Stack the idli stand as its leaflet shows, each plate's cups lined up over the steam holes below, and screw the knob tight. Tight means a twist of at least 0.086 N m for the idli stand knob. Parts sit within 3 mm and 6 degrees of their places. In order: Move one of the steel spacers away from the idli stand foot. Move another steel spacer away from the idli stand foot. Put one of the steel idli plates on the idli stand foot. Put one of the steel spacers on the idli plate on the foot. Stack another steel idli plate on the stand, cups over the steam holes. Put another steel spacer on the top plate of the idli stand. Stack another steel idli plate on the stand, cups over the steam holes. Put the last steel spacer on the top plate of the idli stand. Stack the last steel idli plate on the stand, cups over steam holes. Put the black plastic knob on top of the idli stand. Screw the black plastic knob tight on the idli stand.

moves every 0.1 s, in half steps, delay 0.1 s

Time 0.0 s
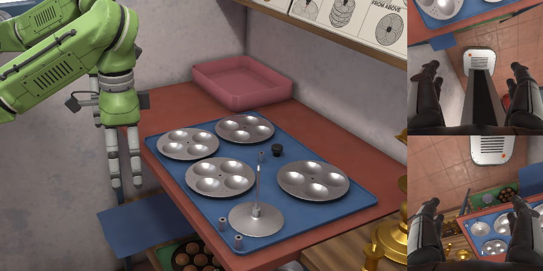C530 R462619436500600500483500598126t518426647i518574647m482574647r482426647e392584419 L443619495500600500518500402126t518574647i518426647m482426647r482574647e375583519

hold
R505500503500498500500 L501500503500494500500
R515502509500496500500 L504502509500486500500
R537504520500490500500 L512504519500472500500
R560506532500482500500 L519504530500454500500
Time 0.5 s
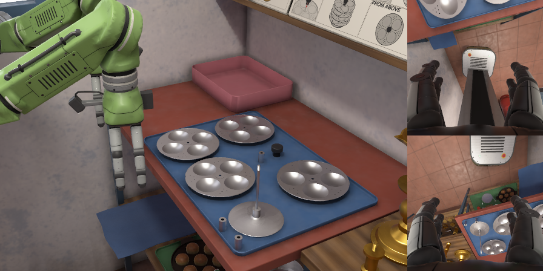C530 R464619437500600500480500598126t518426647i518574647m482574647r482426647e394584419 L443619496500600500525500403126t518574647i518426647m482426647r482574647e375583519

R577510543500476500500 L529506544500432500500
R588512548501474498500 L535510557500414500500
R588510548501474498500 L542512566500402500500
R582508546501476498500 L544512570502394501500
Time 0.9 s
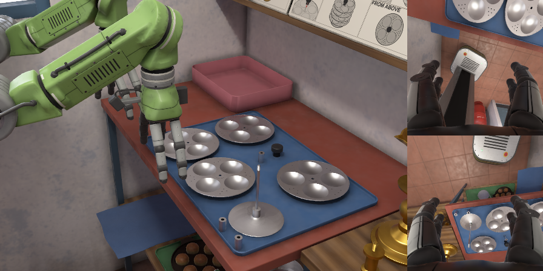C530 R480622446499600500464500593126t518426647i518574647m482574647r482426647e409585424 L450621506500600499570499429126t518574647i518426647m482426647r482574647e378586518

R565506536502480497500e559494522 L543512571503390499500
R542502524500488496500 L543512571503390499500
R519500512500494496500 L541510570501390498500
L541510570501390498500e545506511
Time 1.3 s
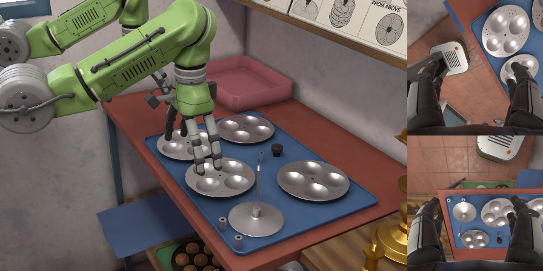C530 R492623453499600500454500589126t518426647i518574647m482574647r482426647e423583429 L459623519499600499600501491126t518574647i518426647m482426647r482574647e387588518

R500498500 L542510569503394499500e544498513
L542510566503398499500e544492516
L537510558503410499500e539494517
L530508547501426498500e531494515
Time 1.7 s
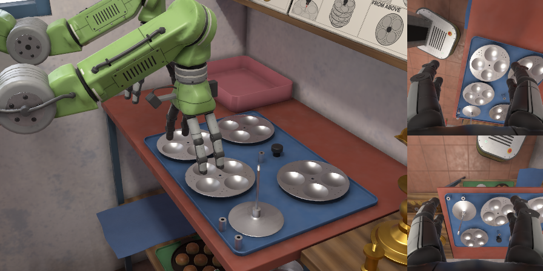C530 R493623453500600500453500588126t518426647i518574647m482574647r482426647e423584429 L467626534499600499577501563126t518574647i518426647m482426647r482574647e396588521

L519504533502446497500e521496511
L511502521504466498500e515502507
L505500510503482499500e510504504
Le505502503
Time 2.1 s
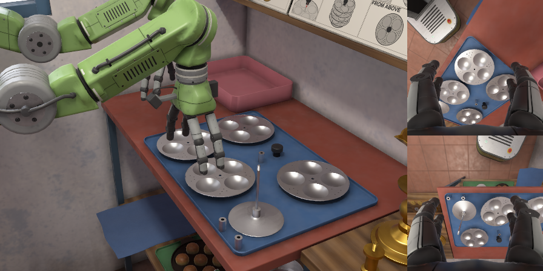C530 R493623453500600500453500588126t518426647i518574647m482574647r482426647e423584429 L473627542499600500543500590126t518574647i518426647m482426647r482574647e401587523

hold
hold
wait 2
R496498500 L497498498
hold
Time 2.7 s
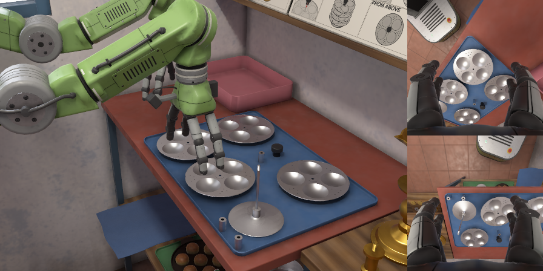C530 R493623453500600500453500588126t518426647i518574647m482574647r482426647e423584429 L473627542500600500542500591126t518574647i518426647m482426647r482574647e402587523

hold
R497500498
B502496503
B506487510
B511475521
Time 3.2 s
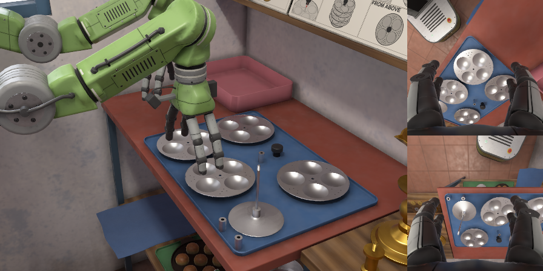C530 R493623453500600500453500588126t518426647i518574647m482574647r482426647e423584429 L473627542500600500542500591126t518574647i518426647m482426647r482574647e402587523

B517463531
B522453538
L504498490 B525446543
B527442547
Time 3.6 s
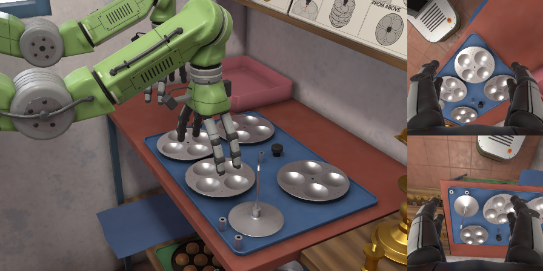C530 R502623451501600500446501584126t518426647i518574647m482574647r482426647e435584421 L475627538500600500534500594126t518574647i518426647m482426647r482574647e406587513

B527442548
B526445546
B523451541
B519459534
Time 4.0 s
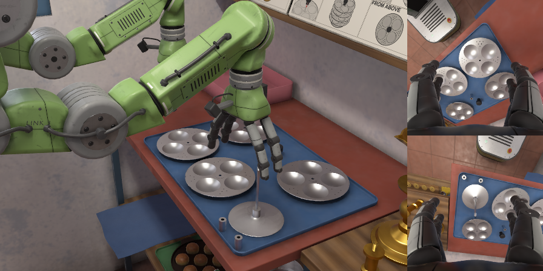C530 R519623447500600500435500576126t518426647i518574647m482574647r482426647e456584409 L481627529499600500521500598126t518574647i518426647m482426647r482574647e415587496

B514470525
B508482515
hold
hold
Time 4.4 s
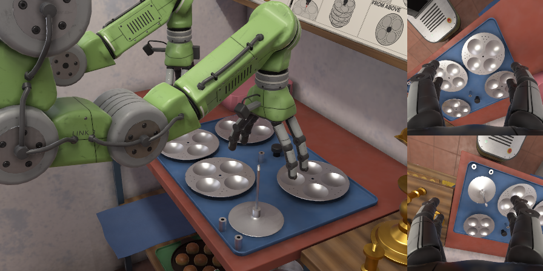C530 R529623447500600500429500570126t518426647i518574647m482574647r482426647e469584404 L484627526499600500514500599126t518574647i518426647m482426647r482574647e421587487

hold
hold
hold
hold
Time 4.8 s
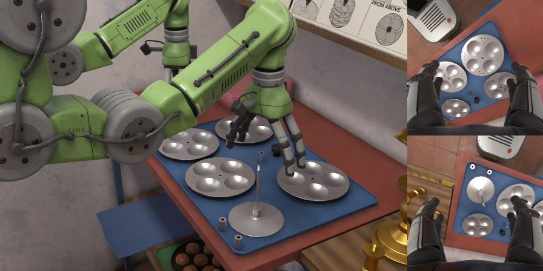C530 R528623448501600500429501570126t518426647i518574647m482574647r482426647e469584404 L482627527500600500513500599126t518574647i518426647m482426647r482574647e421587487

hold
hold
hold
hold
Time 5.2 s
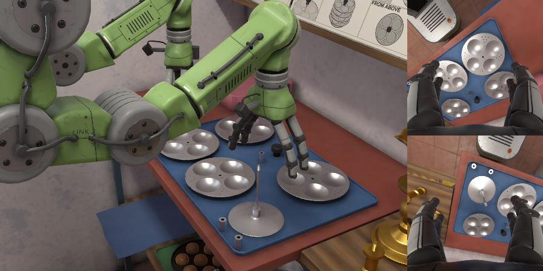C530 R529623447500600500429500570126t518426647i518574647m482574647r482426647e469584404 L484627526499600500513500599126t518574647i518426647m482426647r482574647e421587487

R495502497t500502500i500499500m500499500r500501500
R494510494t500507500i500493500m500493500r500507500
R491520488t500512500i500488500m500488500r500512500
R487526483t500511500i500489500m500489500r500511500
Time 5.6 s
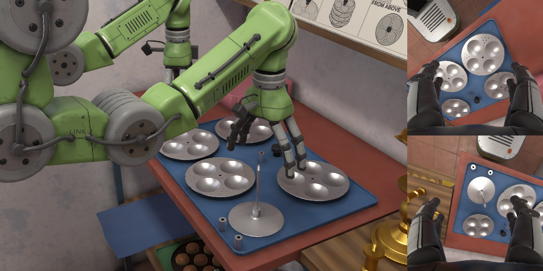C530 R528624447500600500429500570126t518429647i518571647m482571647r482429647e468584403 L483627527500600500513500599126t518574647i518426647m482426647r482574647e421587487

R480536478500498500500t500509499i500490499m500490499r500510499
R475546475t500506500i500489500m500489500r500511500
R472552473500498500500t500504500i500489500m500489500r500511500
R473554471t500505500i500488500m500488500r500512500
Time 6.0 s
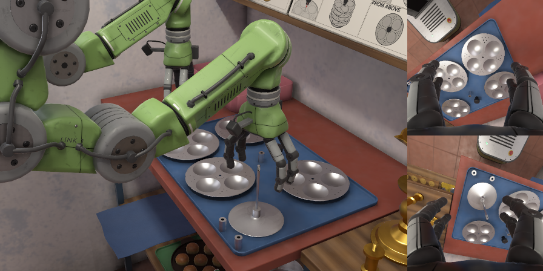C530 R525632443500600500428500570099t518442646i518557647m482557647r482443647e464590400 L483627526500600500513500599126t518574647i518426647m482426647r482574647e421587487

R476556474500498500500t500507500i500489500m500489500r500511500
R479560477t500508500i500489500m500489500r500511500
R483560482t500508500i500488500m500488500r500512500
R487558487500498500500t500509500i500488500m500488500r500512500
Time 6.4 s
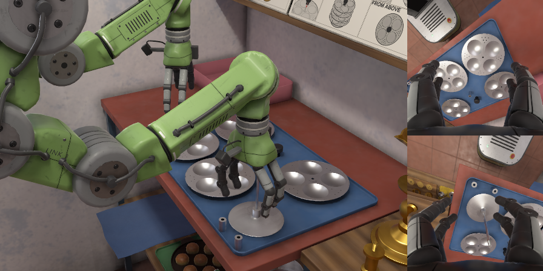C530 R520644438500600500427500569078t518449647i518543647m482543647r482457647e458597395 L483627526500600500513500599126t518574647i518426647m482426647r482574647e421587487

R491548492t500509500i500488500m500488500r500512500
R494538494t500509500i500488500m500488500r500512500
R498526496t500511500i500488500m500488500r500512500
R497516498t500512500i500494500m500494500r500506500
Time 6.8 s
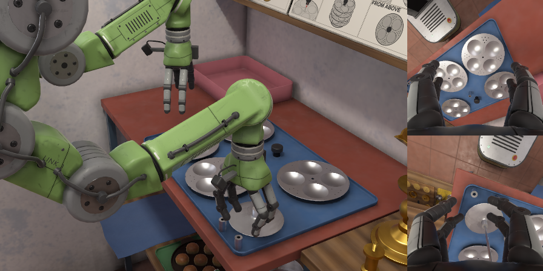C530 R518654436500600500427500568053t518460647i518529647m482529647r482471647e455601393 L483627526500600500513500599126t518574647i518426647m482426647r482574647e421587487

R498508499t500512500i500495500m500495500r500505500
Rt500506500
Rt500507498i500486496m500486496r500514496
Rt500502500i500499500m500499500r500501500
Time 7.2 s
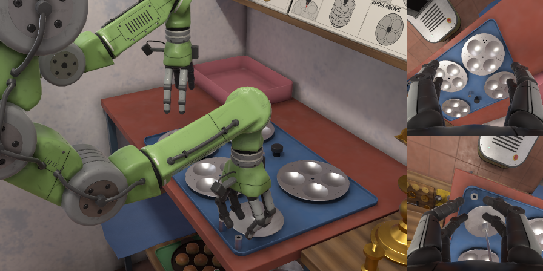C530 R518657436500600500427500568032t518474647i518522647m482522647r482478647e454602393 L483627526500600500513500599126t518574647i518426647m482426647r482574647e421587487

R498500499t500504499i500497499m500497499r500503499
R500514500t500502501i500506502m500506502r500494502
R500526500i500504501m500504501r500496501
R501532498
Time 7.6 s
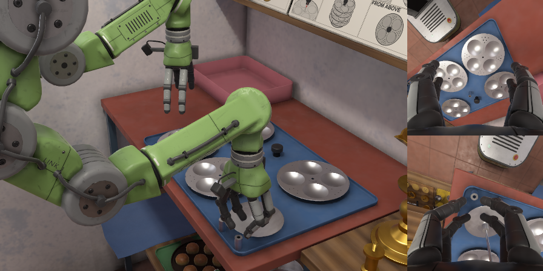C530 R518658436500600500427500568023t518478646i518517646m482517646r482483646e455602393 L483627526500600500513500599126t518574647i518426647m482426647r482574647e421587487

R498528499
R498516499
hold
hold
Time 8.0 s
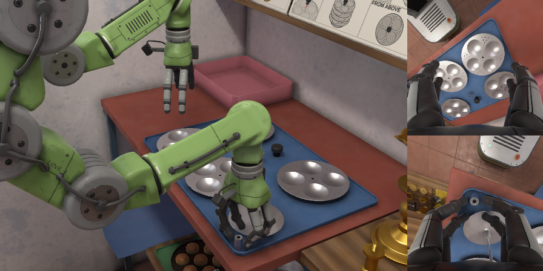C530 R518664436500600499427500568026t518479647i518521647m482521647r482479647e454604393 L483627526500600500513500599126t518574647i518426647m482426647r482574647e421587487

hold
Rt500505500i500495500m500495500r500505500
hold
Rt500505500i500495500m500495500r500505500
Rt500505500i500494500m500494500r500506500
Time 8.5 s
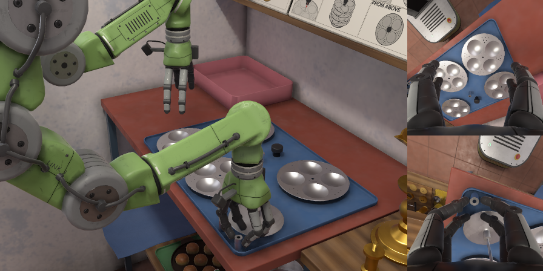C530 R518663436500600500427500568018t518483647i518517647m482517647r482483647e454604393 L483627526500600500513500599126t518574647i518426647m482426647r482574647e421587487

Rt500505500i500495500m500495500r500505500
Rt500505500i500495500m500495500r500505500
Rt500503498i500495498m500496498r500504498
Rt500506497i500490495m500493496r500507496
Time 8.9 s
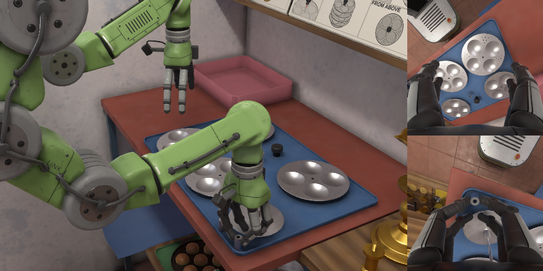C530 R518663436500600500427500568012t518486647i518514648m482512647r482488647e454604393 L483627526500600500513500599126t518574647i518426647m482426647r482574647e421587487

Rt500509495i500486493m500489494r500511494
Rt500509496i500487494m500492496r500508496
R500492500500498500500t500510496i500487495m500493497r500507497
R503482499r500506498
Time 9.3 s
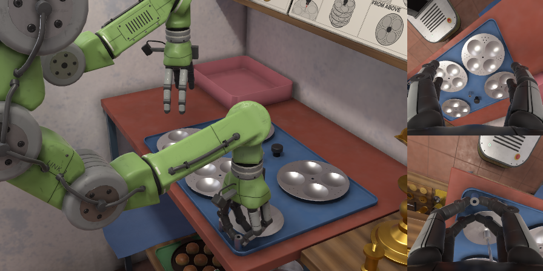C530 R518663436500600500427500568010t518487646i518513646m482506643r482494643e454604393 L483627526500600500513500599126t518574647i518426647m482426647r482574647e421587487

R517474499500490500500m500494498
R542472500500476500500
R570476505500462500500
R592486510500450500500
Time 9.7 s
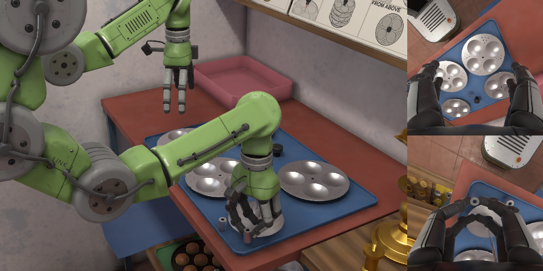C530 R524658436500600500419500559010t518487646i518513646m482506644r482494644e458602394 L483627526500600500513500599126t518574647i518426647m482426647r482574647e421587487

R603490524501440498500
R600492543501434498500
R589492562501436498500
R572496578501438498500
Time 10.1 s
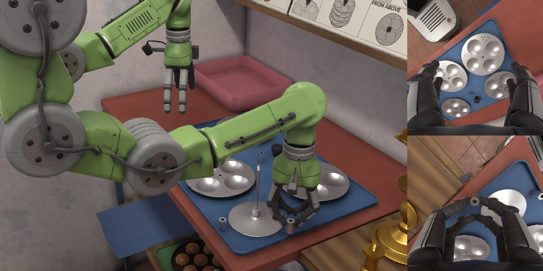C530 R545657443499600500402499519010t518487646i518513646m482506644r482494644e476597404 L484627526500600500513500599126t518574647i518426647m482426647r482574647e421587487

R551508577501448498500
R534522559502462497500
R518530535502478497500
R505528515
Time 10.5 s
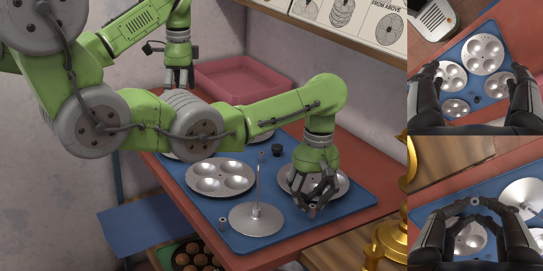C530 R556660457499600500401499486010t518487646i518513646m482506644r482494644e490590415 L483627527500600500513500599126t518574647i518426647m482426647r482574647e421587487

R498518503
R498506499501500498500
R498500499
hold
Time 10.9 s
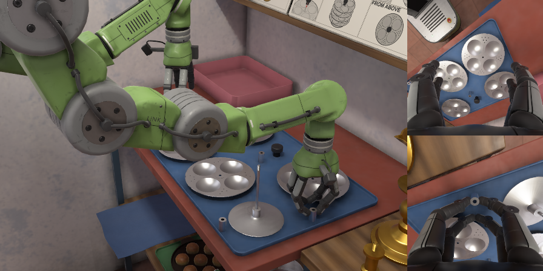C530 R556663458500600500401500484010t518487646i518513646m482506644r482494644e492590416 L483627526500600500513500599126t518574647i518426647m482426647r482574647e421587487

hold
Rt500505499i500493498m500497499r500503499
Rt500499500i500499500m500499500r500501500
Ri500501500m500501500r500499500
Rt500499500i500502500m500502500r500498500
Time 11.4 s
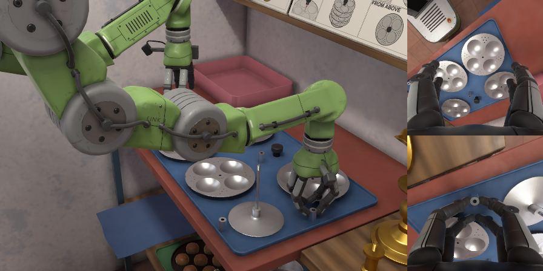C530 R556663458500600500401500484012t518486647i518514647m482507644r482493644e492590416 L483627526500600500513500599126t518574647i518426647m482426647r482574647e421587487

Rt500499500m500502500r500498500
Rt500497500i500503500m500503500r500497500
Rt500494500i500506500m500509501r500491501
Rm500510502r500490502
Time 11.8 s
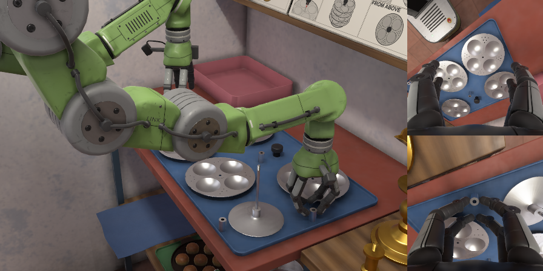C530 R556663458500600500401500484017t518483647i518516647m482509644r482491644e492590416 L483627526500600500513500599126t518574647i518426647m482426647r482574647e421587487

Rm500509502r500491502
Rm500506501r500494501
hold
hold
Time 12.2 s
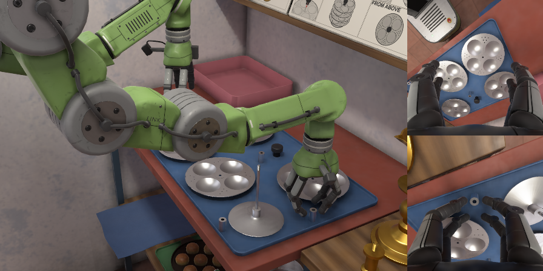C530 R556663458500600500401500484026t518479647i518521647m482519646r482481646e492590416 L483627526500600500513500599126t518574647i518426647m482426647r482574647e421587487

hold
hold
R498486499
R498468499
R495442497
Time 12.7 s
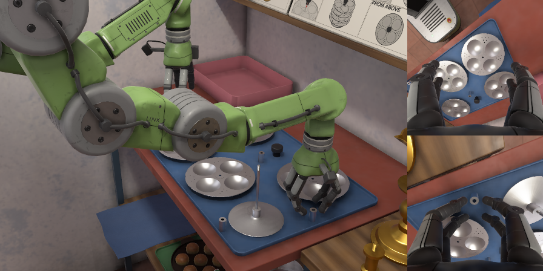C530 R556661458500600500401500484026t518479647i518521647m482520646r482479646e492590416 L483627526500600500513500599126t518574647i518426647m482426647r482574647e421587487

R489420495
R479406496
R464404494
R444412491
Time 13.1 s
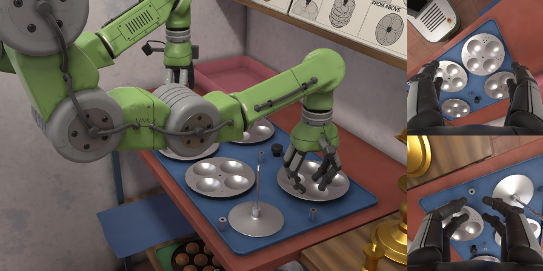C530 R553645457501600501401501484026t518479647i518521647m482521646r482479646e489587415 L483627526500600500513500599126t518574647i518426647m482426647r482574647e421587487

R429422489499502502500
R413442488
R402458487
R395476484
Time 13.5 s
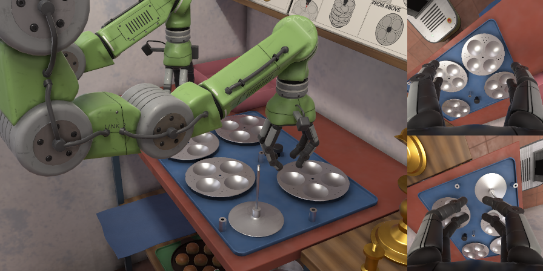C530 R538630455501600501401502485026t518479647i518521647m482521646r482479646e479585410 L483627526500600500513500599126t518574647i518426647m482426647r482574647e421587487

R395494484
R399520484e431510460
R408544485498502503500e438518459
R426570490e449534464 Le502498501
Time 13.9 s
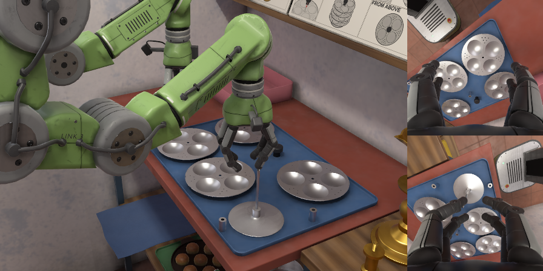C530 R517631452501600501401501485026t518479647i518521647m482521646r482479646e463587402 L483627526500600500514500599126t518574647i518426647m482426647r482574647e421587487

R446588492
R468594494
R482588496
R492566497
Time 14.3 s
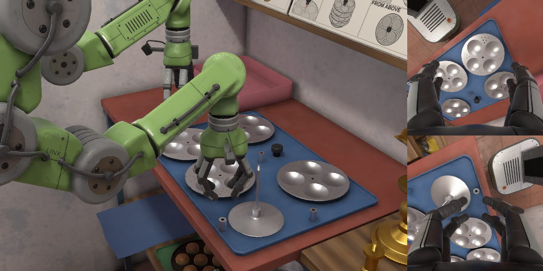C530 R507649451500600500401500486026t518479647i518521647m482521646r482479646e455595396 L483627526500600500513500599126t518574647i518426647m482426647r482574647e421587487

R497542498
R498518499
R497506498
hold
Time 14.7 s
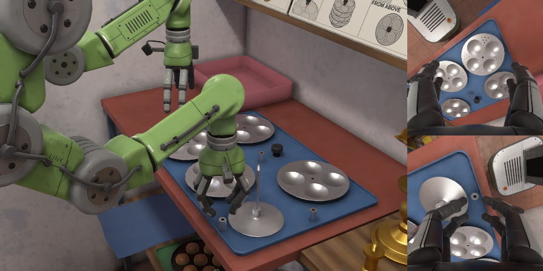C530 R507657451500600500401500486026t518479647i518521647m482521646r482479646e454599395 L483627526500600500513500599126t518574647i518426647m482426647r482574647e421587487

hold
R500512500
R500526500501502498500
R500532500
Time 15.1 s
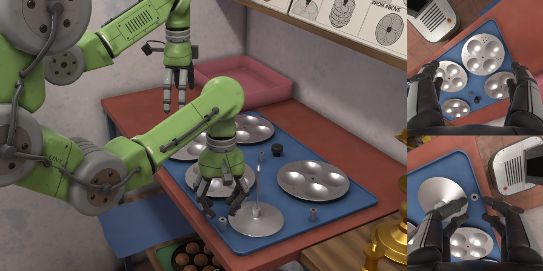C530 R507659451500600500401500486026t518479647i518521647m482521646r482479646e454600395 L483627526500600500513500599126t518574647i518426647m482426647r482574647e421587487

R500526500
R498516499
hold
hold
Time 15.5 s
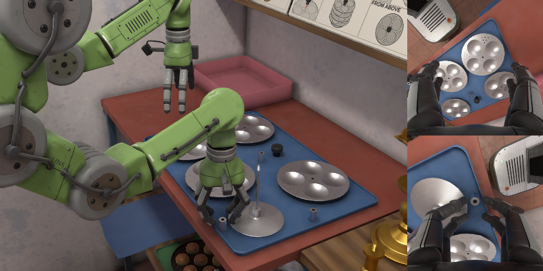C530 R507664451500600500401500487026t518479647i518521647m482521646r482479646e454602395 L483627526500600500513500599126t518574647i518426647m482426647r482574647e421587487

hold
Rt500506500i500494500m500496501r500504501
hold
Rt500506500i500494500m500495500r500505500
Rt500506500i500494500m500494500r500506500
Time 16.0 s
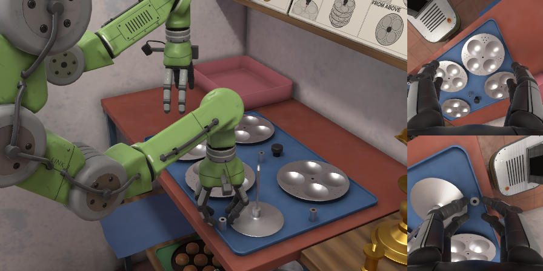C530 R507664451501600500401501487018t518483647i518518647m482518647r482482647e454602395 L483627526500600500513500599126t518574647i518426647m482426647r482574647e421587487

Rt500505500i500494500m500494500r500506500
Rt500500499i500499500m500494500r500506500
R498492499t500504498i500494497m500496498r500504498
R499482502t500508497i500489495m500493496r500507496
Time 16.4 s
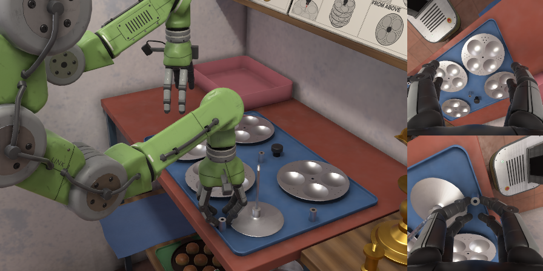C530 R507664451501600500401501487012t518486647i518515648m482512647r482488647e454602395 L483627526500600500513500599126t518574647i518426647m482426647r482574647e421587487

R500474523t500511496i500485493m500490494r500510494
R500472554500498500500m500492496r500508496
R504474580t500510496i500485494m500493497
R511480596500498500500m500494498r500506498
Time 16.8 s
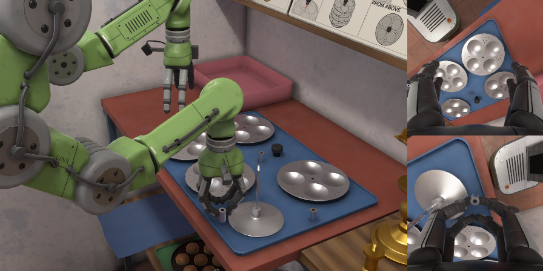C530 R507659456501600500401501486010t518487647i518513646m482506643r482494643e456600398 L483627526500600500513500599126t518574647i518426647m482426647r482574647e421587487

R525486600500498500500
R548488593500496500500
R567488582
R579488570503496499500
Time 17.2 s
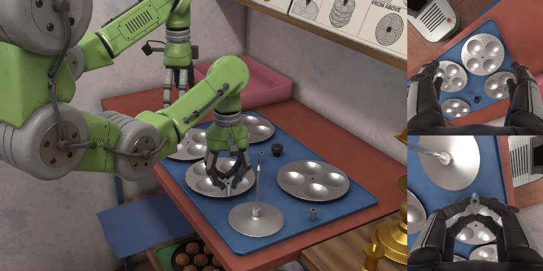C530 R513656477500600499401500484010t518487647i518513646m482506644r482494644e467596415 L483627527500600500513500599126t518574647i518426647m482426647r482574647e421587487

R571490553
R550492533
R528494515
R511496505
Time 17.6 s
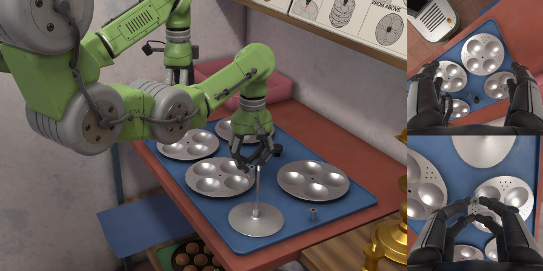C530 R526655489500600499402500482010t518487647i518513646m482506644r482494644e479589428 L484627527500600500513500599126t518574647i518426647m482426647r482574647e421587487

Rt500509496i500488495m500496498r500504498
Rt500506498i500492498m500500501r500500501
Rt500505498i500493498m500501501r500499501
hold
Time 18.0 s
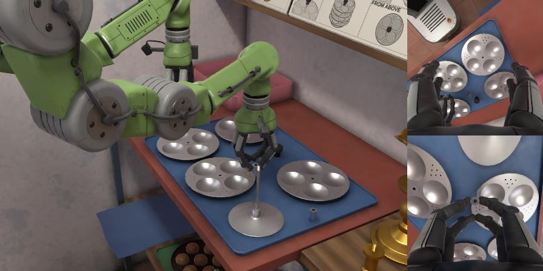C530 R528654490500600500402500483010t518487647i518513647m482506644r482493644e480588429 L483627526500600500513500599126t518574647i518426647m482426647r482574647e421587487

hold
hold
R500498496
hold
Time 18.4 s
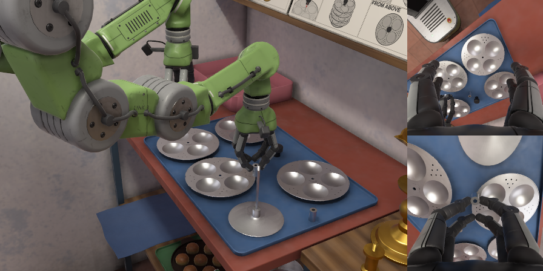C530 R528655490500600500402500483011t518487647i518514647m482507645r482493645e480589429 L483627527500600500513500599126t518574647i518426647m482426647r482574647e421587487

hold
hold
B504502500
B514508500
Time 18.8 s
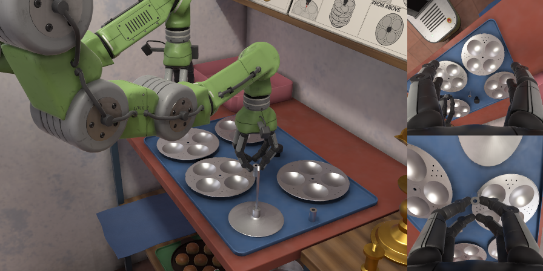C530 R528655490501600500402501483011t518487647i518514647m482507645r482493645e480589429 L483627527500600500513500599126t518574647i518426647m482426647r482574647e421587487

B526516500
B533521500
B533520500
B526516501
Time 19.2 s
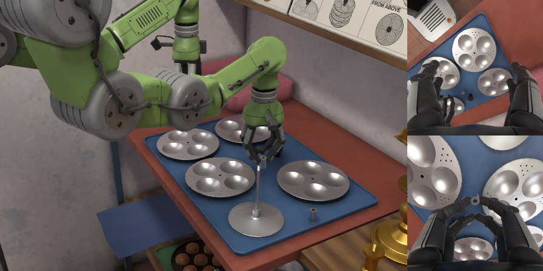C530 R535654500501600500402501483011t518487647i518514647m482507645r482493645e485588438 L490627537500600500513500599126t518574647i518426647m482426647r482574647e427587496

hold
hold
R488488481
hold
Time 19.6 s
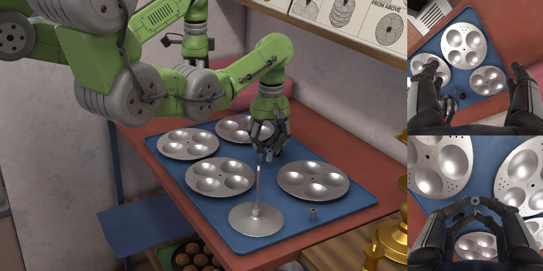C530 R538655506500600500402500482011t518487647i518514647m482507645r482492645e489589444 L493628543500600500513500599126t518574647i518426647m482426647r482574647e430587503

hold
hold
hold
hold
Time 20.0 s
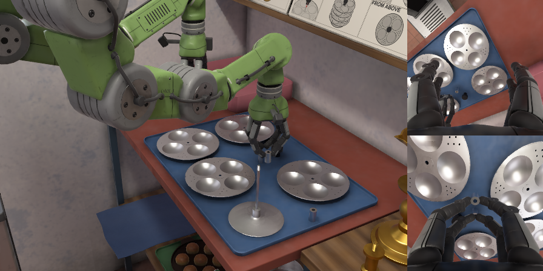C530 R538655505500600500402500482011t518487647i518514647m482507645r482492645e489588444 L493627542499600500513500599126t518574647i518426647m482426647r482574647e430587503

hold
hold
hold
R499510497
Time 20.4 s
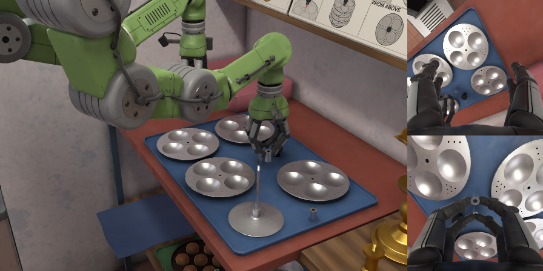C530 R537654505501600500402501482011t518487647i518514647m482507645r482492645e489589444 L492627542500600500513500599126t518574647i518426647m482426647r482574647e430587503

R499522497
R498532496
R496536495
R496528495
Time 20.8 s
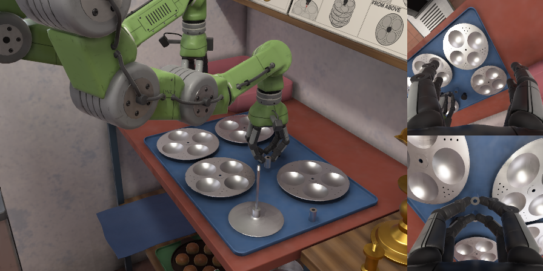C530 R537660505500600500402500482011t518487647i518514647m482507645r482492645e489590444 L493627542500600500513500599126t518574647i518426647m482426647r482574647e430587503

R498518496
R498508499
hold
hold
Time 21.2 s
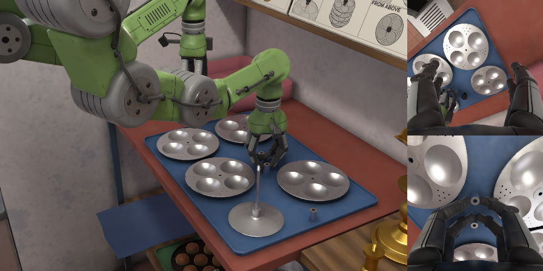C530 R537663505500600500402500482011t518487647i518514647m482507645r482492645e489591444 L492627542500600500513500599126t518574647i518426647m482426647r482574647e430587503

hold
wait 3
R497496498
hold
hold
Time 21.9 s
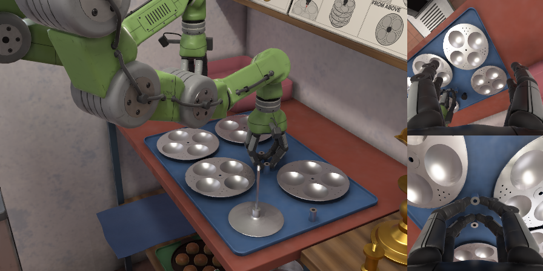C530 R537663505501600500402501482011t518487647i518514647m482507645r482492645e489591444 L493627542500600500513500599126t518574647i518426647m482426647r482574647e430587503

hold
Rt500503499i500496499
R499498497t500499500i500499500
Ri500501500m500501500r500499500
Rt500498500i500502500m500502500r500498500
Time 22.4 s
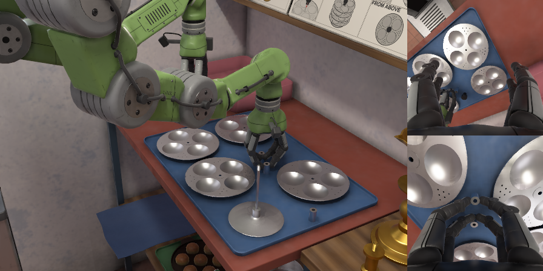C530 R537663505501600500402501482012t518486647i518514647m482507645r482492645e489591444 L493627542500600500513500599126t518574647i518426647m482426647r482574647e430587503

Rt500498500i500503500m500503500r500497500
Rt500497500i500503500m500504500r500496500
Rt500494500i500506500m500510501r500490501
Ri500505499m500510501r500490501
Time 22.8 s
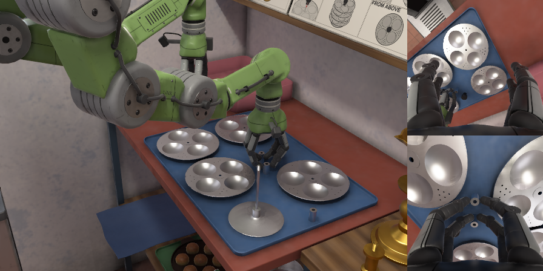C530 R537663505501600500402501482018t518483647i518517647m482511645r482489645e489591444 L493627542500600500513500599126t518574647i518426647m482426647r482574647e430587503

Ri500503499m500508501r500492501
hold
Rm500502501r500498501
hold
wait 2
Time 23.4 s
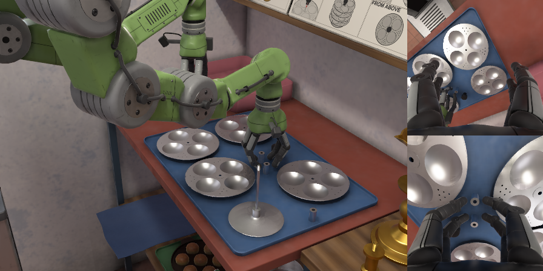C530 R537663505501600500402501482026t518479647i518521647m482521647r482479647e489591444 L493627542500600500513500599126t518574647i518426647m482426647r482574647e430587503

R499486497t500503499i500497499m500497499r500503499 L498504492t500494500i500506500m500506500r500494500
R499474497t500507498i500492498m500492498r500508498 L495510485502502501500t500489500i500511500m500511500r500489500
R497470489500492500500t500502499i500498499m500498499r500502499 L492520471501506503500t500488500i500512500m500512500r500488500
R495474481500478500500t500499501i500501501m500501501r500499501 L489528458502508504500t500491500i500511500m500511500r500489500
R495480466500462500500t500497501m500503501r500497501 L484538446501510506500t500494500i500511500m500511500r500489500
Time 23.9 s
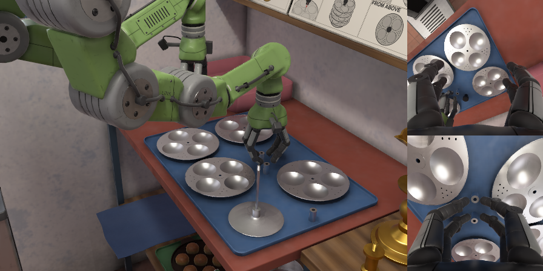C530 R537659504501600500402501480017t518483646i518516645m482516646r482484646e488591443 L492630539499600500515500599111t518564647i518436647m482436647r482564647e429588501

R494486456500450500500 L484544438503512507500t500495500i500511500m500511500r500489500
R494492449499440502500 L483550433503514507500t500495500i500511500m500511500r500489500
R492496448499436502500 L483550433503514507500t500493500i500511500m500511500r500489500
R493500446500436500500 L482550435501512506500t500492500i500511500m500511500r500489500
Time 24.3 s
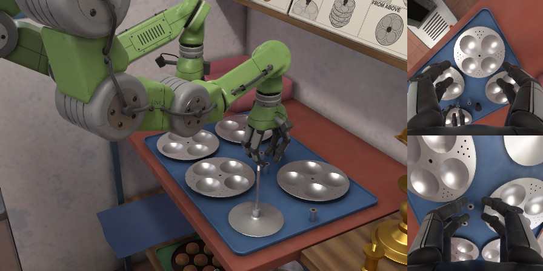C530 R536656496500600501414501449023t518481647i518519647m482519647r482481647e485592437 L489639527494600503523499597091t518556647i518449647m482449647r482551647e423593496

R492502448500438500500 L482550435500512507500t500492500i500511500m500511500r500489500
R492504453497442501500 L482550435500512507500t500492500i500512500m500512500r500488500
R494508461497450501500 L483548436501512506500t500491500i500512500m500512500r500488500
R496512472500466500500 L485544444501510506500t500491500i500512500m500512500r500488500
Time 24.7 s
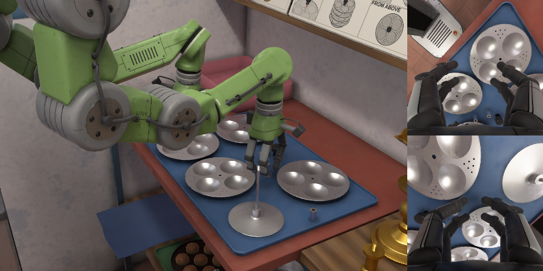C530 R534656485500600501445500417023t518480647i518519647m482519647r482481647e481593429 L485650514489599505532499595068t518546647i518462647m482462647r482538647e418598492

R497514482500480500500 L486536454500510504500t500490500i500513500m500513500r500487500
L491524469t500488500i500512500m500512500r500488500
L494514480499504502500t500488500i500506500m500506500r500494500
R498500499500500500500 L497506489t500487500i500504500m500504500r500496500
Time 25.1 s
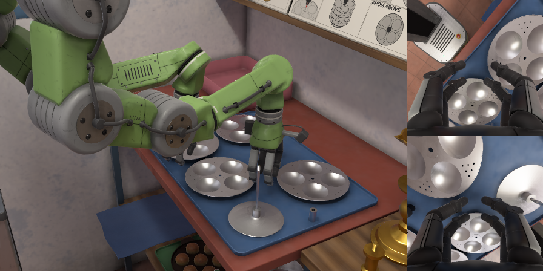C530 R534659481500600500460500408023t518480647i518519647m482519647r482481647e480594427 L483657504486599506538499592041t518534647i518477647m482477647r482523647e415601491

Lt500497499i500505499m500505499r500495499
Lt500491497i500515495m500515495r500485495
Lt500496500i500501500m500501500r500499500
R498500499 L497500501t500493499i500506498m500506498r500494498
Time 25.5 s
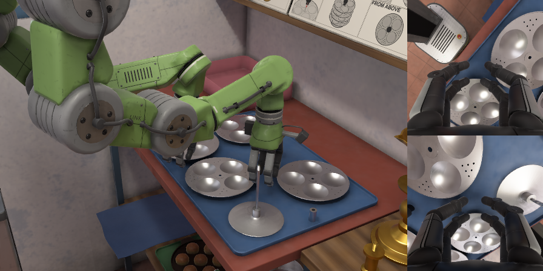C530 R534659481500600500460500408023t518480647i518519647m482519647r482481647e480594426 L482658503486599506539500592023t518524646i518484646m482484646r482516646e415601491

R497510501 L497512501t500500501i500493502m500493502r500507502
R496522502 L497524501
R497530501 L497532501t500501501
R498532499 L499532502i500497501m500497501r500503501
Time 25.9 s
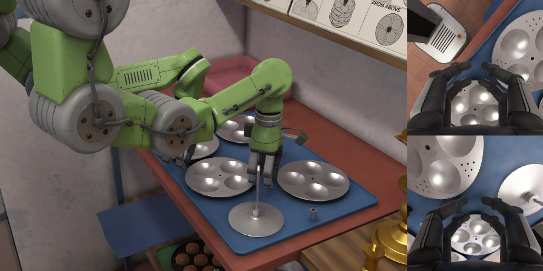C530 R534661482500600500460500408023t518480647i518519647m482519647r482481647e480595427 L482661503486599506539500592019t518519646i518484646m482484646r482516646e415602491

R494520501 L503520499
R492506502 L507508497
R489500503 L509502494
R486498503 L510500492
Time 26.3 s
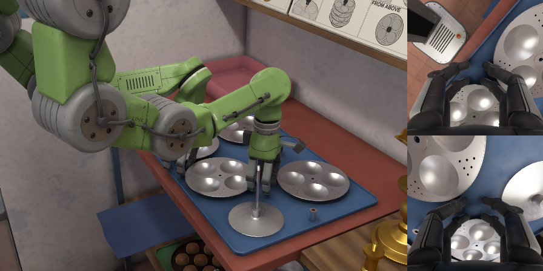C530 R533666482500600500460500408023t518480647i518519647m482519647r482481647e480597427 L483665503486599506539500592021t518519647i518482646m482481647r482519647e415604491

R486494503500498500500 L509494494i500498501
R486488503 L510486495i500497501
R488474500501502503500m500501500 L511470497499504497500
R489456495501506503500 L510450499499508494500i500499500
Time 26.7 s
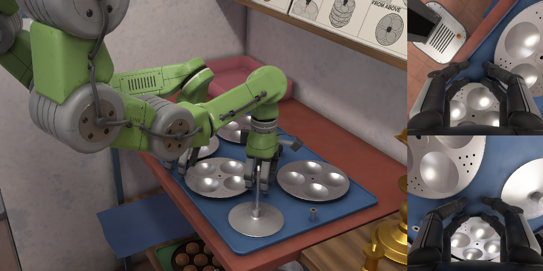C530 R532665482501600500461500408023t518480647i518519647m482519646r482480647e479597427 L484665503485599506539500592022t518519647i518481647m482480647r482519647e416604491

R488432485501512503500 L513426498499512494500
R489414477501516503500 L518408497497516493500r500499499
R492406464501518503500 L525400487495520492500m500501499
R496406453501520503500m500499500e492462479 L531400477495522492500e514476500
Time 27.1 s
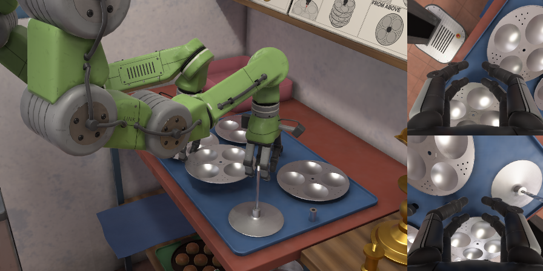C530 R532652479501600500454501411023t518481647i518519647m482520647r482481647e477593424 L485652503488599506546500589023t518519647i518480647m482480647r482520647e416599491

R504414441501522503500 L539408463495522492500
R510424426498522503500m500498500 L549420451495522492500
R515442415498522503500 L553436437494522494500
R519456408500522504500 L556450424493522493500m500501499
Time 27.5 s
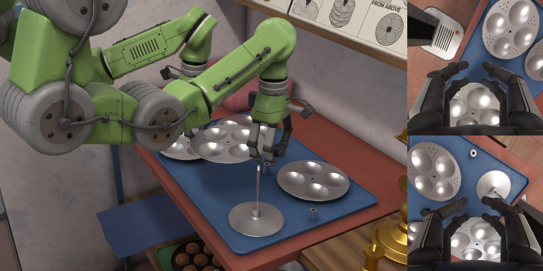C530 R535634466502600500441501419023t518481647i518519647m482521647r482481647e475587418 L492635497494600505559499581023t518519647i518480647m482480647r482520647e422593491

R521472405501522503500m500497500e496496472 L558466418493520493500
R521484405501520503500m500497499e499510476 L557480415493518493500r500498499e548478483
R519498416501516503500 L552494419494516494500e542478481
R516508432501512503500r500502499 L543502430494512494500e534490483
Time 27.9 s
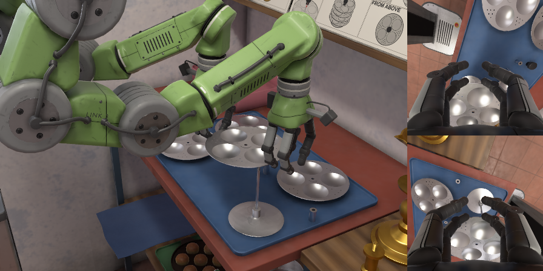C530 R541628446501600500430501428023t518481647i518519647m482520647r482480647e474586412 L503629483497600503570500572023t518519647i518480647m482480646r482520647e432589489

R505520461499508502500m500497499 L527512453494508494500r500497500e522504488
R498520487e499508497 L515512476m500502500e510512495
R493512503e498498499 L505506489r500496500
R490504508e500494500
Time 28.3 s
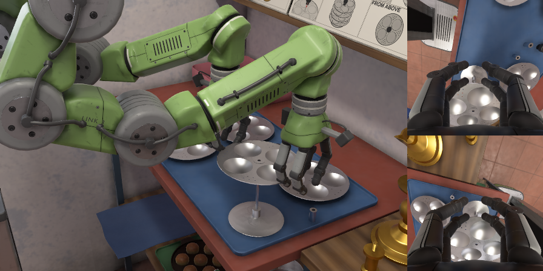C530 R545631435501600500426500432023t518481647i518519647m482520647r482480646e474587409 L509632474499600501574500568023t518519647i518480647m482480646r482521647e436588486

R490498508502502501500m500495499
Rr500499501 Lr500494498
Rm500494498
R494494506 L501494494r500493498
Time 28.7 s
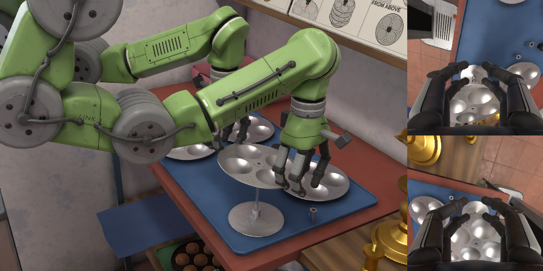C530 R544632435501600499426500432023t518481647i518519647m482521648r482482646e473587409 L509632474500600501574500568023t518519647i518480647m482481646r482522647e436588486

R493488507m500493498 L501488494
R493484507m500493498 L500484496r500493498
R493484507 L499482494
R493488507m500493497 L500486493
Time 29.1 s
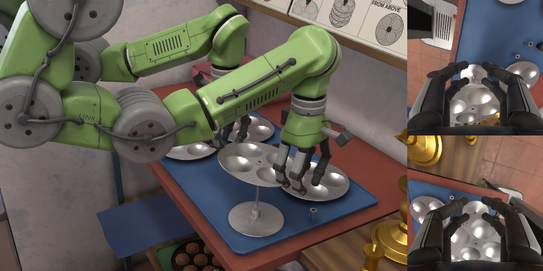C530 R544630434501600499426500432023t518481647i518519647m482521647r482480647e473586409 L510631474500600501574500568023t518519647i518480647m482481647r482521647e436588486

Lr500492498
Rm500493497
hold
Lr500492497
R494496510503500499500 L499498494499502497500
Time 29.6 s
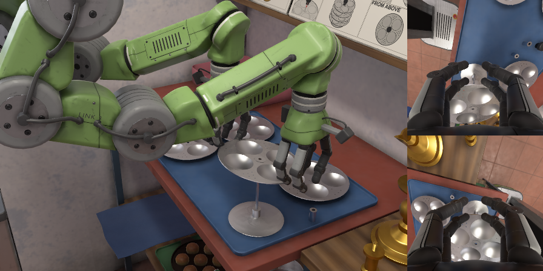C530 R544629434501600499426500432023t518481647i518519647m482520647r482480647e473585409 L510629474500600501573500568023t518519647i518480647m482481647r482520647e436587486

R493496512503498495500 L495502492500500493500
R492496514505496491500 L493506493500496488500
R492496514505496489500 L491508492501496487500m500502500
R493494515505496489500 L494508491502496485500
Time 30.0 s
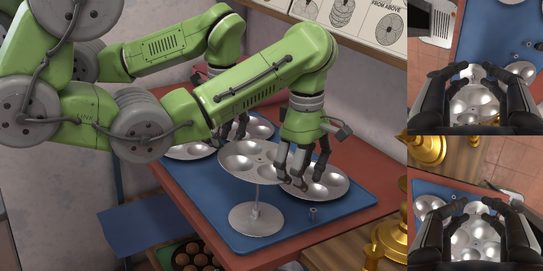C530 R545629435505600500428503430023t518481647i518519647m482520647r482480647e472587409 L509631473504600501572496569023t518519647i518480647m482480647r482519646e433589487

R494496513505496489500 L495508492502496485500
R494500513504496490500 L495510492501496487500
R493504512505496491500m500493498 L495510492500496488500m500502499r500494499
L498506492
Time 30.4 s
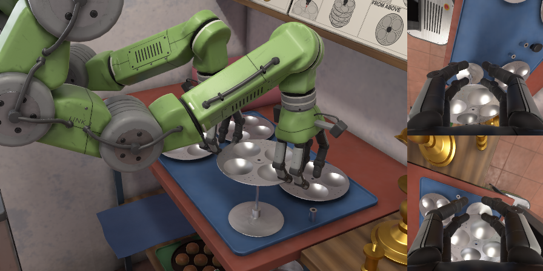C530 R545628436514599501432511428023t518481647i518519647m482519647r482480647e468589408 L508633473513599504568488572023t518519647i518480647m482481647r482519646e428594487

R493500507503500499500 Lm500502499
R493498507 L501496494
hold
hold
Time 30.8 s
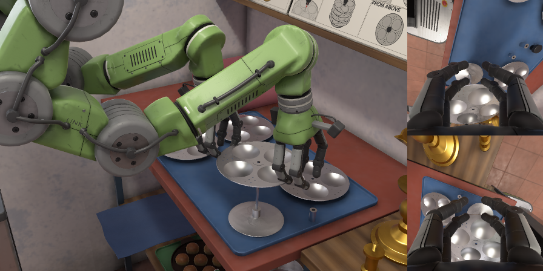C530 R545629437517599502433513427023t518481647i518519647m482520647r482480647e467590407 L507634473516599504567487573023t518519647i518480647m482481646r482519647e426596487

R491500506 L501498494
R492504505 L503500495m500501500
R492508505503504502500 L503502495499504497500
R492508505 L503504495
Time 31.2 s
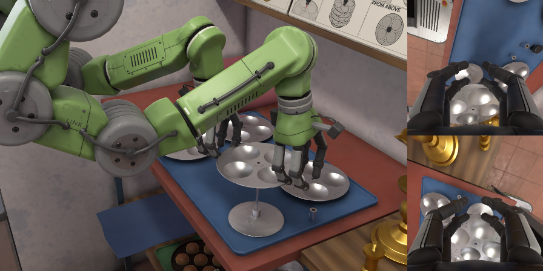C530 R545630437517599502433513427023t518481647i518519647m482519647r482480647e466591407 L508635473516599504567487573023t518519647i518480647m482481646r482519647e426596487

R494506506m500493497 L501504494m500501500
R493506507 L501502494r500494498
hold
hold
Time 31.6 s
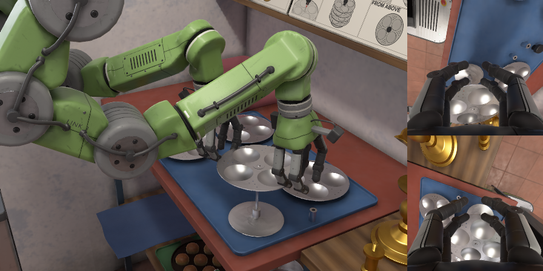C530 R545631437517599502433513427023t518481647i518519647m482519646r482480647e466592407 L508637473516599504567486573023t518519647i518480647m482481647r482519647e425597488

L501496494m500501500
hold
Rm500493498 Lr500495498
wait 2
Le511508497
Lr500495499e512514496
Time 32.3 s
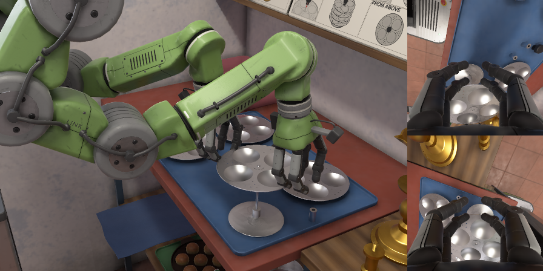C530 R545631437517599502433513427023t518481647i518519647m482519647r482480647e466592407 L508637473516599504567486573023t518519647i518480647m482481647r482519646e425597488

R491502506 L501498494
R491514506 L501510494
R493532507 L501528494
R493554507 L501550494
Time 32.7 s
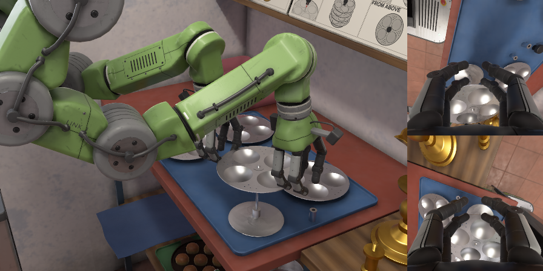C530 R545633437517599502433513427023t518481647i518519647m482519647r482480647e466592407 L508638473516599504567486573023t518519647i518480647m482481647r482519647e426599488

R493572507 L501568494
R491580506 L501578494
R491576506 L501572494498504499500
R491564506 L501558494m500500499
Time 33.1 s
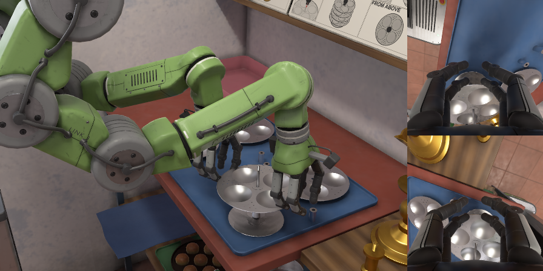C530 R545646437517599502433513427023t518481647i518519647m482519647r482480647e464598406 L508652473516599504567486573023t518519647i518480647m482481647r482519647e424604488

R491546506 L503542495498502499500
R491530506 L501528494
R494518506 L500514496
R499508502 L498504499
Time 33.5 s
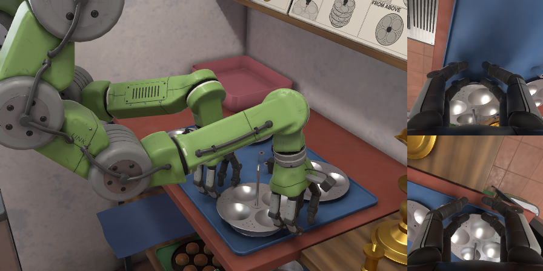C530 R545657437517599502433513427023t518481647i518519647m482519647r482480647e463601406 L508663473515599503567487573023t518519647i518480647m482481646r482519647e423607488

R502502497 L492498505m500499501
R508500491 L486498510
R513498487m500498499 L484498514r500499500
R514498485m500504502 L484500514r500503501
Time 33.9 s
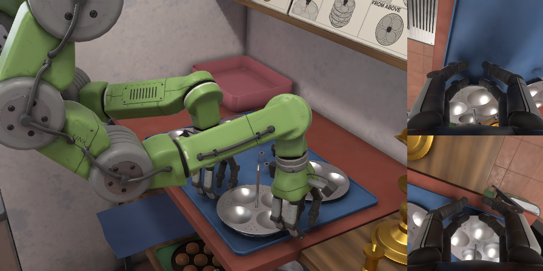C530 R546658436516599503432513428023t518481647i518519647m482513645r482480647e464601406 L506663474516599503568487573023t518519647i518480647m482480647r482515645e421607489

R511494490m500506502 L488498516r500504501
R505482503 L486498522501498503500r500504501
R501472524497496501500 L485494535500494504500m500501500
R502470558496490502500 L480492558500490507500
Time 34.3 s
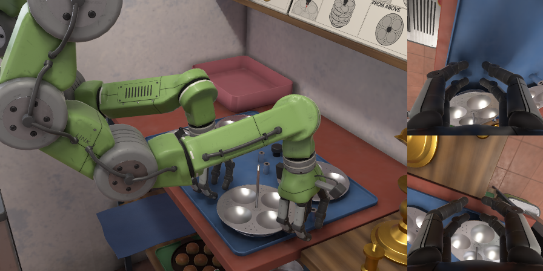C530 R548657434516599503432513428023t518481647i518519647m482517646r482480647e466601406 L504663478515599503568488573023t518519647i518480647m482480647r482518646e418607490

R505476588497486505500m500501500 L472490579499486509500
R506486605497484505500 L466490592500484512500
R504496611499482506500e528490527 L462490599500482514500e497504505
R499502612499482506500 L459490600502482515500
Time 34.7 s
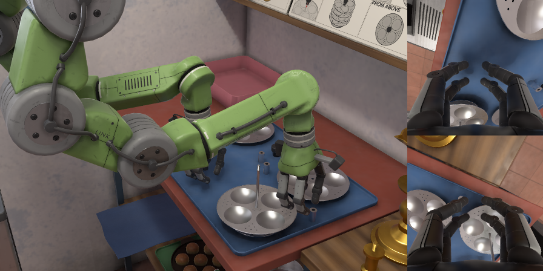C530 R549652450513599502439509422023t518481647i518519647m482519646r482480647e474598413 L498662493509600503561492579023t518519647i518480647m482481647r482519647e416606491

R494504612497482508500 L454488596503482514500
R485504611499482506500 L449488593503482514500
R473506608500480504500 L444488590503480514500
R464506607500480504500 L436488585505480515500
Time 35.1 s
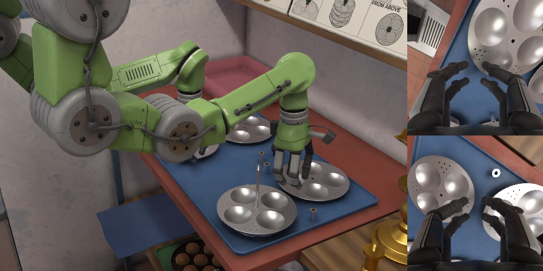C530 R548654474508600501449505414023t518481647i518519647m482519646r482480647e483595425 L489659513499600504551497586023t518519647i518480647m482481647r482519647e415606492

R461506605500482504500 L428488578505482515500
R457506603501482506500 L421490574505482515500
R455506599501482506500 L422492569505482515500
R455506595501482506500 L426498562505484515500
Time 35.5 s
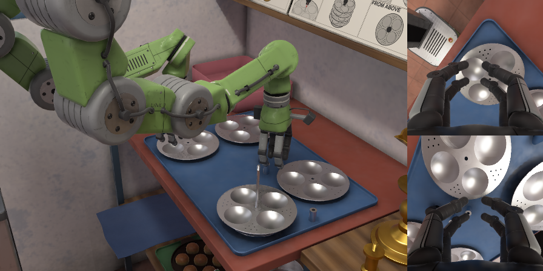C530 R540655496504600500461501408023t518481647i518519647m482519646r482480647e487591438 L475657530490599505539500592023t518519647i518480647m482481647r482519647e413603492

R459504581501484506500 L437502553504486512500
R471502558502490504500 L455506535505492508500
R483502532502494501500 L475508517504496505500
R494500510 L490504505502498504500
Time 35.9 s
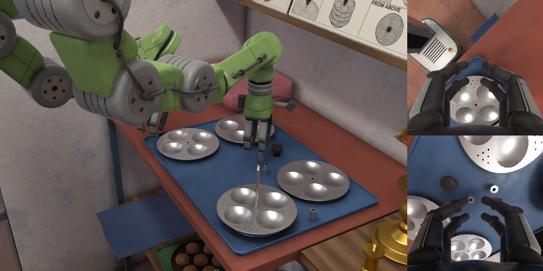C530 R532656513500600499471499404023t518481647i518519647m482519646r482480647e489586450 L462658541482598505530500595023t518519647i518480647m482481647r482519647e411602491

hold
R499498497502500501500 L499498497
hold
R499500497
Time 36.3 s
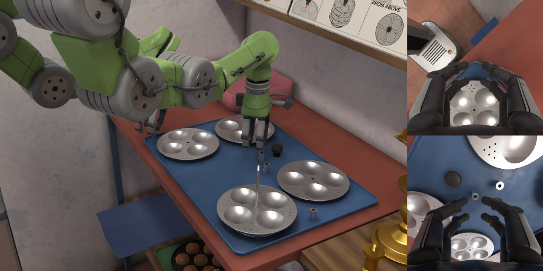C530 R532656515500600500472500404023t518481647i518519647m482519646r482480647e489586451 L460658542480598506529500596023t518519647i518480647m482481647r482519647e412602491

hold
hold
L501498498
R499500497
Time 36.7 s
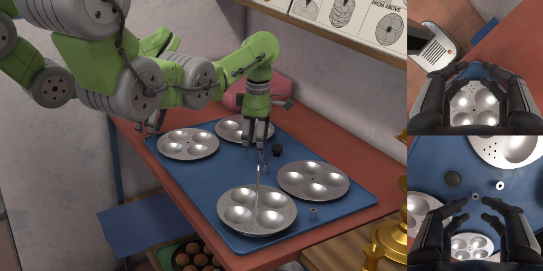C530 R532657515500600500472500404023t518481647i518519647m482519646r482480647e489586451 L460658542480598506529500596023t518519647i518480647m482481647r482519647e412602491

hold
hold
hold
R497512498t500498500i500502500m500502500r500498500
R495528497
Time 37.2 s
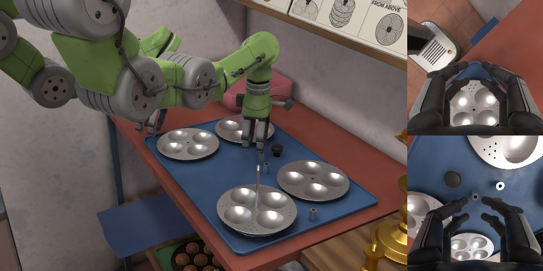C530 R532657515500600500472500404023t518481647i518519647m482519646r482480647e489586451 L461658542480598506529500596023t518519647i518480647m482481647r482519647e412602491

R495532497
R499526497
R499516497
hold
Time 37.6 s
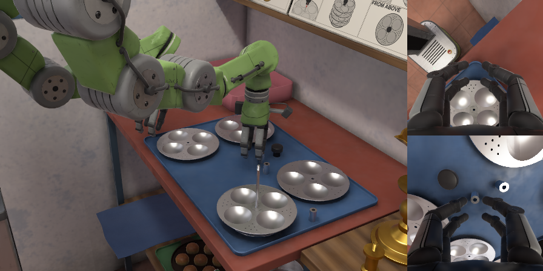C530 R531663515500600500473500404026t518479647i518521647m482521646r482479647e489587452 L461658542480598506529500596023t518519647i518480647m482481647r482519647e412602491

hold
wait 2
Rt500503500i500497500m500497500r500504500
Rt500505500i500495500m500495500r500506500
Rt500505500i500495500
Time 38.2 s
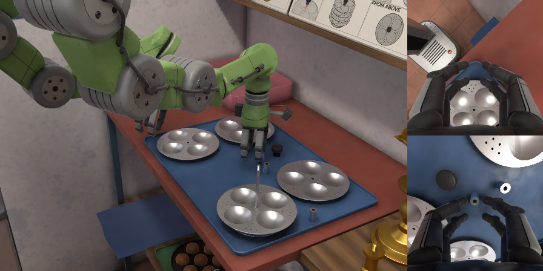C530 R531664515500600500472500404026t518479647i518521647m482521646r482479647e489588452 L460658542480598506529500596023t518519647i518480647m482481647r482519647e412602491

Rt500505500i500495500m500495500r500506500
Rt500505500i500495500m500495500r500506500
Rt500505500i500495500m500495500r500506500
Rt500501500i500497500m500498500r500502500
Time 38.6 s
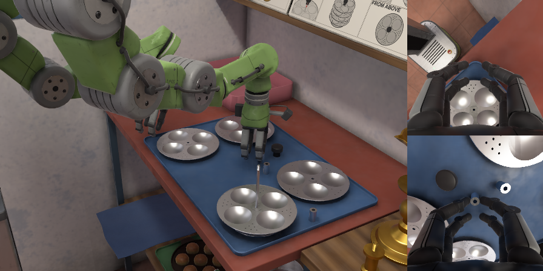C530 R531664515500600500472500404014t518485647i518515647m482515647r482486647e489588452 L461658542480598506529500596023t518519647i518480647m482481647r482519647e412602491

Rt500504498i500494497m500496498r500505497
Rt500507496i500489495m500492496r500509495
Rt500510496i500486494m500489495r500512494
R499496497
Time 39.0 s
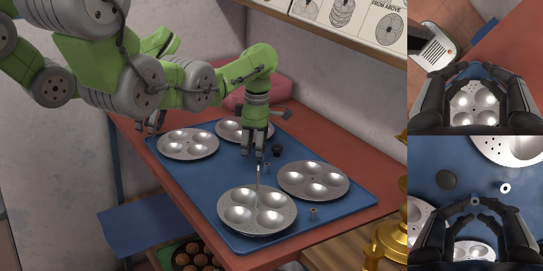C530 R531664515500600500472500404011t518486647i518514646m482509645r482493645e489588452 L460658542480598506529500596023t518519647i518480647m482481647r482519647e412602491

R499486497
R498474492500502500500
R494460472500506500500
R491448450500512500500
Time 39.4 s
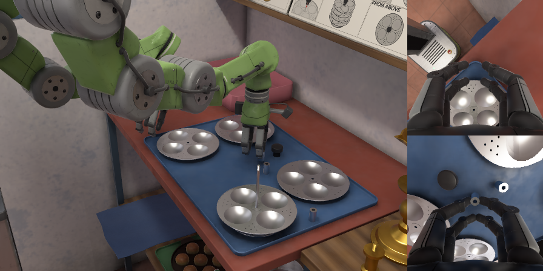C530 R531661514500600500472500404010t518487646i518513646m482507644r482495644e488587451 L461658542480598506529500596023t518519647i518480647m482481647r482519647e412602491

R489440427500518500500
R488434413500520500500
R486432404499522502500
R485432403499524502500
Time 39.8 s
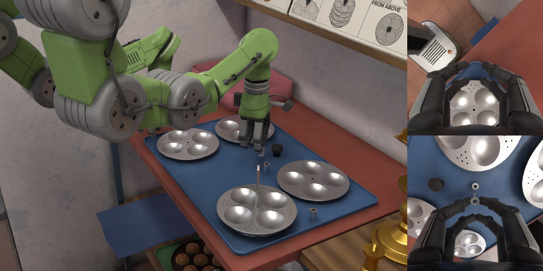C530 R529649501501600501461501408010t518487646i518513646m482507644r482495644e483591438 L460658542480598506529500596023t518519647i518480647m482481647r482519647e412602491

R484436405499524502500
R486436404496524502500
R486436404496524502500
R486436404496522502500
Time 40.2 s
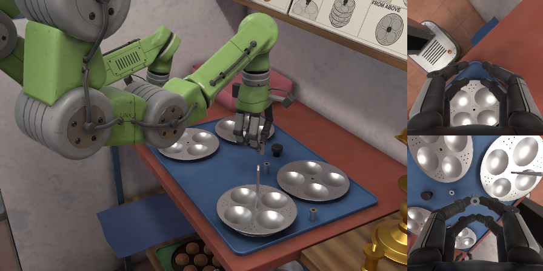C530 R526636481501600502446502416010t518487646i518513646m482507644r482495644e475590424 L461658542480598506529500596023t518519647i518480647m482481647r482519647e412602491

R485440406496522502500
R486446416496520502500e472476462
R490460437499516502500e479484473
R494474461499510502500e486488484
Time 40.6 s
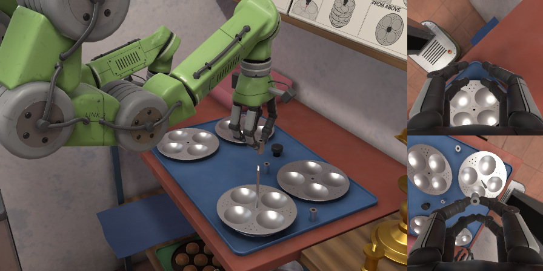C530 R524623463500600501434501425010t518487646i518513646m482507644r482495644e468585413 L460658542480598506529500596023t518519647i518480647m482481647r482519647e412602491

R495488481e494490494
R497496493e500494500
R499500497497500501500e502496501
Re502498501
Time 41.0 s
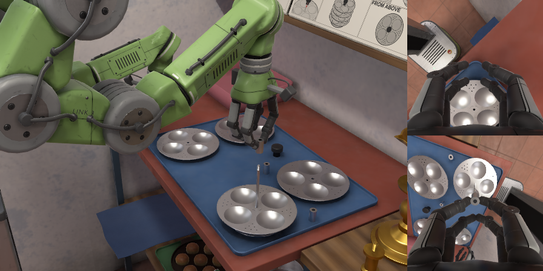C530 R523620458500600502430501428010t518487646i518513646m482507644r482495644e466583411 L461658542480598506529500596023t518519647i518480647m482481647r482519647e412602491

hold
R498500499
R497512501502500501500
R499526502503500502500
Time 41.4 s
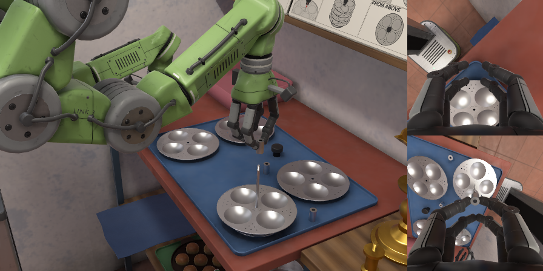C530 R523620457500600501430500428010t518487646i518513646m482507644r482495644e467583411 L461658542480598506529500596023t518519647i518480647m482481647r482519647e412602491

R499534502
R497534501503500499500
R498526499
R497516498
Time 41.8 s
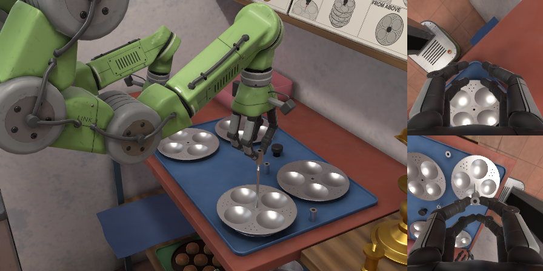C530 R523627458499600502430501428010t518487646i518513646m482507644r482495644e466588411 L461658542480598506529500596023t518519647i518480647m482481647r482519647e412602491

hold
R498502499
hold
hold
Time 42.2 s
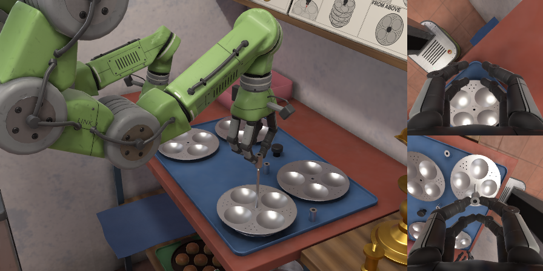C530 R523629458499600503430501428010t518487646i518513646m482507644r482495644e466590411 L461658542480598506529500596023t518519647i518480647m482481647r482519647e412602491

hold
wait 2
R496498500
hold
R498498499
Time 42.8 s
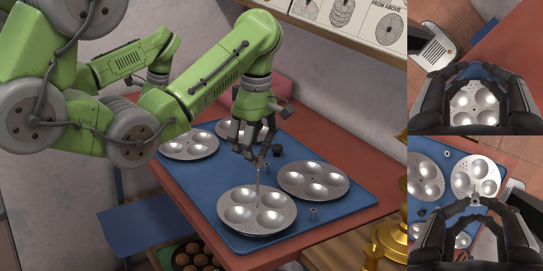C530 R523629458499600503430501428010t518487646i518513646m482507644r482495644e466590411 L461658542480598506529500596023t518519647i518480647m482481647r482519647e412602491

hold
hold
R498510499
R498524499
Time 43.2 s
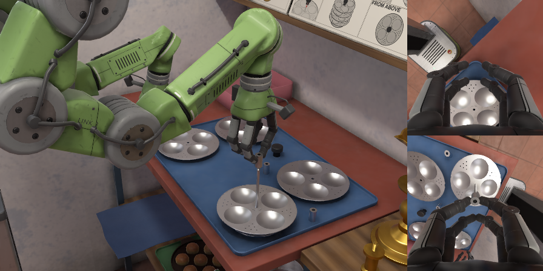C530 R523629458499600503430501428010t518487646i518513646m482507644r482495644e466590411 L461658542480598506529500596023t518519647i518480647m482481647r482519647e412602491

R498546499
R498564499
R498578499
R499578497
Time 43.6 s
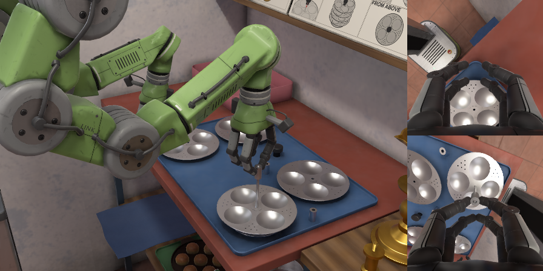C530 R523638458499600502430501428010t518487646i518513646m482507644r482495644e465595410 L461658542480598506529500596023t518519647i518480647m482481647r482519647e412602491

R499566497
R498552499
R498536499
R498522499
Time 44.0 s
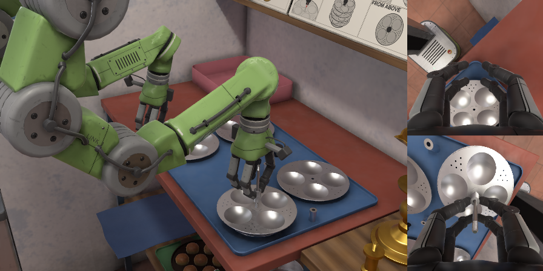C530 R523652458499600502430501428010t518487646i518513646m482507644r482495644e464602409 L461658542480598506529500596023t518519647i518480647m482481647r482519647e412602491

hold
R498502499
hold
hold
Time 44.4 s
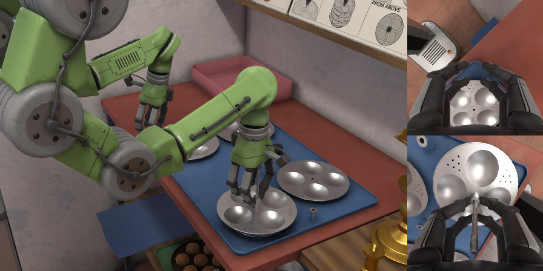C530 R523655458499600503430501428010t518487646i518513646m482507644r482495644e464603409 L461658542480598506529500596023t518519647i518480647m482481647r482519647e412602491

R497498498500498500500t500507497i500490496m500495498r500505498
R497498498500494500500t500502499i500497499m500498499r500502499
R499500497500492500500t500499500i500501500m500501500r500499500
R499498497500492500500t500499500i500501500m500501500r500499500
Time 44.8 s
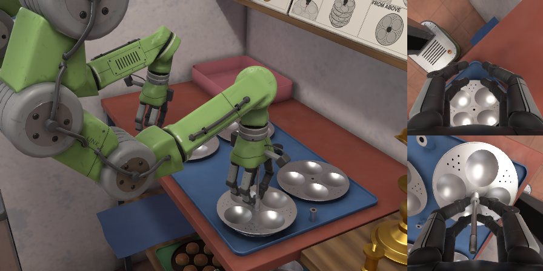C530 R523655458499600503432501427011t518487647i518513646m482507644r482495644e464603409 L461658542480598506529500596023t518519647i518480647m482481647r482519647e412602491

R498486499t500498500i500502500m500502500r500498500
R493472503500498500500t500498500i500502500m500502500r500498500
R478460520500496500500t500496500i500504500m500506501r500493501
R461456540500492500500m500507502r500491502
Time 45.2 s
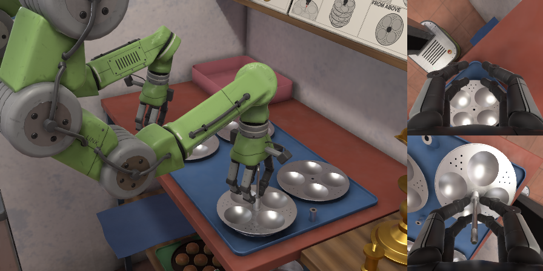C530 R522652458499600503434501424015t518484647i518516647m482509644r482493644e464602409 L461658542480598506529500596023t518519647i518480647m482481647r482519647e412602491

R442464560500490500500m500507502r500491502
R431478573500488500500r500493502
R431488582500486500500m500503501
R435490587500486500500
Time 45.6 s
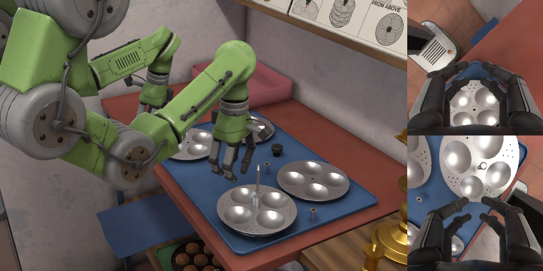C530 R512646470499600502440501420022t518481647i518519647m482517646r482484646e463600411 L460658542480598506529500596023t518519647i518480647m482481647r482519647e412602491

R447492594500486500500m500502500
R459492600500486500500r500499500
R485492604500486500500m500501500
R508492604502486501500
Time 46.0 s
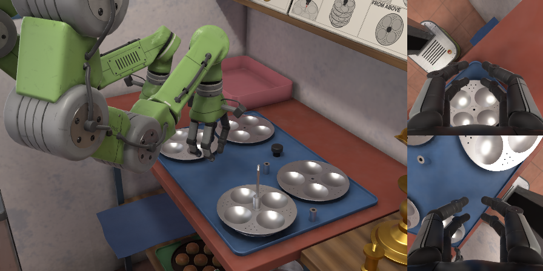C530 R500644489500600501448501414022t518481647i518519647m482519646r482482647e466599422 L461658542480598506529500596023t518519647i518480647m482481647r482519647e412602491

R531494602502486501500
R543500597503486499500
R551514593503484499500
R550532583503484499500
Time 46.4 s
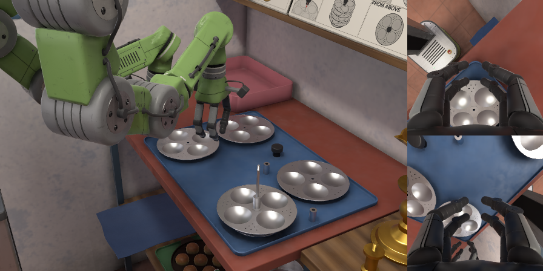C530 R505643511499600500457499410022t518481647i518519647m482519647r482481647e474593441 L461658542480598506529500596023t518519647i518480647m482481647r482519647e412602491

R538552564503484499500
R528564543504486498500
R515558521504490498500
R506540506504494498500
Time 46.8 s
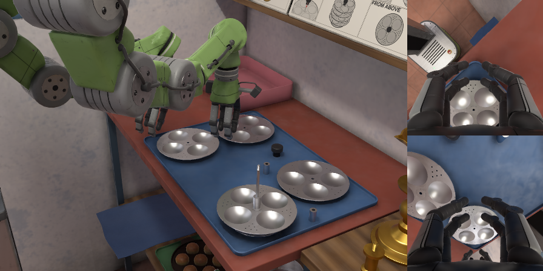C530 R513654525499600499468498405022t518481647i518519647m482519647r482481647e481588455 L461658542480598506529500596023t518519647i518480647m482481647r482519647e412602491

R502520497
hold
hold
hold
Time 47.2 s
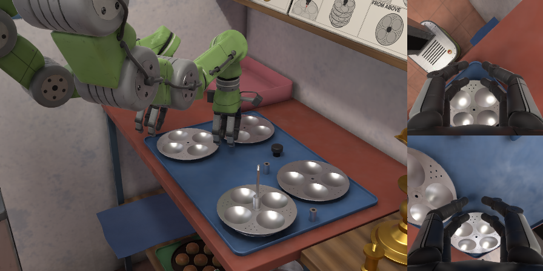C530 R514659526500600500471500404022t518481647i518519647m482519647r482481647e481589456 L460658542480598506529500596023t518519647i518480647m482481647r482519647e412602491

R500498500500500500500
hold
R499504497 L499506497
R499518494 L499516497
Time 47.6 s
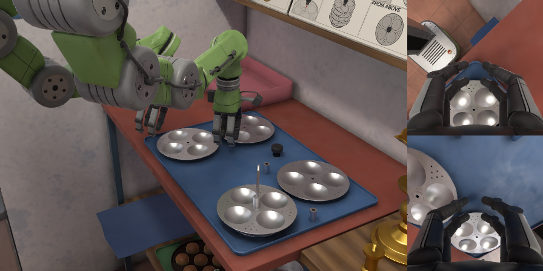C530 R514659526500600500471500404022t518481647i518519647m482519647r482481647e481589457 L461658542480598506529500596023t518519647i518480647m482481647r482519647e412602491

R499528494 L499526497
R499532497 L499532497
R498526499 L502528497
R493512500 L506514494
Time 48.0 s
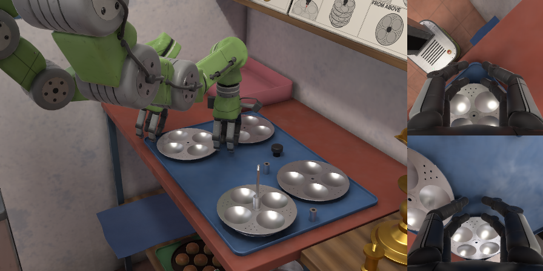C530 R514664526500600500471499404022t518481647i518519647m482519647r482481647e482589457 L460664542480598506529500596023t518519647i518480647m482481647r482519647e412604491

R488502500 L509502494
R486500500 L511500493
R487496502 L511496493m500499500
R490492501 L511492493
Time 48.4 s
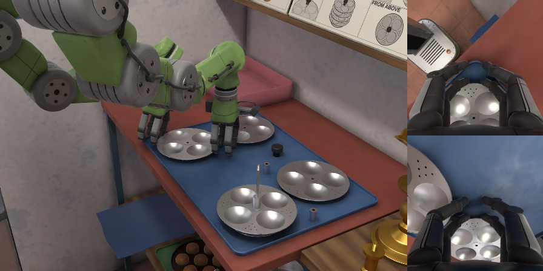C530 R513666526501600500471500404022t518481647i518519647m482519647r482481647e481590457 L462665542480598506529500596023t518519647i518480647m482481646r482519647e413604492

R491480499501502503500 L512478496499504497500
R491462495501506503500 L513460501499508497500
R492442483502512501500 L521440501499514494500
R496424469500520500500 L527420498499520494500
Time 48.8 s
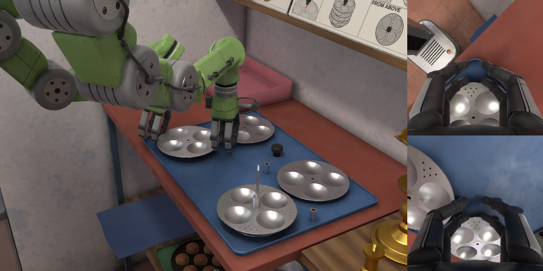C530 R513662526500600500469500405022t518481647i518519647m482520647r482480647e481590456 L463662542480598507531500595023t518519647i518480647m482480647r482520647e413603492

R499414452499526502500 L535410486497526493500
R505416439500528504500e498492458 L542412474495528492500r500499499e510480506
R509426425500528504500 L549422462495530492500
R513436419498528503500m500498500 L556434452495530492500m500501500r500498499
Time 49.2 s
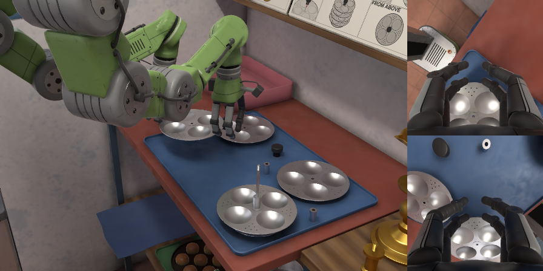C530 R515646517501600500454501411022t518481647i518519647m482521647r482481647e479591448 L468646541485598509546499589023t518519647i518480647m482480647r482521647e415598493

R514446410498530503500 L558444440494530494500m500501499r500497499
R515452403500530504500m500497499 L561450432494528494500m500502499
R516460399501528503500 L562458426493528493500
R515468396499528502500 L564466420493528493500r500496499
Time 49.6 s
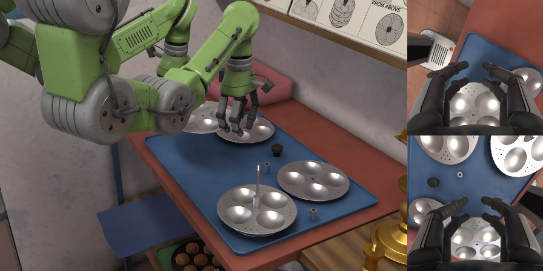C530 R520635498501600501437501423022t518481647i518519647m482521647r482481647e478591435 L479635531490599509563499578023t518519647i518480647m482480647r482521647e418593494

R515474396498528503500m500497499 L563472414493528493500
R517480397498526503500 L562478411493526493500
R518484398498526503500r500501499 L563480410491526495500m500503499r500496499
R518488398499526502500 L564484408491526495500
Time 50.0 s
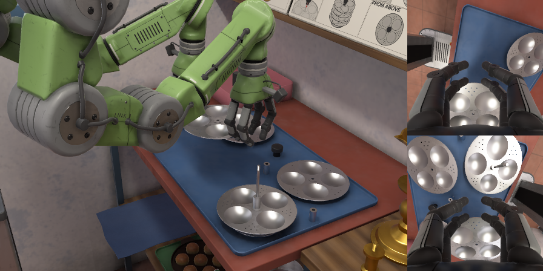C530 R525629475501600500423501436022t518481647i518519647m482520647r482480647e474590422 L491630516495600508577499564023t518519647i518480647m482480647r482520647e423590494

R518490398501524503500m500497499r500502500 L564488408491524495500
R517494400501524503500r500502500 L562492404491524495500
R517496405499524502500 L559494405493522496500r500495499
R515500408499522502500 L557496408493522496500
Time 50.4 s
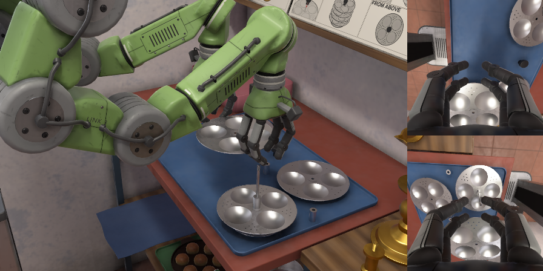C530 R530628453500600500413501450022t518481647i518519647m482520647r482480647e469590412 L504628499497600505587500550023t518519647i518480647m482480647r482520647e433589492

R513504419499520502500m500497499e485490479 L553500415493520496500m500504499
R511508429500518500500 L545506424493518496500
R507512450500512500500r500503499 L532510440493512496500
R500516477502508501500 L517514461495508497500
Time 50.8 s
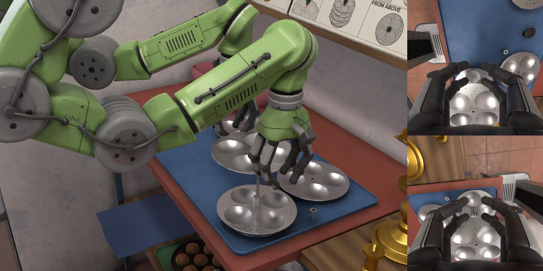C530 R534628436500600499408500461022t518481647i518519647m482520647r482480647e466589407 L514629485499600503592500539023t518519647i518480647m482480647r482520647e443590488

R498514496 L506512478495504497500
Rm500496499
Lm500504499r500495498
Lm500505499
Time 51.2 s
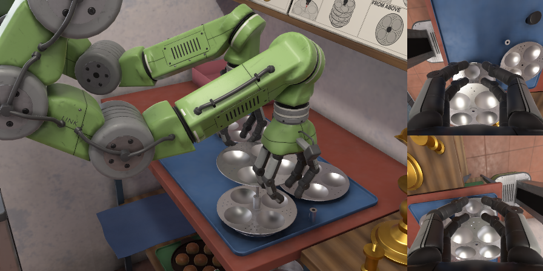C530 R536632429500600500406500466022t518481647i518519647m482520646r482480647e465590406 L518632479500600501594500534023t518519647i518480647m482480647r482520647e444592487

R492498509
R495500511502498501500r500503499 L497496489498498499500
R503502514502490501500m500496500 L493498489498490499500
R507504516502486501500 L489502488498486499500
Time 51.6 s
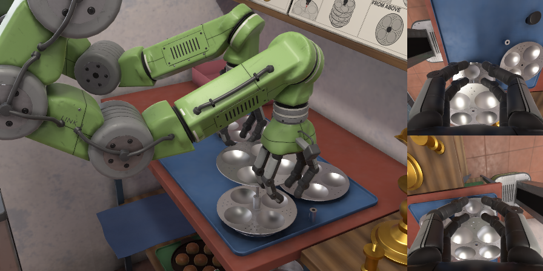C530 R536632430500600499406500465022t518481647i518519647m482520646r482480647e465590406 L518632479500600501594499535023t518519647i518480647m482480647r482520646e444592487

R502506515502490501500 L490504489498490499500e496500500
R499508513 L495506490e497498501
R495508511503498499500 L499506490497498501500r500495499e500498500
R493506507m500495498 L499504490m500505498
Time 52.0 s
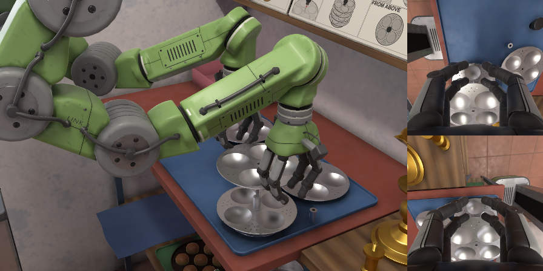C530 R538633431500600499409500459022t518481647i518519647m482520647r482480647e467591407 L516634479500600502591499541023t518519647i518480647m482481647r482519646e442593487

R492502509
hold
R494498510r500504499
hold
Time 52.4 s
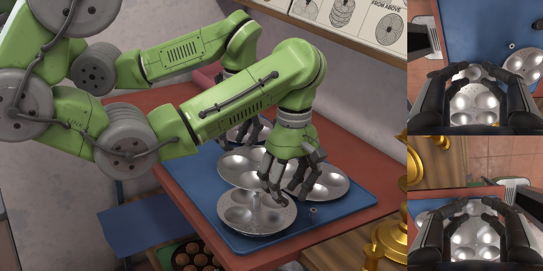C530 R538634431501600499409500458022t518481647i518519647m482519647r482480647e467592407 L516635479500600501591500542023t518519647i518480647m482481646r482520647e442593487

R494504510 L499502490
R494518510m500497499 L499516490
R494538510 L501534491
R494562510r500505499 L501558491m500504499
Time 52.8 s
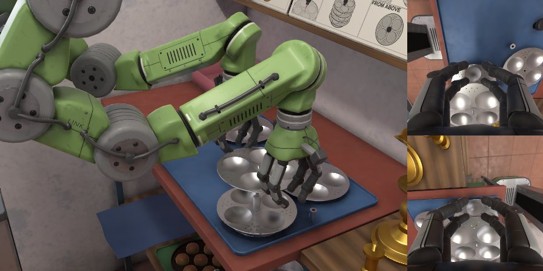C530 R538636431501600499409500458022t518481647i518519647m482519647r482480647e467593407 L516637479499600501591500542023t518519647i518480647m482481646r482520647e442594487

R494574510503500502500m500496498 L499570490
R494564510 L499560490
R495542509 L501540491498500496500
R494524506503500499500 L500522493r500494499
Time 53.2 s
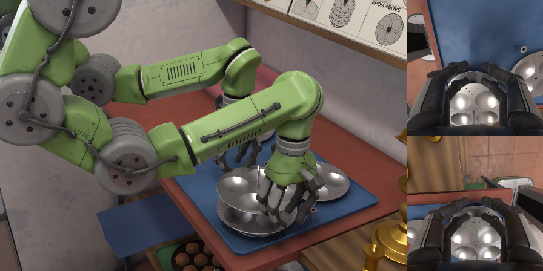C530 R538650431500600499409499458022t518481647i518519647m482520646r482481647e466599406 L516650479499600501591501542023t518519647i518480647m482481647r482519647e441600487

R493512503 L497508498
R497504498r500503499 L495500504498500499500
R501500491m500496499 L495498509
R506498487 L492498514m500502499r500497499
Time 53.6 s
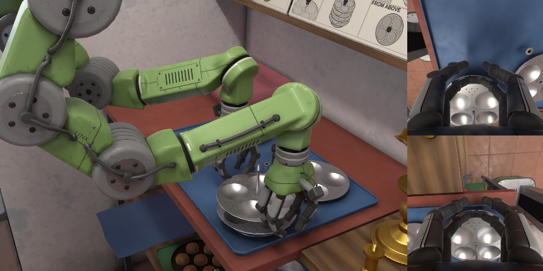C530 R538653430500600500410500457022t518481647i518519647m482519646r482482647e465600406 L515654479500600500591500542023t518519647i518480647m482482646r482517646e439602488

R506498487m500501501r500499500 L491498515m500499500r500502500
R503498488m500503502r500497501 L492500514m500497501r500504501
R501494491m500503501 L496500514500498500500r500505501
R500482496 L499500521500494500500m500497501
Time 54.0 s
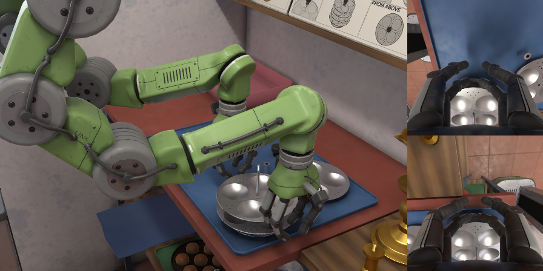C530 R539653428500600500409500457022t518481647i518519647m482517646r482483646e466600406 L514654482500600500591500542023t518519647i518480647m482483646r482516646e438602488

R502470504500504500500m500501500r500499500 L505500538500490500500
R507462511500514500500 L510502563500482500500
R516466524500526500500 L517504586500474500500
R526480537500540500500 L519506601501468498500
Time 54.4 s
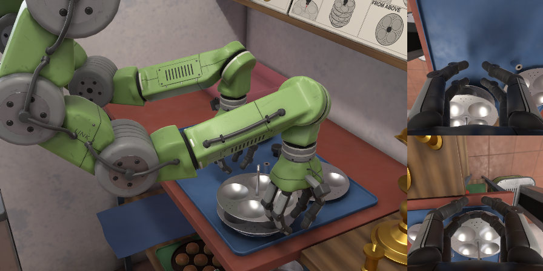C530 R540648428500600500408500462022t518481647i518519647m482519646r482481647e467598406 L515654490500600500587500549023t518519647i518480647m482481647r482519647e439602491

R533494549499552502500 L521506610501466498500
R539498555500560500500 L520508611500466500500
R544496558500564500500 L520506611500466500500
R545496561501566498500 L520506609503466499500
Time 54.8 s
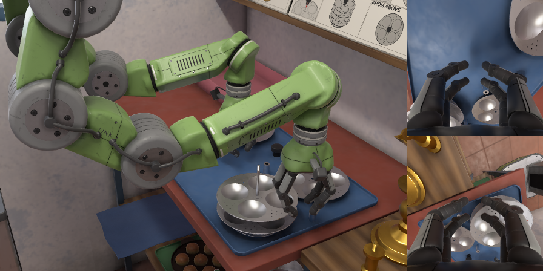C530 R547646437499600500400499496022t518481647i518519647m482519646r482481647e477598411 L520656512500600499573501568023t518519647i518480647m482481647r482519647e445601497

R541496559501564498500 L520506609503468499500
R539498555501562498500 L520504609503468499500
R534504547501558498500 L519504606501468498500
R525518536501558498500 L519504599501468498500
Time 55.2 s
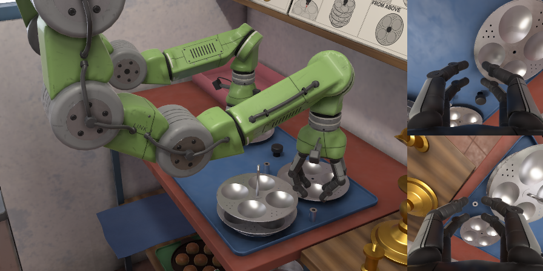C530 R557646450499600500409500541022t518481647i518519647m482519646r482481647e488598418 L525657535500600500555501584023t518519647i518480647m482481647r482519647e453597507

R516532524500558500500 L516504585501474498500
R509540512501556498500 L511500558503482499500
R501540506501546498500 L504500531503490499500
R497532501501532498500 L500498512
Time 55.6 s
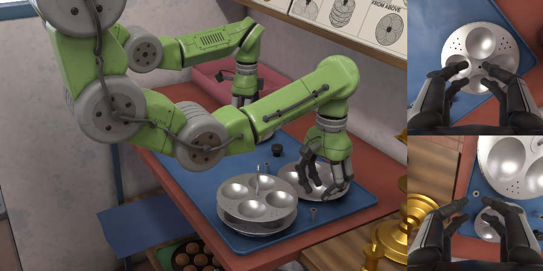C530 R561652456499600499433500574022t518481647i518519647m482519646r482481647e493599421 L528659553500600499538501593023t518519647i518480647m482481647r482519647e460592517

R497518498501520498500 L497498501501498498500
hold
L498498499
hold
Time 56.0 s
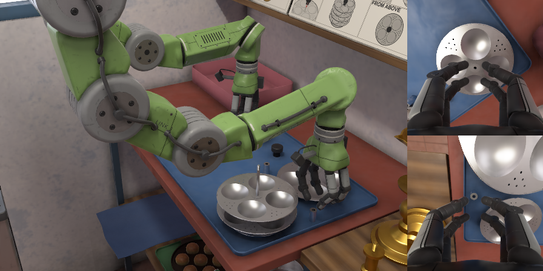C530 R561657456500600500447500584022t518481647i518519647m482519646r482481647e492601421 L528659555500600500536500593023t518519647i518480647m482481647r482519647e460591518

hold
R501514498t500498500i500502500m500502500r500498500 Lt500504500i500496500m500496500r500504500
R502530497 Lt500510500i500490500m500490500r500510500
R502534497 Lt500515500i500485500m500485500r500515500
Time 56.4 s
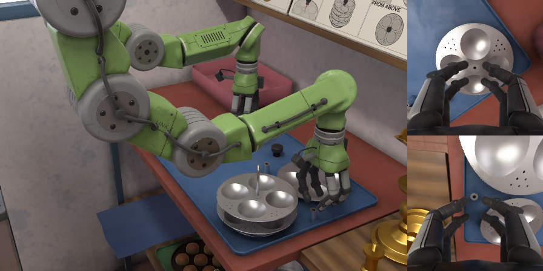C530 R561659456500600500446500584024t518480647i518520647m482520647r482480647e492601421 L528659555500600500536500593026t518521647i518479647m482479647r482521647e460591518

R499528497 L499498497t500517500i500483500m500482500r500518500
R498514499 Lt500518500i500482500m500481500r500519500
Lt500515500i500484500m500484500r500516500
R498498499 L498498499
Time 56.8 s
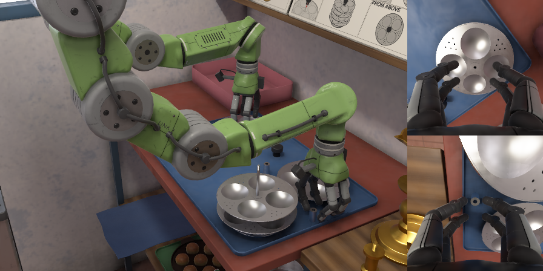C530 R562664456500600500446500584026t518479647i518521647m482521647r482479647e492602421 L529659555500600500536500593067t518542647i518459647m482459647r482541647e460591517

hold
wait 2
Rt500503500i500497500m500497500r500503500
Rt500505500i500495500m500495500r500505500
Rt500505500i500495500r500505500
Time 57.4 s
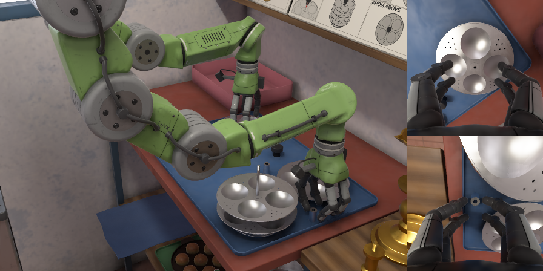C530 R562664456500600500446500584023t518481647i518520647m482520647r482480647e492602421 L529659555500600500536500593081t518549647i518451647m482452647r482548647e460591518

Rt500505500i500495500m500495500r500505500
Rt500505500i500495500m500495500r500505500
Rt500505500i500495500m500495500r500505500
R498496499t500501499i500498499m500499499r500501499 L498500499
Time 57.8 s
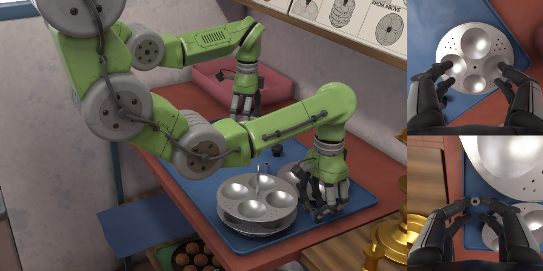C530 R562664456500600500446500584013t518486647i518515647m482514647r482486647e492602421 L529659555500600500536500593081t518549647i518451647m482452647r482548647e460591518

R498488499500498500500t500504498i500493497m500496498r500505498 L498510499
R497474501500494500500t500508496i500488495m500491496r500509496 L498522499
R493454500500484500500t500510496i500486494m500489495r500511495 L497528498
R486434500500472500500 L493526496500502500500
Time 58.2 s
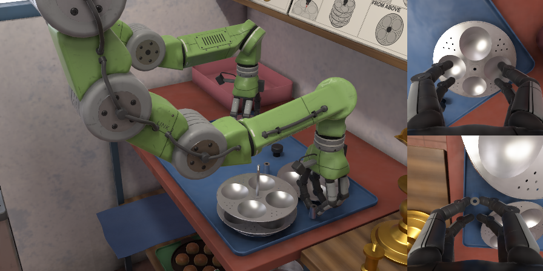C530 R561660456500600500444500583011t518487646i518514646m482508644r482493644e492602421 L529662555500600500536500593081t518549647i518451647m482452647r482548647e461591518

R471416501500460500500i500488495m500495498r500505498 L484514483500510500500
R456404503500452500500i500487495m500494498r500506498 L474504470500520500500
R437406506499448502500 L462504455500528500500
R425412508499446502500 L454504448500534500500i500496500m500499500
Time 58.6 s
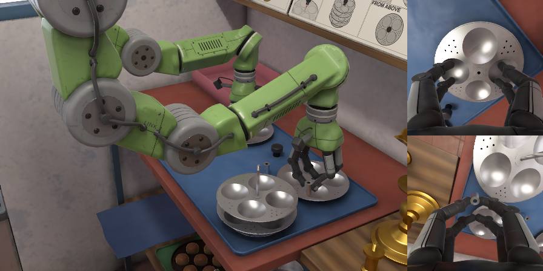C530 R555643456501600501422500563010t518488646i518513646m482506644r482494644e489599420 L526664551500600500544500590077t518549647i518455647m482452647r482549647e458594516

R413420507499446502500 L452506444500536500500
R410428508499450502500 L454506445500536500500i500494500m500498500
R413438507498454503500 L455506444502536501500i500493500
R422448508498460503500 L455506444500536500500i500492500m500497500
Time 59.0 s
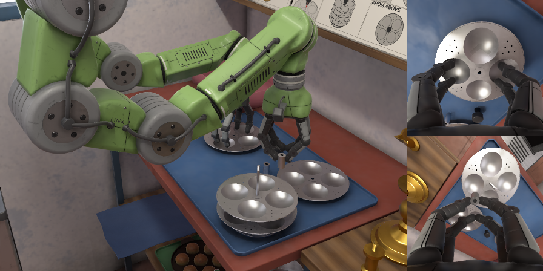C530 R537627458501600501405501530010t518488646i518513646m482506644r482494644e478592417 L517664540501600500565500576077t518549647i518455647m482453647r482549647e448600508

R445464506498472503500 L453506443499536502500
R465478504499482502500e482470491 L455506444499536502500i500492500e471512482
R483490501t500508497i500489496m500496498r500504498 L459506449500534500500i500492500m500497500
R493496500499496502500t500505498i500493498m500501500r500499500 L464504456500528500500
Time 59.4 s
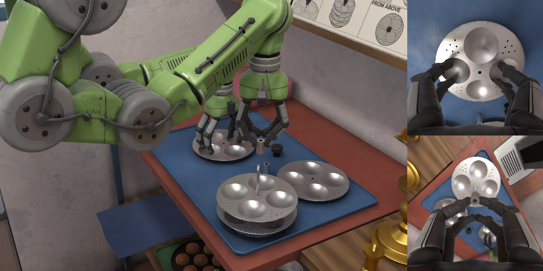C530 R527620459501600500401501512009t518488646i518513646m482506644r482494644e471585414 L509664529500600500583500556081t518549647i518451647m482452647r482549647e439604502

Rt500504499i500495499m500502501 L473494471500518500500m500496500
L486484484i500494499
Ri500494498 L494474494500502500500
L497470498i500501500m500499500
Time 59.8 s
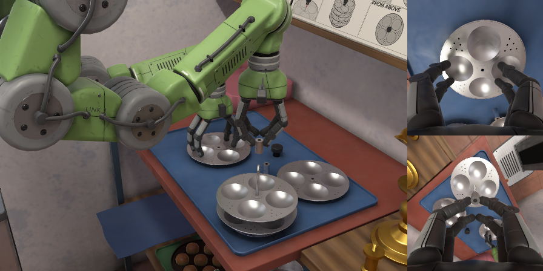C530 R527620459500600500401500511011t518487647i518514647m482508645r482493644e470583414 L505662524500600500588500547086t518549647i518446646m482449647r482549647e433605498

L498478499i500505501m500502500
hold
Li500504500
hold
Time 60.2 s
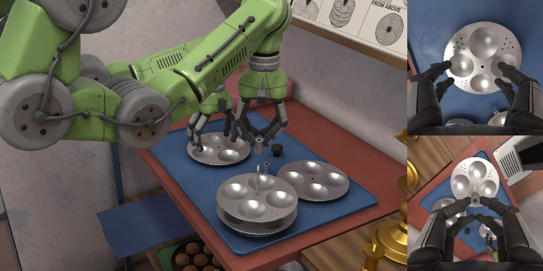C530 R527620459500600500401500511011t518487647i518514647m482508645r482493644e470583414 L505658524500600500588500547083t518549647i518450647m482450647r482549647e433604498

R498502499 L498498499m500501500
R500514500
R499528502499502502500
R499534502
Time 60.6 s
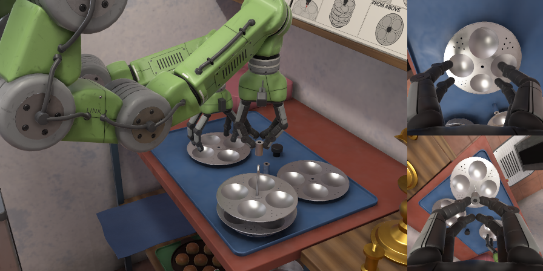C530 R527622459500600499401500512011t518487647i518514647m482508645r482493644e470584414 L505658524500600500588500547081t518549647i518451647m482451647r482549647e433604498

R500534500499500502500e500514500 Le502502501
R500526500e498508499
R498518499e498504499
Re498502499
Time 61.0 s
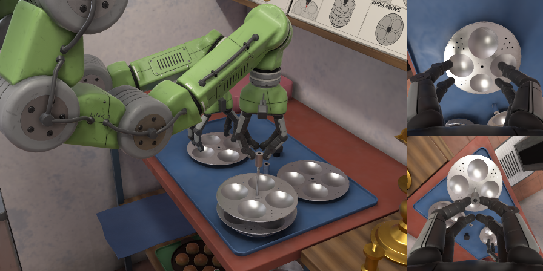C530 R527628460498600499401498512011t518487647i518514647m482508645r482493644e470587414 L505658524500600500588500547081t518549647i518451647m482451647r482549647e433604499

hold
hold
hold
R498512499
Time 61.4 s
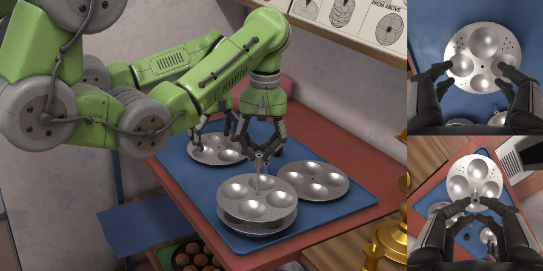C530 R527629460498600499401499512011t518487647i518514647m482508645r482493644e470588414 L505658524500600500588500547081t518549647i518451647m482451647r482549647e433604499

R498526499
R498548499
R498562499
R498564499i500492497m500499499
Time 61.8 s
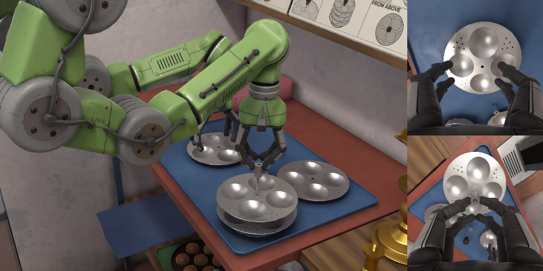C530 R527637460498600498401498512011t518487647i518514647m482508645r482493644e470591414 L505658524500600500588500547081t518549647i518451647m482451647r482549647e433604499

R498554499t500506498i500491497m500498499r500502500
R498536499t500507497i500490496m500496498r500503499
R497522498t500508497i500489496m500495499r500504499
R498510499t500506497i500490496m500497499r500502499
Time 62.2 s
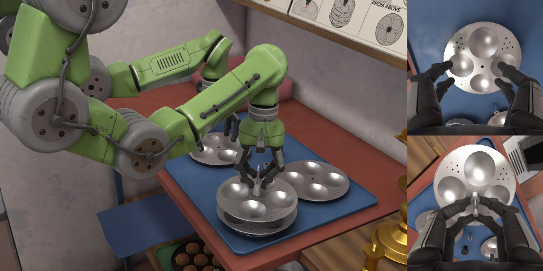C530 R527647460498600499401498512010t518488647i518514647m482507644r482493644e469597413 L505658524500600500588500547081t518549647i518451647m482451647r482549647e433604499

Rt500504499i500494498m500501501r500499501
Rm500501500r500499500
hold
Rt500503499i500495499 L499498502t500498500i500503500m500503500r500498500
R498500499500502500500t500501499i500498499 L496500510t500492500i500509500m500508500r500492500
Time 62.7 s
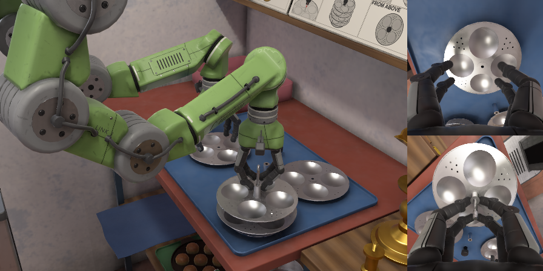C530 R527647460498600499401499512010t518487647i518514647m482508644r482492644e469598413 L505658524500600500588500547081t518549647i518451647m482451647r482549647e433604499

R498500499500506500500t500499500i500501500 L493500519500502500500t500489500i500512500m500512500r500488500
R498500499500508500500t500499500i500501500m500501501r500499501 L487500539500504500500t500491500i500512500m500512500r500488500
R499498497501508498500t500498500i500502500m500502501r500498501 L482500559500506500500t500492500i500512500m500512500r500488500
R499500494501508498500t500498500i500503500m500503501r500497501 L479500576500508500500t500489500i500512500m500512500r500488500
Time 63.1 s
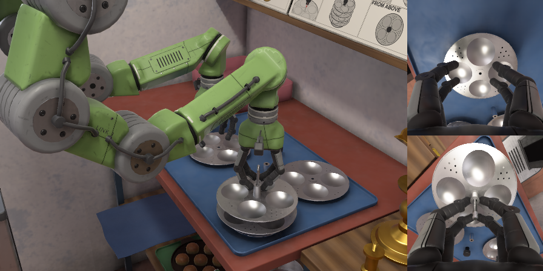C530 R527648460498600499401499516013t518486647i518515647m482508645r482492645e469598413 L504659531500600500589500545058t518538647i518463647m482463647r482537647e433604500

R496500491501510498500t500494499i500506499m500507500r500492500 L476502581500508500500t500488500i500512500m500512500r500488500
R494502482501514498500t500490500i500510500m500514501r500486501 L478500578502506501500t500488500i500512500m500512500r500487500
R493502477501518498500t500486500i500515500m500519501r500481501 L478500569502506501500t500497499i500504499m500504499r500495499
R494502480501516498500t500484500i500517500m500521501r500479501 L486500550t500490497i500514496m500515496r500485496
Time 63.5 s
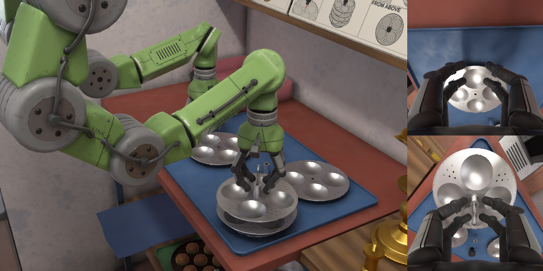C530 R527648457500600500403500525028t518478647i518522647m482518646r482482646e467599411 L499659547500600499591501541031t518524647i518477647m482477647r482523647e434603505

R497502486501512498500t500483500i500519500m500521501r500479501 L491500530501502498500t500495500i500503500m500504500r500497500
R498510492t500482500i500519500m500520500r500480500 Lt500493499i500509498m500509498r500490498
R498518496t500486500m500516500r500485500 L496498502t500502502i500497502m500497502r500503502
R498518499 Lt500501501r500503501
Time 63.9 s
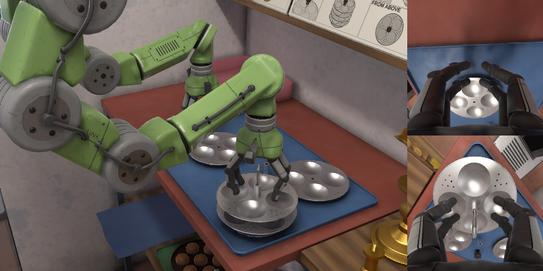C530 R526650455500600500405500532072t518456647i518544647m482542647r482458647e465600409 L497659553500600499592500539017t518518646i518485645m482485645r482515645e435602508

R498516499
R498510499500496500500r500498500
R498504499500492500500
R498502499500490500500
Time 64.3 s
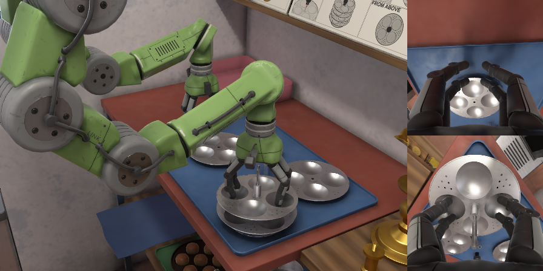C530 R526652455500600500404500530081t518451647i518548647m482548647r482452646e465601409 L497659553500600500592500539022t518519647i518481646m482481647r482519646e435602508

R498502499500490500500r500498500
R498502499500492500500
hold
Rr500497500
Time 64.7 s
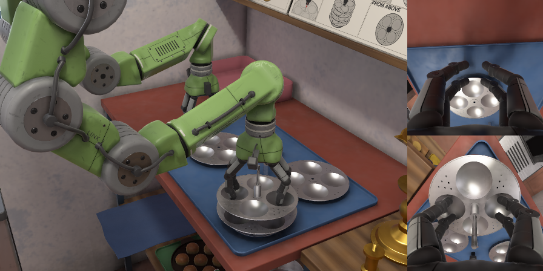C530 R526652455501600500403500524081t518451647i518548647m482548647r482452646e465601409 L497659553500600500592500539022t518519647i518481646m482481647r482519647e435602508

Ri500501500
Rm500501500
R497492498
R497480498
R498470499r500499500
R498470499r500501500
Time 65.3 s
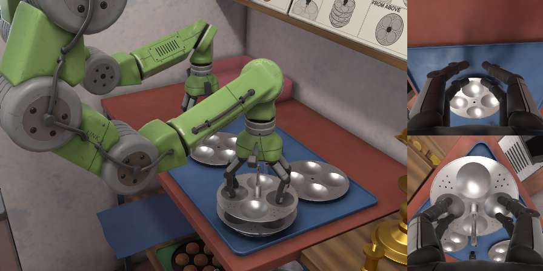C530 R526650455500600500403500524082t518451647i518549647m482549647r482450647e465600409 L497659553500600500592500539022t518519647i518481646m482481647r482519647e435602508

R499482497
hold
hold
hold
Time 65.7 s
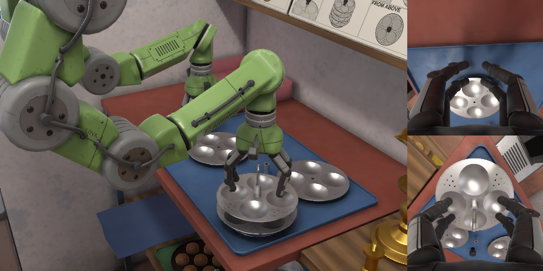C530 R526647455500600500403500524082t518451647i518549647m482549647r482450646e465599409 L497659553500600500592500539022t518519647i518481646m482481647r482519647e435602508

R496498514500496500500t500505500i500495500m500494500r500506500
R494498532500490500500t500511500i500489500m500489500r500511500
R490500557500482500500t500511500i500488500m500488500r500512500
R486502583500474500500t500508500i500488500m500488500r500512500
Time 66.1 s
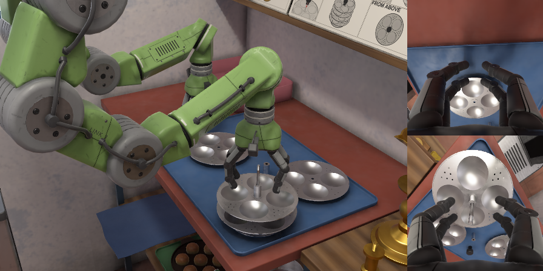C530 R526647459500600500402500519068t518458647i518543647m482542647r482458647e466599411 L497659553500600500592500539022t518519647i518481646m482481647r482519647e435602508

R483504603500466500500t500508500i500488500m500488500r500512500
R483508612502462501500t500511500i500488500m500488500r500512500
R482514613502458501500t500512500i500488500m500488500r500512500
R484522610503456499500t500513500i500489500m500489500r500511500
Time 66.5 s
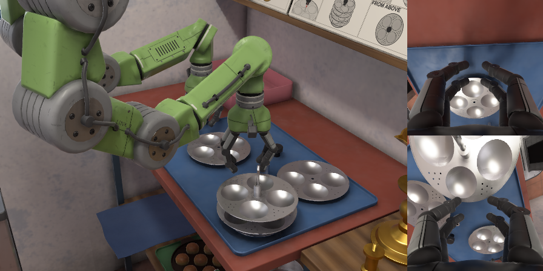C530 R522648481500600499400499495043t518470647i518529647m482528647r482471647e473598421 L497659553500600500592500539022t518519647i518481646m482481647r482519647e435602508

R483532595503458499500t500504499i500494499m500494499r500506499
R486540576503462499500t500511497i500483495m500484495r500516495
R490540546503472499500t500501500i500498500m500499500r500501500
R497532520503482499500t500509498i500490497m500490497r500510497 L499498497
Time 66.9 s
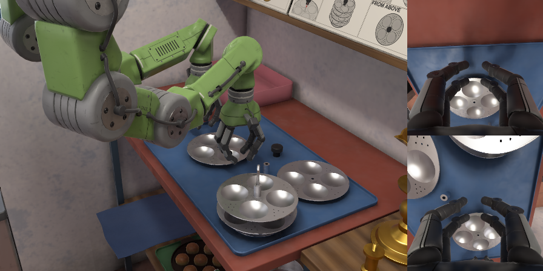C530 R519656500499600499406499466018t518481645i518515645m482515644r482485644e477596435 L497659553500600500592500539022t518519647i518481646m482481647r482519647e435602508

R498518503t500498501i500505502m500505502r500495502
hold
R499498497503500499500i500506502
Rm500503501
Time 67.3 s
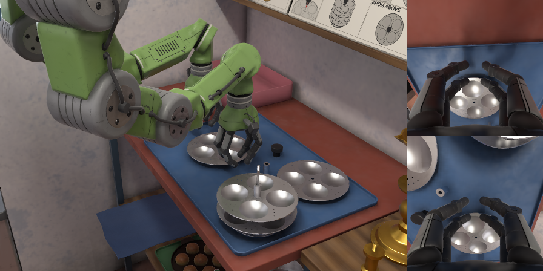C530 R519659501500600499408500461020t518481646i518517646m482517646r482482646e478596436 L497659553500600500592500539022t518519647i518481646m482481647r482519647e435602508

R499502497r500499501 L498500499
R499514497 L500514500
R499526497 L501526498
R501532498 L501530498
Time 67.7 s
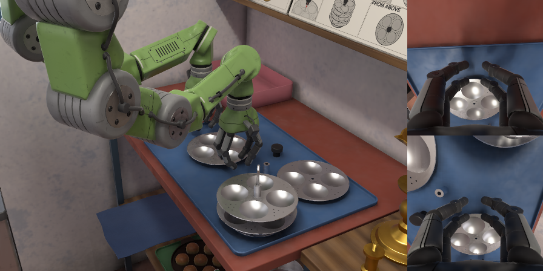C530 R519661501500600500408500461022t518481646i518519646m482519646r482481647e478597436 L497661553500600500592500539022t518519647i518481646m482481647r482519647e435602508

R500528500 L500528496
R496518502 L501518491
R493504507 L503504488
R494498510 L504498486
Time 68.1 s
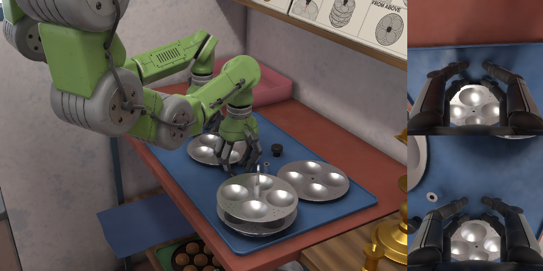C530 R519666502500600500408500461022t518481646i518519646m482519646r482481647e478598437 L498666552500600500592500539022t518519647i518481646m482481647r482519647e435604508

R494494510 L504494486
R495482509 L503484488
R497466505503498499500 L502468485
R498438499 L503442480r500499500
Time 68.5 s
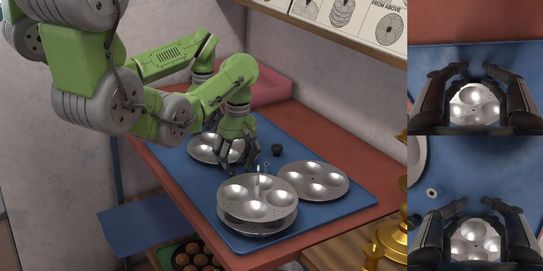C530 R519665503500600499408500461022t518481646i518519646m482520647r482480647e478598438 L498664552500600501592499540022t518519647i518481646m482480647r482520647e435604507

R499414490m500499500 L503420472
R504398474r500501499 L509404456r500498500
R509398456 L513402437
R514408436 L520410418
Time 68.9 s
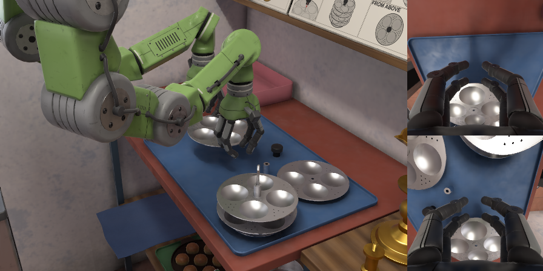C530 R520648498501600500408501460022t518481646i518519646m482520647r482481647e477595435 L499648547501600501592499540022t518519647i518481646m482480647r482520647e434600506

R518422422m500498500 L524426404m500501499
R521436409 L526440394m500502499r500498499
R521450402499498502500 L526452386496500502500
R521462398 L526464382
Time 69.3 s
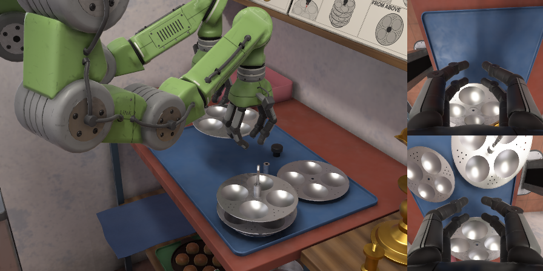C530 R525633480501600501408501460022t518481646i518519646m482520647r482480646e475591425 L504633529501600501592499540022t518519647i518481646m482480647r482519647e435595501

R522472396m500498499 L527472380497498501500m500503499
R522480396 L528480379
R523486394 L529486377
R523490394r500502500 L526492378m500503499
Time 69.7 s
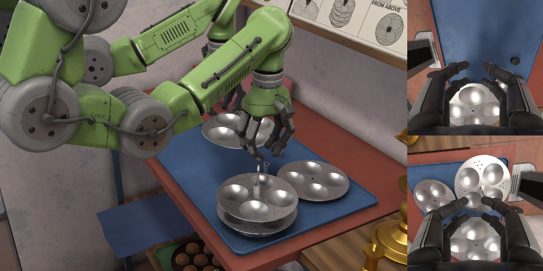C530 R530628458501600500409501460022t518481646i518519646m482520647r482480646e471588414 L510628506500600502591499541022t518519647i518481646m482480647r482520647e437592495

R521496398 L525496379
R520502407 L524500390m500503499
R516510421m500497499 L521508405r500497499
R509514451500498500500 L513514433
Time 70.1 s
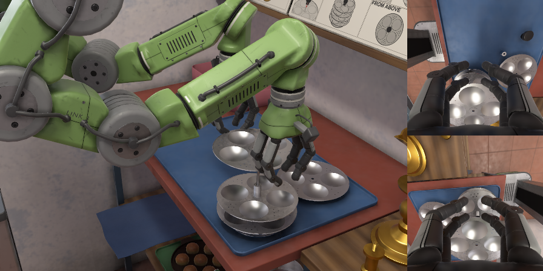C530 R536628436501600500409501460022t518481646i518519646m482520647r482480647e467587408 L515629485499600502591500541022t518519647i518481646m482480646r482520647e442592489

R501518479 L505516461
R497512498r500502499 L502510482
hold
R492498509502502501500 Lm500503499
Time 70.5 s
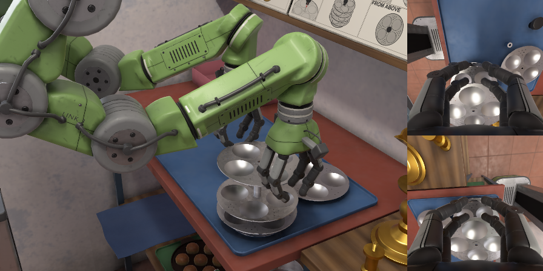C530 R538632430501600500409501459022t518481646i518519646m482520647r482480647e466588406 L516632479499600501591500541022t518519647i518481646m482480646r482520647e444595487

Rr500503499 L498496492r500496500
R493498507
Rm500496499 Lm500503500
R495500509502496501500 L496498491498496499500r500496499
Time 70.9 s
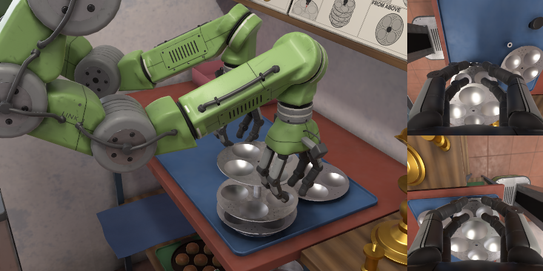C530 R538632430501600500409500459022t518481646i518519646m482520647r482480647e466588406 L516632479500600501591500541022t518519647i518481646m482481646r482520647e444595487

R498504511502492501500 L492502490498492499500
R497506512 L492504490m500504499
R495508511502498501500 L496506491r500496498e498500499
R495508509 L498506492e498498499
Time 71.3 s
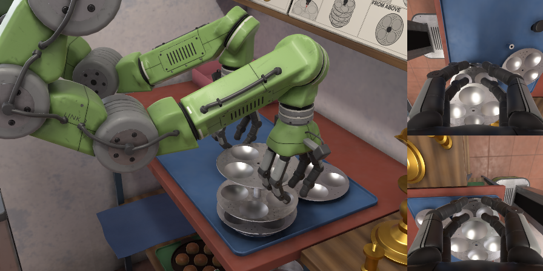C530 R538633431500600499410500456022t518481646i518519646m482520647r482480647e467588407 L515633478500600501590500544022t518519647i518481646m482480647r482520647e443596487

R493508507 L499504490e500498500
R493504507 L501502491e503498499
L500498493498500499500e503498499
Le503500499
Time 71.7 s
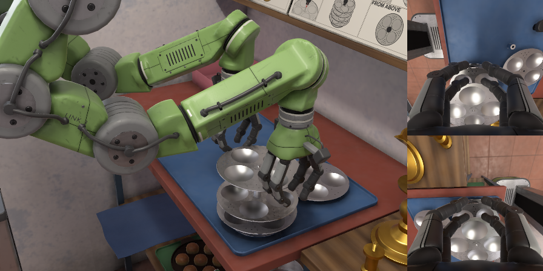C530 R538635431500600499410500455022t518481646i518519646m482520647r482481647e467589407 L515635478500600501590500544022t518519647i518481646m482481647r482520646e442596487

L498496492m500504498
Rr500503499
hold
R493506507m500496499 L501502491m500503499r500495499
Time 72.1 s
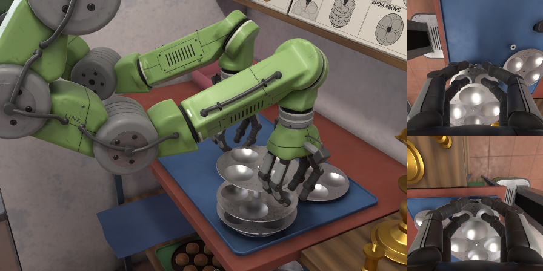C530 R538635431501600499410500455022t518481646i518519646m482520647r482481647e467589407 L515635478500600501589500545022t518519647i518481646m482481646r482520646e442596487

R493518507 L500514493
R492532509 L500528493
R494542510 L500540493
R495540509m500495499 L500540493
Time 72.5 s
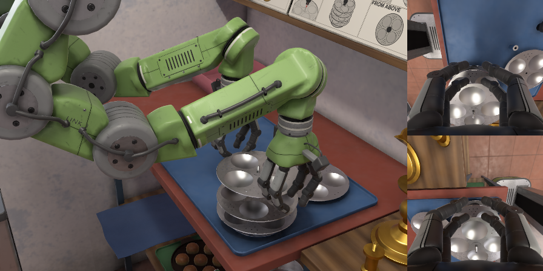C530 R538640431500600499411500455022t518481646i518519646m482520647r482481647e466591407 L515640478500600501589500545022t518519647i518481646m482481646r482520647e442598487

R493530507 L501530491m500502499
R494518506 L499516494
R496506502 L498502499
R498500496 L495498504m500502500
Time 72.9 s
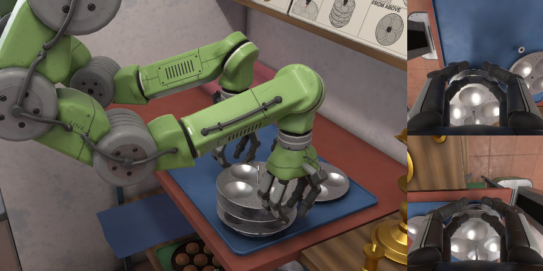C530 R538645431500600500411500455022t518481646i518519646m482519647r482481646e466594406 L515646478500600501589500545022t518519647i518481646m482481646r482519646e441601487

R501500491r500503499 L493498507
R505500489 L493498512m500502500
R506498487m500501500r500499500 L492498514m500499500r500501500
R503498488m500503501r500498501 L492500514r500503501
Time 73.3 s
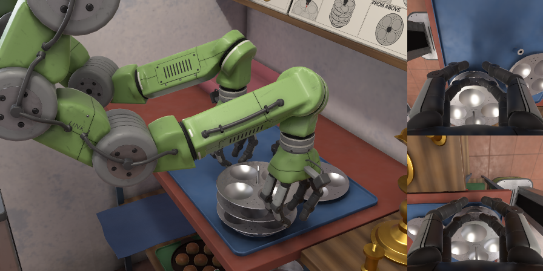C530 R539646429500600500410500455022t518481646i518519646m482515646r482483646e466594406 L514646480500600500590500544022t518519647i518481646m482483646r482515646e440601488

R502498489m500504501 L492498509r500504501
R500490496 L492500514
R499476502 L490502524
R501460517 L482508548500498500500
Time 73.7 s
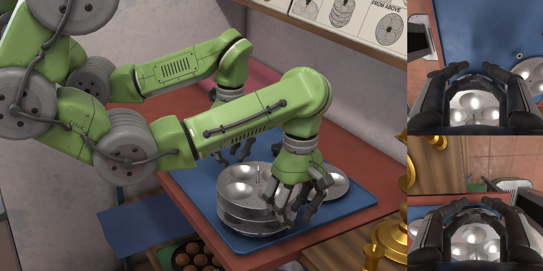C530 R540644427500600500410500456022t518481646i518519646m482519647r482481647e467594406 L513646483500600500590500544022t518519647i518481646m482481646r482519646e438602489

R506446539 L475512574500496500500
R514452568 L470514594500496500500
R519470592 L467516602500496500500
R520490604 L465518606500496500500
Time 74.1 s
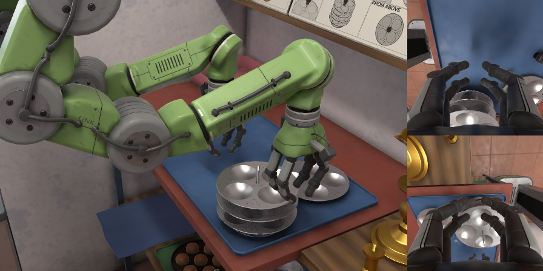C530 R542635437500600500410500456022t518481646i518519646m482519647r482481647e471590409 L508648499500600500589500546022t518519647i518481646m482481646r482519647e433603492

R520500609 L465518606502496501500
R513506609 L466516604502496501500
R505506609 L465516603502496501500
R495508610 L464516604503496499500
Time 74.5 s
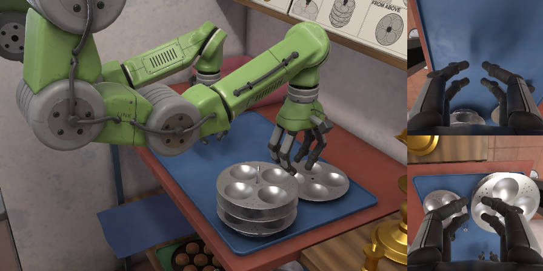C530 R546636460499600499410499456022t518481646i518519646m482519647r482481647e482589418 L501652521500600499587501549022t518519647i518481646m482481646r482519647e429604496

R486508609 L465516606503496499500
R478508608 L466516601502496501500
R471510604 L469514596502496501500
R466522601 L475512579
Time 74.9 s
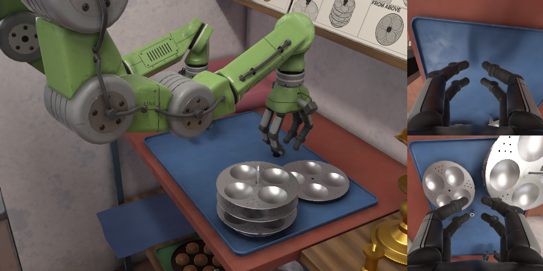C530 R543637483500600499410499456022t518481646i518519646m482519647r482481647e487588430 L494656543500600499586501552022t518519647i518481646m482481646r482519647e429604501

R465538594 L482508552503498499500
R470556578 L490504527
R478574555 L495498509
R487572529
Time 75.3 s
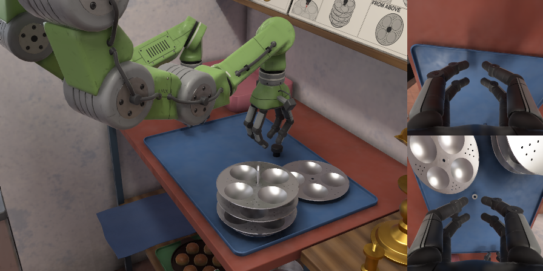C530 R537647502500600499410499456022t518481646i518519646m482519647r482481647e488588441 L490658553500600500585500553022t518519647i518481646m482481646r482519647e430604505

R494554510
R497530501
hold
hold
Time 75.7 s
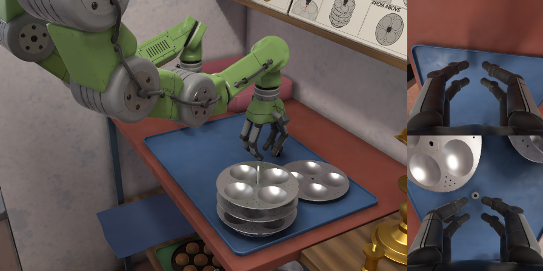C530 R536657505500600500410500456022t518481646i518519646m482519647r482481647e488591444 L490657553500600500585500553022t518519647i518481646m482481646r482519647e430604505

hold
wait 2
R502500497
hold
hold
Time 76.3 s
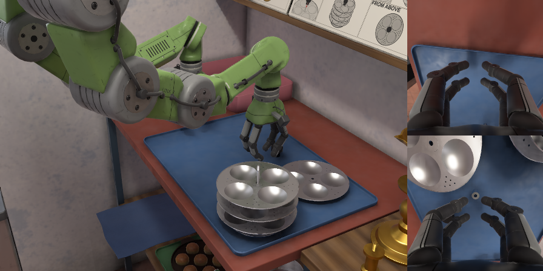C530 R536657505500600500410500456022t518481646i518519646m482519647r482481647e488591444 L490658553500600500585500553022t518519647i518481646m482481646r482519647e430604505

R497500498t500499500i500501500m500501500r500498500
R495514497500502500500t500498500i500502500m500502500
R495528497r500498500
R497532498
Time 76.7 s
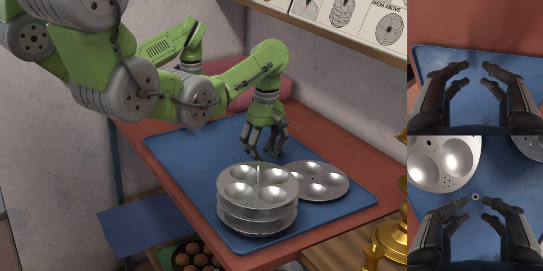C530 R535659505500600500410500456025t518479646i518520646m482520647r482480647e488591444 L490657553500600500585500553022t518519647i518481646m482481646r482519647e430604505

R498526499
R499516497
hold
hold
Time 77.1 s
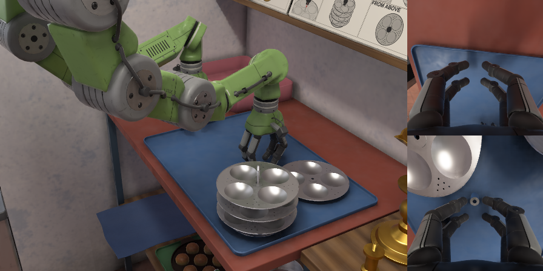C530 R535664505500600500410500456026t518479646i518521646m482521647r482479647e488592444 L490658553500600500585500553022t518519647i518481646m482481646r482519647e430604505

hold
Rt500504500i500495500m500495500r500505500
hold
Rt500504500m500495500r500505500
Rt500504500i500495500m500495500r500505500
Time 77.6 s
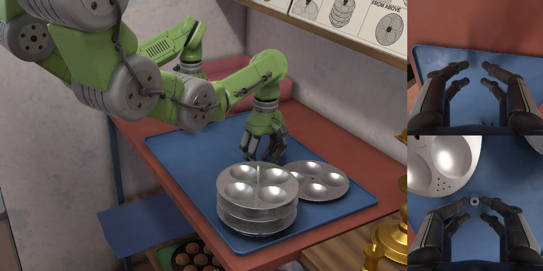C530 R535664505500600500410500456019t518482646i518517646m482517647r482483647e488593444 L490657553500600500585500553022t518519647i518481646m482481646r482519647e430604505

Rt500504500i500495500m500495500r500505500
Rt500504500i500495500m500495500r500505500
Rt501500500i500499499m500499499r500501499
Rt500503499i500494498m500495498r500505498
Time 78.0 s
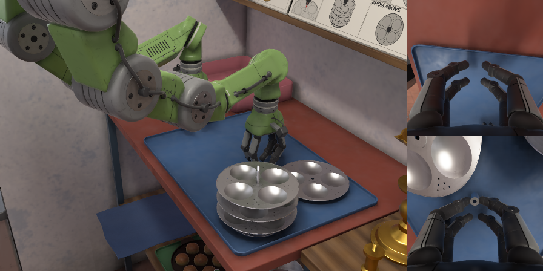C530 R535664505500600500410500456013t518485647i518514647m482512647r482488647e488593444 L490657553500600500585500553022t518519647i518481646m482481646r482519647e430604505

Rt500507497i500489495m500491496r500509496
Rt500508497i500488495m500490496r500510496
R499492497t500509497i500488496m500491497r500508497
R499482497i500488496m500493497r500507497
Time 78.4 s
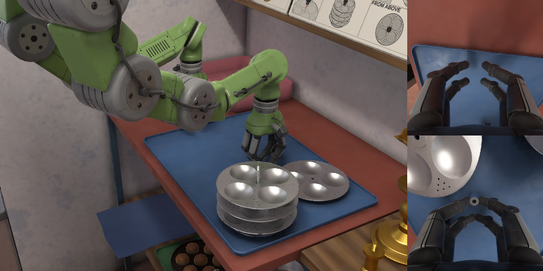C530 R535664505500600500410500456011t519486646i518512646m482506644r482494644e488593444 L490658553500600500585500553022t518519647i518481646m482481646r482519647e430604505

R497466493
R494446482i500487495
R491430466m500493497
R486424447t500509496
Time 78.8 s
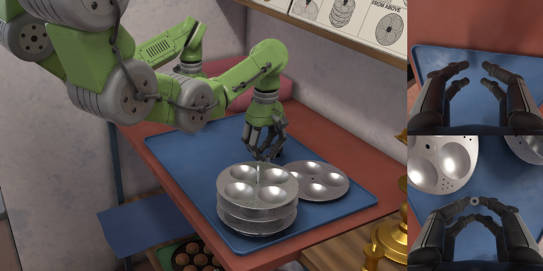C530 R535655502500600500410500456010t519486646i518512646m482506644r482494644e487592442 L490658553500600500585500553022t518519647i518481646m482481646r482519647e430604505

R482424430 L499498497
R480428422
R480434419499498502500
R481438417
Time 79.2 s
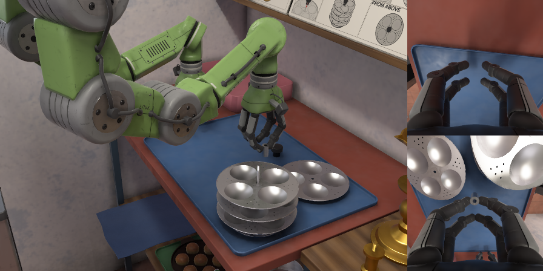C530 R531640488501600501410501456010t519486646i518512646m482506644r482494644e481593432 L490658553500600500585500553022t518519647i518481646m482481646r482519647e430604505

R480440415
R478442414
R477446415
R478450418
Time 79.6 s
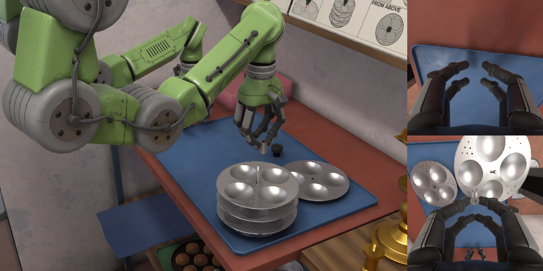C530 R527628471501600502410501456010t519486646i518512646m482506644r482494644e474589421 L490658553500600500585500553022t518519647i518481646m482481646r482519647e430604506

R483460433
R489472453
R495484474
R497494489
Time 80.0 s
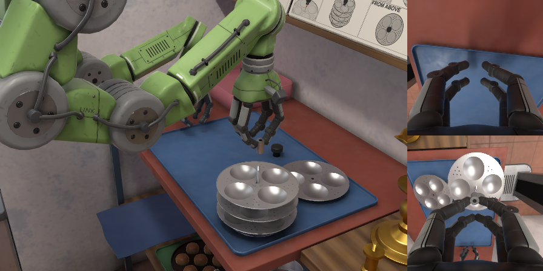C530 R524620459500600501410501456010t519486646i518512646m482506644r482494644e468584413 L490657553500600500585500553022t518519647i518481646m482481646r482519647e430604506

hold
hold
hold
R496512500
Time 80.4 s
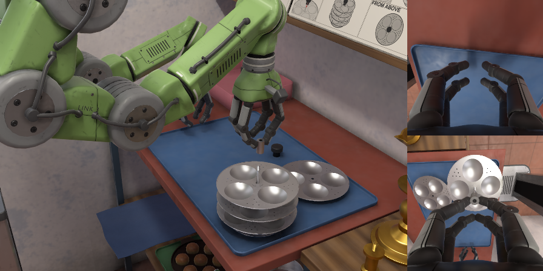C530 R524620459500600501410500456010t519486646i518512646m482506644r482494644e468583412 L491658553500600500585500553022t518519647i518481646m482481646r482519647e430604506

R494528501502498501500
R497536501
R498536499502500501500
R498526499
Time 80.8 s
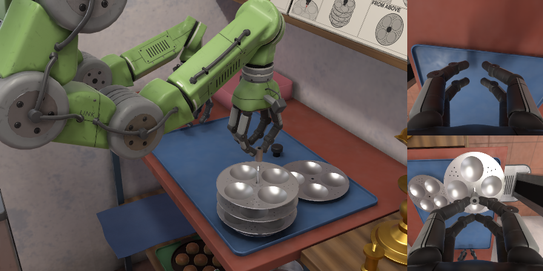C530 R524626459499600501411500455010t519486646i518512646m482506644r482494644e467586412 L490657553500600500585500553022t518519647i518481646m482481646r482519647e430604506

R498516499t500507498i501489496m500495498r500505498
Rt500504499i501493498m500499500r500501500
Rt500503499i501495498m500501500r500500501e498494499 Le502502501
Rt500504498i501495498
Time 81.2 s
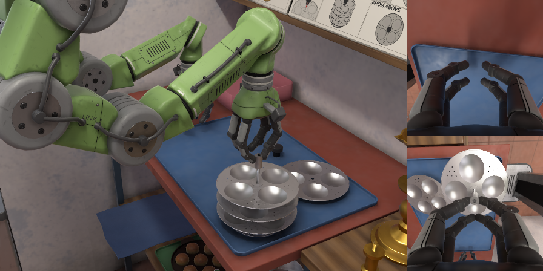C530 R524629459499600502411500455011t519486647i518513647m482506645r482493645e467589412 L490658553500600500585500553022t518519647i518481646m482481646r482519647e430604506

Ri501494497m500499499r500501499
R498502499i501494498
R498512499
R498524499
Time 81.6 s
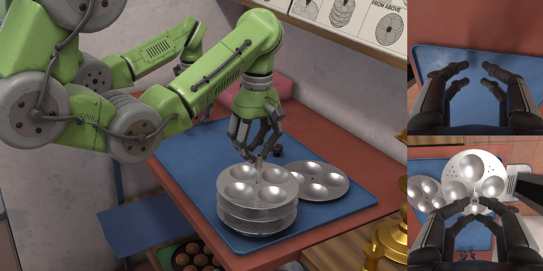C530 R524629459499600502411500455011t519486646i518513647m482507644r482493645e467588411 L490658553500600500585500553022t518519647i518481646m482481646r482519647e430604506

R498538499
R498544499
R499538497
R499524497t500505498i501493497m500498499r500502499
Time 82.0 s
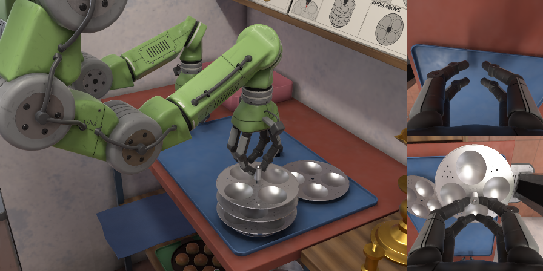C530 R524637459499600501411499455011t519486646i518513647m482507644r482493645e466593411 L490658553500600500585500553022t518519647i518481646m482481646r482519647e430604506

R497510498i501493497
R497502498i501493497
Ri501493498
Rt500504499i501495498m500499500r500501500
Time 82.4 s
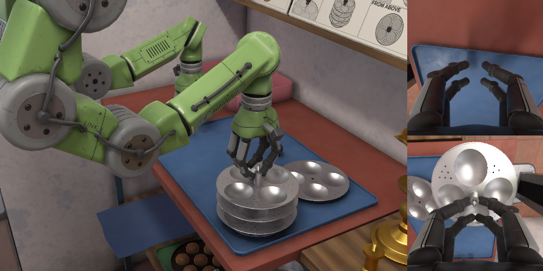C530 R524639459499600501411500455011t519486646i518512646m482507644r482493644e466594411 L490658553500600500585500553022t518519647i518481646m482481646r482519647e430604506

Rt500503499i501496499
R498500499500504500500t500501500i500499500m500499500r500501500
R500500500500506500500t500499500i500501500m500501500r500500499
R501500498500508500500t500499500i500501500r500499500
R501498498500508500500t500498500i500502500m500502500r500498500
R500488500t500497500i500503500m500503500r500497500
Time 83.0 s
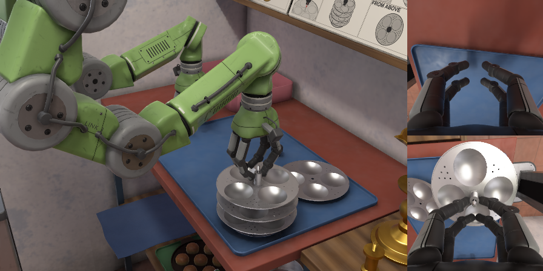C530 R524640459499600501409500458013t519484646i518514647m482508645r482492644e466594411 L490658553500600500585500553022t518519647i518481646m482481646r482519647e430604506

R501476506500504500500t500494500i500506500m500508501r500491501
R512476522500506500500t500489500i500512500m500516501r500484501
R526484545500510500500t500485500i500516500m500520502r500480502
R541498567500514500500t500483500i500518500m500522501r500478501
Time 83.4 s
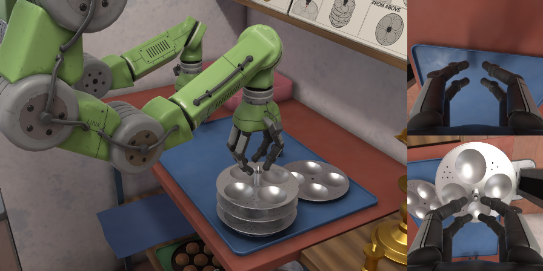C530 R525636461499600501407500462026t519478647i518519647m482515645r482484645e468593413 L490657553500600500585500553022t518519647i518481646m482481646r482519647e430604506

R554506580500518500500t500482500i500519500m500522501r500479501
R567512582501522498500t500482500i500519500m500521500r500480500
R574512574501522498500t500489500r500486500
R585512557501522498500t500495500
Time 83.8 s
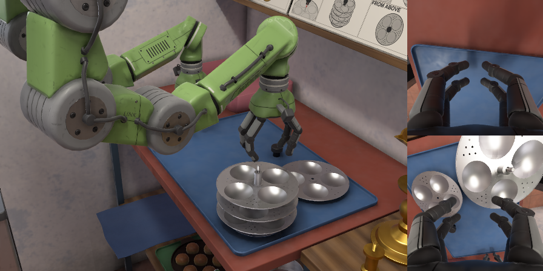C530 R536637477498600500403499474069t519456647i518541647m482541647r482459647e481591426 L491658553500600500585500553022t518519647i518481646m482481646r482519647e430604506

R592516538502522497500
R593532525502524497500
R585550515500524496500
R563568508500524496500
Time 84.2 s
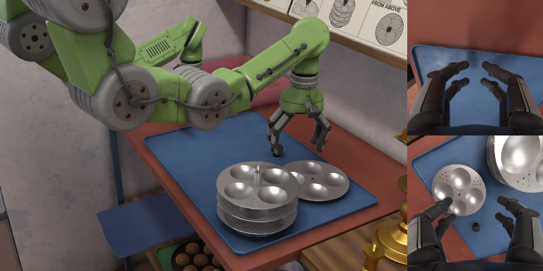C530 R554642487498600499401498490082t519451647i518549647m482549646r482452647e497587437 L490657553500600500585500553022t518519647i518481646m482481646r482519647e430604505

R537576504502522497500
R516562501502516497500
R506540499502510497500
R499520497
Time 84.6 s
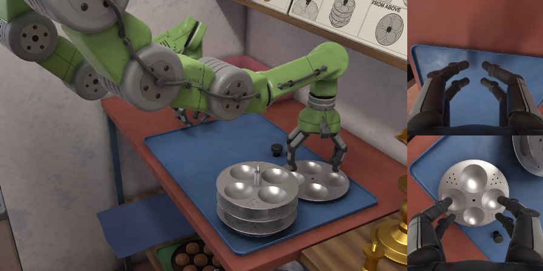C530 R564655488499600499400499504082t519451647i518549647m482549646r482451647e504585441 L491658553500600500585500553022t518519647i518481646m482481646r482519647e430604505

hold
hold
hold
R499510497
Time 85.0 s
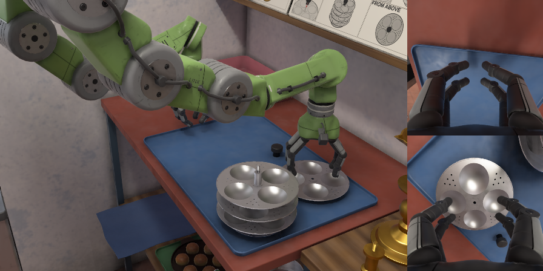C530 R564659488500600499400500507082t519451647i518549647m482549646r482451647e504586441 L490657553500600500585500553022t518519647i518481646m482481646r482519647e430604505

R499522497
R498528496
R492524497501502498500
R473514502501504498500
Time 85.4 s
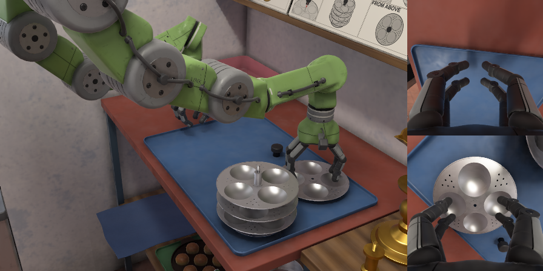C530 R564663488500600499400500507082t519451647i518549647m482549646r482451647e504587441 L490658553500600500585500553022t518519647i518481646m482481646r482519647e430604505

R452504505501504498500
R429502508500506500500
R414506513499508502500m500505501
R411506515499510502500i500503500m500506501
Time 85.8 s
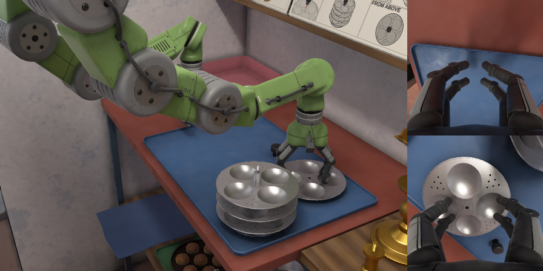C530 R556664489501600500400501510080t519451647i518546647m482545646r482451647e498592439 L490657553500600500585500553022t518519647i518481646m482481646r482519647e430604505

R411508518500510500500m500507501
R413508523500508500500i500504500
R413508531499508502500i500505500m500509500
R415508539499510502500t500501500m500510500
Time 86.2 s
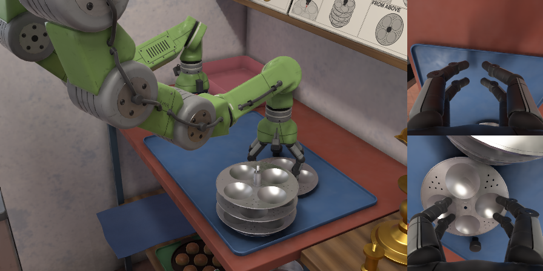C530 R540664494501600501401501517079t519450647i518546647m482544647r482451647e487598436 L490658553500600500585500553022t518519647i518481646m482481646r482519647e430604505

R419508547499510502500i500506500m500511500
R425508552497508501500i500506500m500512500
R431508558497508501500i500507500m500512500
R437508564500510500500m500513500
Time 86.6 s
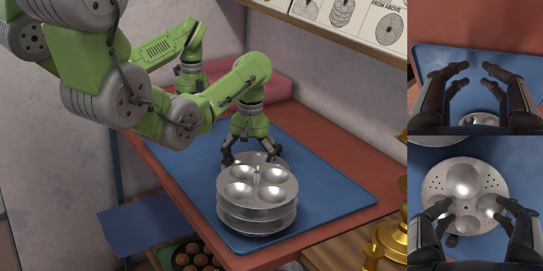C530 R524664503501600500403500523080t519451647i518547647m482545647r482451646e481599439 L490657553500600500585500553022t518519647i518481646m482481646r482519647e430604505

R442508567500510500500m500513499
R449508563500508500500i500506499m500513499
R456506555499506502500i500506500m500513499
R472496534
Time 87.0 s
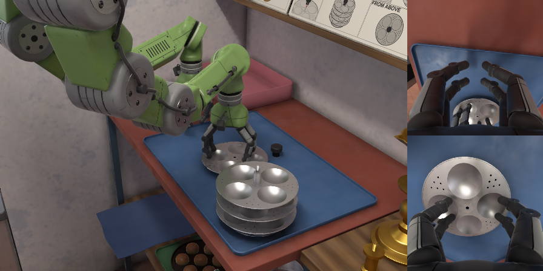C530 R514664516500600500404500530083t519451647i518550646m482548647r482451646e479596447 L490657553500600501585500553022t518519647i518481646m482481646r482519647e430604506

R484482514i500503500
R493470503i500499500
R498466499i500496500m500497500
R498476496i500496500m500492501
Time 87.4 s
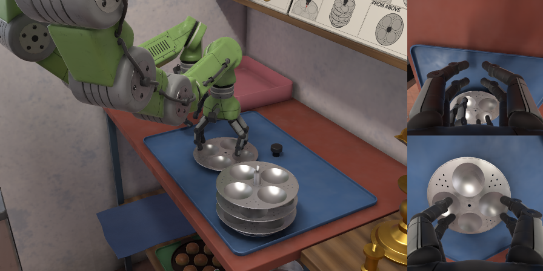C530 R510661521500600500405500531086t519451647i518554646m482559646r482451646e478594451 L490658554500600500585500553022t518519647i518481646m482481646r482519647e430604506

Ri500496500m500491501
Ri500498500
R501500498m500496500
hold
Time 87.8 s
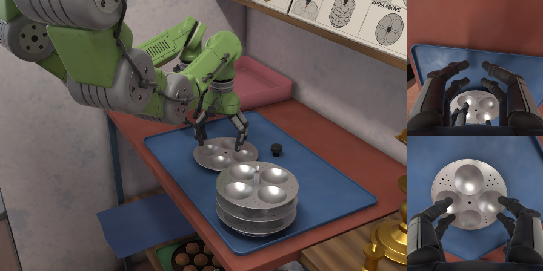C530 R510658521500600500405500531082t519451647i518549646m482551647r482451646e478593451 L490657553500600500585500553022t518519647i518481646m482481646r482519647e430604505

hold
R503498492501496498500t500503500i500494500m500496500r500506500 L506500490
R508498484501488498500t500509500i500488500m500490500r500511500 L517502480500502500500
R516500470500476500500t500510500i500488500m500488500r500512500 L532504468500506500500
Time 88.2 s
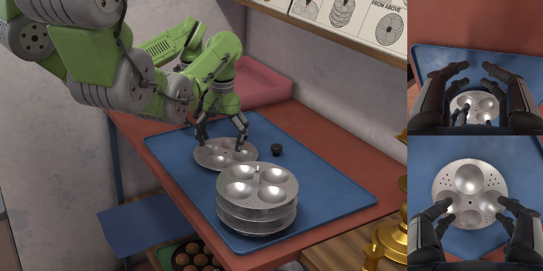C530 R510658521500600500405500530080t519452647i518548646m482548647r482452647e478594450 L491658553500600500585500553022t518519647i518481646m482481646r482519647e430604505

R524500458500464500500t500508500i500488500m500488500r500512500 L539506460500506500500
R532502445500454500500t500508500i500488500m500488500r500512500 L534506464500506500500
R539502437500446500500t500511500i500488500m500488500r500512500 L523504474
R541502434500440500500t500512500i500488500m500488500r500512500 L511500486
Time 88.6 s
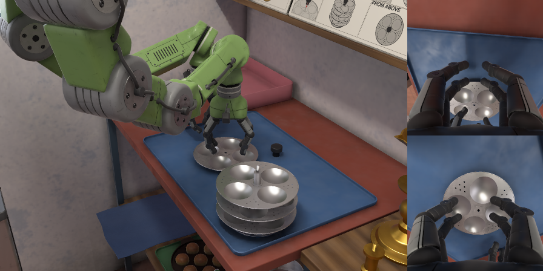C530 R515658513500600500400500506055t519463647i518534647m482535647r482466647e478596444 L498659546500600500587500549022t518519647i518481646m482481646r482519647e433604505

R540500435500440500500t500512500i500489500m500488500r500511500
R534500441498448499500t500506500i500495500m500495500r500505500
R528500451498458499500t500506500i500496500m500495500r500504500
R518502467498470499500t500504499i500496499m500495499r500505499
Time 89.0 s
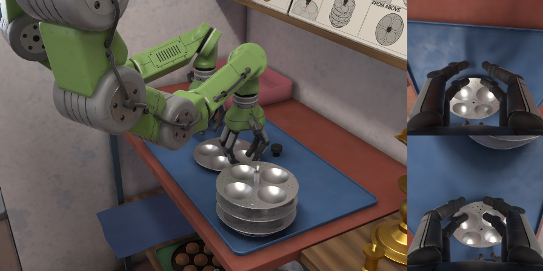C530 R524659500500600501406500466028t519477647i518521647m482522647r482479647e479598436 L500659545500600500587500549022t518519647i518481646m482481646r482519647e434604505

R513500480500482500500t500509497i500487496m500486496r500513496
R505500489500492500500t500503499i500497499m500497499r500503499
R500498496t500499501i500502501m500503501r500497501
hold
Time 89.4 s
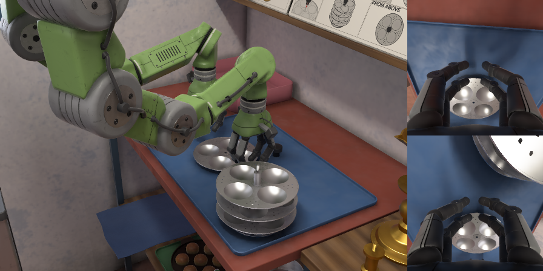C530 R527659495500600501412500452015t519483645i518514645m482514645r482486645e480599433 L500659545500600500587500549022t518519647i518481646m482481646r482519647e434604505

hold
hold
hold
R497512498 L498512496
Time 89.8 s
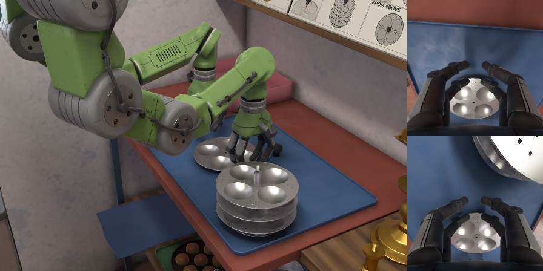C530 R527659495500600500412500452022t519481647i518518646m482519647r482481646e480599433 L499659545500600500587500549022t518519647i518481646m482481646r482519647e434604505

R497526498 L498526496
R497534498 L498532496
R498532499 L499528497
R496518502 L500518493
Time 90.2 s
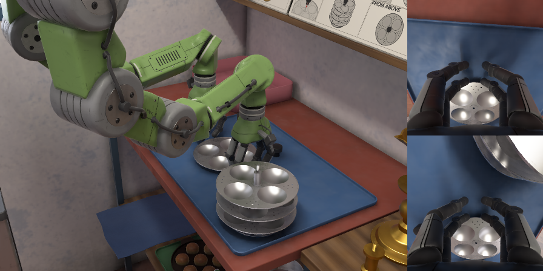C530 R526665495500600500412500452022t519481647i518519646m482519647r482481646e480600433 L499665544500600500587500549022t518519647i518481646m482481646r482519647e434605504

R493504507 L503506488
R492498509 L504500486
R492498509 L504498486
R493490507 L503488488m500499501
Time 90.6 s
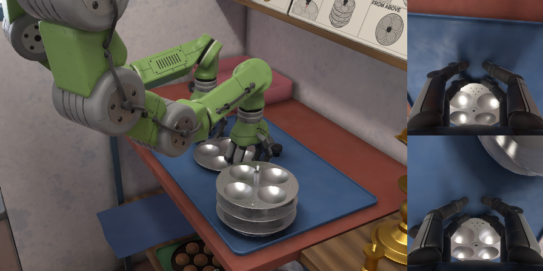C530 R526666496500600500412500452022t519481647i518519646m482520647r482481647e479600434 L500666543500600501587500549022t518519647i518481646m482481646r482519647e433606504

R494476506500498500500 L503476488
R495452504 L504454486
R496430500502498501500m500499500 L504432482498498499500m500501500
R500410488502496501500 L506412468
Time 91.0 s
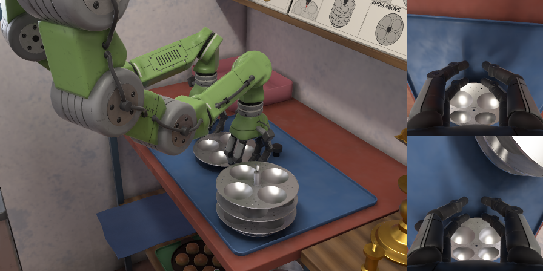C530 R526660496501600499413501451022t519481647i518519646m482520647r482480647e479599434 L500660543500600501587500549022t518519647i518481646m482480647r482519647e433605503

R502400473r500501500 L506404452497496501500
R507402455501494503500m500499499 L511404434497496501500
R510414438501494503500 L514414417497496501500
R514428424 L517428405497496501500m500501499
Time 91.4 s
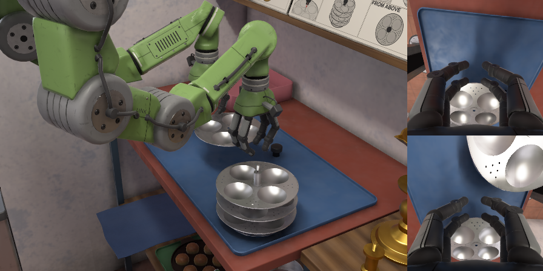C530 R528641488501600500414501448022t519481647i518519646m482520647r482480647e479595431 L501642534500600501586499551022t518519647i518481646m482480647r482520647e434600502

R515440415501496503500 L520442395496496500500r500499500
R516454409501494503500 L522454389496496500500
R517466405r500502499 L521464386497496498500
R516476402499496502500m500498500 L522474382498496499500m500502500
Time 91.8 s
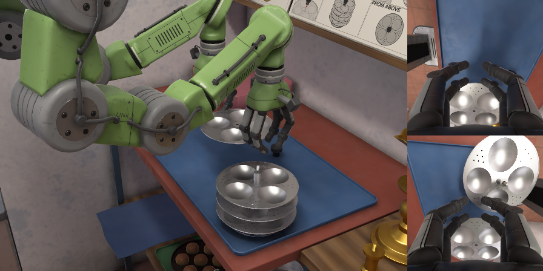C530 R533630469502600500416502446022t519481647i518519646m482520646r482480647e477591422 L505631514500600501584499554022t518519647i518481646m482480647r482519647e434595497

R516484402499496502500 L520482381497496501500
R516490402499496502500 L522488382496496500500r500499499
R515496403501496503500 L522492384
R514502412501496503500r500503499e485486474 L519500394497498498500
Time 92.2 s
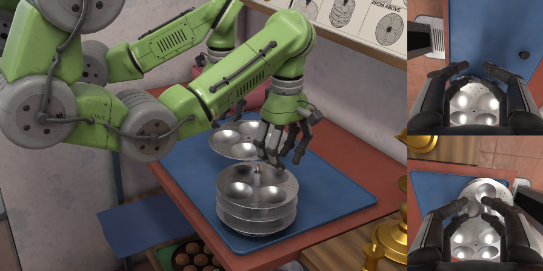C530 R538628447502600500417501444022t519481647i518519646m482520647r482480647e473588413 L509628491499600501583500556022t518519647i518481646m482480647r482520647e436593491

R510510426m500498499 L516506409497496498500m500503499
R503518457499498502500 L510512438
R496520483r500503500 L507514466
R493514500 L503508483
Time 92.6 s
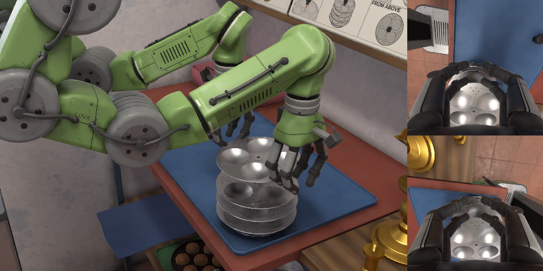C530 R541630433501600500418501443022t519481647i518519646m482520647r482480646e471587408 L511631477499600501582500557022t518519647i518481646m482480647r482520646e440595487

Lm500503499
Rm500497499 Lr500498500
hold
hold
R488502509r500504499 L501498494498502499500
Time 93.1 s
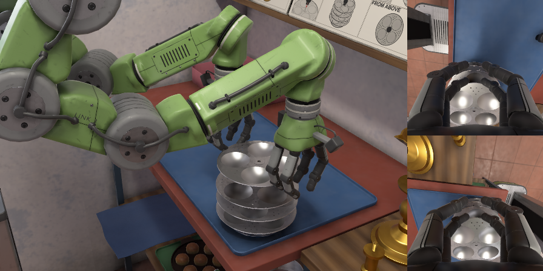C530 R542631433501600499418500443022t519481647i518519646m482520647r482480647e470588408 L511632476500600501582500557022t518519647i518481646m482481647r482520647e440597486

R485508509503502502500 L500502496
R486510510 L500504496498502499500
R489510510 L500504496e502500501
R490508508 L501504494r500497499e502498501
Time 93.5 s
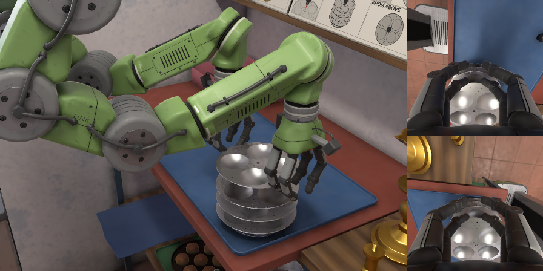C530 R541633433501600499417501444022t519481647i518519646m482520647r482480647e470589408 L511634476499600501583500556022t518519647i518481646m482481647r482520647e440598487

R490506508r500504498 L503502492e502498501
R490504508 Le503500499
Rm500497499
hold
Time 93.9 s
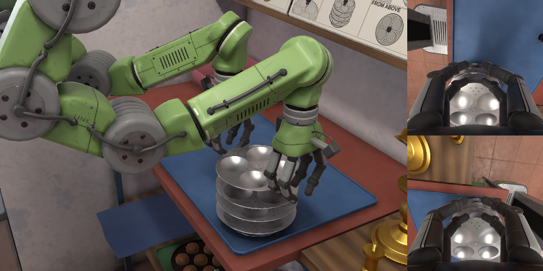C530 R541634433501600500417501444022t519481647i518519646m482520647r482481646e469590408 L511635476499600501583500556022t518519647i518481646m482480647r482519647e439597487

hold
R490508508 L501502494
R490516508 L501510494
R493516507e497508501 L500512496r500497499e497500501
R495510504e502508501 L498506499e494498501
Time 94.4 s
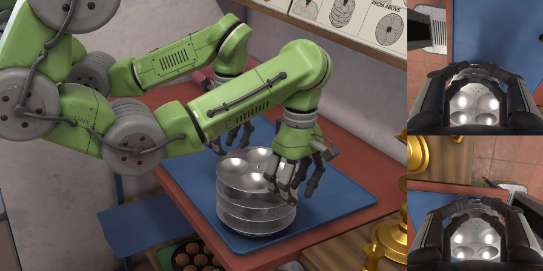C530 R541636433501600500417501444022t519481647i518519646m482519646r482480646e469591408 L511637477499600501583500556022t518519647i518481646m482481647r482519647e439598487

R498504499e503504499 L494500501m500504499e493498503
R500500493500500500500 L491498506
R505498489m500497500r500504500 L490496513
R506498487m500500501r500500501 L489498514m500499500r500500499
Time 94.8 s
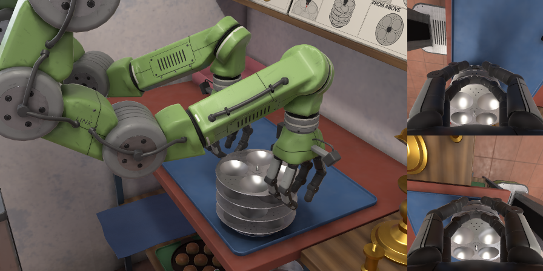C530 R541637432500600500417500444022t519481647i518519646m482518646r482483645e470591408 L510638477500600500583500556022t518519647i518481646m482483646r482518646e438598487

R506498490m500502501r500498501 L490500513m500497501r500502501
R505496491r500497501 L493498512
R502484497 L492498516500502500500
R500468504 L490498527500506500500
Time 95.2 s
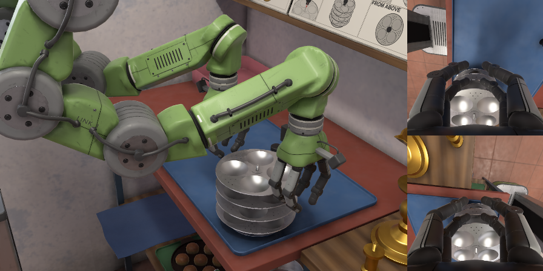C530 R543637430500600500417500444022t519481647i518519646m482518647r482483646e471591407 L509638480500600500583500556022t518519647i518481646m482482647r482519646e436598488

R497452524r500499500 L483496551500510500500
R498444548 L476492572500514500500
R500458580 L470492590500516500500
R502478603 L469492599500518500500
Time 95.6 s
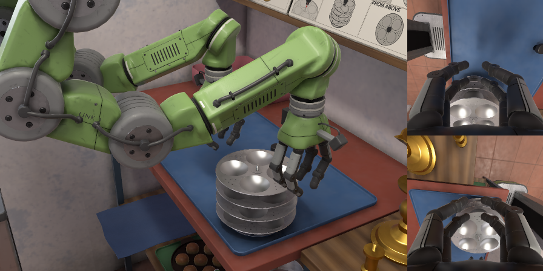C530 R543629434501600500417501444022t519481647i518519646m482519647r482481647e473587409 L506637489500600500586500550022t518519647i518481646m482481647r482519647e432598491

R503496613 L470492601502520501500
R504502615 L469492599502520501500
R503506613 L472492591502518501500
R503506613503502499500 L474492580502516501500
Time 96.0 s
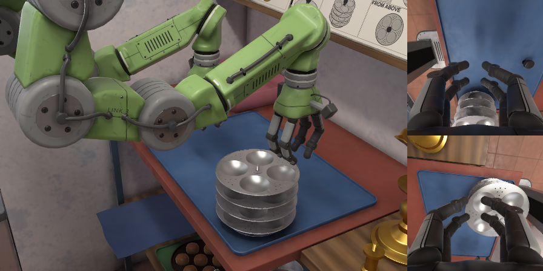C530 R544627457500600499417500444022t519481647i518519646m482519647r482481647e481585418 L500635510500600499592500538022t518519647i518481646m482481647r482519647e428595495

R503506613 L480494558502512501500
R502504614 L487496537503508499500
R503504613 L492496516
R503506613
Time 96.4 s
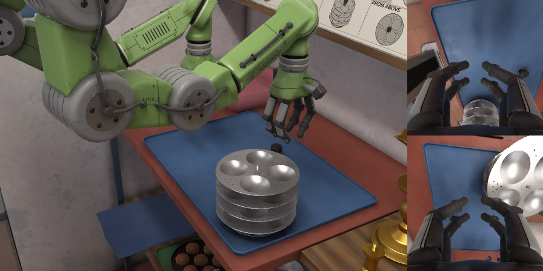C530 R545628481500600499417499444022t519481647i518519646m482519647r482481647e489584432 L496634523500600500596500529022t518519647i518481646m482481647r482519647e427594497

R503506613 L498498499500500500500
R503506613
R504504608
R504504599
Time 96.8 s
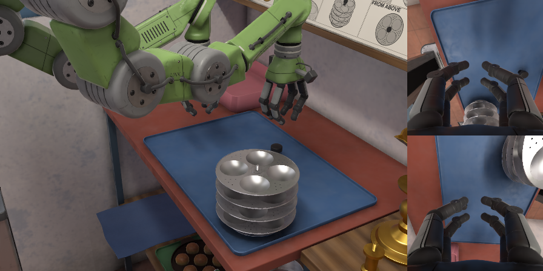C530 R546630505500600499417499444022t519481647i518519646m482519647r482481647e496578448 L496634524500600500596500529022t518519647i518481646m482481647r482519647e426593497

R503502575
R502500546
R500500519
hold
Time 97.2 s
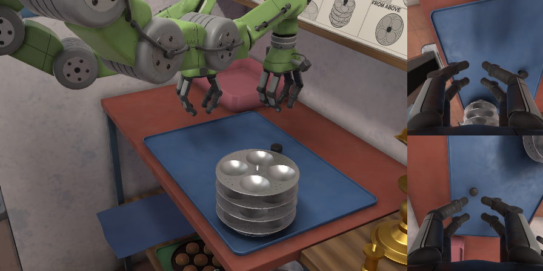C530 R546630521500600499417499444022t519481647i518519646m482519647r482481647e500569460 L496634524500600500596500529022t518519647i518481646m482481647r482519647e426593497

hold
hold
Re503500502 L499500497e504500500
R498506499e502508504 L498508499e504506500
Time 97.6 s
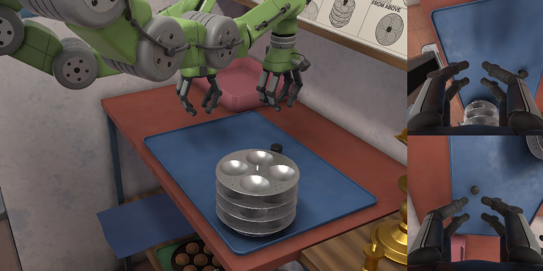C530 R546631522500600500417500444022t519481647i518519646m482519647r482481647e499569460 L495634524500600500596500529022t518519647i518481646m482481647r482519647e426593497

R498520499e502518504 L498522499e504520500
R499538497e503528502 L499538497e502532501
R499538497e503530502 L499538497e502536501
R498536496e502532501 L499536497e502536501
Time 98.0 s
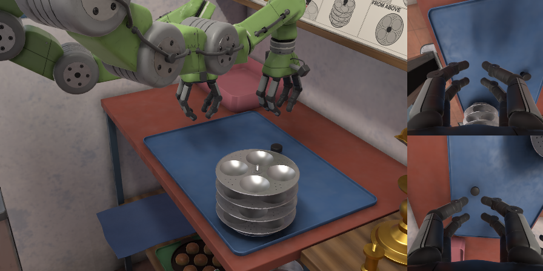C530 R546635522501600500417500444022t519481647i518519646m482519647r482481647e500573460 L496639524500600500596500529022t518519647i518481646m482481647r482519647e426597497

R498532496e502532501 L498532499e503532502
R498530496e503530502 L498528499e503530502
R499526497e503528502 L499528497e503530502
R499528497e503528502 L499528497e503532502
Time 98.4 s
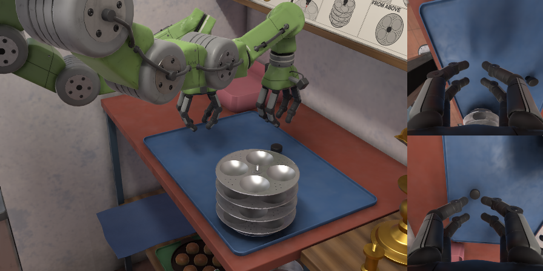C530 R546643522500600500417500444022t519481647i518519646m482519647r482481647e499580460 L495646524500600500596500529022t518519647i518481646m482481647r482519647e426604497

R499530497e503530502 L499530497e503532502
R499532497e503532502 L498530499e503532502
R499530497e502532501 L498532499e503532502
R497530498e502532501 L499532497e502534501
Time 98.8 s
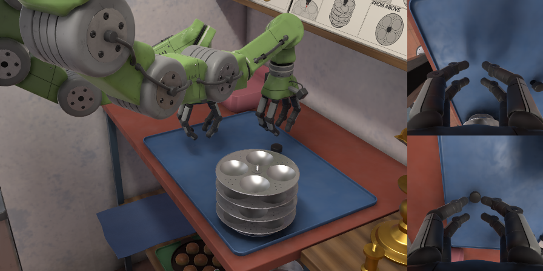C530 R547649522500600500417500444022t519481647i518519646m482519647r482481647e500587460 L496653524500600500596500529022t518519647i518481646m482481647r482519647e426611497

R497530498e502530501 L499530497e503532502
R498522496e502528504 L499522497e506528501
R499508497e502518504 L498508499e506516501
Re503504502
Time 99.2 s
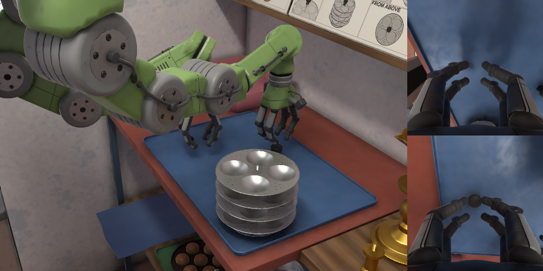C530 R546656522500600500417500444022t519481647i518519646m482519647r482481647e500594460 L496659524500600500596500529022t518519647i518481646m482481647r482519647e426618497

Re502496504 Le504500500
hold
hold
R498508496t500496500i500505500m500505500r500496500
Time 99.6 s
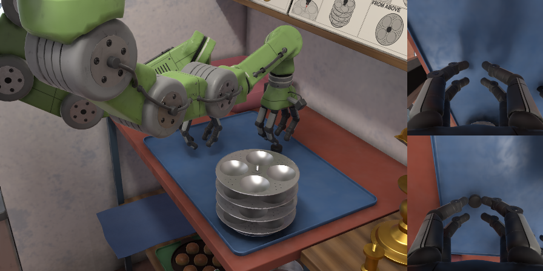C530 R546655522500600500417500444022t519481647i518519646m482519647r482481647e500594460 L496659524500600500596500529022t518519647i518481646m482481647r482519647e427618497

R499516494500502500500t500492500i500509500m500509500r500491500
R499524494
R499528494t500495500
R499526494
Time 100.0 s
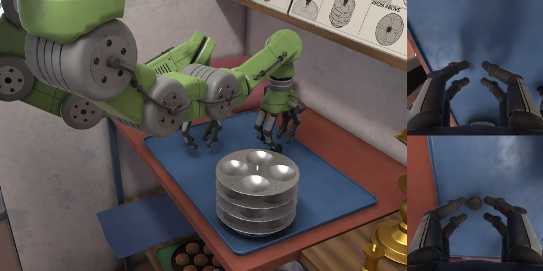C530 R546659522500600500416500445035t519474647i518525646m482526647r482474647e500595460 L496659524500600500596500529022t518519647i518481646m482481647r482519647e427618497

R499520497
hold
hold
hold
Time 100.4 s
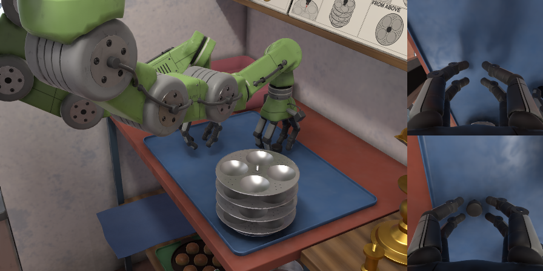C530 R547663522500600500416500445039t519472647i518527646m482528647r482472647e500597460 L496659524500600500596500529022t518519647i518481646m482481647r482519647e426618497

hold
Rt500506500i500495500m500494500r500506500
Rt500512500i500489500m500488500r500511500
Rt500513500i500488500m500488500r500512500
Rt500511500i500488500m500489500r500512500
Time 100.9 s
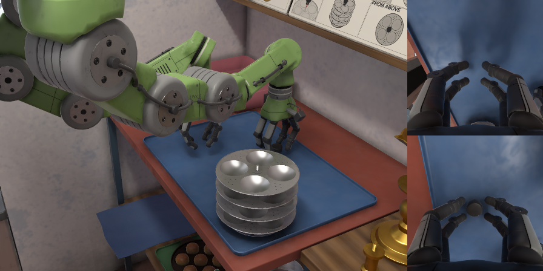C530 R547663522500600500416500445030t519478647i518524647m482523647r482476647e500597460 L496659524500600500596500529022t518519647i518481646m482481647r482519647e426618497

Rt500504498i500495498m500494498r500506498
Rt500502500i500499500m500498500r500502500
Rt500502500i500499500m500498500r500502500
Rt500505499i500494499m500493498r500507498
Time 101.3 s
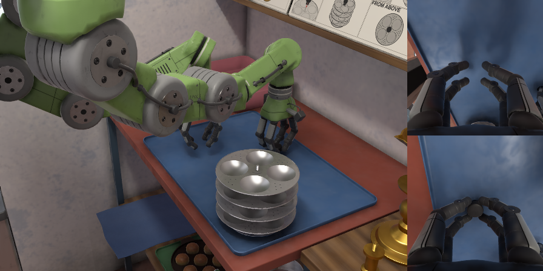C530 R547663522500600500416500445011t519487646i518514646m482514646r482486646e500597460 L496659524500600500596500529022t518519647i518481646m482481647r482519647e426618497

Rt500508497i500488496m500488495r500512496
Rt500509496i500487495m500486494r500513495
R498496496t500507497i500490496m500490496r500510496
R498488496
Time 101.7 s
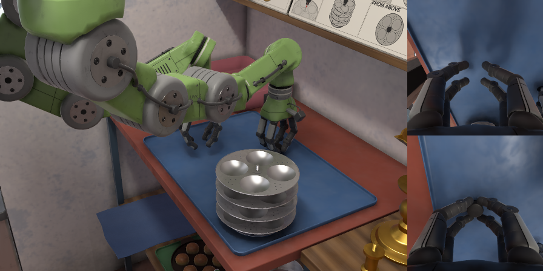C530 R547663522500600500416500445004t519491645i518511645m482509645r482490646e500597460 L496659524500600500596500529022t518519647i518481646m482481647r482519647e426618497

R499478497t499505498i500492497m500493498r500508497
R499466497t499504499i500493498m500494498
R499466497i500494498r500506498
R498472496499500502500t499503499m500494498
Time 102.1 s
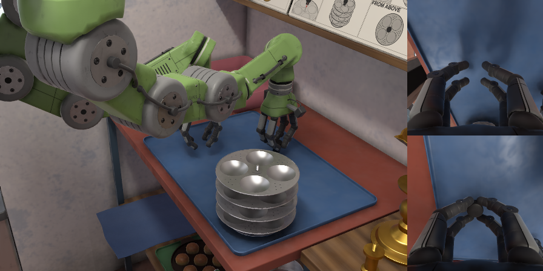C530 R547659522501600500416500445004t519491646i518511646m482510646r482490646e499596460 L496659524500600500596500529022t518519647i518481646m482481647r482519647e426618497

R497482498i500496499m500496499r500504499
R498490499t499502499i500498499m500498499r500503499
Rt499501499i500499499r500502499
Rt499500500m500499500r500501500
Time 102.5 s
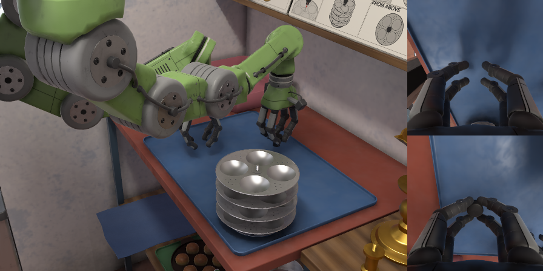C530 R546655522500600500416500445005t519490646i518511646m482510646r482489646e500594460 L496659524500600500596500529022t518519647i518481646m482481647r482519647e426618497

Ri500499500m500499500
R499494497t500502499i500497499m500497499r500503499 L499496497
R499482497e501484498 L499484497e504484500
R499466497i500498499r500502499e502468501 L499468497e504466500
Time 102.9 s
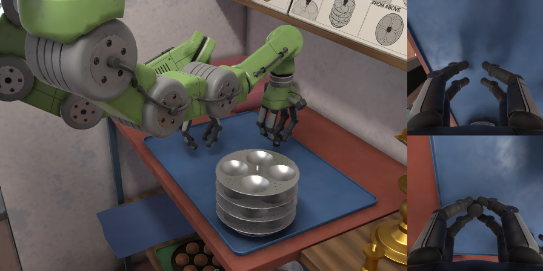C530 R546655522500600500416499445006t519489646i518511646m482511646r482489646e500594460 L496659524500600500596500529022t518519647i518481646m482481647r482519647e427618497

R498452496t499501500m500498499e501452498 L498452499e502450501
R498444496t499502500i500497499m500497499r500503499e500446500 L497442498e502446501
R498438496t499502499m500496498r500504498e502444501 L498436496e503444502
R499440497e502446501 L499442497e503448502
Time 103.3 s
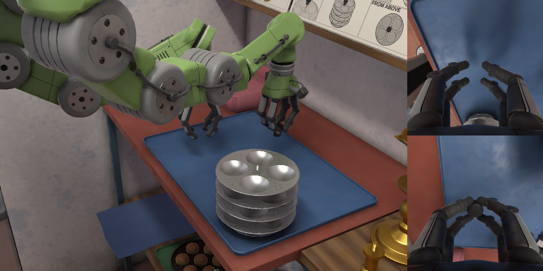C530 R546646522500600500416500445006t519490646i518511646m482510646r482489646e500586460 L496650524500600500596500529022t518519647i518481646m482481647r482519647e426609497

R499450497i500498499m500498499r500502499e502448501 L498452499e503452502
R499456497e502452501 L498456499e503454502
R498462499t499503499i500495498m500495498r500505498e502456501 L499462497e502458501
R497474498t499504499i500494498m500493498r500506498e500466500 L499476497e502472501
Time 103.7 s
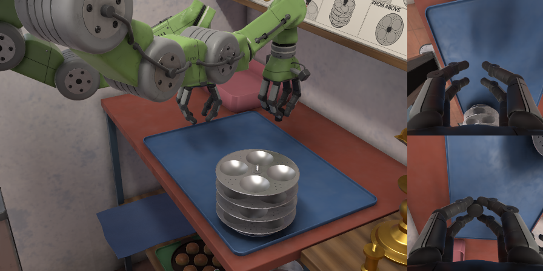C530 R547635522500600500416500445005t519490646i518511646m482510646r482489646e500575460 L495639524500600500596500529022t518519647i518481646m482481647r482519647e426599497

R498490496t499505498i500493497m500492497r500507497
Ri500494498
Rt500504498i500495498m500494498r500506498
Ri500496499m500495498r500505499
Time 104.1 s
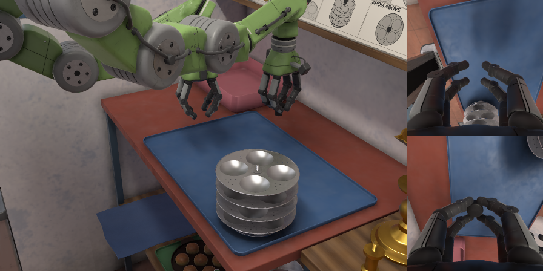C530 R546632522500600499416499445004t519490646i518511645m482510645r482489646e500571460 L495636524500600500596500529022t518519647i518481646m482481647r482519647e426595497

Rt499503499r500504499
R497496493501498498500t499503499
R494496487501492498500m500496498
R489492472500482500500t499502499i500497499r500503499
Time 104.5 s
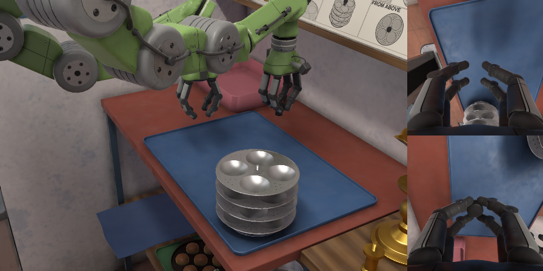C530 R547632521500600500417500445005t519490646i518511646m482510646r482489646e500572460 L496636524500600500596500529022t518519647i518481646m482481647r482519647e426595497

R485490453500468500500i500498499m500497499
R480486434500456500500r500502499 L501498494498500499500
R473484415499444502500 L507498488496502500500
R469482406499436502500r500503499 L516500477488504500500
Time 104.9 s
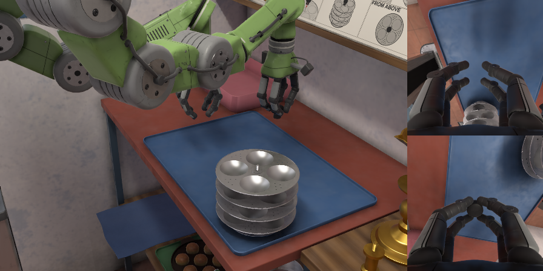C530 R544630513501600500430501428005t519490646i518511646m482510646r482489646e496578452 L496636524500600499596500529022t518519647i518481646m482481647r482519647e426595497

R468482403499432502500i500497499m500496498 L529502461482506498500
R468482403497432501500t500503499i500496499m500495498r500504498 L539504449476508497500
R471482402497432501500 L546506441470510495500
R471482402497432501500 L548506438468510494500
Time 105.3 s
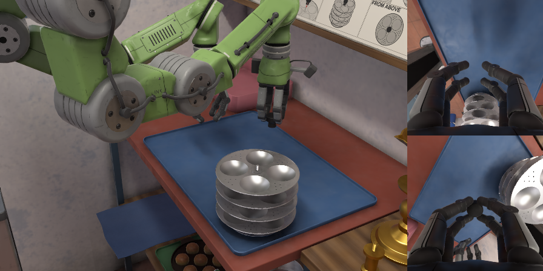C530 R538627493501600501470502405005t519490646i518511646m482510645r482489646e487582437 L501637517501599487597502525022t518519647i518481646m482481647r482519647e431595498

R470480404497432501500t499503499 L548506438469510493500
R468480403497432501500e455490437 L548506438469510493500e522508506
R468482403497432501500 L548508438468510492500
R470484411497438501500e459500449 L547506440468508492500e522502506
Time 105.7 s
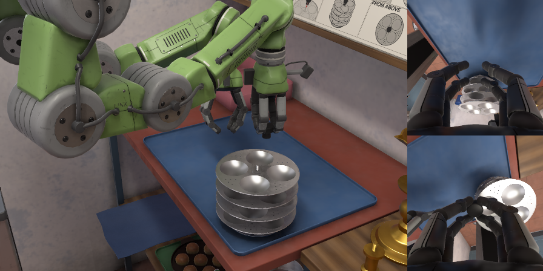C530 R532623473501600502519501402005t519490646i518511646m482510645r482489646e477581422 L512639503502594466599504517022t518519647i518481646m482481647r482519647e439596500

R475486423496446502500t499502499i500497499m500497499r500503499e466504460 L545506443470508491500e534518507
R480490441496458502500 L538506453475506491500
R486494461497472501500i500498499 L526504469483504494500
R492496479497484501500 L513500482489502495500
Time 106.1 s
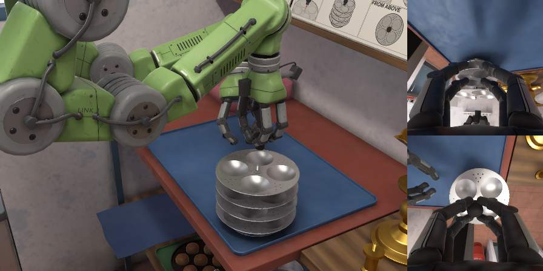C530 R527620457501600501555501416005t519490646i518511646m482510646r482489646e468582412 L522640491504585447600502510022t518519647i518481646m482481647r482519647e446598502

R495498490
Rt500503499i500496499m500496498
Rm500495498r500504499
Ri500496498 L498500499
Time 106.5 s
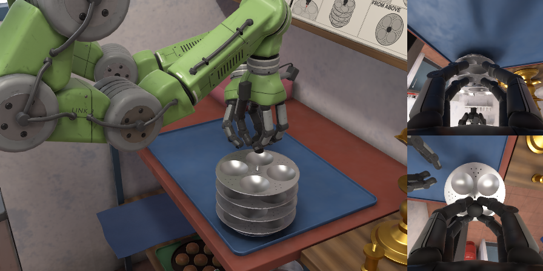C530 R526619455500600501560500420005t519490646i518511646m482510646r482489646e467582411 L524640489505582443600500509022t518519647i518481646m482481647r482519647e447599502

L498500499
hold
R497498501i500497499m500497499r500503499 L497500501
hold
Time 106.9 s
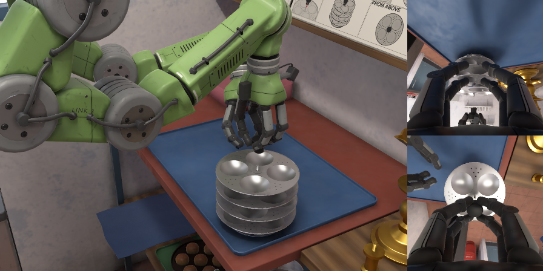C530 R526619455500600500560500420005t519490646i518511646m482510645r482489646e467582411 L524640489505582443600500509022t518519647i518481646m482481647r482519647e447599502

hold
Ri500497499
hold
R498500499t499502499
R498512499i500498499
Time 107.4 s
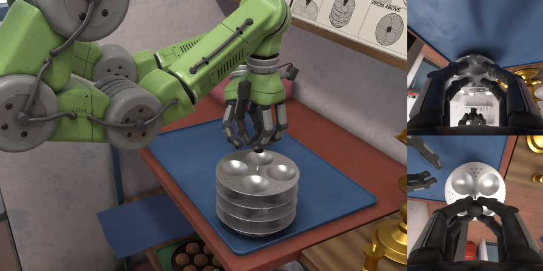C530 R526619455500600500560500420005t519490646i518511646m482510645r482489646e467582411 L523640489505582443600500509022t518519647i518481646m482481647r482519647e447599502

R497526498
R497534498500498500500i500497499
R498534499t499503499m500496499
R498526499i500496499r500504499
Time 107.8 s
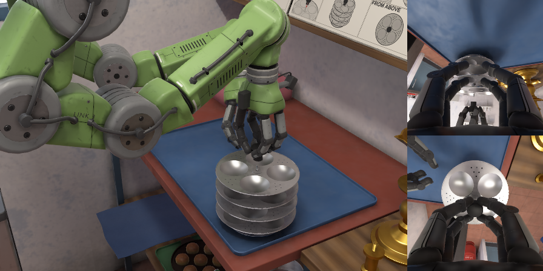C530 R526625455500600500561500421005t519490646i518511646m482510646r482489646e467585411 L523640489505582443600500509022t518519647i518481646m482481647r482519647e447599502

R497516501m500495498
R497508501
Ri500497499m500496498r500503499
Rt499502499i500498499m500497499r500502499
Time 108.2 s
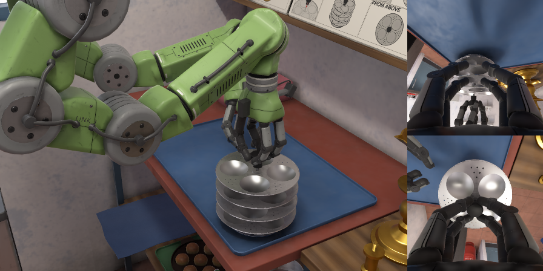C530 R526628455500600500561500421005t519490646i518511646m482510646r482489646e466588411 L523640489505582443600500509022t518519647i518481646m482481647r482519647e447599502

Ri500499499m500498499r500501499
Lt500502500i500498500m500498500r500502500
R498504499i500499500 Lt500507500i500492500m500492500r500508500
R498508499500506500500t500503499i500496499m500495498r500504499 Lt500513500i500487500m500487500r500513500
R498508499500546500500t500505498i500494498m500493497r500506498e498502499 Lt500516500i500483500m500483500r500517500
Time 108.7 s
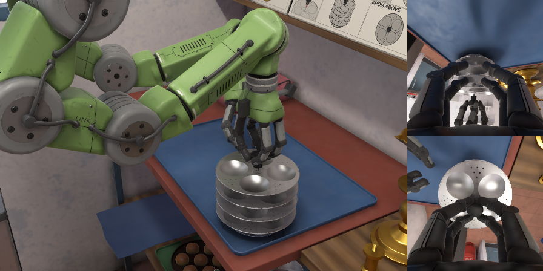C530 R526629455500600500561500421006t519490646i518512646m482510646r482489646e466588410 L523640489505582443600500509027t518522647i518479647m482479647r482521647e447599502

R499502497500592500500e500502500 Lt500517500i500482500m500482500r500518500
R498500496500616500500t499504498m500494498r500505498 Lt500518500i500481500m500481500r500519500
R497498498500622500500i500496498m500495498e502506501 L497500498t500518500i500481500m500481500r500519500
R497498498500624500500t499503499i500497499m500496499r500504499e500498500 Lt500518500i500481500m500481500r500519500
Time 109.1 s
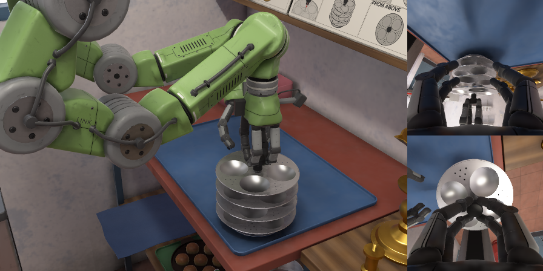C530 R526630455500600500511500401005t519490646i518511646m482509645r482489646e466590410 L523640489505582443600500509067t518542647i518459647m482459647r482541647e447599502

R498498496500624500500e500496500 Lt500517499i500481499m500481499r500518499
R496498495500624500500e500498500 Lt500515500i500482499m500482499r500518499
R495498497500624500500i500498499e500498500 Lt500515499i500485499m500485499r500515499
R497498498500624500500i500499500m500498499r500503499e500500500 Lt500509500i500491500
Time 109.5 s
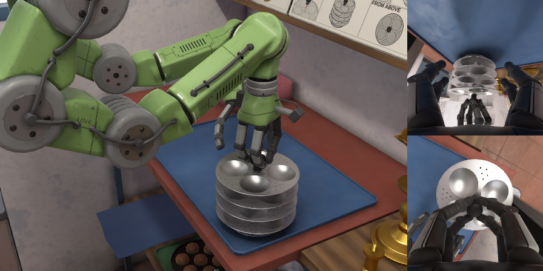C530 R526630454500600500430500429005t519489646i518511646m482509646r482489646e466590410 L523640489505582443600500509113t518565647i518435647m482435647r482564647e447599502

R497500498500624500500t499503499r500502499e502500501 Lt500505500m500496500
R497500498500624500500t499502499i500501500m500499499e502500501
R495500497499624502500m500499500r500501500e502500501
R494500499499622502500e502500501
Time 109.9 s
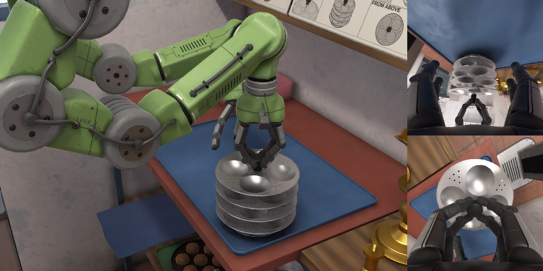C530 R526630455500600501401500510006t519489646i518511646m482510646r482488646e466590410 L523640489505582443600500509126t518574647i518426646m482426646r482574646e447599502

R496500500499622502500t500503499i500499499m500498499r500502499e502500501
R496500500500624500500i500497499m500497499r500503499e502500501
R496500500500624500500e502500501
R496500500500624500500t499503499m500496499r500503499e502498501
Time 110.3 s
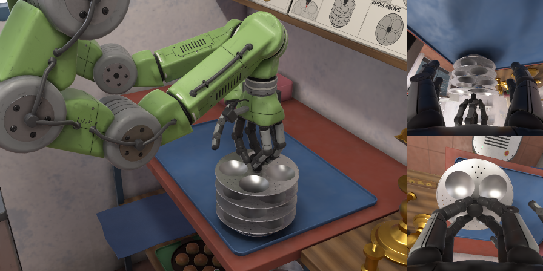C530 R526630455500600500445500584006t519489646i518512646m482510646r482489646e466590410 L523640489505582443600500509126t518574647i518426647m482426646r482574646e447599502

R496500500501624503500e503498502
R496500500501624503500m500497499e503500502
R496500500500624500500i500498500r500501500e502500501
R494500501500624500500t500502499i500499500m500498499e500500500
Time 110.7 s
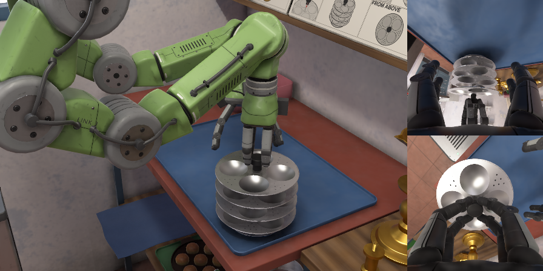C530 R526630455500600500531500595006t519490646i518512646m482510646r482489646e466590410 L523640489505582443600500509126t518574647i518426647m482426646r482574646e447599502

R494498501502622501500t500501499m500498499e502500501
R496500500502622501500i500499500m500499500r500499500
R497500501500624500500 L497498501
R497498501500624500500i500498499m500497499r500501500
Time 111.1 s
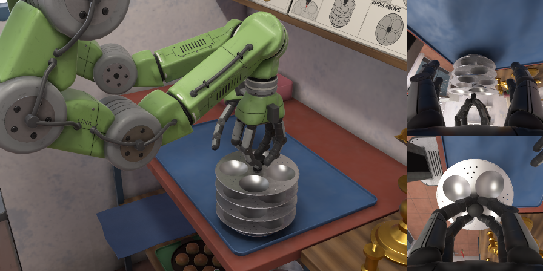C530 R526630455500600500594500535006t519490646i518512647m482511646r482489646e466591410 L523640489505582443600500509126t518574647i518426647m482426646r482574646e447599502

R497500501502618501500t499502499i500496498m500495498r500502499
R497500501502578501500t499503499i500495498r500503499
R497498501499532502500m500494498r500503499
Rt500504499i500494498m500493498r500505499
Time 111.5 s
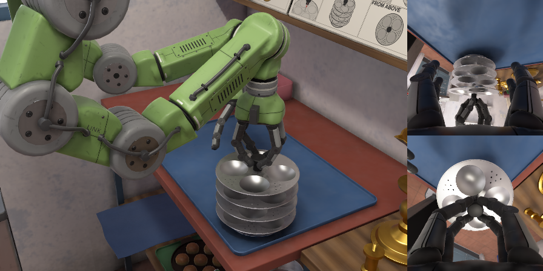C530 R526630455500600501592500460006t519490646i518512646m482511646r482489646e468595411 L523640489505582443600500509126t518574647i518426647m482426646r482574646e447599502

R497498501500500500500
Ri500495498m500494498r500504499
Rt499502499i500496499m500495498r500502499
Rt499501499i500497499m500497498r500501499
Rt499500500i500498500m500498499r500500499
Ri500499500
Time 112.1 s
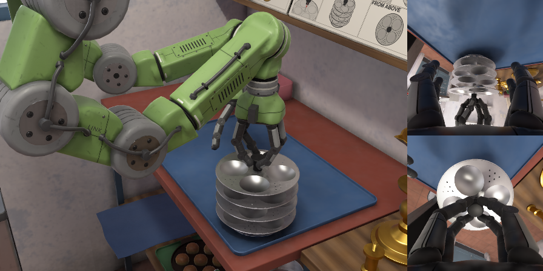C530 R526630455500600500590500457006t519490646i518512646m482511646r482489646e468595412 L523640489505582443600500509126t518574647i518426647m482426646r482574646e447599502

Rt500501500i500497499m500497499 L497498501
Rt500502499r500502499
hold
Rr500501500
Rm500496499
Rt500501500i500498499m500498499
R497498501500504500500t500501500i500499500m500499500r500500499
R497500501500506500500t500499500i500501500m500501500r500499500
R497500501498508499500t500498500i500502500m500502500r500498500
R498498499498484499500t500497500i500503500m500503500r500497500
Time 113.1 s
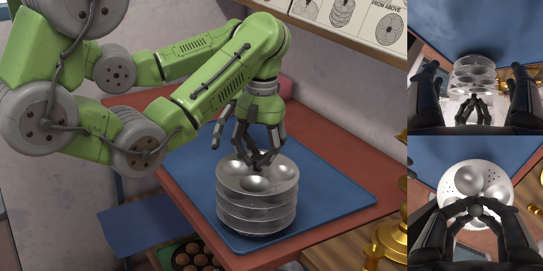C530 R526630455500600500589500455007t519490646i518513647m482512646r482489646e468595412 L523640489505582443600500509126t518574647i518426647m482426646r482574646e447599502

R497498498500434500500t500497500i500504500m500503500r500496500
R497498498500394500500t500491500i500509500m500509500r500491500e493478493 Le502502501
R497500498500378500500t499489500i500512499m500513500r500490500
R498498499500376500500i500508500m500512500
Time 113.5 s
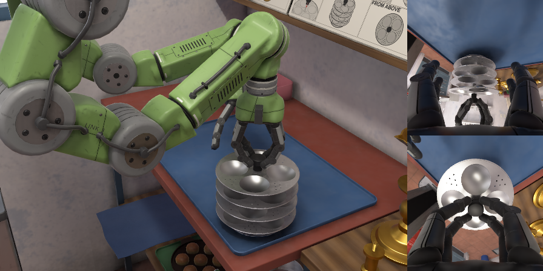C530 R526630455500600500600500494016t519485646i518517647m482516646r482484646e467593411 L523640489505582443600500509126t518574647i518426647m482426646r482574646e447599502

R498500499500376500500i500503500m500505500
R498498499500376500500m500500501
R498498499500376500500
R498498499500378500500e498490499
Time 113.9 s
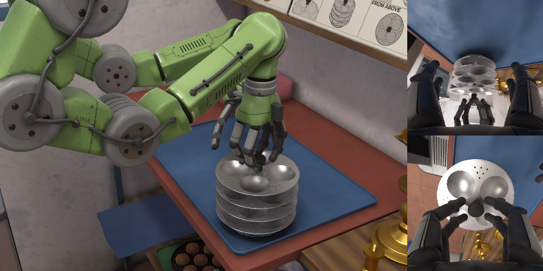C530 R526630454500600500566500575032t518476646i518524646m482525646r482476646e466588410 L523640489505582443600500509126t518574647i518426647m482426646r482574646e447599502

R497500498500378500500m500499500r500500501e500500500
R498498499500376500500e502502501
R498498499500376500500e503502502
R498498499500376500500e503502502
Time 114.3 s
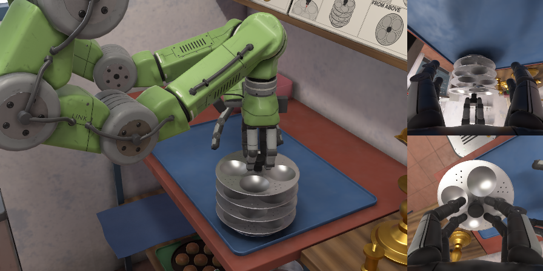C530 R525630454500600500483500599032t518476646i518524646m482524647r482476647e465587410 L523640489505582443600500509126t518574647i518426647m482426646r482574646e447599502

R498500499500378500500
R498498499500378500500e502494501
R498498499498376499500e502500501
R497498501500376500500e502504501
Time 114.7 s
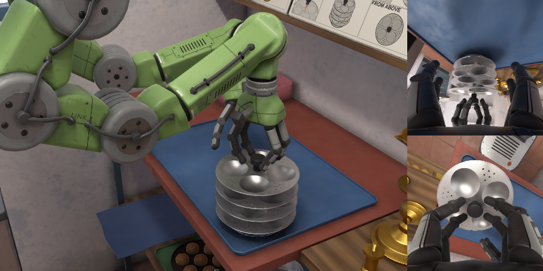C530 R526630454500600500413500549032t518476646i518524646m482524647r482476647e465587410 L523640489505582443600500509126t518574647i518426647m482426646r482574646e447599502

R497500501500376500500e502502501
R498500499500376500500e502502501
R498498499500376500500e500500500
R498498499501376498500e500500500
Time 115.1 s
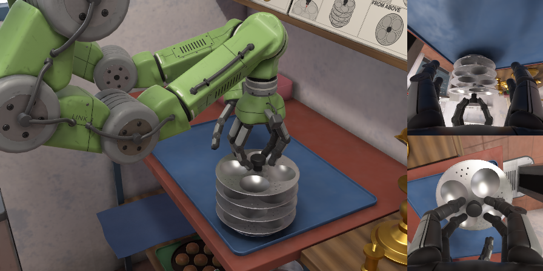C530 R525630454500600500407500462032t518476646i518524646m482524647r482476647e466587410 L523640489505582443600500509126t518574647i518426647m482426646r482574646e447600502

R498498499501376498500e500500500
R498500499500376500500e502502501
R498500499500376500500e502500501
R498500499500376500500e502500501
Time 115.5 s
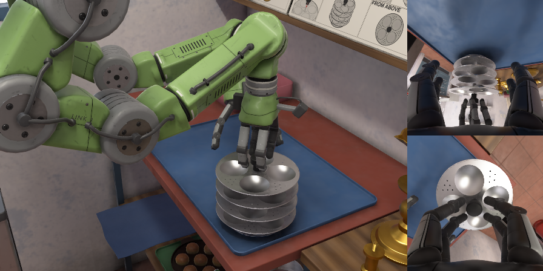C530 R526630454500600500472500404032t518476646i518524646m482524647r482476647e466587410 L523640489505582443600500509126t518574647i518426647m482426646r482574646e447600502

R498498499500376500500e500496500
R497498501500400500500e500498500
R497498501500446500500
hold
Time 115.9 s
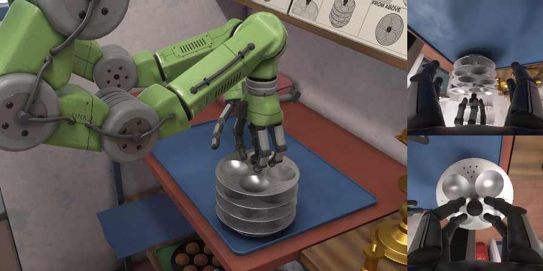C530 R526630454500600500553500415032t518476646i518524646m482524647r482476647e466586410 L523640489505582443600500509126t518574647i518426647m482426646r482574646e447599502

hold
R498500499501504498500t500501501i500498501m500497500r500503500
R498500499501508498500t500507501i500493501m500491500r500509500
R497500498500508500500t500511500i500488500m500488500r500512500
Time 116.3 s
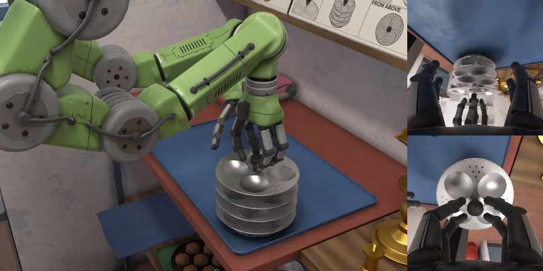C530 R526630454500600500558500419031t518476646i518524647m482524647r482477647e465587410 L523640489505582443600500509126t518574647i518426647m482426646r482574646e447599502

R498498499500508500500t500503499i500495499m500496499r500504499
R498500499500508500500t500507498i500490497m500490497r500510497
R498500499500516500500t500508497i500488495m500488495r500512495
R498500499500554500500t500506499i500492498m500493498r500507498
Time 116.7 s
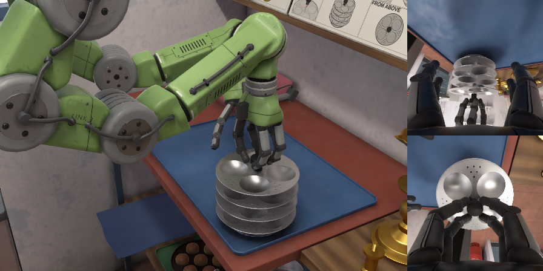C530 R526630454500600500553500415016t518484646i518515646m482514646r482486646e465587410 L523640489505582443600500509126t518574647i518426647m482426646r482574646e447599502

R498500499500594500500t500503499i500494498m500498500r500502500
R498500499500614500500t500504499i500494498m500499500r500501500e503512502
R498500499500618500500t500506498i500492497m500497499r500503499
R499500497500618500500t500507497i500491496m500496498r500505498e503506502
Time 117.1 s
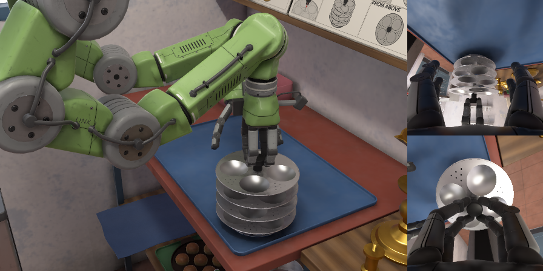C530 R525630454500600500499500400012t519485646i518513646m482509645r482491645e466590410 L523640489505582443600500509126t518574647i518426647m482426646r482574646e447599502

R501500498500620500500t500508497i500490496m500495498r500506497e502500501
R499500497500618500500t500509497i500489496m500494498r500508497e502498501
R499500497500618500500t500508497r500507497e502500501
R500500496500620500500t500509496i500488495m500493497r500508497e502500501
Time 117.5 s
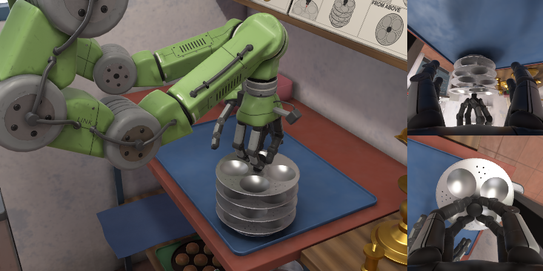C530 R526630455500600500424500435010t519486646i518512645m482508644r482491645e466590410 L523640489505582442600500509126t518574647i518426647m482426646r482574646e447599502

R500500496500620500500e502498501
R499500494500620500500e502500501
R498500496500618500500e502500501
R498500496500620500500e502500501
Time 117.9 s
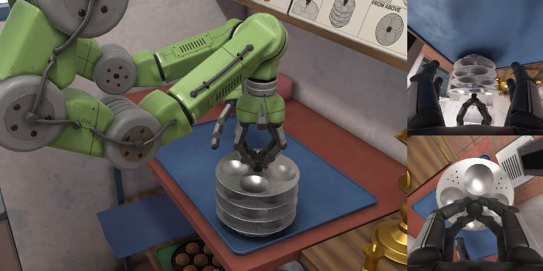C530 R526630455500600500401500516009t519487646i518512646m482508644r482492644e466590410 L523640489505582443600500509126t518574647i518426647m482426646r482574646e447599502

R498500496500618500500e502500501
R496500495500618500500e502500501
R495500497500620500500e500498500
R495502497502620501500e500498500
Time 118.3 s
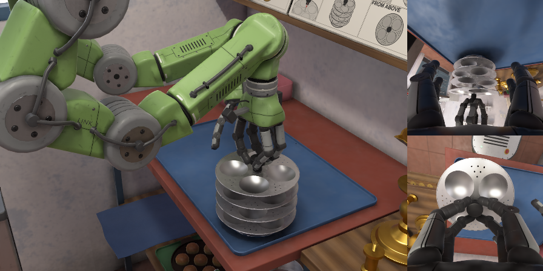C530 R526630454501600500448500585009t519487645i518512646m482508644r482492644e466590410 L523640489505582443600500509126t518574647i518426647m482426646r482574646e447599502

R495502497502620501500e502500501 L498498499
R495500497500618500500e500500500
R495500497500618500500e500500500
R496500500500620500500t499508497r500506498e500500500
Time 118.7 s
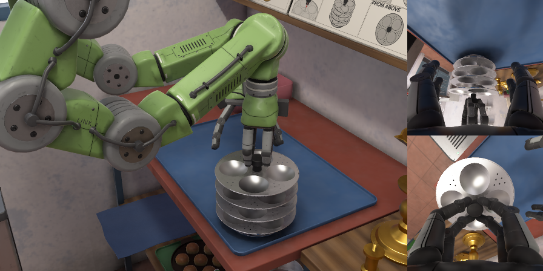C530 R526630454501600500531500595009t519487645i518513646m482508644r482493644e466590410 L523640489505582443600500509126t518574647i518426647m482426646r482574646e447599502

R496500500502620501500e502500501
R496500500502618501500
R494500499502618501500
R494500501500618500500
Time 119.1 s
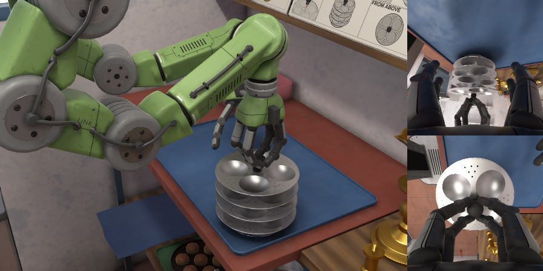C530 R526630454501600500593499538009t519488645i518513646m482508644r482493644e466591410 L523640489505582443600500509126t518574647i518426647m482426646r482574646e447599502

R496500500500612500500
R496500500500572500500
hold
hold
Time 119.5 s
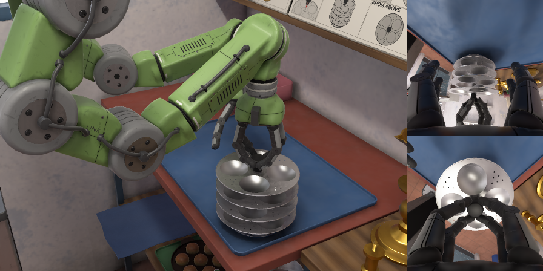C530 R526631454501600500594499466009t519488645i518513646m482508644r482493644e467595411 L523640489505582443600500509126t518574647i518426647m482426646r482574646e447599502

hold
R496500500501502503500t500504499i500493498m500496499r500502499
R496500500501504503500t500501500i500499500m500499500r500501500
R496500500502506501500t500499500i500501500m500501500r500499500
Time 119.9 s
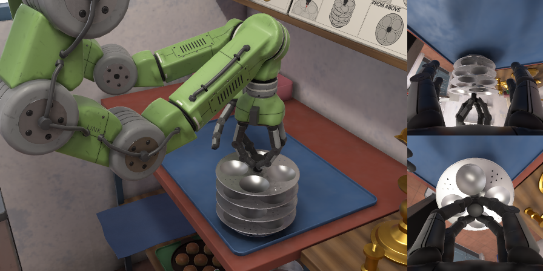C530 R526630454500600500593500463010t519487646i518513646m482509645r482493645e467595411 L523640489505582443600500509126t518574647i518426647m482426646r482574646e447599502

R496500500500496500500t500498500i500501500m500502500r500498500
R497500501500452500500t500497500i500502500m500502500r500497500e498484499 Le502502501
R497498501500406500500t500497500i500502500m500503500r500496500
R497498501500382500500t500491500i500508500m500513501r500486501
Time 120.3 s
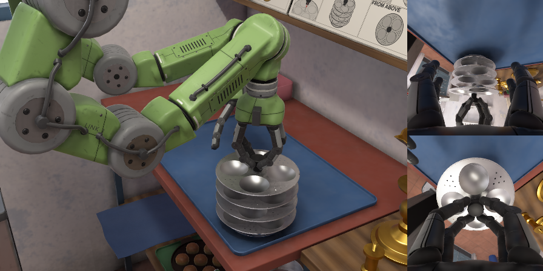C530 R526630454500600500598500483016t519485646i518516646m482510645r482491645e467594411 L523640489505582443600500509126t518574647i518426647m482426646r482574646e447599502

R497498501500376500500t500493500i500510499m500516501r500485501
R497496501501376498500i500509500m500517502r500489502
R498498499501376498500t500498500i500503500m500508501r500495501
R498498499500376500500i500499501m500501501
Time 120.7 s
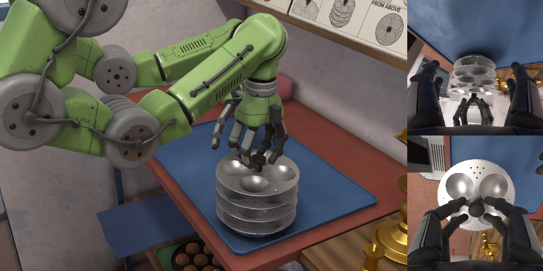C530 R525630454500600500575500566032t519477646i518526646m482526646r482477646e466590410 L523640489505582443600500509126t518574647i518426647m482426646r482574646e447599502

R498498499500376500500m500497500e500492500
R498498499501376498500
R498498499501378498500e502500501
R498498499500378500500t500500501e503504502 Le500494500
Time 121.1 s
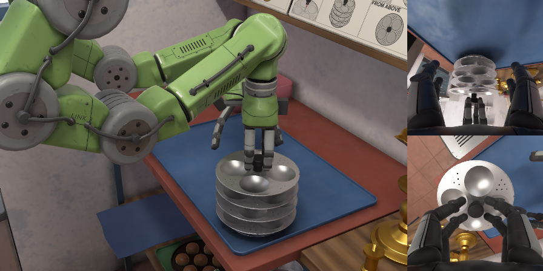C530 R525630454500600501495499600031t519477646i518524647m482525646r482477646e465587410 L523640489505582443600500509126t518574647i518426647m482426646r482574646e447600502

R498500499500376500500e505506503
R498498499500376500500
R498500499500376500500e500496500
R497498501501376498500e502502501
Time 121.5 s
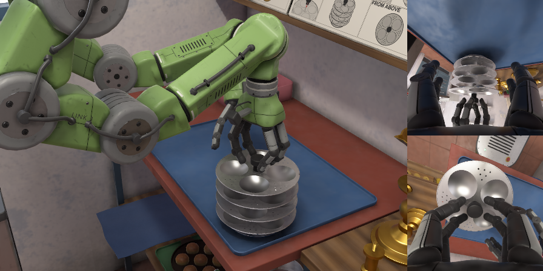C530 R525630454499600500419499559031t519477647i518524647m482524646r482477646e465587410 L523640489505582443600500509126t518574647i518426647m482426646r482574646e447599502

R497500501501376498500e502504501
R498498499501376498500e500500500
R498498499500376500500e502500501
R498498499500376500500e502500501
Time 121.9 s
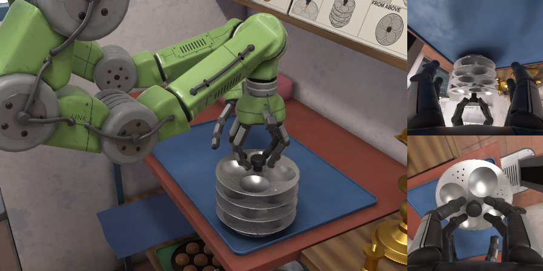C530 R525630454500600501404500473031t519477647i518524647m482524646r482477646e465587410 L523640489505582443600500509126t518574647i518426647m482426646r482574646e447600502

R498500499500376500500e502500501
R498500499501378498500e500500500
R498498499501376498500e500502500
R497498501501376498500e502502501
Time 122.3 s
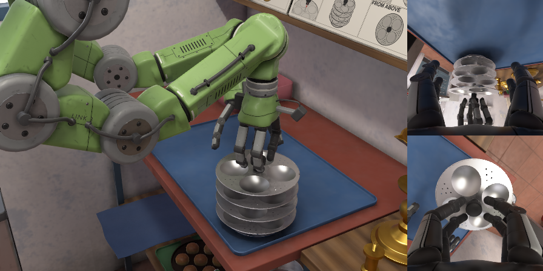C530 R525630454500600500460500408031t519477647i518524647m482524646r482477646e466587410 L523640489505582443600500509126t518574647i518426647m482426646r482574646e447600502

R497498501500376500500e502500501
R498500499500378500500e502498501
R498498499500384500500
R498500499500426500500e500500500 Le502498501
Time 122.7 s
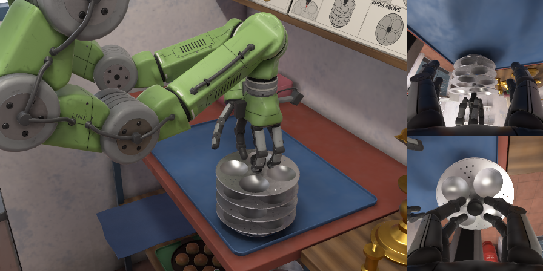C530 R525630454500600500546500411031t519477647i518524647m482524646r482477646e466587410 L523640489505582443600500509126t518574647i518426647m482426646r482574646e447600502

R498498499501472498500
hold
R498498499500500500500
hold
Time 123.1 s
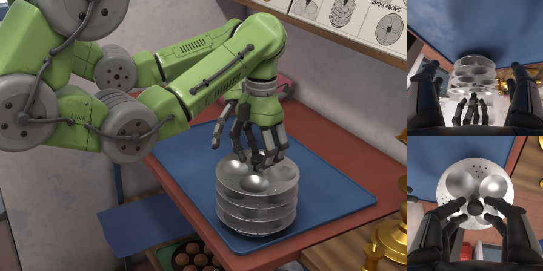C530 R526630454500600500565500424031t519477647i518524647m482524646r482477646e465587410 L523640489505582443600500509126t518574647i518426647m482426646r482574646e447599502

hold
R498500499500504500500t500504500i500497500m500498500r500502500
R497500498500506500500t500509500i500491500m500492500r500508500
R497500498500508500500t500511500i500488500m500488500r500511500
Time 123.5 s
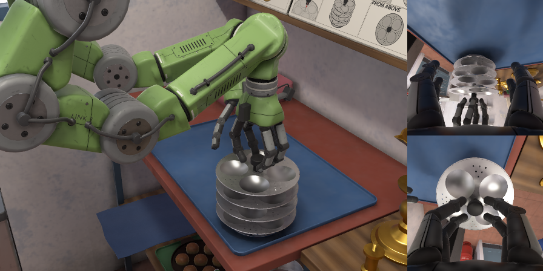C530 R526630454500600500564500424030t519477647i518523647m482524646r482477646e465587410 L523640489505582443600500509126t518574647i518426647m482426646r482574646e447599502

R497500501500508500500t500506500i500494500
R497500501500510500500t500501499i500499499m500495500r500505500
R498500499500516500500t500504498i500495498m500499499r500501499
R498500499500554500500t500507497i500490496m500495497r500505497
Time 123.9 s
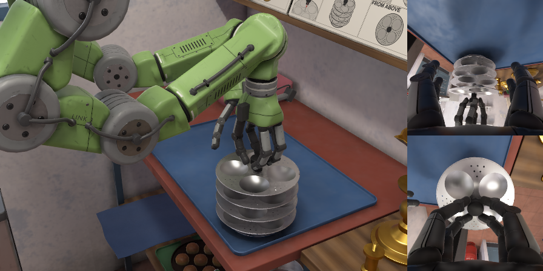C530 R525630454500600500559500419016t519485647i518517647m482513647r482487646e466587410 L523640489505582443600500509126t518574647i518426647m482426646r482574646e447599502

R498500499500594500500t500511497i500485495m500490496r500510496
R498500499500616500500t499511496i500485495m500490496r500510496e503512502
R498500499500620500500i500487495e500502500
R498498499500620500500t499509496i500488495
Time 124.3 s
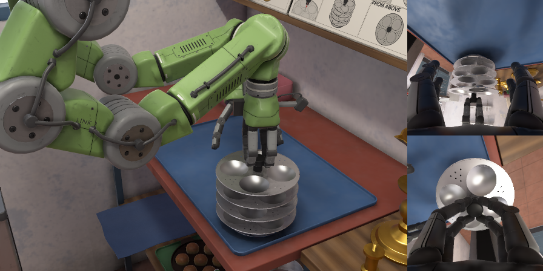C530 R526631454499600500495500400008t519488646i518512646m482508644r482491644e466590410 L523640489505582443600500509126t518574647i518426647m482426646r482574646e447599502

R498498499500620500500e503504502
R499500497500622500500e503498502
R499500497500622500500e502496501
R498498496500620500500e503500502
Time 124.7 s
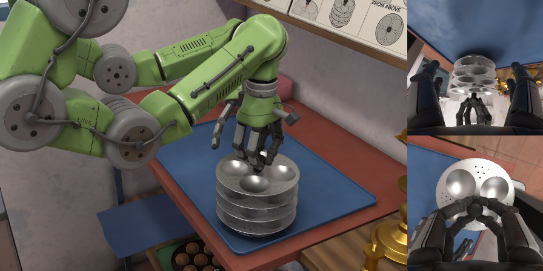C530 R526631455500600501420500440008t519488646i518512646m482508644r482491644e466590410 L523640489505582442600500509126t518574647i518426647m482426646r482574646e447599502

R498498496499620502500e502500501
R498500496499622502500e503500502
R498500496500622500500e502498501
R498500496500622500500e502500501
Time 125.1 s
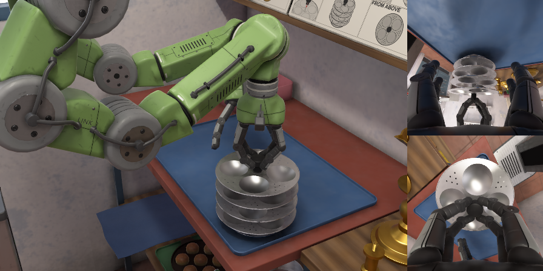C530 R526631454500600501403500522008t519488646i518512646m482508644r482491644e466590410 L523640489505582443600500509126t518574647i518426647m482426646r482574646e447599502

R498500496499620502500e503500502
R498500496499620502500e503500502
R496500495500622500500e500498500
R495500497500622500500e498498499
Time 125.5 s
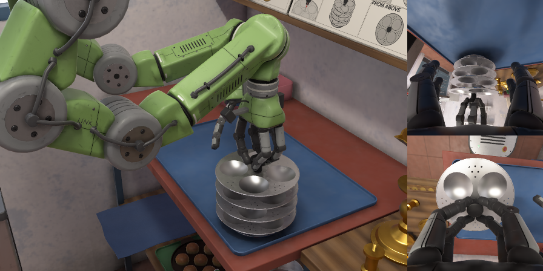C530 R526631454500600501455499589008t519488646i518512646m482508644r482492644e466590410 L523640489505582443600500509126t518574647i518426647m482426646r482574646e447599502

R495500497499620502500e500500500
R495500497499620502500e502500501
R495500497500622500500e500500500
R494500499500622500500e500500500
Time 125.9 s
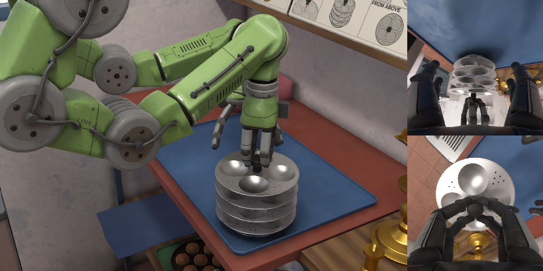C530 R526631454500600500540500592008t519488646i518512646m482509644r482492644e466590410 L523640489505582443600500509126t518574647i518426647m482426646r482574646e447599502

R496500500500620500500e502500501
R496500500500620500500e502500501
R496500500500622500500
R494498499502622501500
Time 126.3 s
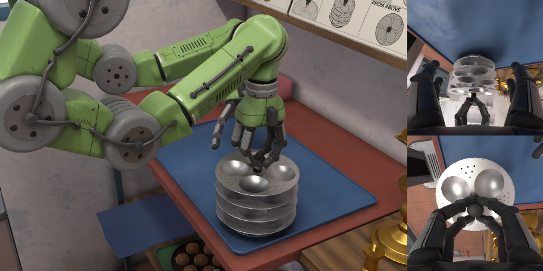C530 R526631454500600500596500529008t519489646i518513646m482509644r482492644e466590410 L523640489505582443600500509126t518574647i518426647m482426646r482574646e447599502

R496498500502612501500
R496500500500572500500
hold
R496498500
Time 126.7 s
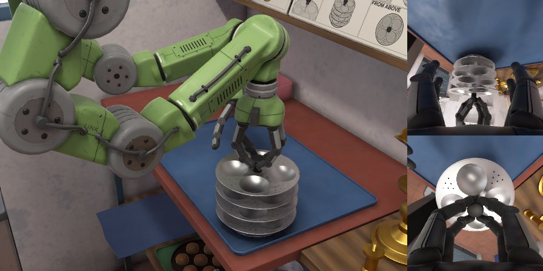C530 R526631454500600500593500464008t519489646i518513646m482509644r482492644e467594411 L523640489505582443600500509126t518574647i518426647m482426646r482574646e447599502

hold
R496498500500500500500 L498498496
R496498500499502502500t499503498i500493497m500499499r500500499 L498498485
R496498500499504502500t499494500i500503500m500508502r500491502 L498498468
R496498500502504501500t500488501i500510501m500514503r500485503 L500500455e498512485
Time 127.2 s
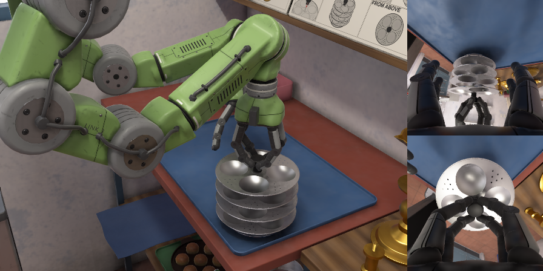C530 R526631454500600500593500463009t519488646i518513646m482509644r482492644e467594411 L524640487505582443600500509126t518574647i518426647m482426646r482574646e447599502

R497498498502496501500t500488501i500511501m500515503r500484503e500494500 L499500448
R497498498500454500500i500511500m500512501r500490501e498484499 L499498452
R498496499500406500500t500497500i500506500m500505500 L500496462
R498498499500380500500i500501500m500501500r500499500 L501500472500500500500
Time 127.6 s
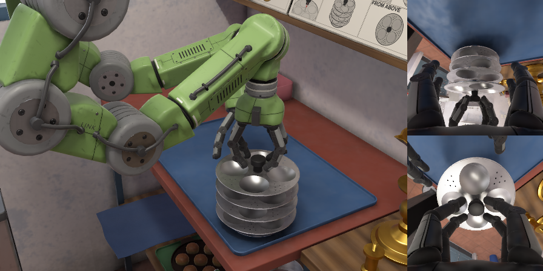C530 R525631454499600500598501482032t519476647i518524647m482524647r482476647e467593411 L524640477505582443600500509126t518574647i518426647m482426646r482574646e446602498

R500498500500376500500m500499500 L501500479
R499498502501376498500 L499498490
R497498501503378499500 L498498496
R496496500502378501500e498490499
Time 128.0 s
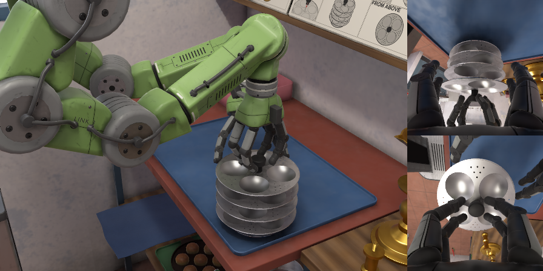C530 R526630454500600500575500566033t519476647i518524647m482524647r482476647e466589410 L524640474505582443600500509126t518574647i518426647m482426646r482574646e446604497

R498498499500378500500e502498501
R498498499500376500500
R498500499500376500500
R497500501500376500500
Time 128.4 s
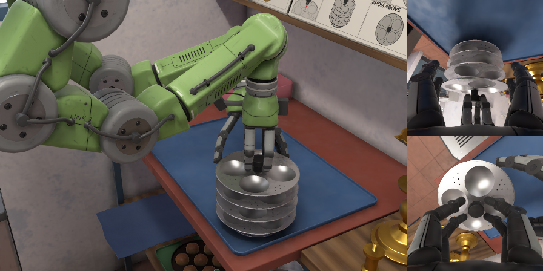C530 R525630454499600500496500600032t519476647i518524647m482524647r482476647e465586410 L524640474505582443600500509126t518574647i518426647m482426646r482574646e446604497

R497498501501376498500
R498498499501376498500e497488498 Le503512499
R498498499500376500500
R498500499500378500500
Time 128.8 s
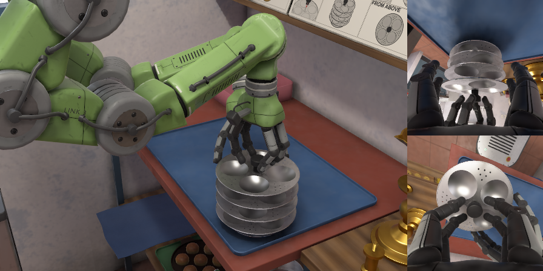C530 R525630454500600500419500559032t519476647i518524647m482524647r482476647e465583409 L524640474505582443600500509126t518574647i518426647m482426646r482574646e447605497

R497500501500376500500
R498498499500376500500
R498498499500376500500
R498498499502376501500
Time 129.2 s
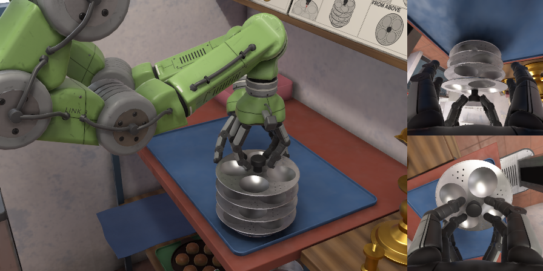C530 R525630454499600500403499474032t519476647i518524647m482524647r482476647e465583409 L524640474505582443600500509126t518574647i518426647m482426646r482574646e447605497

R496500500502376501500
R497500501501376498500
R498498499501376498500
R498498499500376500500
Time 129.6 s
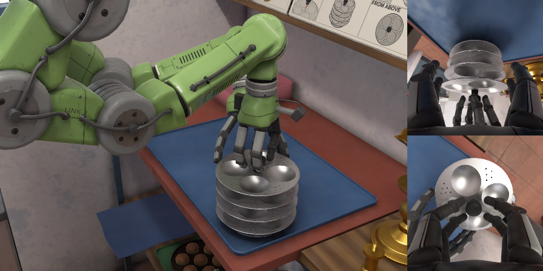C530 R525630454500600500460500408032t519476647i518524647m482524647r482476647e465583409 L524640474505582443600500509126t518574647i518426647m482426646r482574646e447605497

R498498499500376500500
R497500501502376501500
R498498499502386501500
R498498499501426498500
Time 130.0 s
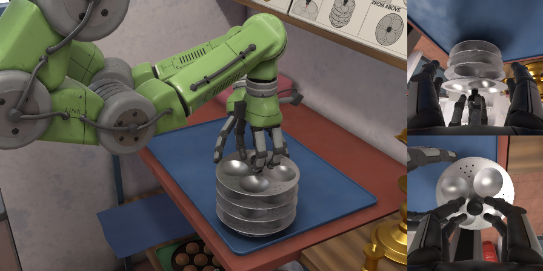C530 R525630454499600500546500411032t519476647i518524647m482524647r482476647e465583409 L524640474505582443600500509126t518574647i518426647m482426646r482574646e447605497

hold
R497500501500496500500
hold
hold
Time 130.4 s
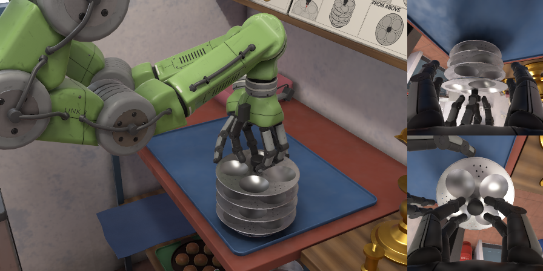C530 R525630454499600500565500424032t519476647i518524647m482524647r482476647e465583409 L524640474505582443600500509126t518574647i518426647m482426646r482574646e447605497

R498500499500504500500t500503500i500497500m500497500r500503500
R498500499500506500500t500508500i500492500m500491500r500508500
R498498499501508498500t500512500i500488500m500488500r500512500
R498498499501508498500t500503499i500495499m500495499r500505499
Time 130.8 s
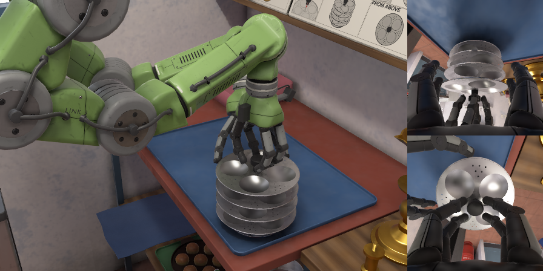C530 R525630454499600500562500422023t519481647i518520647m482519647r482480647e465583409 L524640474505582443600500509126t518574647i518426647m482426646r482574646e447605497

R496500500500508500500t500501500i500499500m500498500r500501500
R497500501500516500500i500500499m500497500r500503500
R497500501500552500500t500505499i500494498m500494498r500506498
R498500499500594500500t500506499i500492498m500493498r500507498
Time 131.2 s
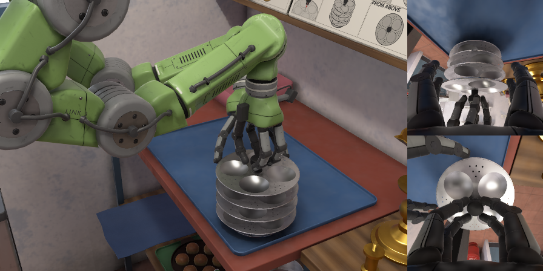C530 R525630454500600500553500415017t519483647i518517646m482514647r482485647e465583409 L524640474505582443600500509126t518574647i518426647m482426646r482574646e447605497

R498500499500616500500t500506498r500505498
R498500499500618500500i500493498m500495498r500504498
R497500501500618500500t500506498i500493498m500495498r500506498
R498500499499618502500t500507497i500492497m500494497r500507497
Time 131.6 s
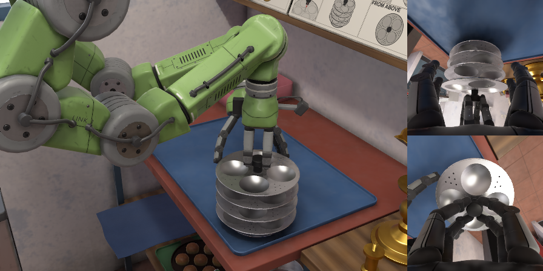C530 R526631454500600501475501403011t519486646i518513646m482509645r482490645e465588410 L524640474505582443600500509126t518574647i518426647m482426646r482574646e447605497

R498500499499620502500i500491496m500493497r500508497e505504503
R501500498500620500500t499508497i500490496m500493497r500508497e502496501
R499498497498618499500r500508497e502496501
R499498497500618500500t499508497i500490496m500492497r500508497e503500502
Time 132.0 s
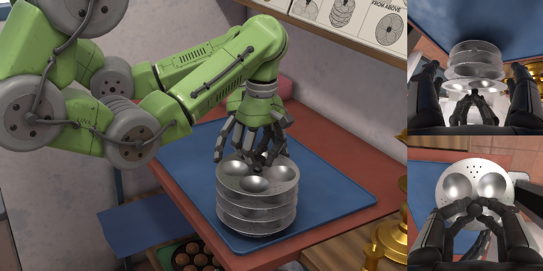C530 R526631454500600501410500456009t519487646i518512645m482509645r482491644e466590410 L524640474505582443600500509126t518574647i518426647m482426646r482574646e447605497

R499500497500620500500t500509497e502498501
R500500496500618500500e502498501
R499498494500618500500e502500501
R498500496500620500500e502500501
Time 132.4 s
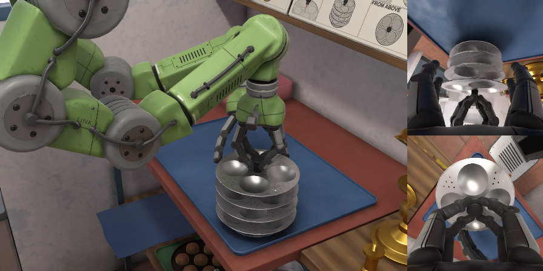C530 R526631454500600500408500539009t519488646i518512646m482509645r482492644e466590410 L524640474505582443600500509126t518574647i518426647m482426646r482574646e447605497

R498500496499620502500e502498501
R496500495499618502500i500488496e502498501
R496500495500618500500e500500500
R495500497500618500500e498500499
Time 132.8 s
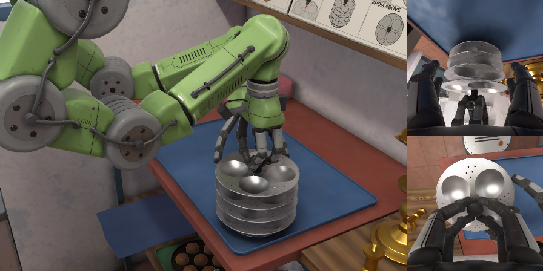C530 R526631454500600500460500592009t519488646i518513646m482509645r482492644e466590410 L524640474505582443600500509126t518574647i518426647m482426646r482574646e447605497

R495500497500618500500e500500500
R495500497500618500500e500500500
R495500497500620500500e500500500
R495500497499618502500e500500500
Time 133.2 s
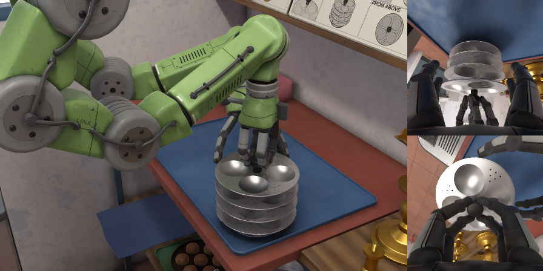C530 R526631454500600500544500590009t519488646i518513646m482509645r482492644e466590410 L524640474505582443600500509126t518574647i518426647m482426646r482574646e447605497

R494500499499618502500e500500500
R496500500500618500500
R496500500500620500500
R496500500500612500500
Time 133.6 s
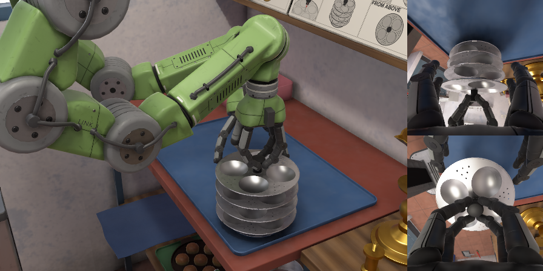C530 R526631454500600500599500515009t519488646i518513646m482509645r482493644e466591410 L524640474505582443600500509126t518574647i518426647m482426646r482574646e447605497

R496500500500570500500
R494500499500526500500
hold
hold
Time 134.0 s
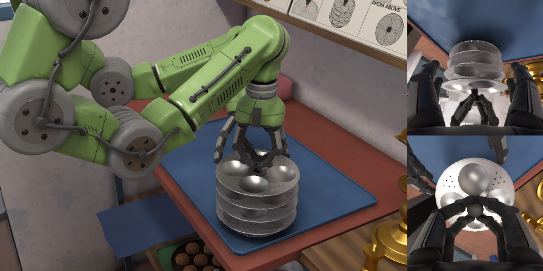C530 R526631454500600501596500472009t519488646i518513646m482508645r482493644e467595411 L524640474505582443600500509126t518574647i518426647m482426646r482574646e447605497

R498498499500500500500
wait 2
R496498500
R498498499500500500500
hold
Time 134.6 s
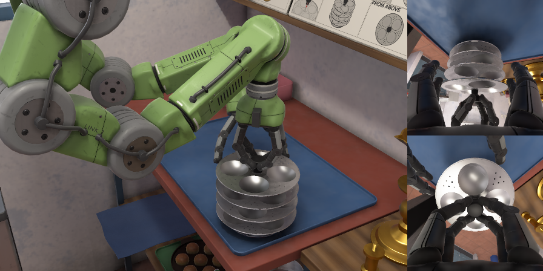C530 R526631454500600501596500471009t519488646i518513646m482508645r482493644e467595411 L524640474505582443600500509126t518574647i518426647m482426646r482574646e447605497

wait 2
Rt499507497i500488495r500505498
R496498500t500503499i500494498m500497499r500502499
R494498501497502501500t500499500i500500501m500501500r500500499
R494500501497504501500i500501500r500499500
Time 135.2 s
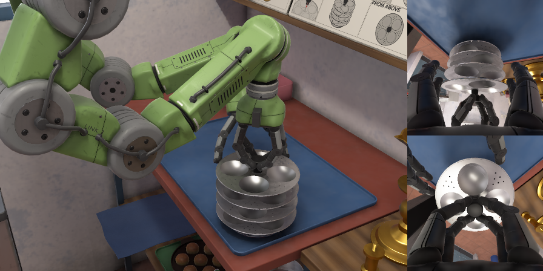C530 R526631454500600501596500471009t519488646i518513646m482508645r482492644e467595411 L524640474505582443600500509126t518574647i518426647m482426646r482574646e447605497

R494500501499498502500t500498500i500501500m500501500r500498500
R496498500499454502500t500498500i500502499m500502500r500497500
R496498500500406500500t500496500i500503500m500503500r500496500
R497498501500382500500t500491500i500509499m500513500r500488501
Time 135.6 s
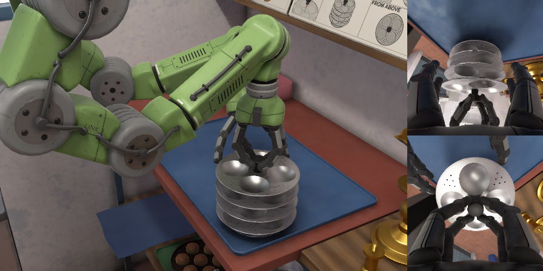C530 R526631454499600499598501482015t519485646i518516647m482510645r482490644e467594411 L524640474505582443600500509126t518574647i518426647m482426646r482574646e447605497

R497498501500378500500t499492500i500510500m500515501r500488502
R497496501502376501500m500516501e495470497 Le502502501
R497498501502376501500i500502500m500507501r500495501
R498498499500376500500i500499500m500500501e500488500
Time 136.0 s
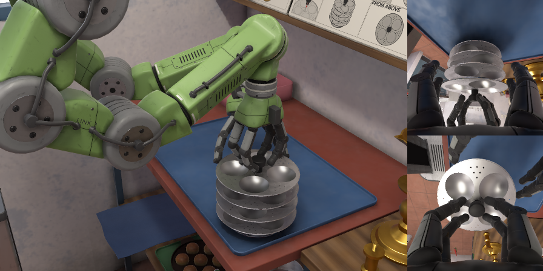C530 R525631454500600500577501564032t519477646i518525646m482524646r482479646e466589410 L524640474505582443600500509126t518574647i518426647m482426646r482574646e447605497

R498500499500376500500i500498500e502502501
R498498499500378500500r500499500
R498498499500378500500e500496500
R497498501500376500500e502500501
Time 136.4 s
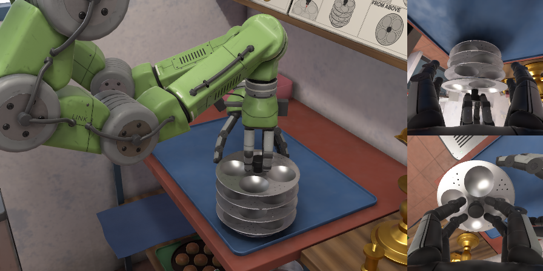C530 R525631454500600500498500600032t518477646i518524646m482524647r482477646e465587410 L524640474505582443600500509126t518574647i518426647m482426646r482574646e447606497

R497498501500376500500e503502502
R498498499500376500500e503504502 Le502496501
R498500499499376502500e503502502
R498500499500378500500e503498502
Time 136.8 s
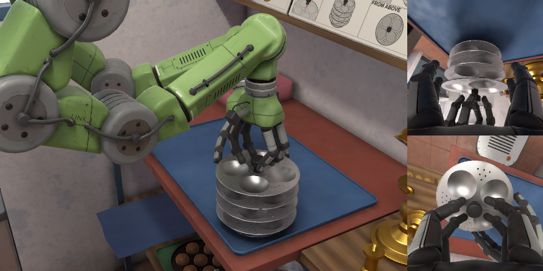C530 R525630454500600499421500561031t518477646i518524646m482524647r482477646e465587410 L524640474505582443600500509126t518574647i518426647m482426646r482574646e447606497

R497500501502376501500e502498501
R497498501502376501500e502502501
R498498499500376500500e502500501
R498498499500376500500e502500501
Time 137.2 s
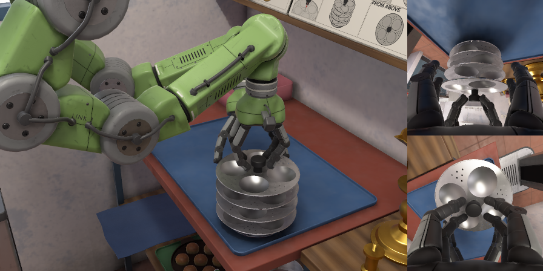C530 R525630454499600500403499476031t518477646i518524646m482524647r482477646e466587410 L524640474505582443600500509126t518574647i518426647m482426646r482574646e447605497

R498498499500376500500e502500501
R498500499500378500500e502500501
R497500501500376500500e500500500
R497498501502376501500e502502501
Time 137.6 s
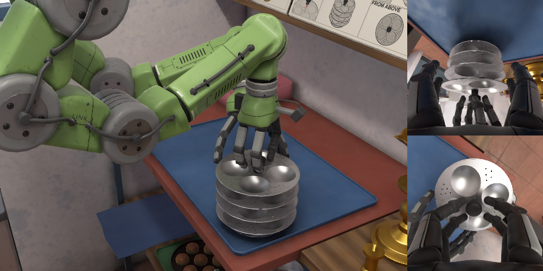C530 R525630454500600499448499415031t518477646i518524646m482524647r482477646e466587410 L524640474505582443600500509126t518574647i518426647m482426646r482574646e447605497

R498498499502376501500e502502501
R498498499500376500500
R498500499500386500500e500498500 Le502498501
R496500500500426500500
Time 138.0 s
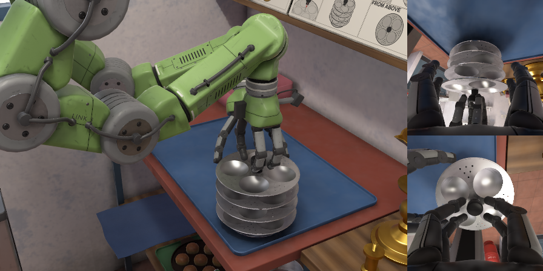C530 R525630454500600499545499411031t518477646i518524646m482524647r482477646e465586410 L524640474505582443600500509126t518574647i518426647m482426646r482574646e447605497

R498498499
hold
R498498499500500500500
hold
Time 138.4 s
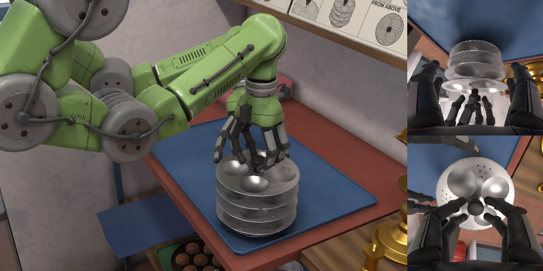C530 R525630454500600499571500430031t518477646i518524646m482524647r482477646e465586410 L524640474505582443600500509126t518574647i518426647m482426646r482574646e447605497

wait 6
R496500500502504501500t500505500i500495500m500494499r500505500 Lt500494500i500506500m500506500r500494500
R496500500502506501500t500511500i500489500m500488499r500510500 Lt500488500i500511500m500512500r500488500
R498500499501508498500t500511500i500489500m500488500r500511500 Lt500489500i500511500m500512500r500488500
R498498499501508498500t500502499i500496499m500496499r500504499 Lt500498500i500500501m500502501r500498501
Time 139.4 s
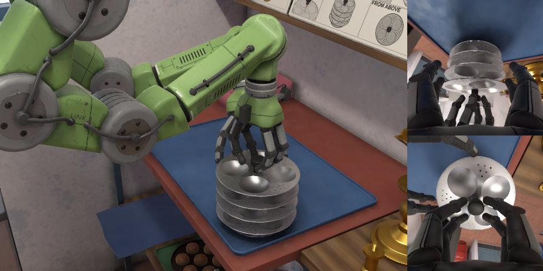C530 R525631454499600500570500428023t518481646i518520646m482519646r482480646e465587410 L524640474505582443600500509120t518568647i518432647m482431647r482569646e447605497

R497500501500508500500t500504497i500491495m500492496r500508496 Lt500504501i500499502m500503503r500497503
R497500501500516500500t500506496i500489494m500492495r500508495
R497498501500556500500i500489496 Lt500498500i500506500m500508501r500492501
R497498501500598500500t500508498i500488496m500492498r500507498 Li500505500m500508501r500493501
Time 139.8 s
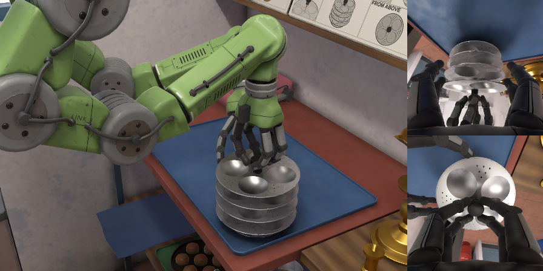C530 R525631454500600500564500423013t518486645i518515645m482510644r482490643e465587410 L524640474505582443600500509117t518567648i518434648m482431647r482567647e447605497

R497498501500618500500t500509497i500485495m500491497r500508498e505512503
R497498501500622500500t500511496i500483494m500489496r500509497e502502501
R498498499500624500500t500512495i500481492m500488494r500511495
R498498499498624499500t500514494i500480491m500486494r500513494e505504503
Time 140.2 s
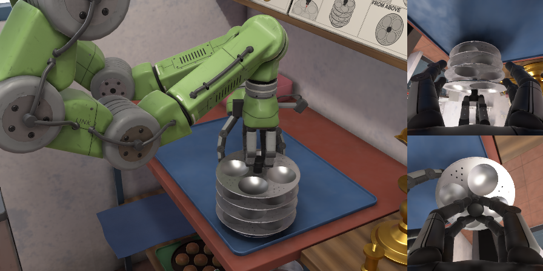C530 R525631454500600500492500400011t519487645i518514645m482508643r482493643e466590410 L524640474505582443600500509108t518564647i518439648m482433647r482566647e447605497

R500500500498624499500i500480490m500486492r500513493e505498503
R498498499500624500500t499514494i500479490m500484492r500515493e503494502
R498498499500624500500t499514494e503502502
R498498499500624500500e503502502
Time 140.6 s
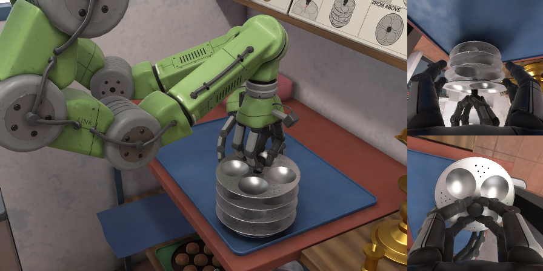C530 R526631454500600500417500445008t519488645i518512645m482507643r482493643e466590410 L524640474505582443600500509108t518564647i518439648m482433647r482566647e447605497

R498498499500624500500e503500502
R498498499500624500500e503498502
R497498498500624500500e503500502
R497498498500624500500e503500502
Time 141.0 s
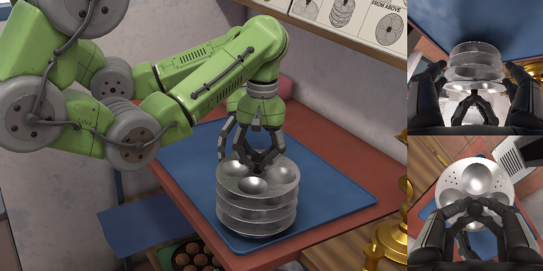C530 R526631454500600500405500530007t519489645i518512645m482506643r482493643e466591410 L524640474505582443600500509108t518564647i518439648m482433647r482566647e447605497

R497500498500626500500e503498502
R497500498499622502500e503498502
R494498499500600500500e502498501
R494500499500578500500
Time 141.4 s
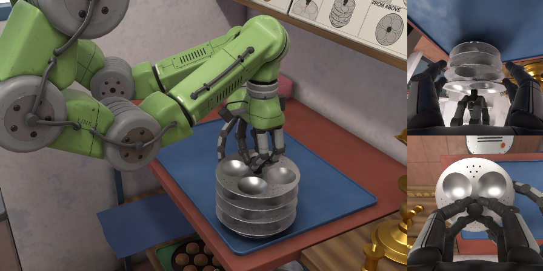C530 R526631454500600500464500593007t519489645i518512645m482506643r482493643e466590410 L524640474505582443600500509108t518564647i518439648m482433647r482565647e447605497

R494500499500566500500e500496500 Le502502501
R496500500500564500500
R496500500500564500500e503500502
R496500500500560500500
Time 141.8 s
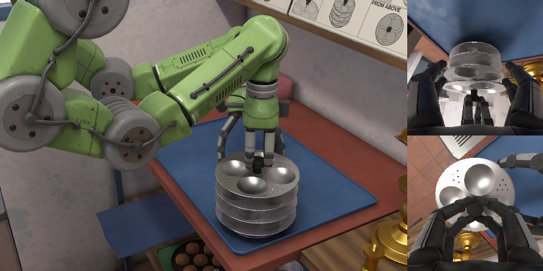C530 R526631453500600500516500599007t519489645i518512645m482506643r482493643e466590410 L524640474505582443600500508108t518564647i518439648m482433647r482565647e447605497

R494500501502538501500e500496500 Le502500501
R494498501
R494498501500502500500
hold
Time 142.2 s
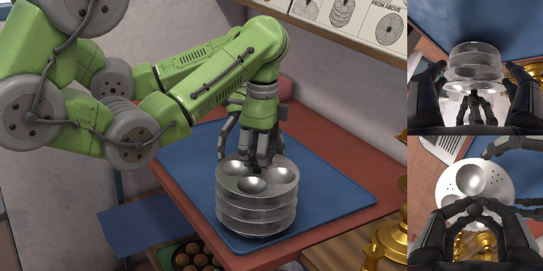C530 R526631453500600500543500590007t519489645i518512645m482506643r482493643e466590410 L524640474505582443600500509108t518564647i518439648m482433647r482565647e447605497

hold
R496500500502524501500
R496500500500550500500e502502501 Le502502501
R494500501500564500500
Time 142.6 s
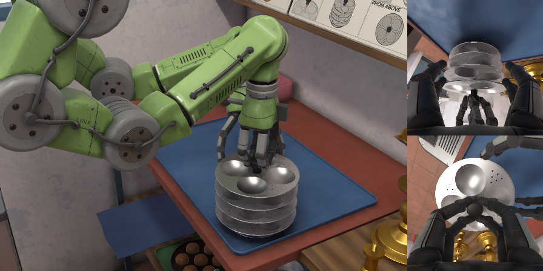C530 R526631453500600500549500587007t519489645i518512645m482506643r482493643e466590410 L524640474505582443600500509108t518564647i518439648m482433647r482565647e447605497

R493498500500564500500e500498500 Le502502501
R494498501500564500500
R494500501500560500500e502496501 Le502502501
R494500501502538501500
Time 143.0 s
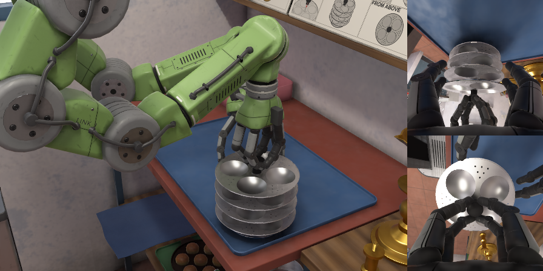C530 R526631453500600499583500556007t519489645i518512645m482506643r482493643e466591410 L524640474505582443600500509108t518564647i518439648m482433647r482565647e447606497

R494498501502514501500
hold
hold
hold
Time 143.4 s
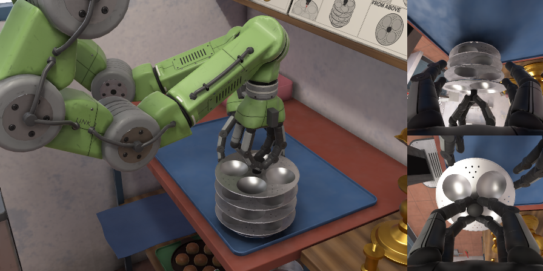C530 R526631453500600500591500541007t519489645i518512645m482507643r482494643e466590410 L524640474505582443600500508108t518564647i518439648m482433647r482565647e447606497

R496498502500522500500
R494498501500544500500
R493498503500556500500
R495498504500556500500
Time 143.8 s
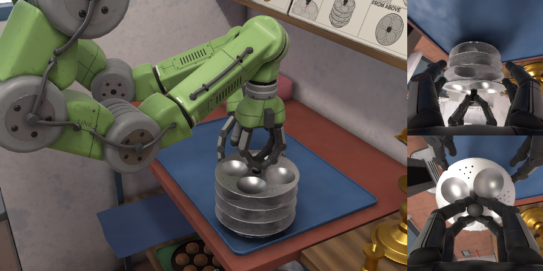C530 R525631453500600500598500521006t519489645i518512645m482507643r482494643e466591410 L524640474505582443600500508108t518564647i518439648m482433647r482565647e447606497

R495498504500556500500
R496498502500552500500
R496498502500534500500
hold
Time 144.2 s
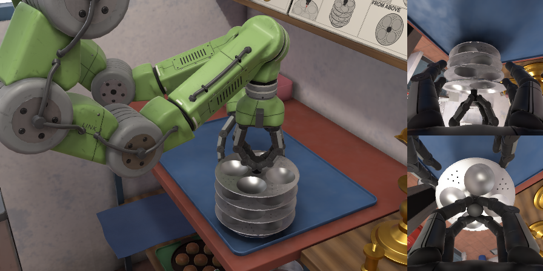C530 R525631453499600500599500483006t519489645i518512645m482507643r482494643e467594411 L524640474505582443600500509108t518564647i518439648m482433647r482565647e447606497

hold
R496498502501500498500
hold
Rt499512495i500481491m500486493r500513494
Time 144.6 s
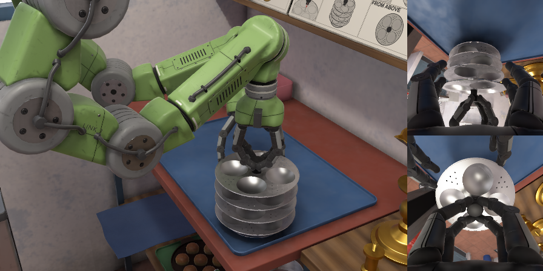C530 R525631453500600500598500480006t519489645i518512645m482507643r482494643e467594410 L524640474505582443600500508108t518564647i518439648m482433647r482565647e447606497

R496498502502496501500t499504498i500491496m500496498r500503498
R496498502503492499500t499493500i500505500m500510502r500490502
R496498502501492498500t499487501i500511501m500517503r500483503
R496498502500476500500t499487502i500512502m500518504r500481504e498490499 Le500502500
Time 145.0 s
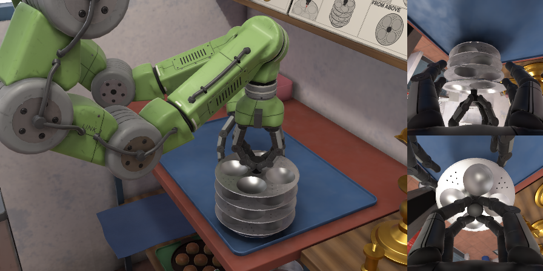C530 R525631453500600501599500483012t519486645i518514645m482510644r482490643e466594410 L524640474505582443600500509108t518564647i518439648m482433647r482565647e447606497

R497498501500434500500i500511502m500516503
R499498497500400500500t500498501i500504501m500507501r500495501
R499498497500386500500m500501500r500501500
R498498499501384498500i500499500m500497500r500501500
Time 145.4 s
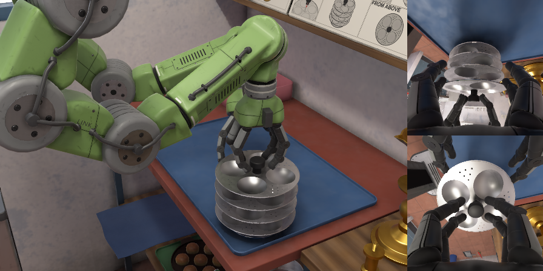C530 R525631454500600500594500534033t518476647i518525647m482527647r482475647e466592410 L524640474505582443600500509108t518564647i518439648m482433647r482565647e447606497

R498498499501386498500r500501500
R498496499499386497500
R498498499498386499500e500492500
R498498499500384500500e503500502
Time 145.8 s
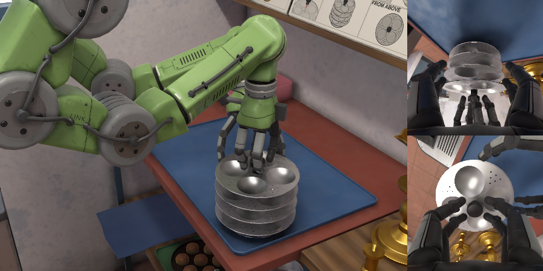C530 R525631454501600501538499592032t518476647i518524647m482524647r482476647e465588409 L524640474505582443600500509108t518564647i518439648m482433647r482565647e447606497

R498498499500384500500e503502502
R498498499500384500500
R496500500498384499500e501498503 Le500492500
R497500498499386497500e502506501
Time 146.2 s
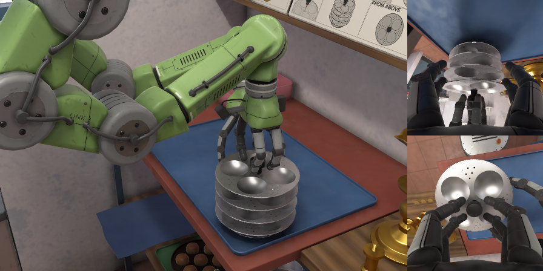C530 R525631454500600500456499590032t518476647i518524647m482524647r482476647e465587409 L524640474505582443600500509108t518564647i518439648m482433647r482565647e447607497

R498498499501386498500e502506501
R498500499500384500500e505504503
R498498499500384500500
R498498499500402500500e502500501
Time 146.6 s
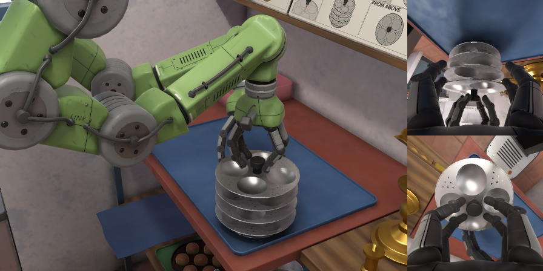C530 R525631454500600501404500528032t518476647i518524647m482524647r482476647e465588409 L524640474505582443600500509108t518564647i518439648m482433647r482565647e447606497

R498498499500444500500 Le502496501
hold
hold
hold
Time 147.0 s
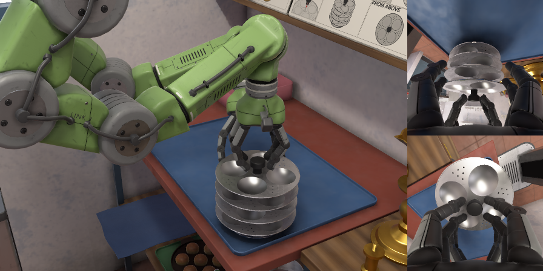C530 R525631454500600501400500493032t518476647i518524647m482524647r482476647e465587409 L524640474505582443600500509108t518564647i518439648m482433647r482565647e447606497

R498498499499504497500t500505500i500495500m500495500r500504500
R497498498499506497500t500511500i500490500m500489500r500510500
R496500500500508500500t500507500i500493500m500494499r500507500
R498500499500510500500t500506498i500491498m500490497r500509498
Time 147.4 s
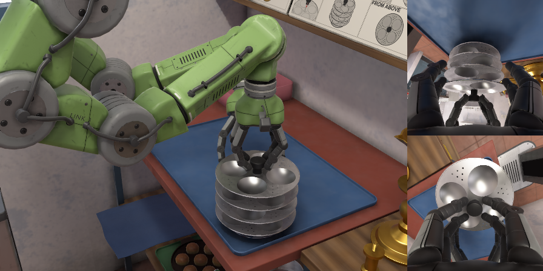C530 R525631454501600500400501496019t518483647i518519647m482518647r482481647e465587409 L524640474505582443600500509108t518564647i518439648m482433647r482565647e447606497

R498500499500508500500t500511495i500484493m500483493r500516494
R498500499500512500500t500517492i500477489m500477489r500523489
R497498501500530500500t500513494i500483492m500484493r500516493
R497498501500550500500t500511496i500487495m500493498r500509497
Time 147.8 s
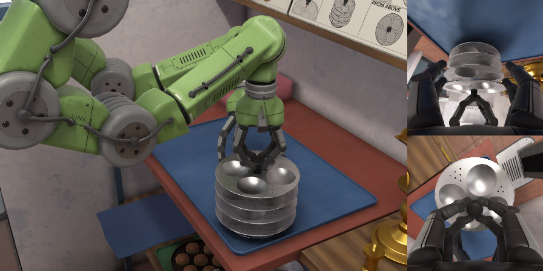C530 R525631453500600500400500505008t519487645i518511645m482506643r482492643e465588409 L524640474505582443600500509108t518564647i518439648m482434647r482565647e447606497

R497498501500560500500t500512495i500486494m500493497r500508497
R497498501502558501500t499514495i500483493m500490496r500510496
R497498501500538500500t499516493i500481491m500488494r500513494
R496498500i500480490m500487493r500514493
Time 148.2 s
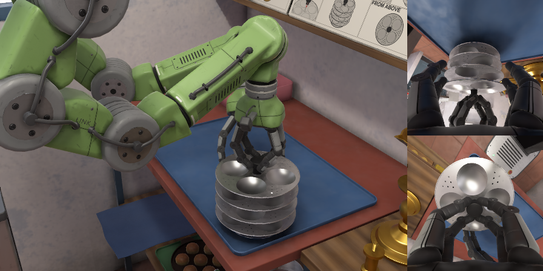C530 R526631454500600500410500544008t519487646i518511645m482506644r482492644e465590410 L524640474505582443600500509108t518564647i518439648m482434647r482565647e447606497

Rt499516492
Rm500487494
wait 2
R497498501503516499500
R497498501503532499500
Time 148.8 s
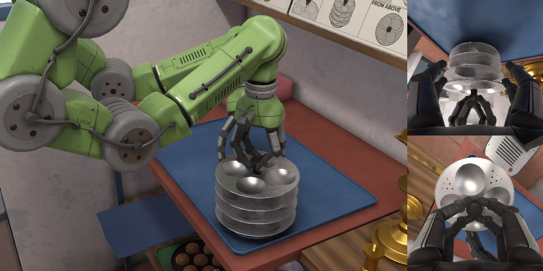C530 R525631453500600500411500546007t519487646i518511645m482506643r482492644e466591410 L524640474505582443600500508108t518564647i518439648m482434647r482564648e447606497

R497498501500540500500e502498501 Le502502501
R497498501500538500500
R497498501500526500500e500492500 Le502502501
hold
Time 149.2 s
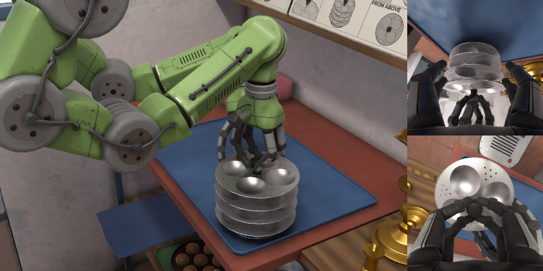C530 R525631453501600500425500567007t519487646i518511645m482506644r482492644e466591410 L524640474505582443600500508108t518564647i518439648m482434647r482564648e447606497

hold
hold
hold
R497498501500516500500
R497498501500532500500
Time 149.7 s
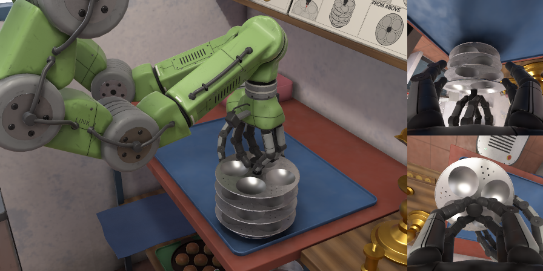C530 R526631453500600500429500570007t519487646i518511645m482506644r482492644e465590410 L524640474505582443600500509108t518564647i518439648m482435647r482564648e447606497

R497498501502540501500e503502502
R497498501503540499500t499515493m500485492r500515492
R497498501501526498500
hold
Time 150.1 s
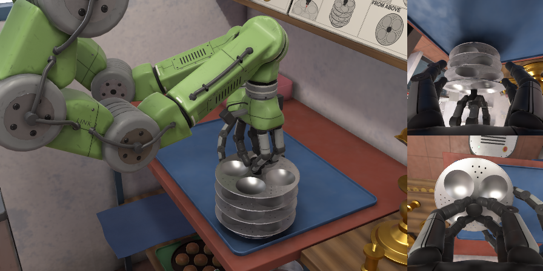C530 R526631453500600500449500586006t519487646i518510644m482506644r482492644e466591410 L524640474505582443600500508108t518564647i518439648m482435647r482564648e447606497

R497498501500502500500
hold
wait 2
R497498501500498500500t499514494i500483492m500486493r500514493 Lt500501500m500504501
Rt499506497i500493496m500496497r500504497 L497498501t500504500i500496500m500500501r500501500
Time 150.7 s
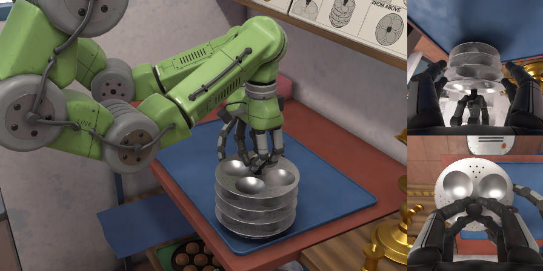C530 R526631453501600500452500588006t519487646i518509644m482506643r482493644e466591410 L524640474505582443600500508108t518564647i518439648m482435647r482564648e447606497

R497498501500496500500t499492500i500509501m500513502r500489502 L498498511t500508500i500490499m500494500r500507500
R497496501t499485501i500518502m500522503r500480503 L497498524t500509499i500488498m500491499r500510499
R497484501t499485501i500519502m500523503r500479503 L496492545
R499472497t500490501m500515502r500482502 L495484561
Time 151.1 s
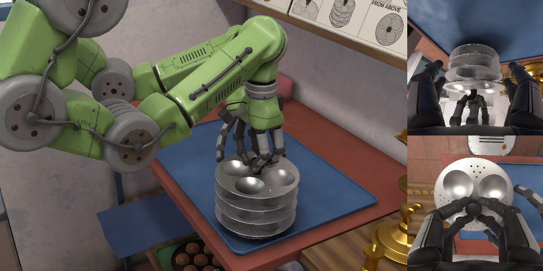C530 R525631454500600500450500587013t519484645i518513644m482510644r482490644e466591410 L524640475505582443600500508121t518570647i518433648m482432648r482568648e447606498

R508462491t500497501i500505501m500506501r500494501 L493476569
R517460480m500501500r500499500 L492474566i500499500
R537466464t500501500r500502500 L494478551
R553476448500502500500m500499500 L496486533
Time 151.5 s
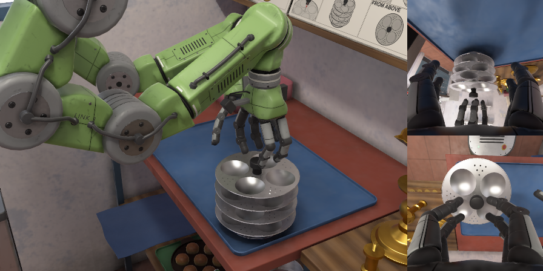C530 R527624452500600500450500587041t518471647i518529647m482529647r482471647e467586410 L523636489505582443600500509126t518574646i518426646m482426646r482574647e448603503

R561488439500504500500 L498492515
R558494440
R546498453
R529498469499502497500 L497500498
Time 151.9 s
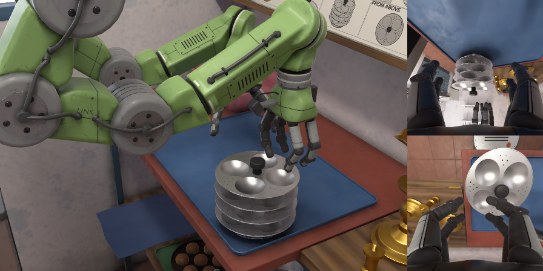C530 R539621441500600501452499588040t518472647i518528647m482528647r482472647e473583410 L523634494505582443600500509126t518574646i518426647m482426646r482574647e449602504

R512498484
hold
R497498501
hold
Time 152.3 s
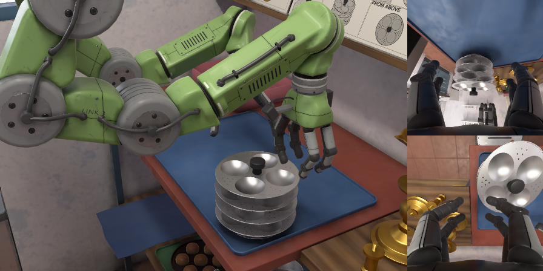C530 R544621436501600501453500588040t518472647i518528647m482528647r482472647e475583410 L523634494505582443600500509126t518574646i518426647m482426646r482574647e449602504

hold
hold
hold
hold
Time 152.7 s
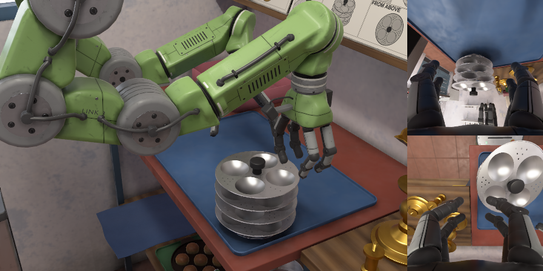C530 R544621436501600500453500588040t518472647i518528647m482528647r482472647e475583410 L523634494505582443600500509126t518574646i518426647m482426646r482574647e449602504

hold
hold
hold
hold
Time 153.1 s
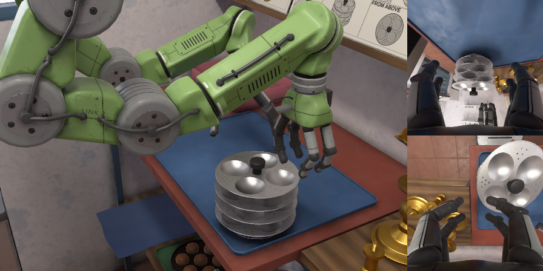C530 R544621436501600500453500588040t518472647i518528647m482528647r482472647e475583410 L523634494505582443600500509126t518574646i518426647m482426646r482574647e449602504

done
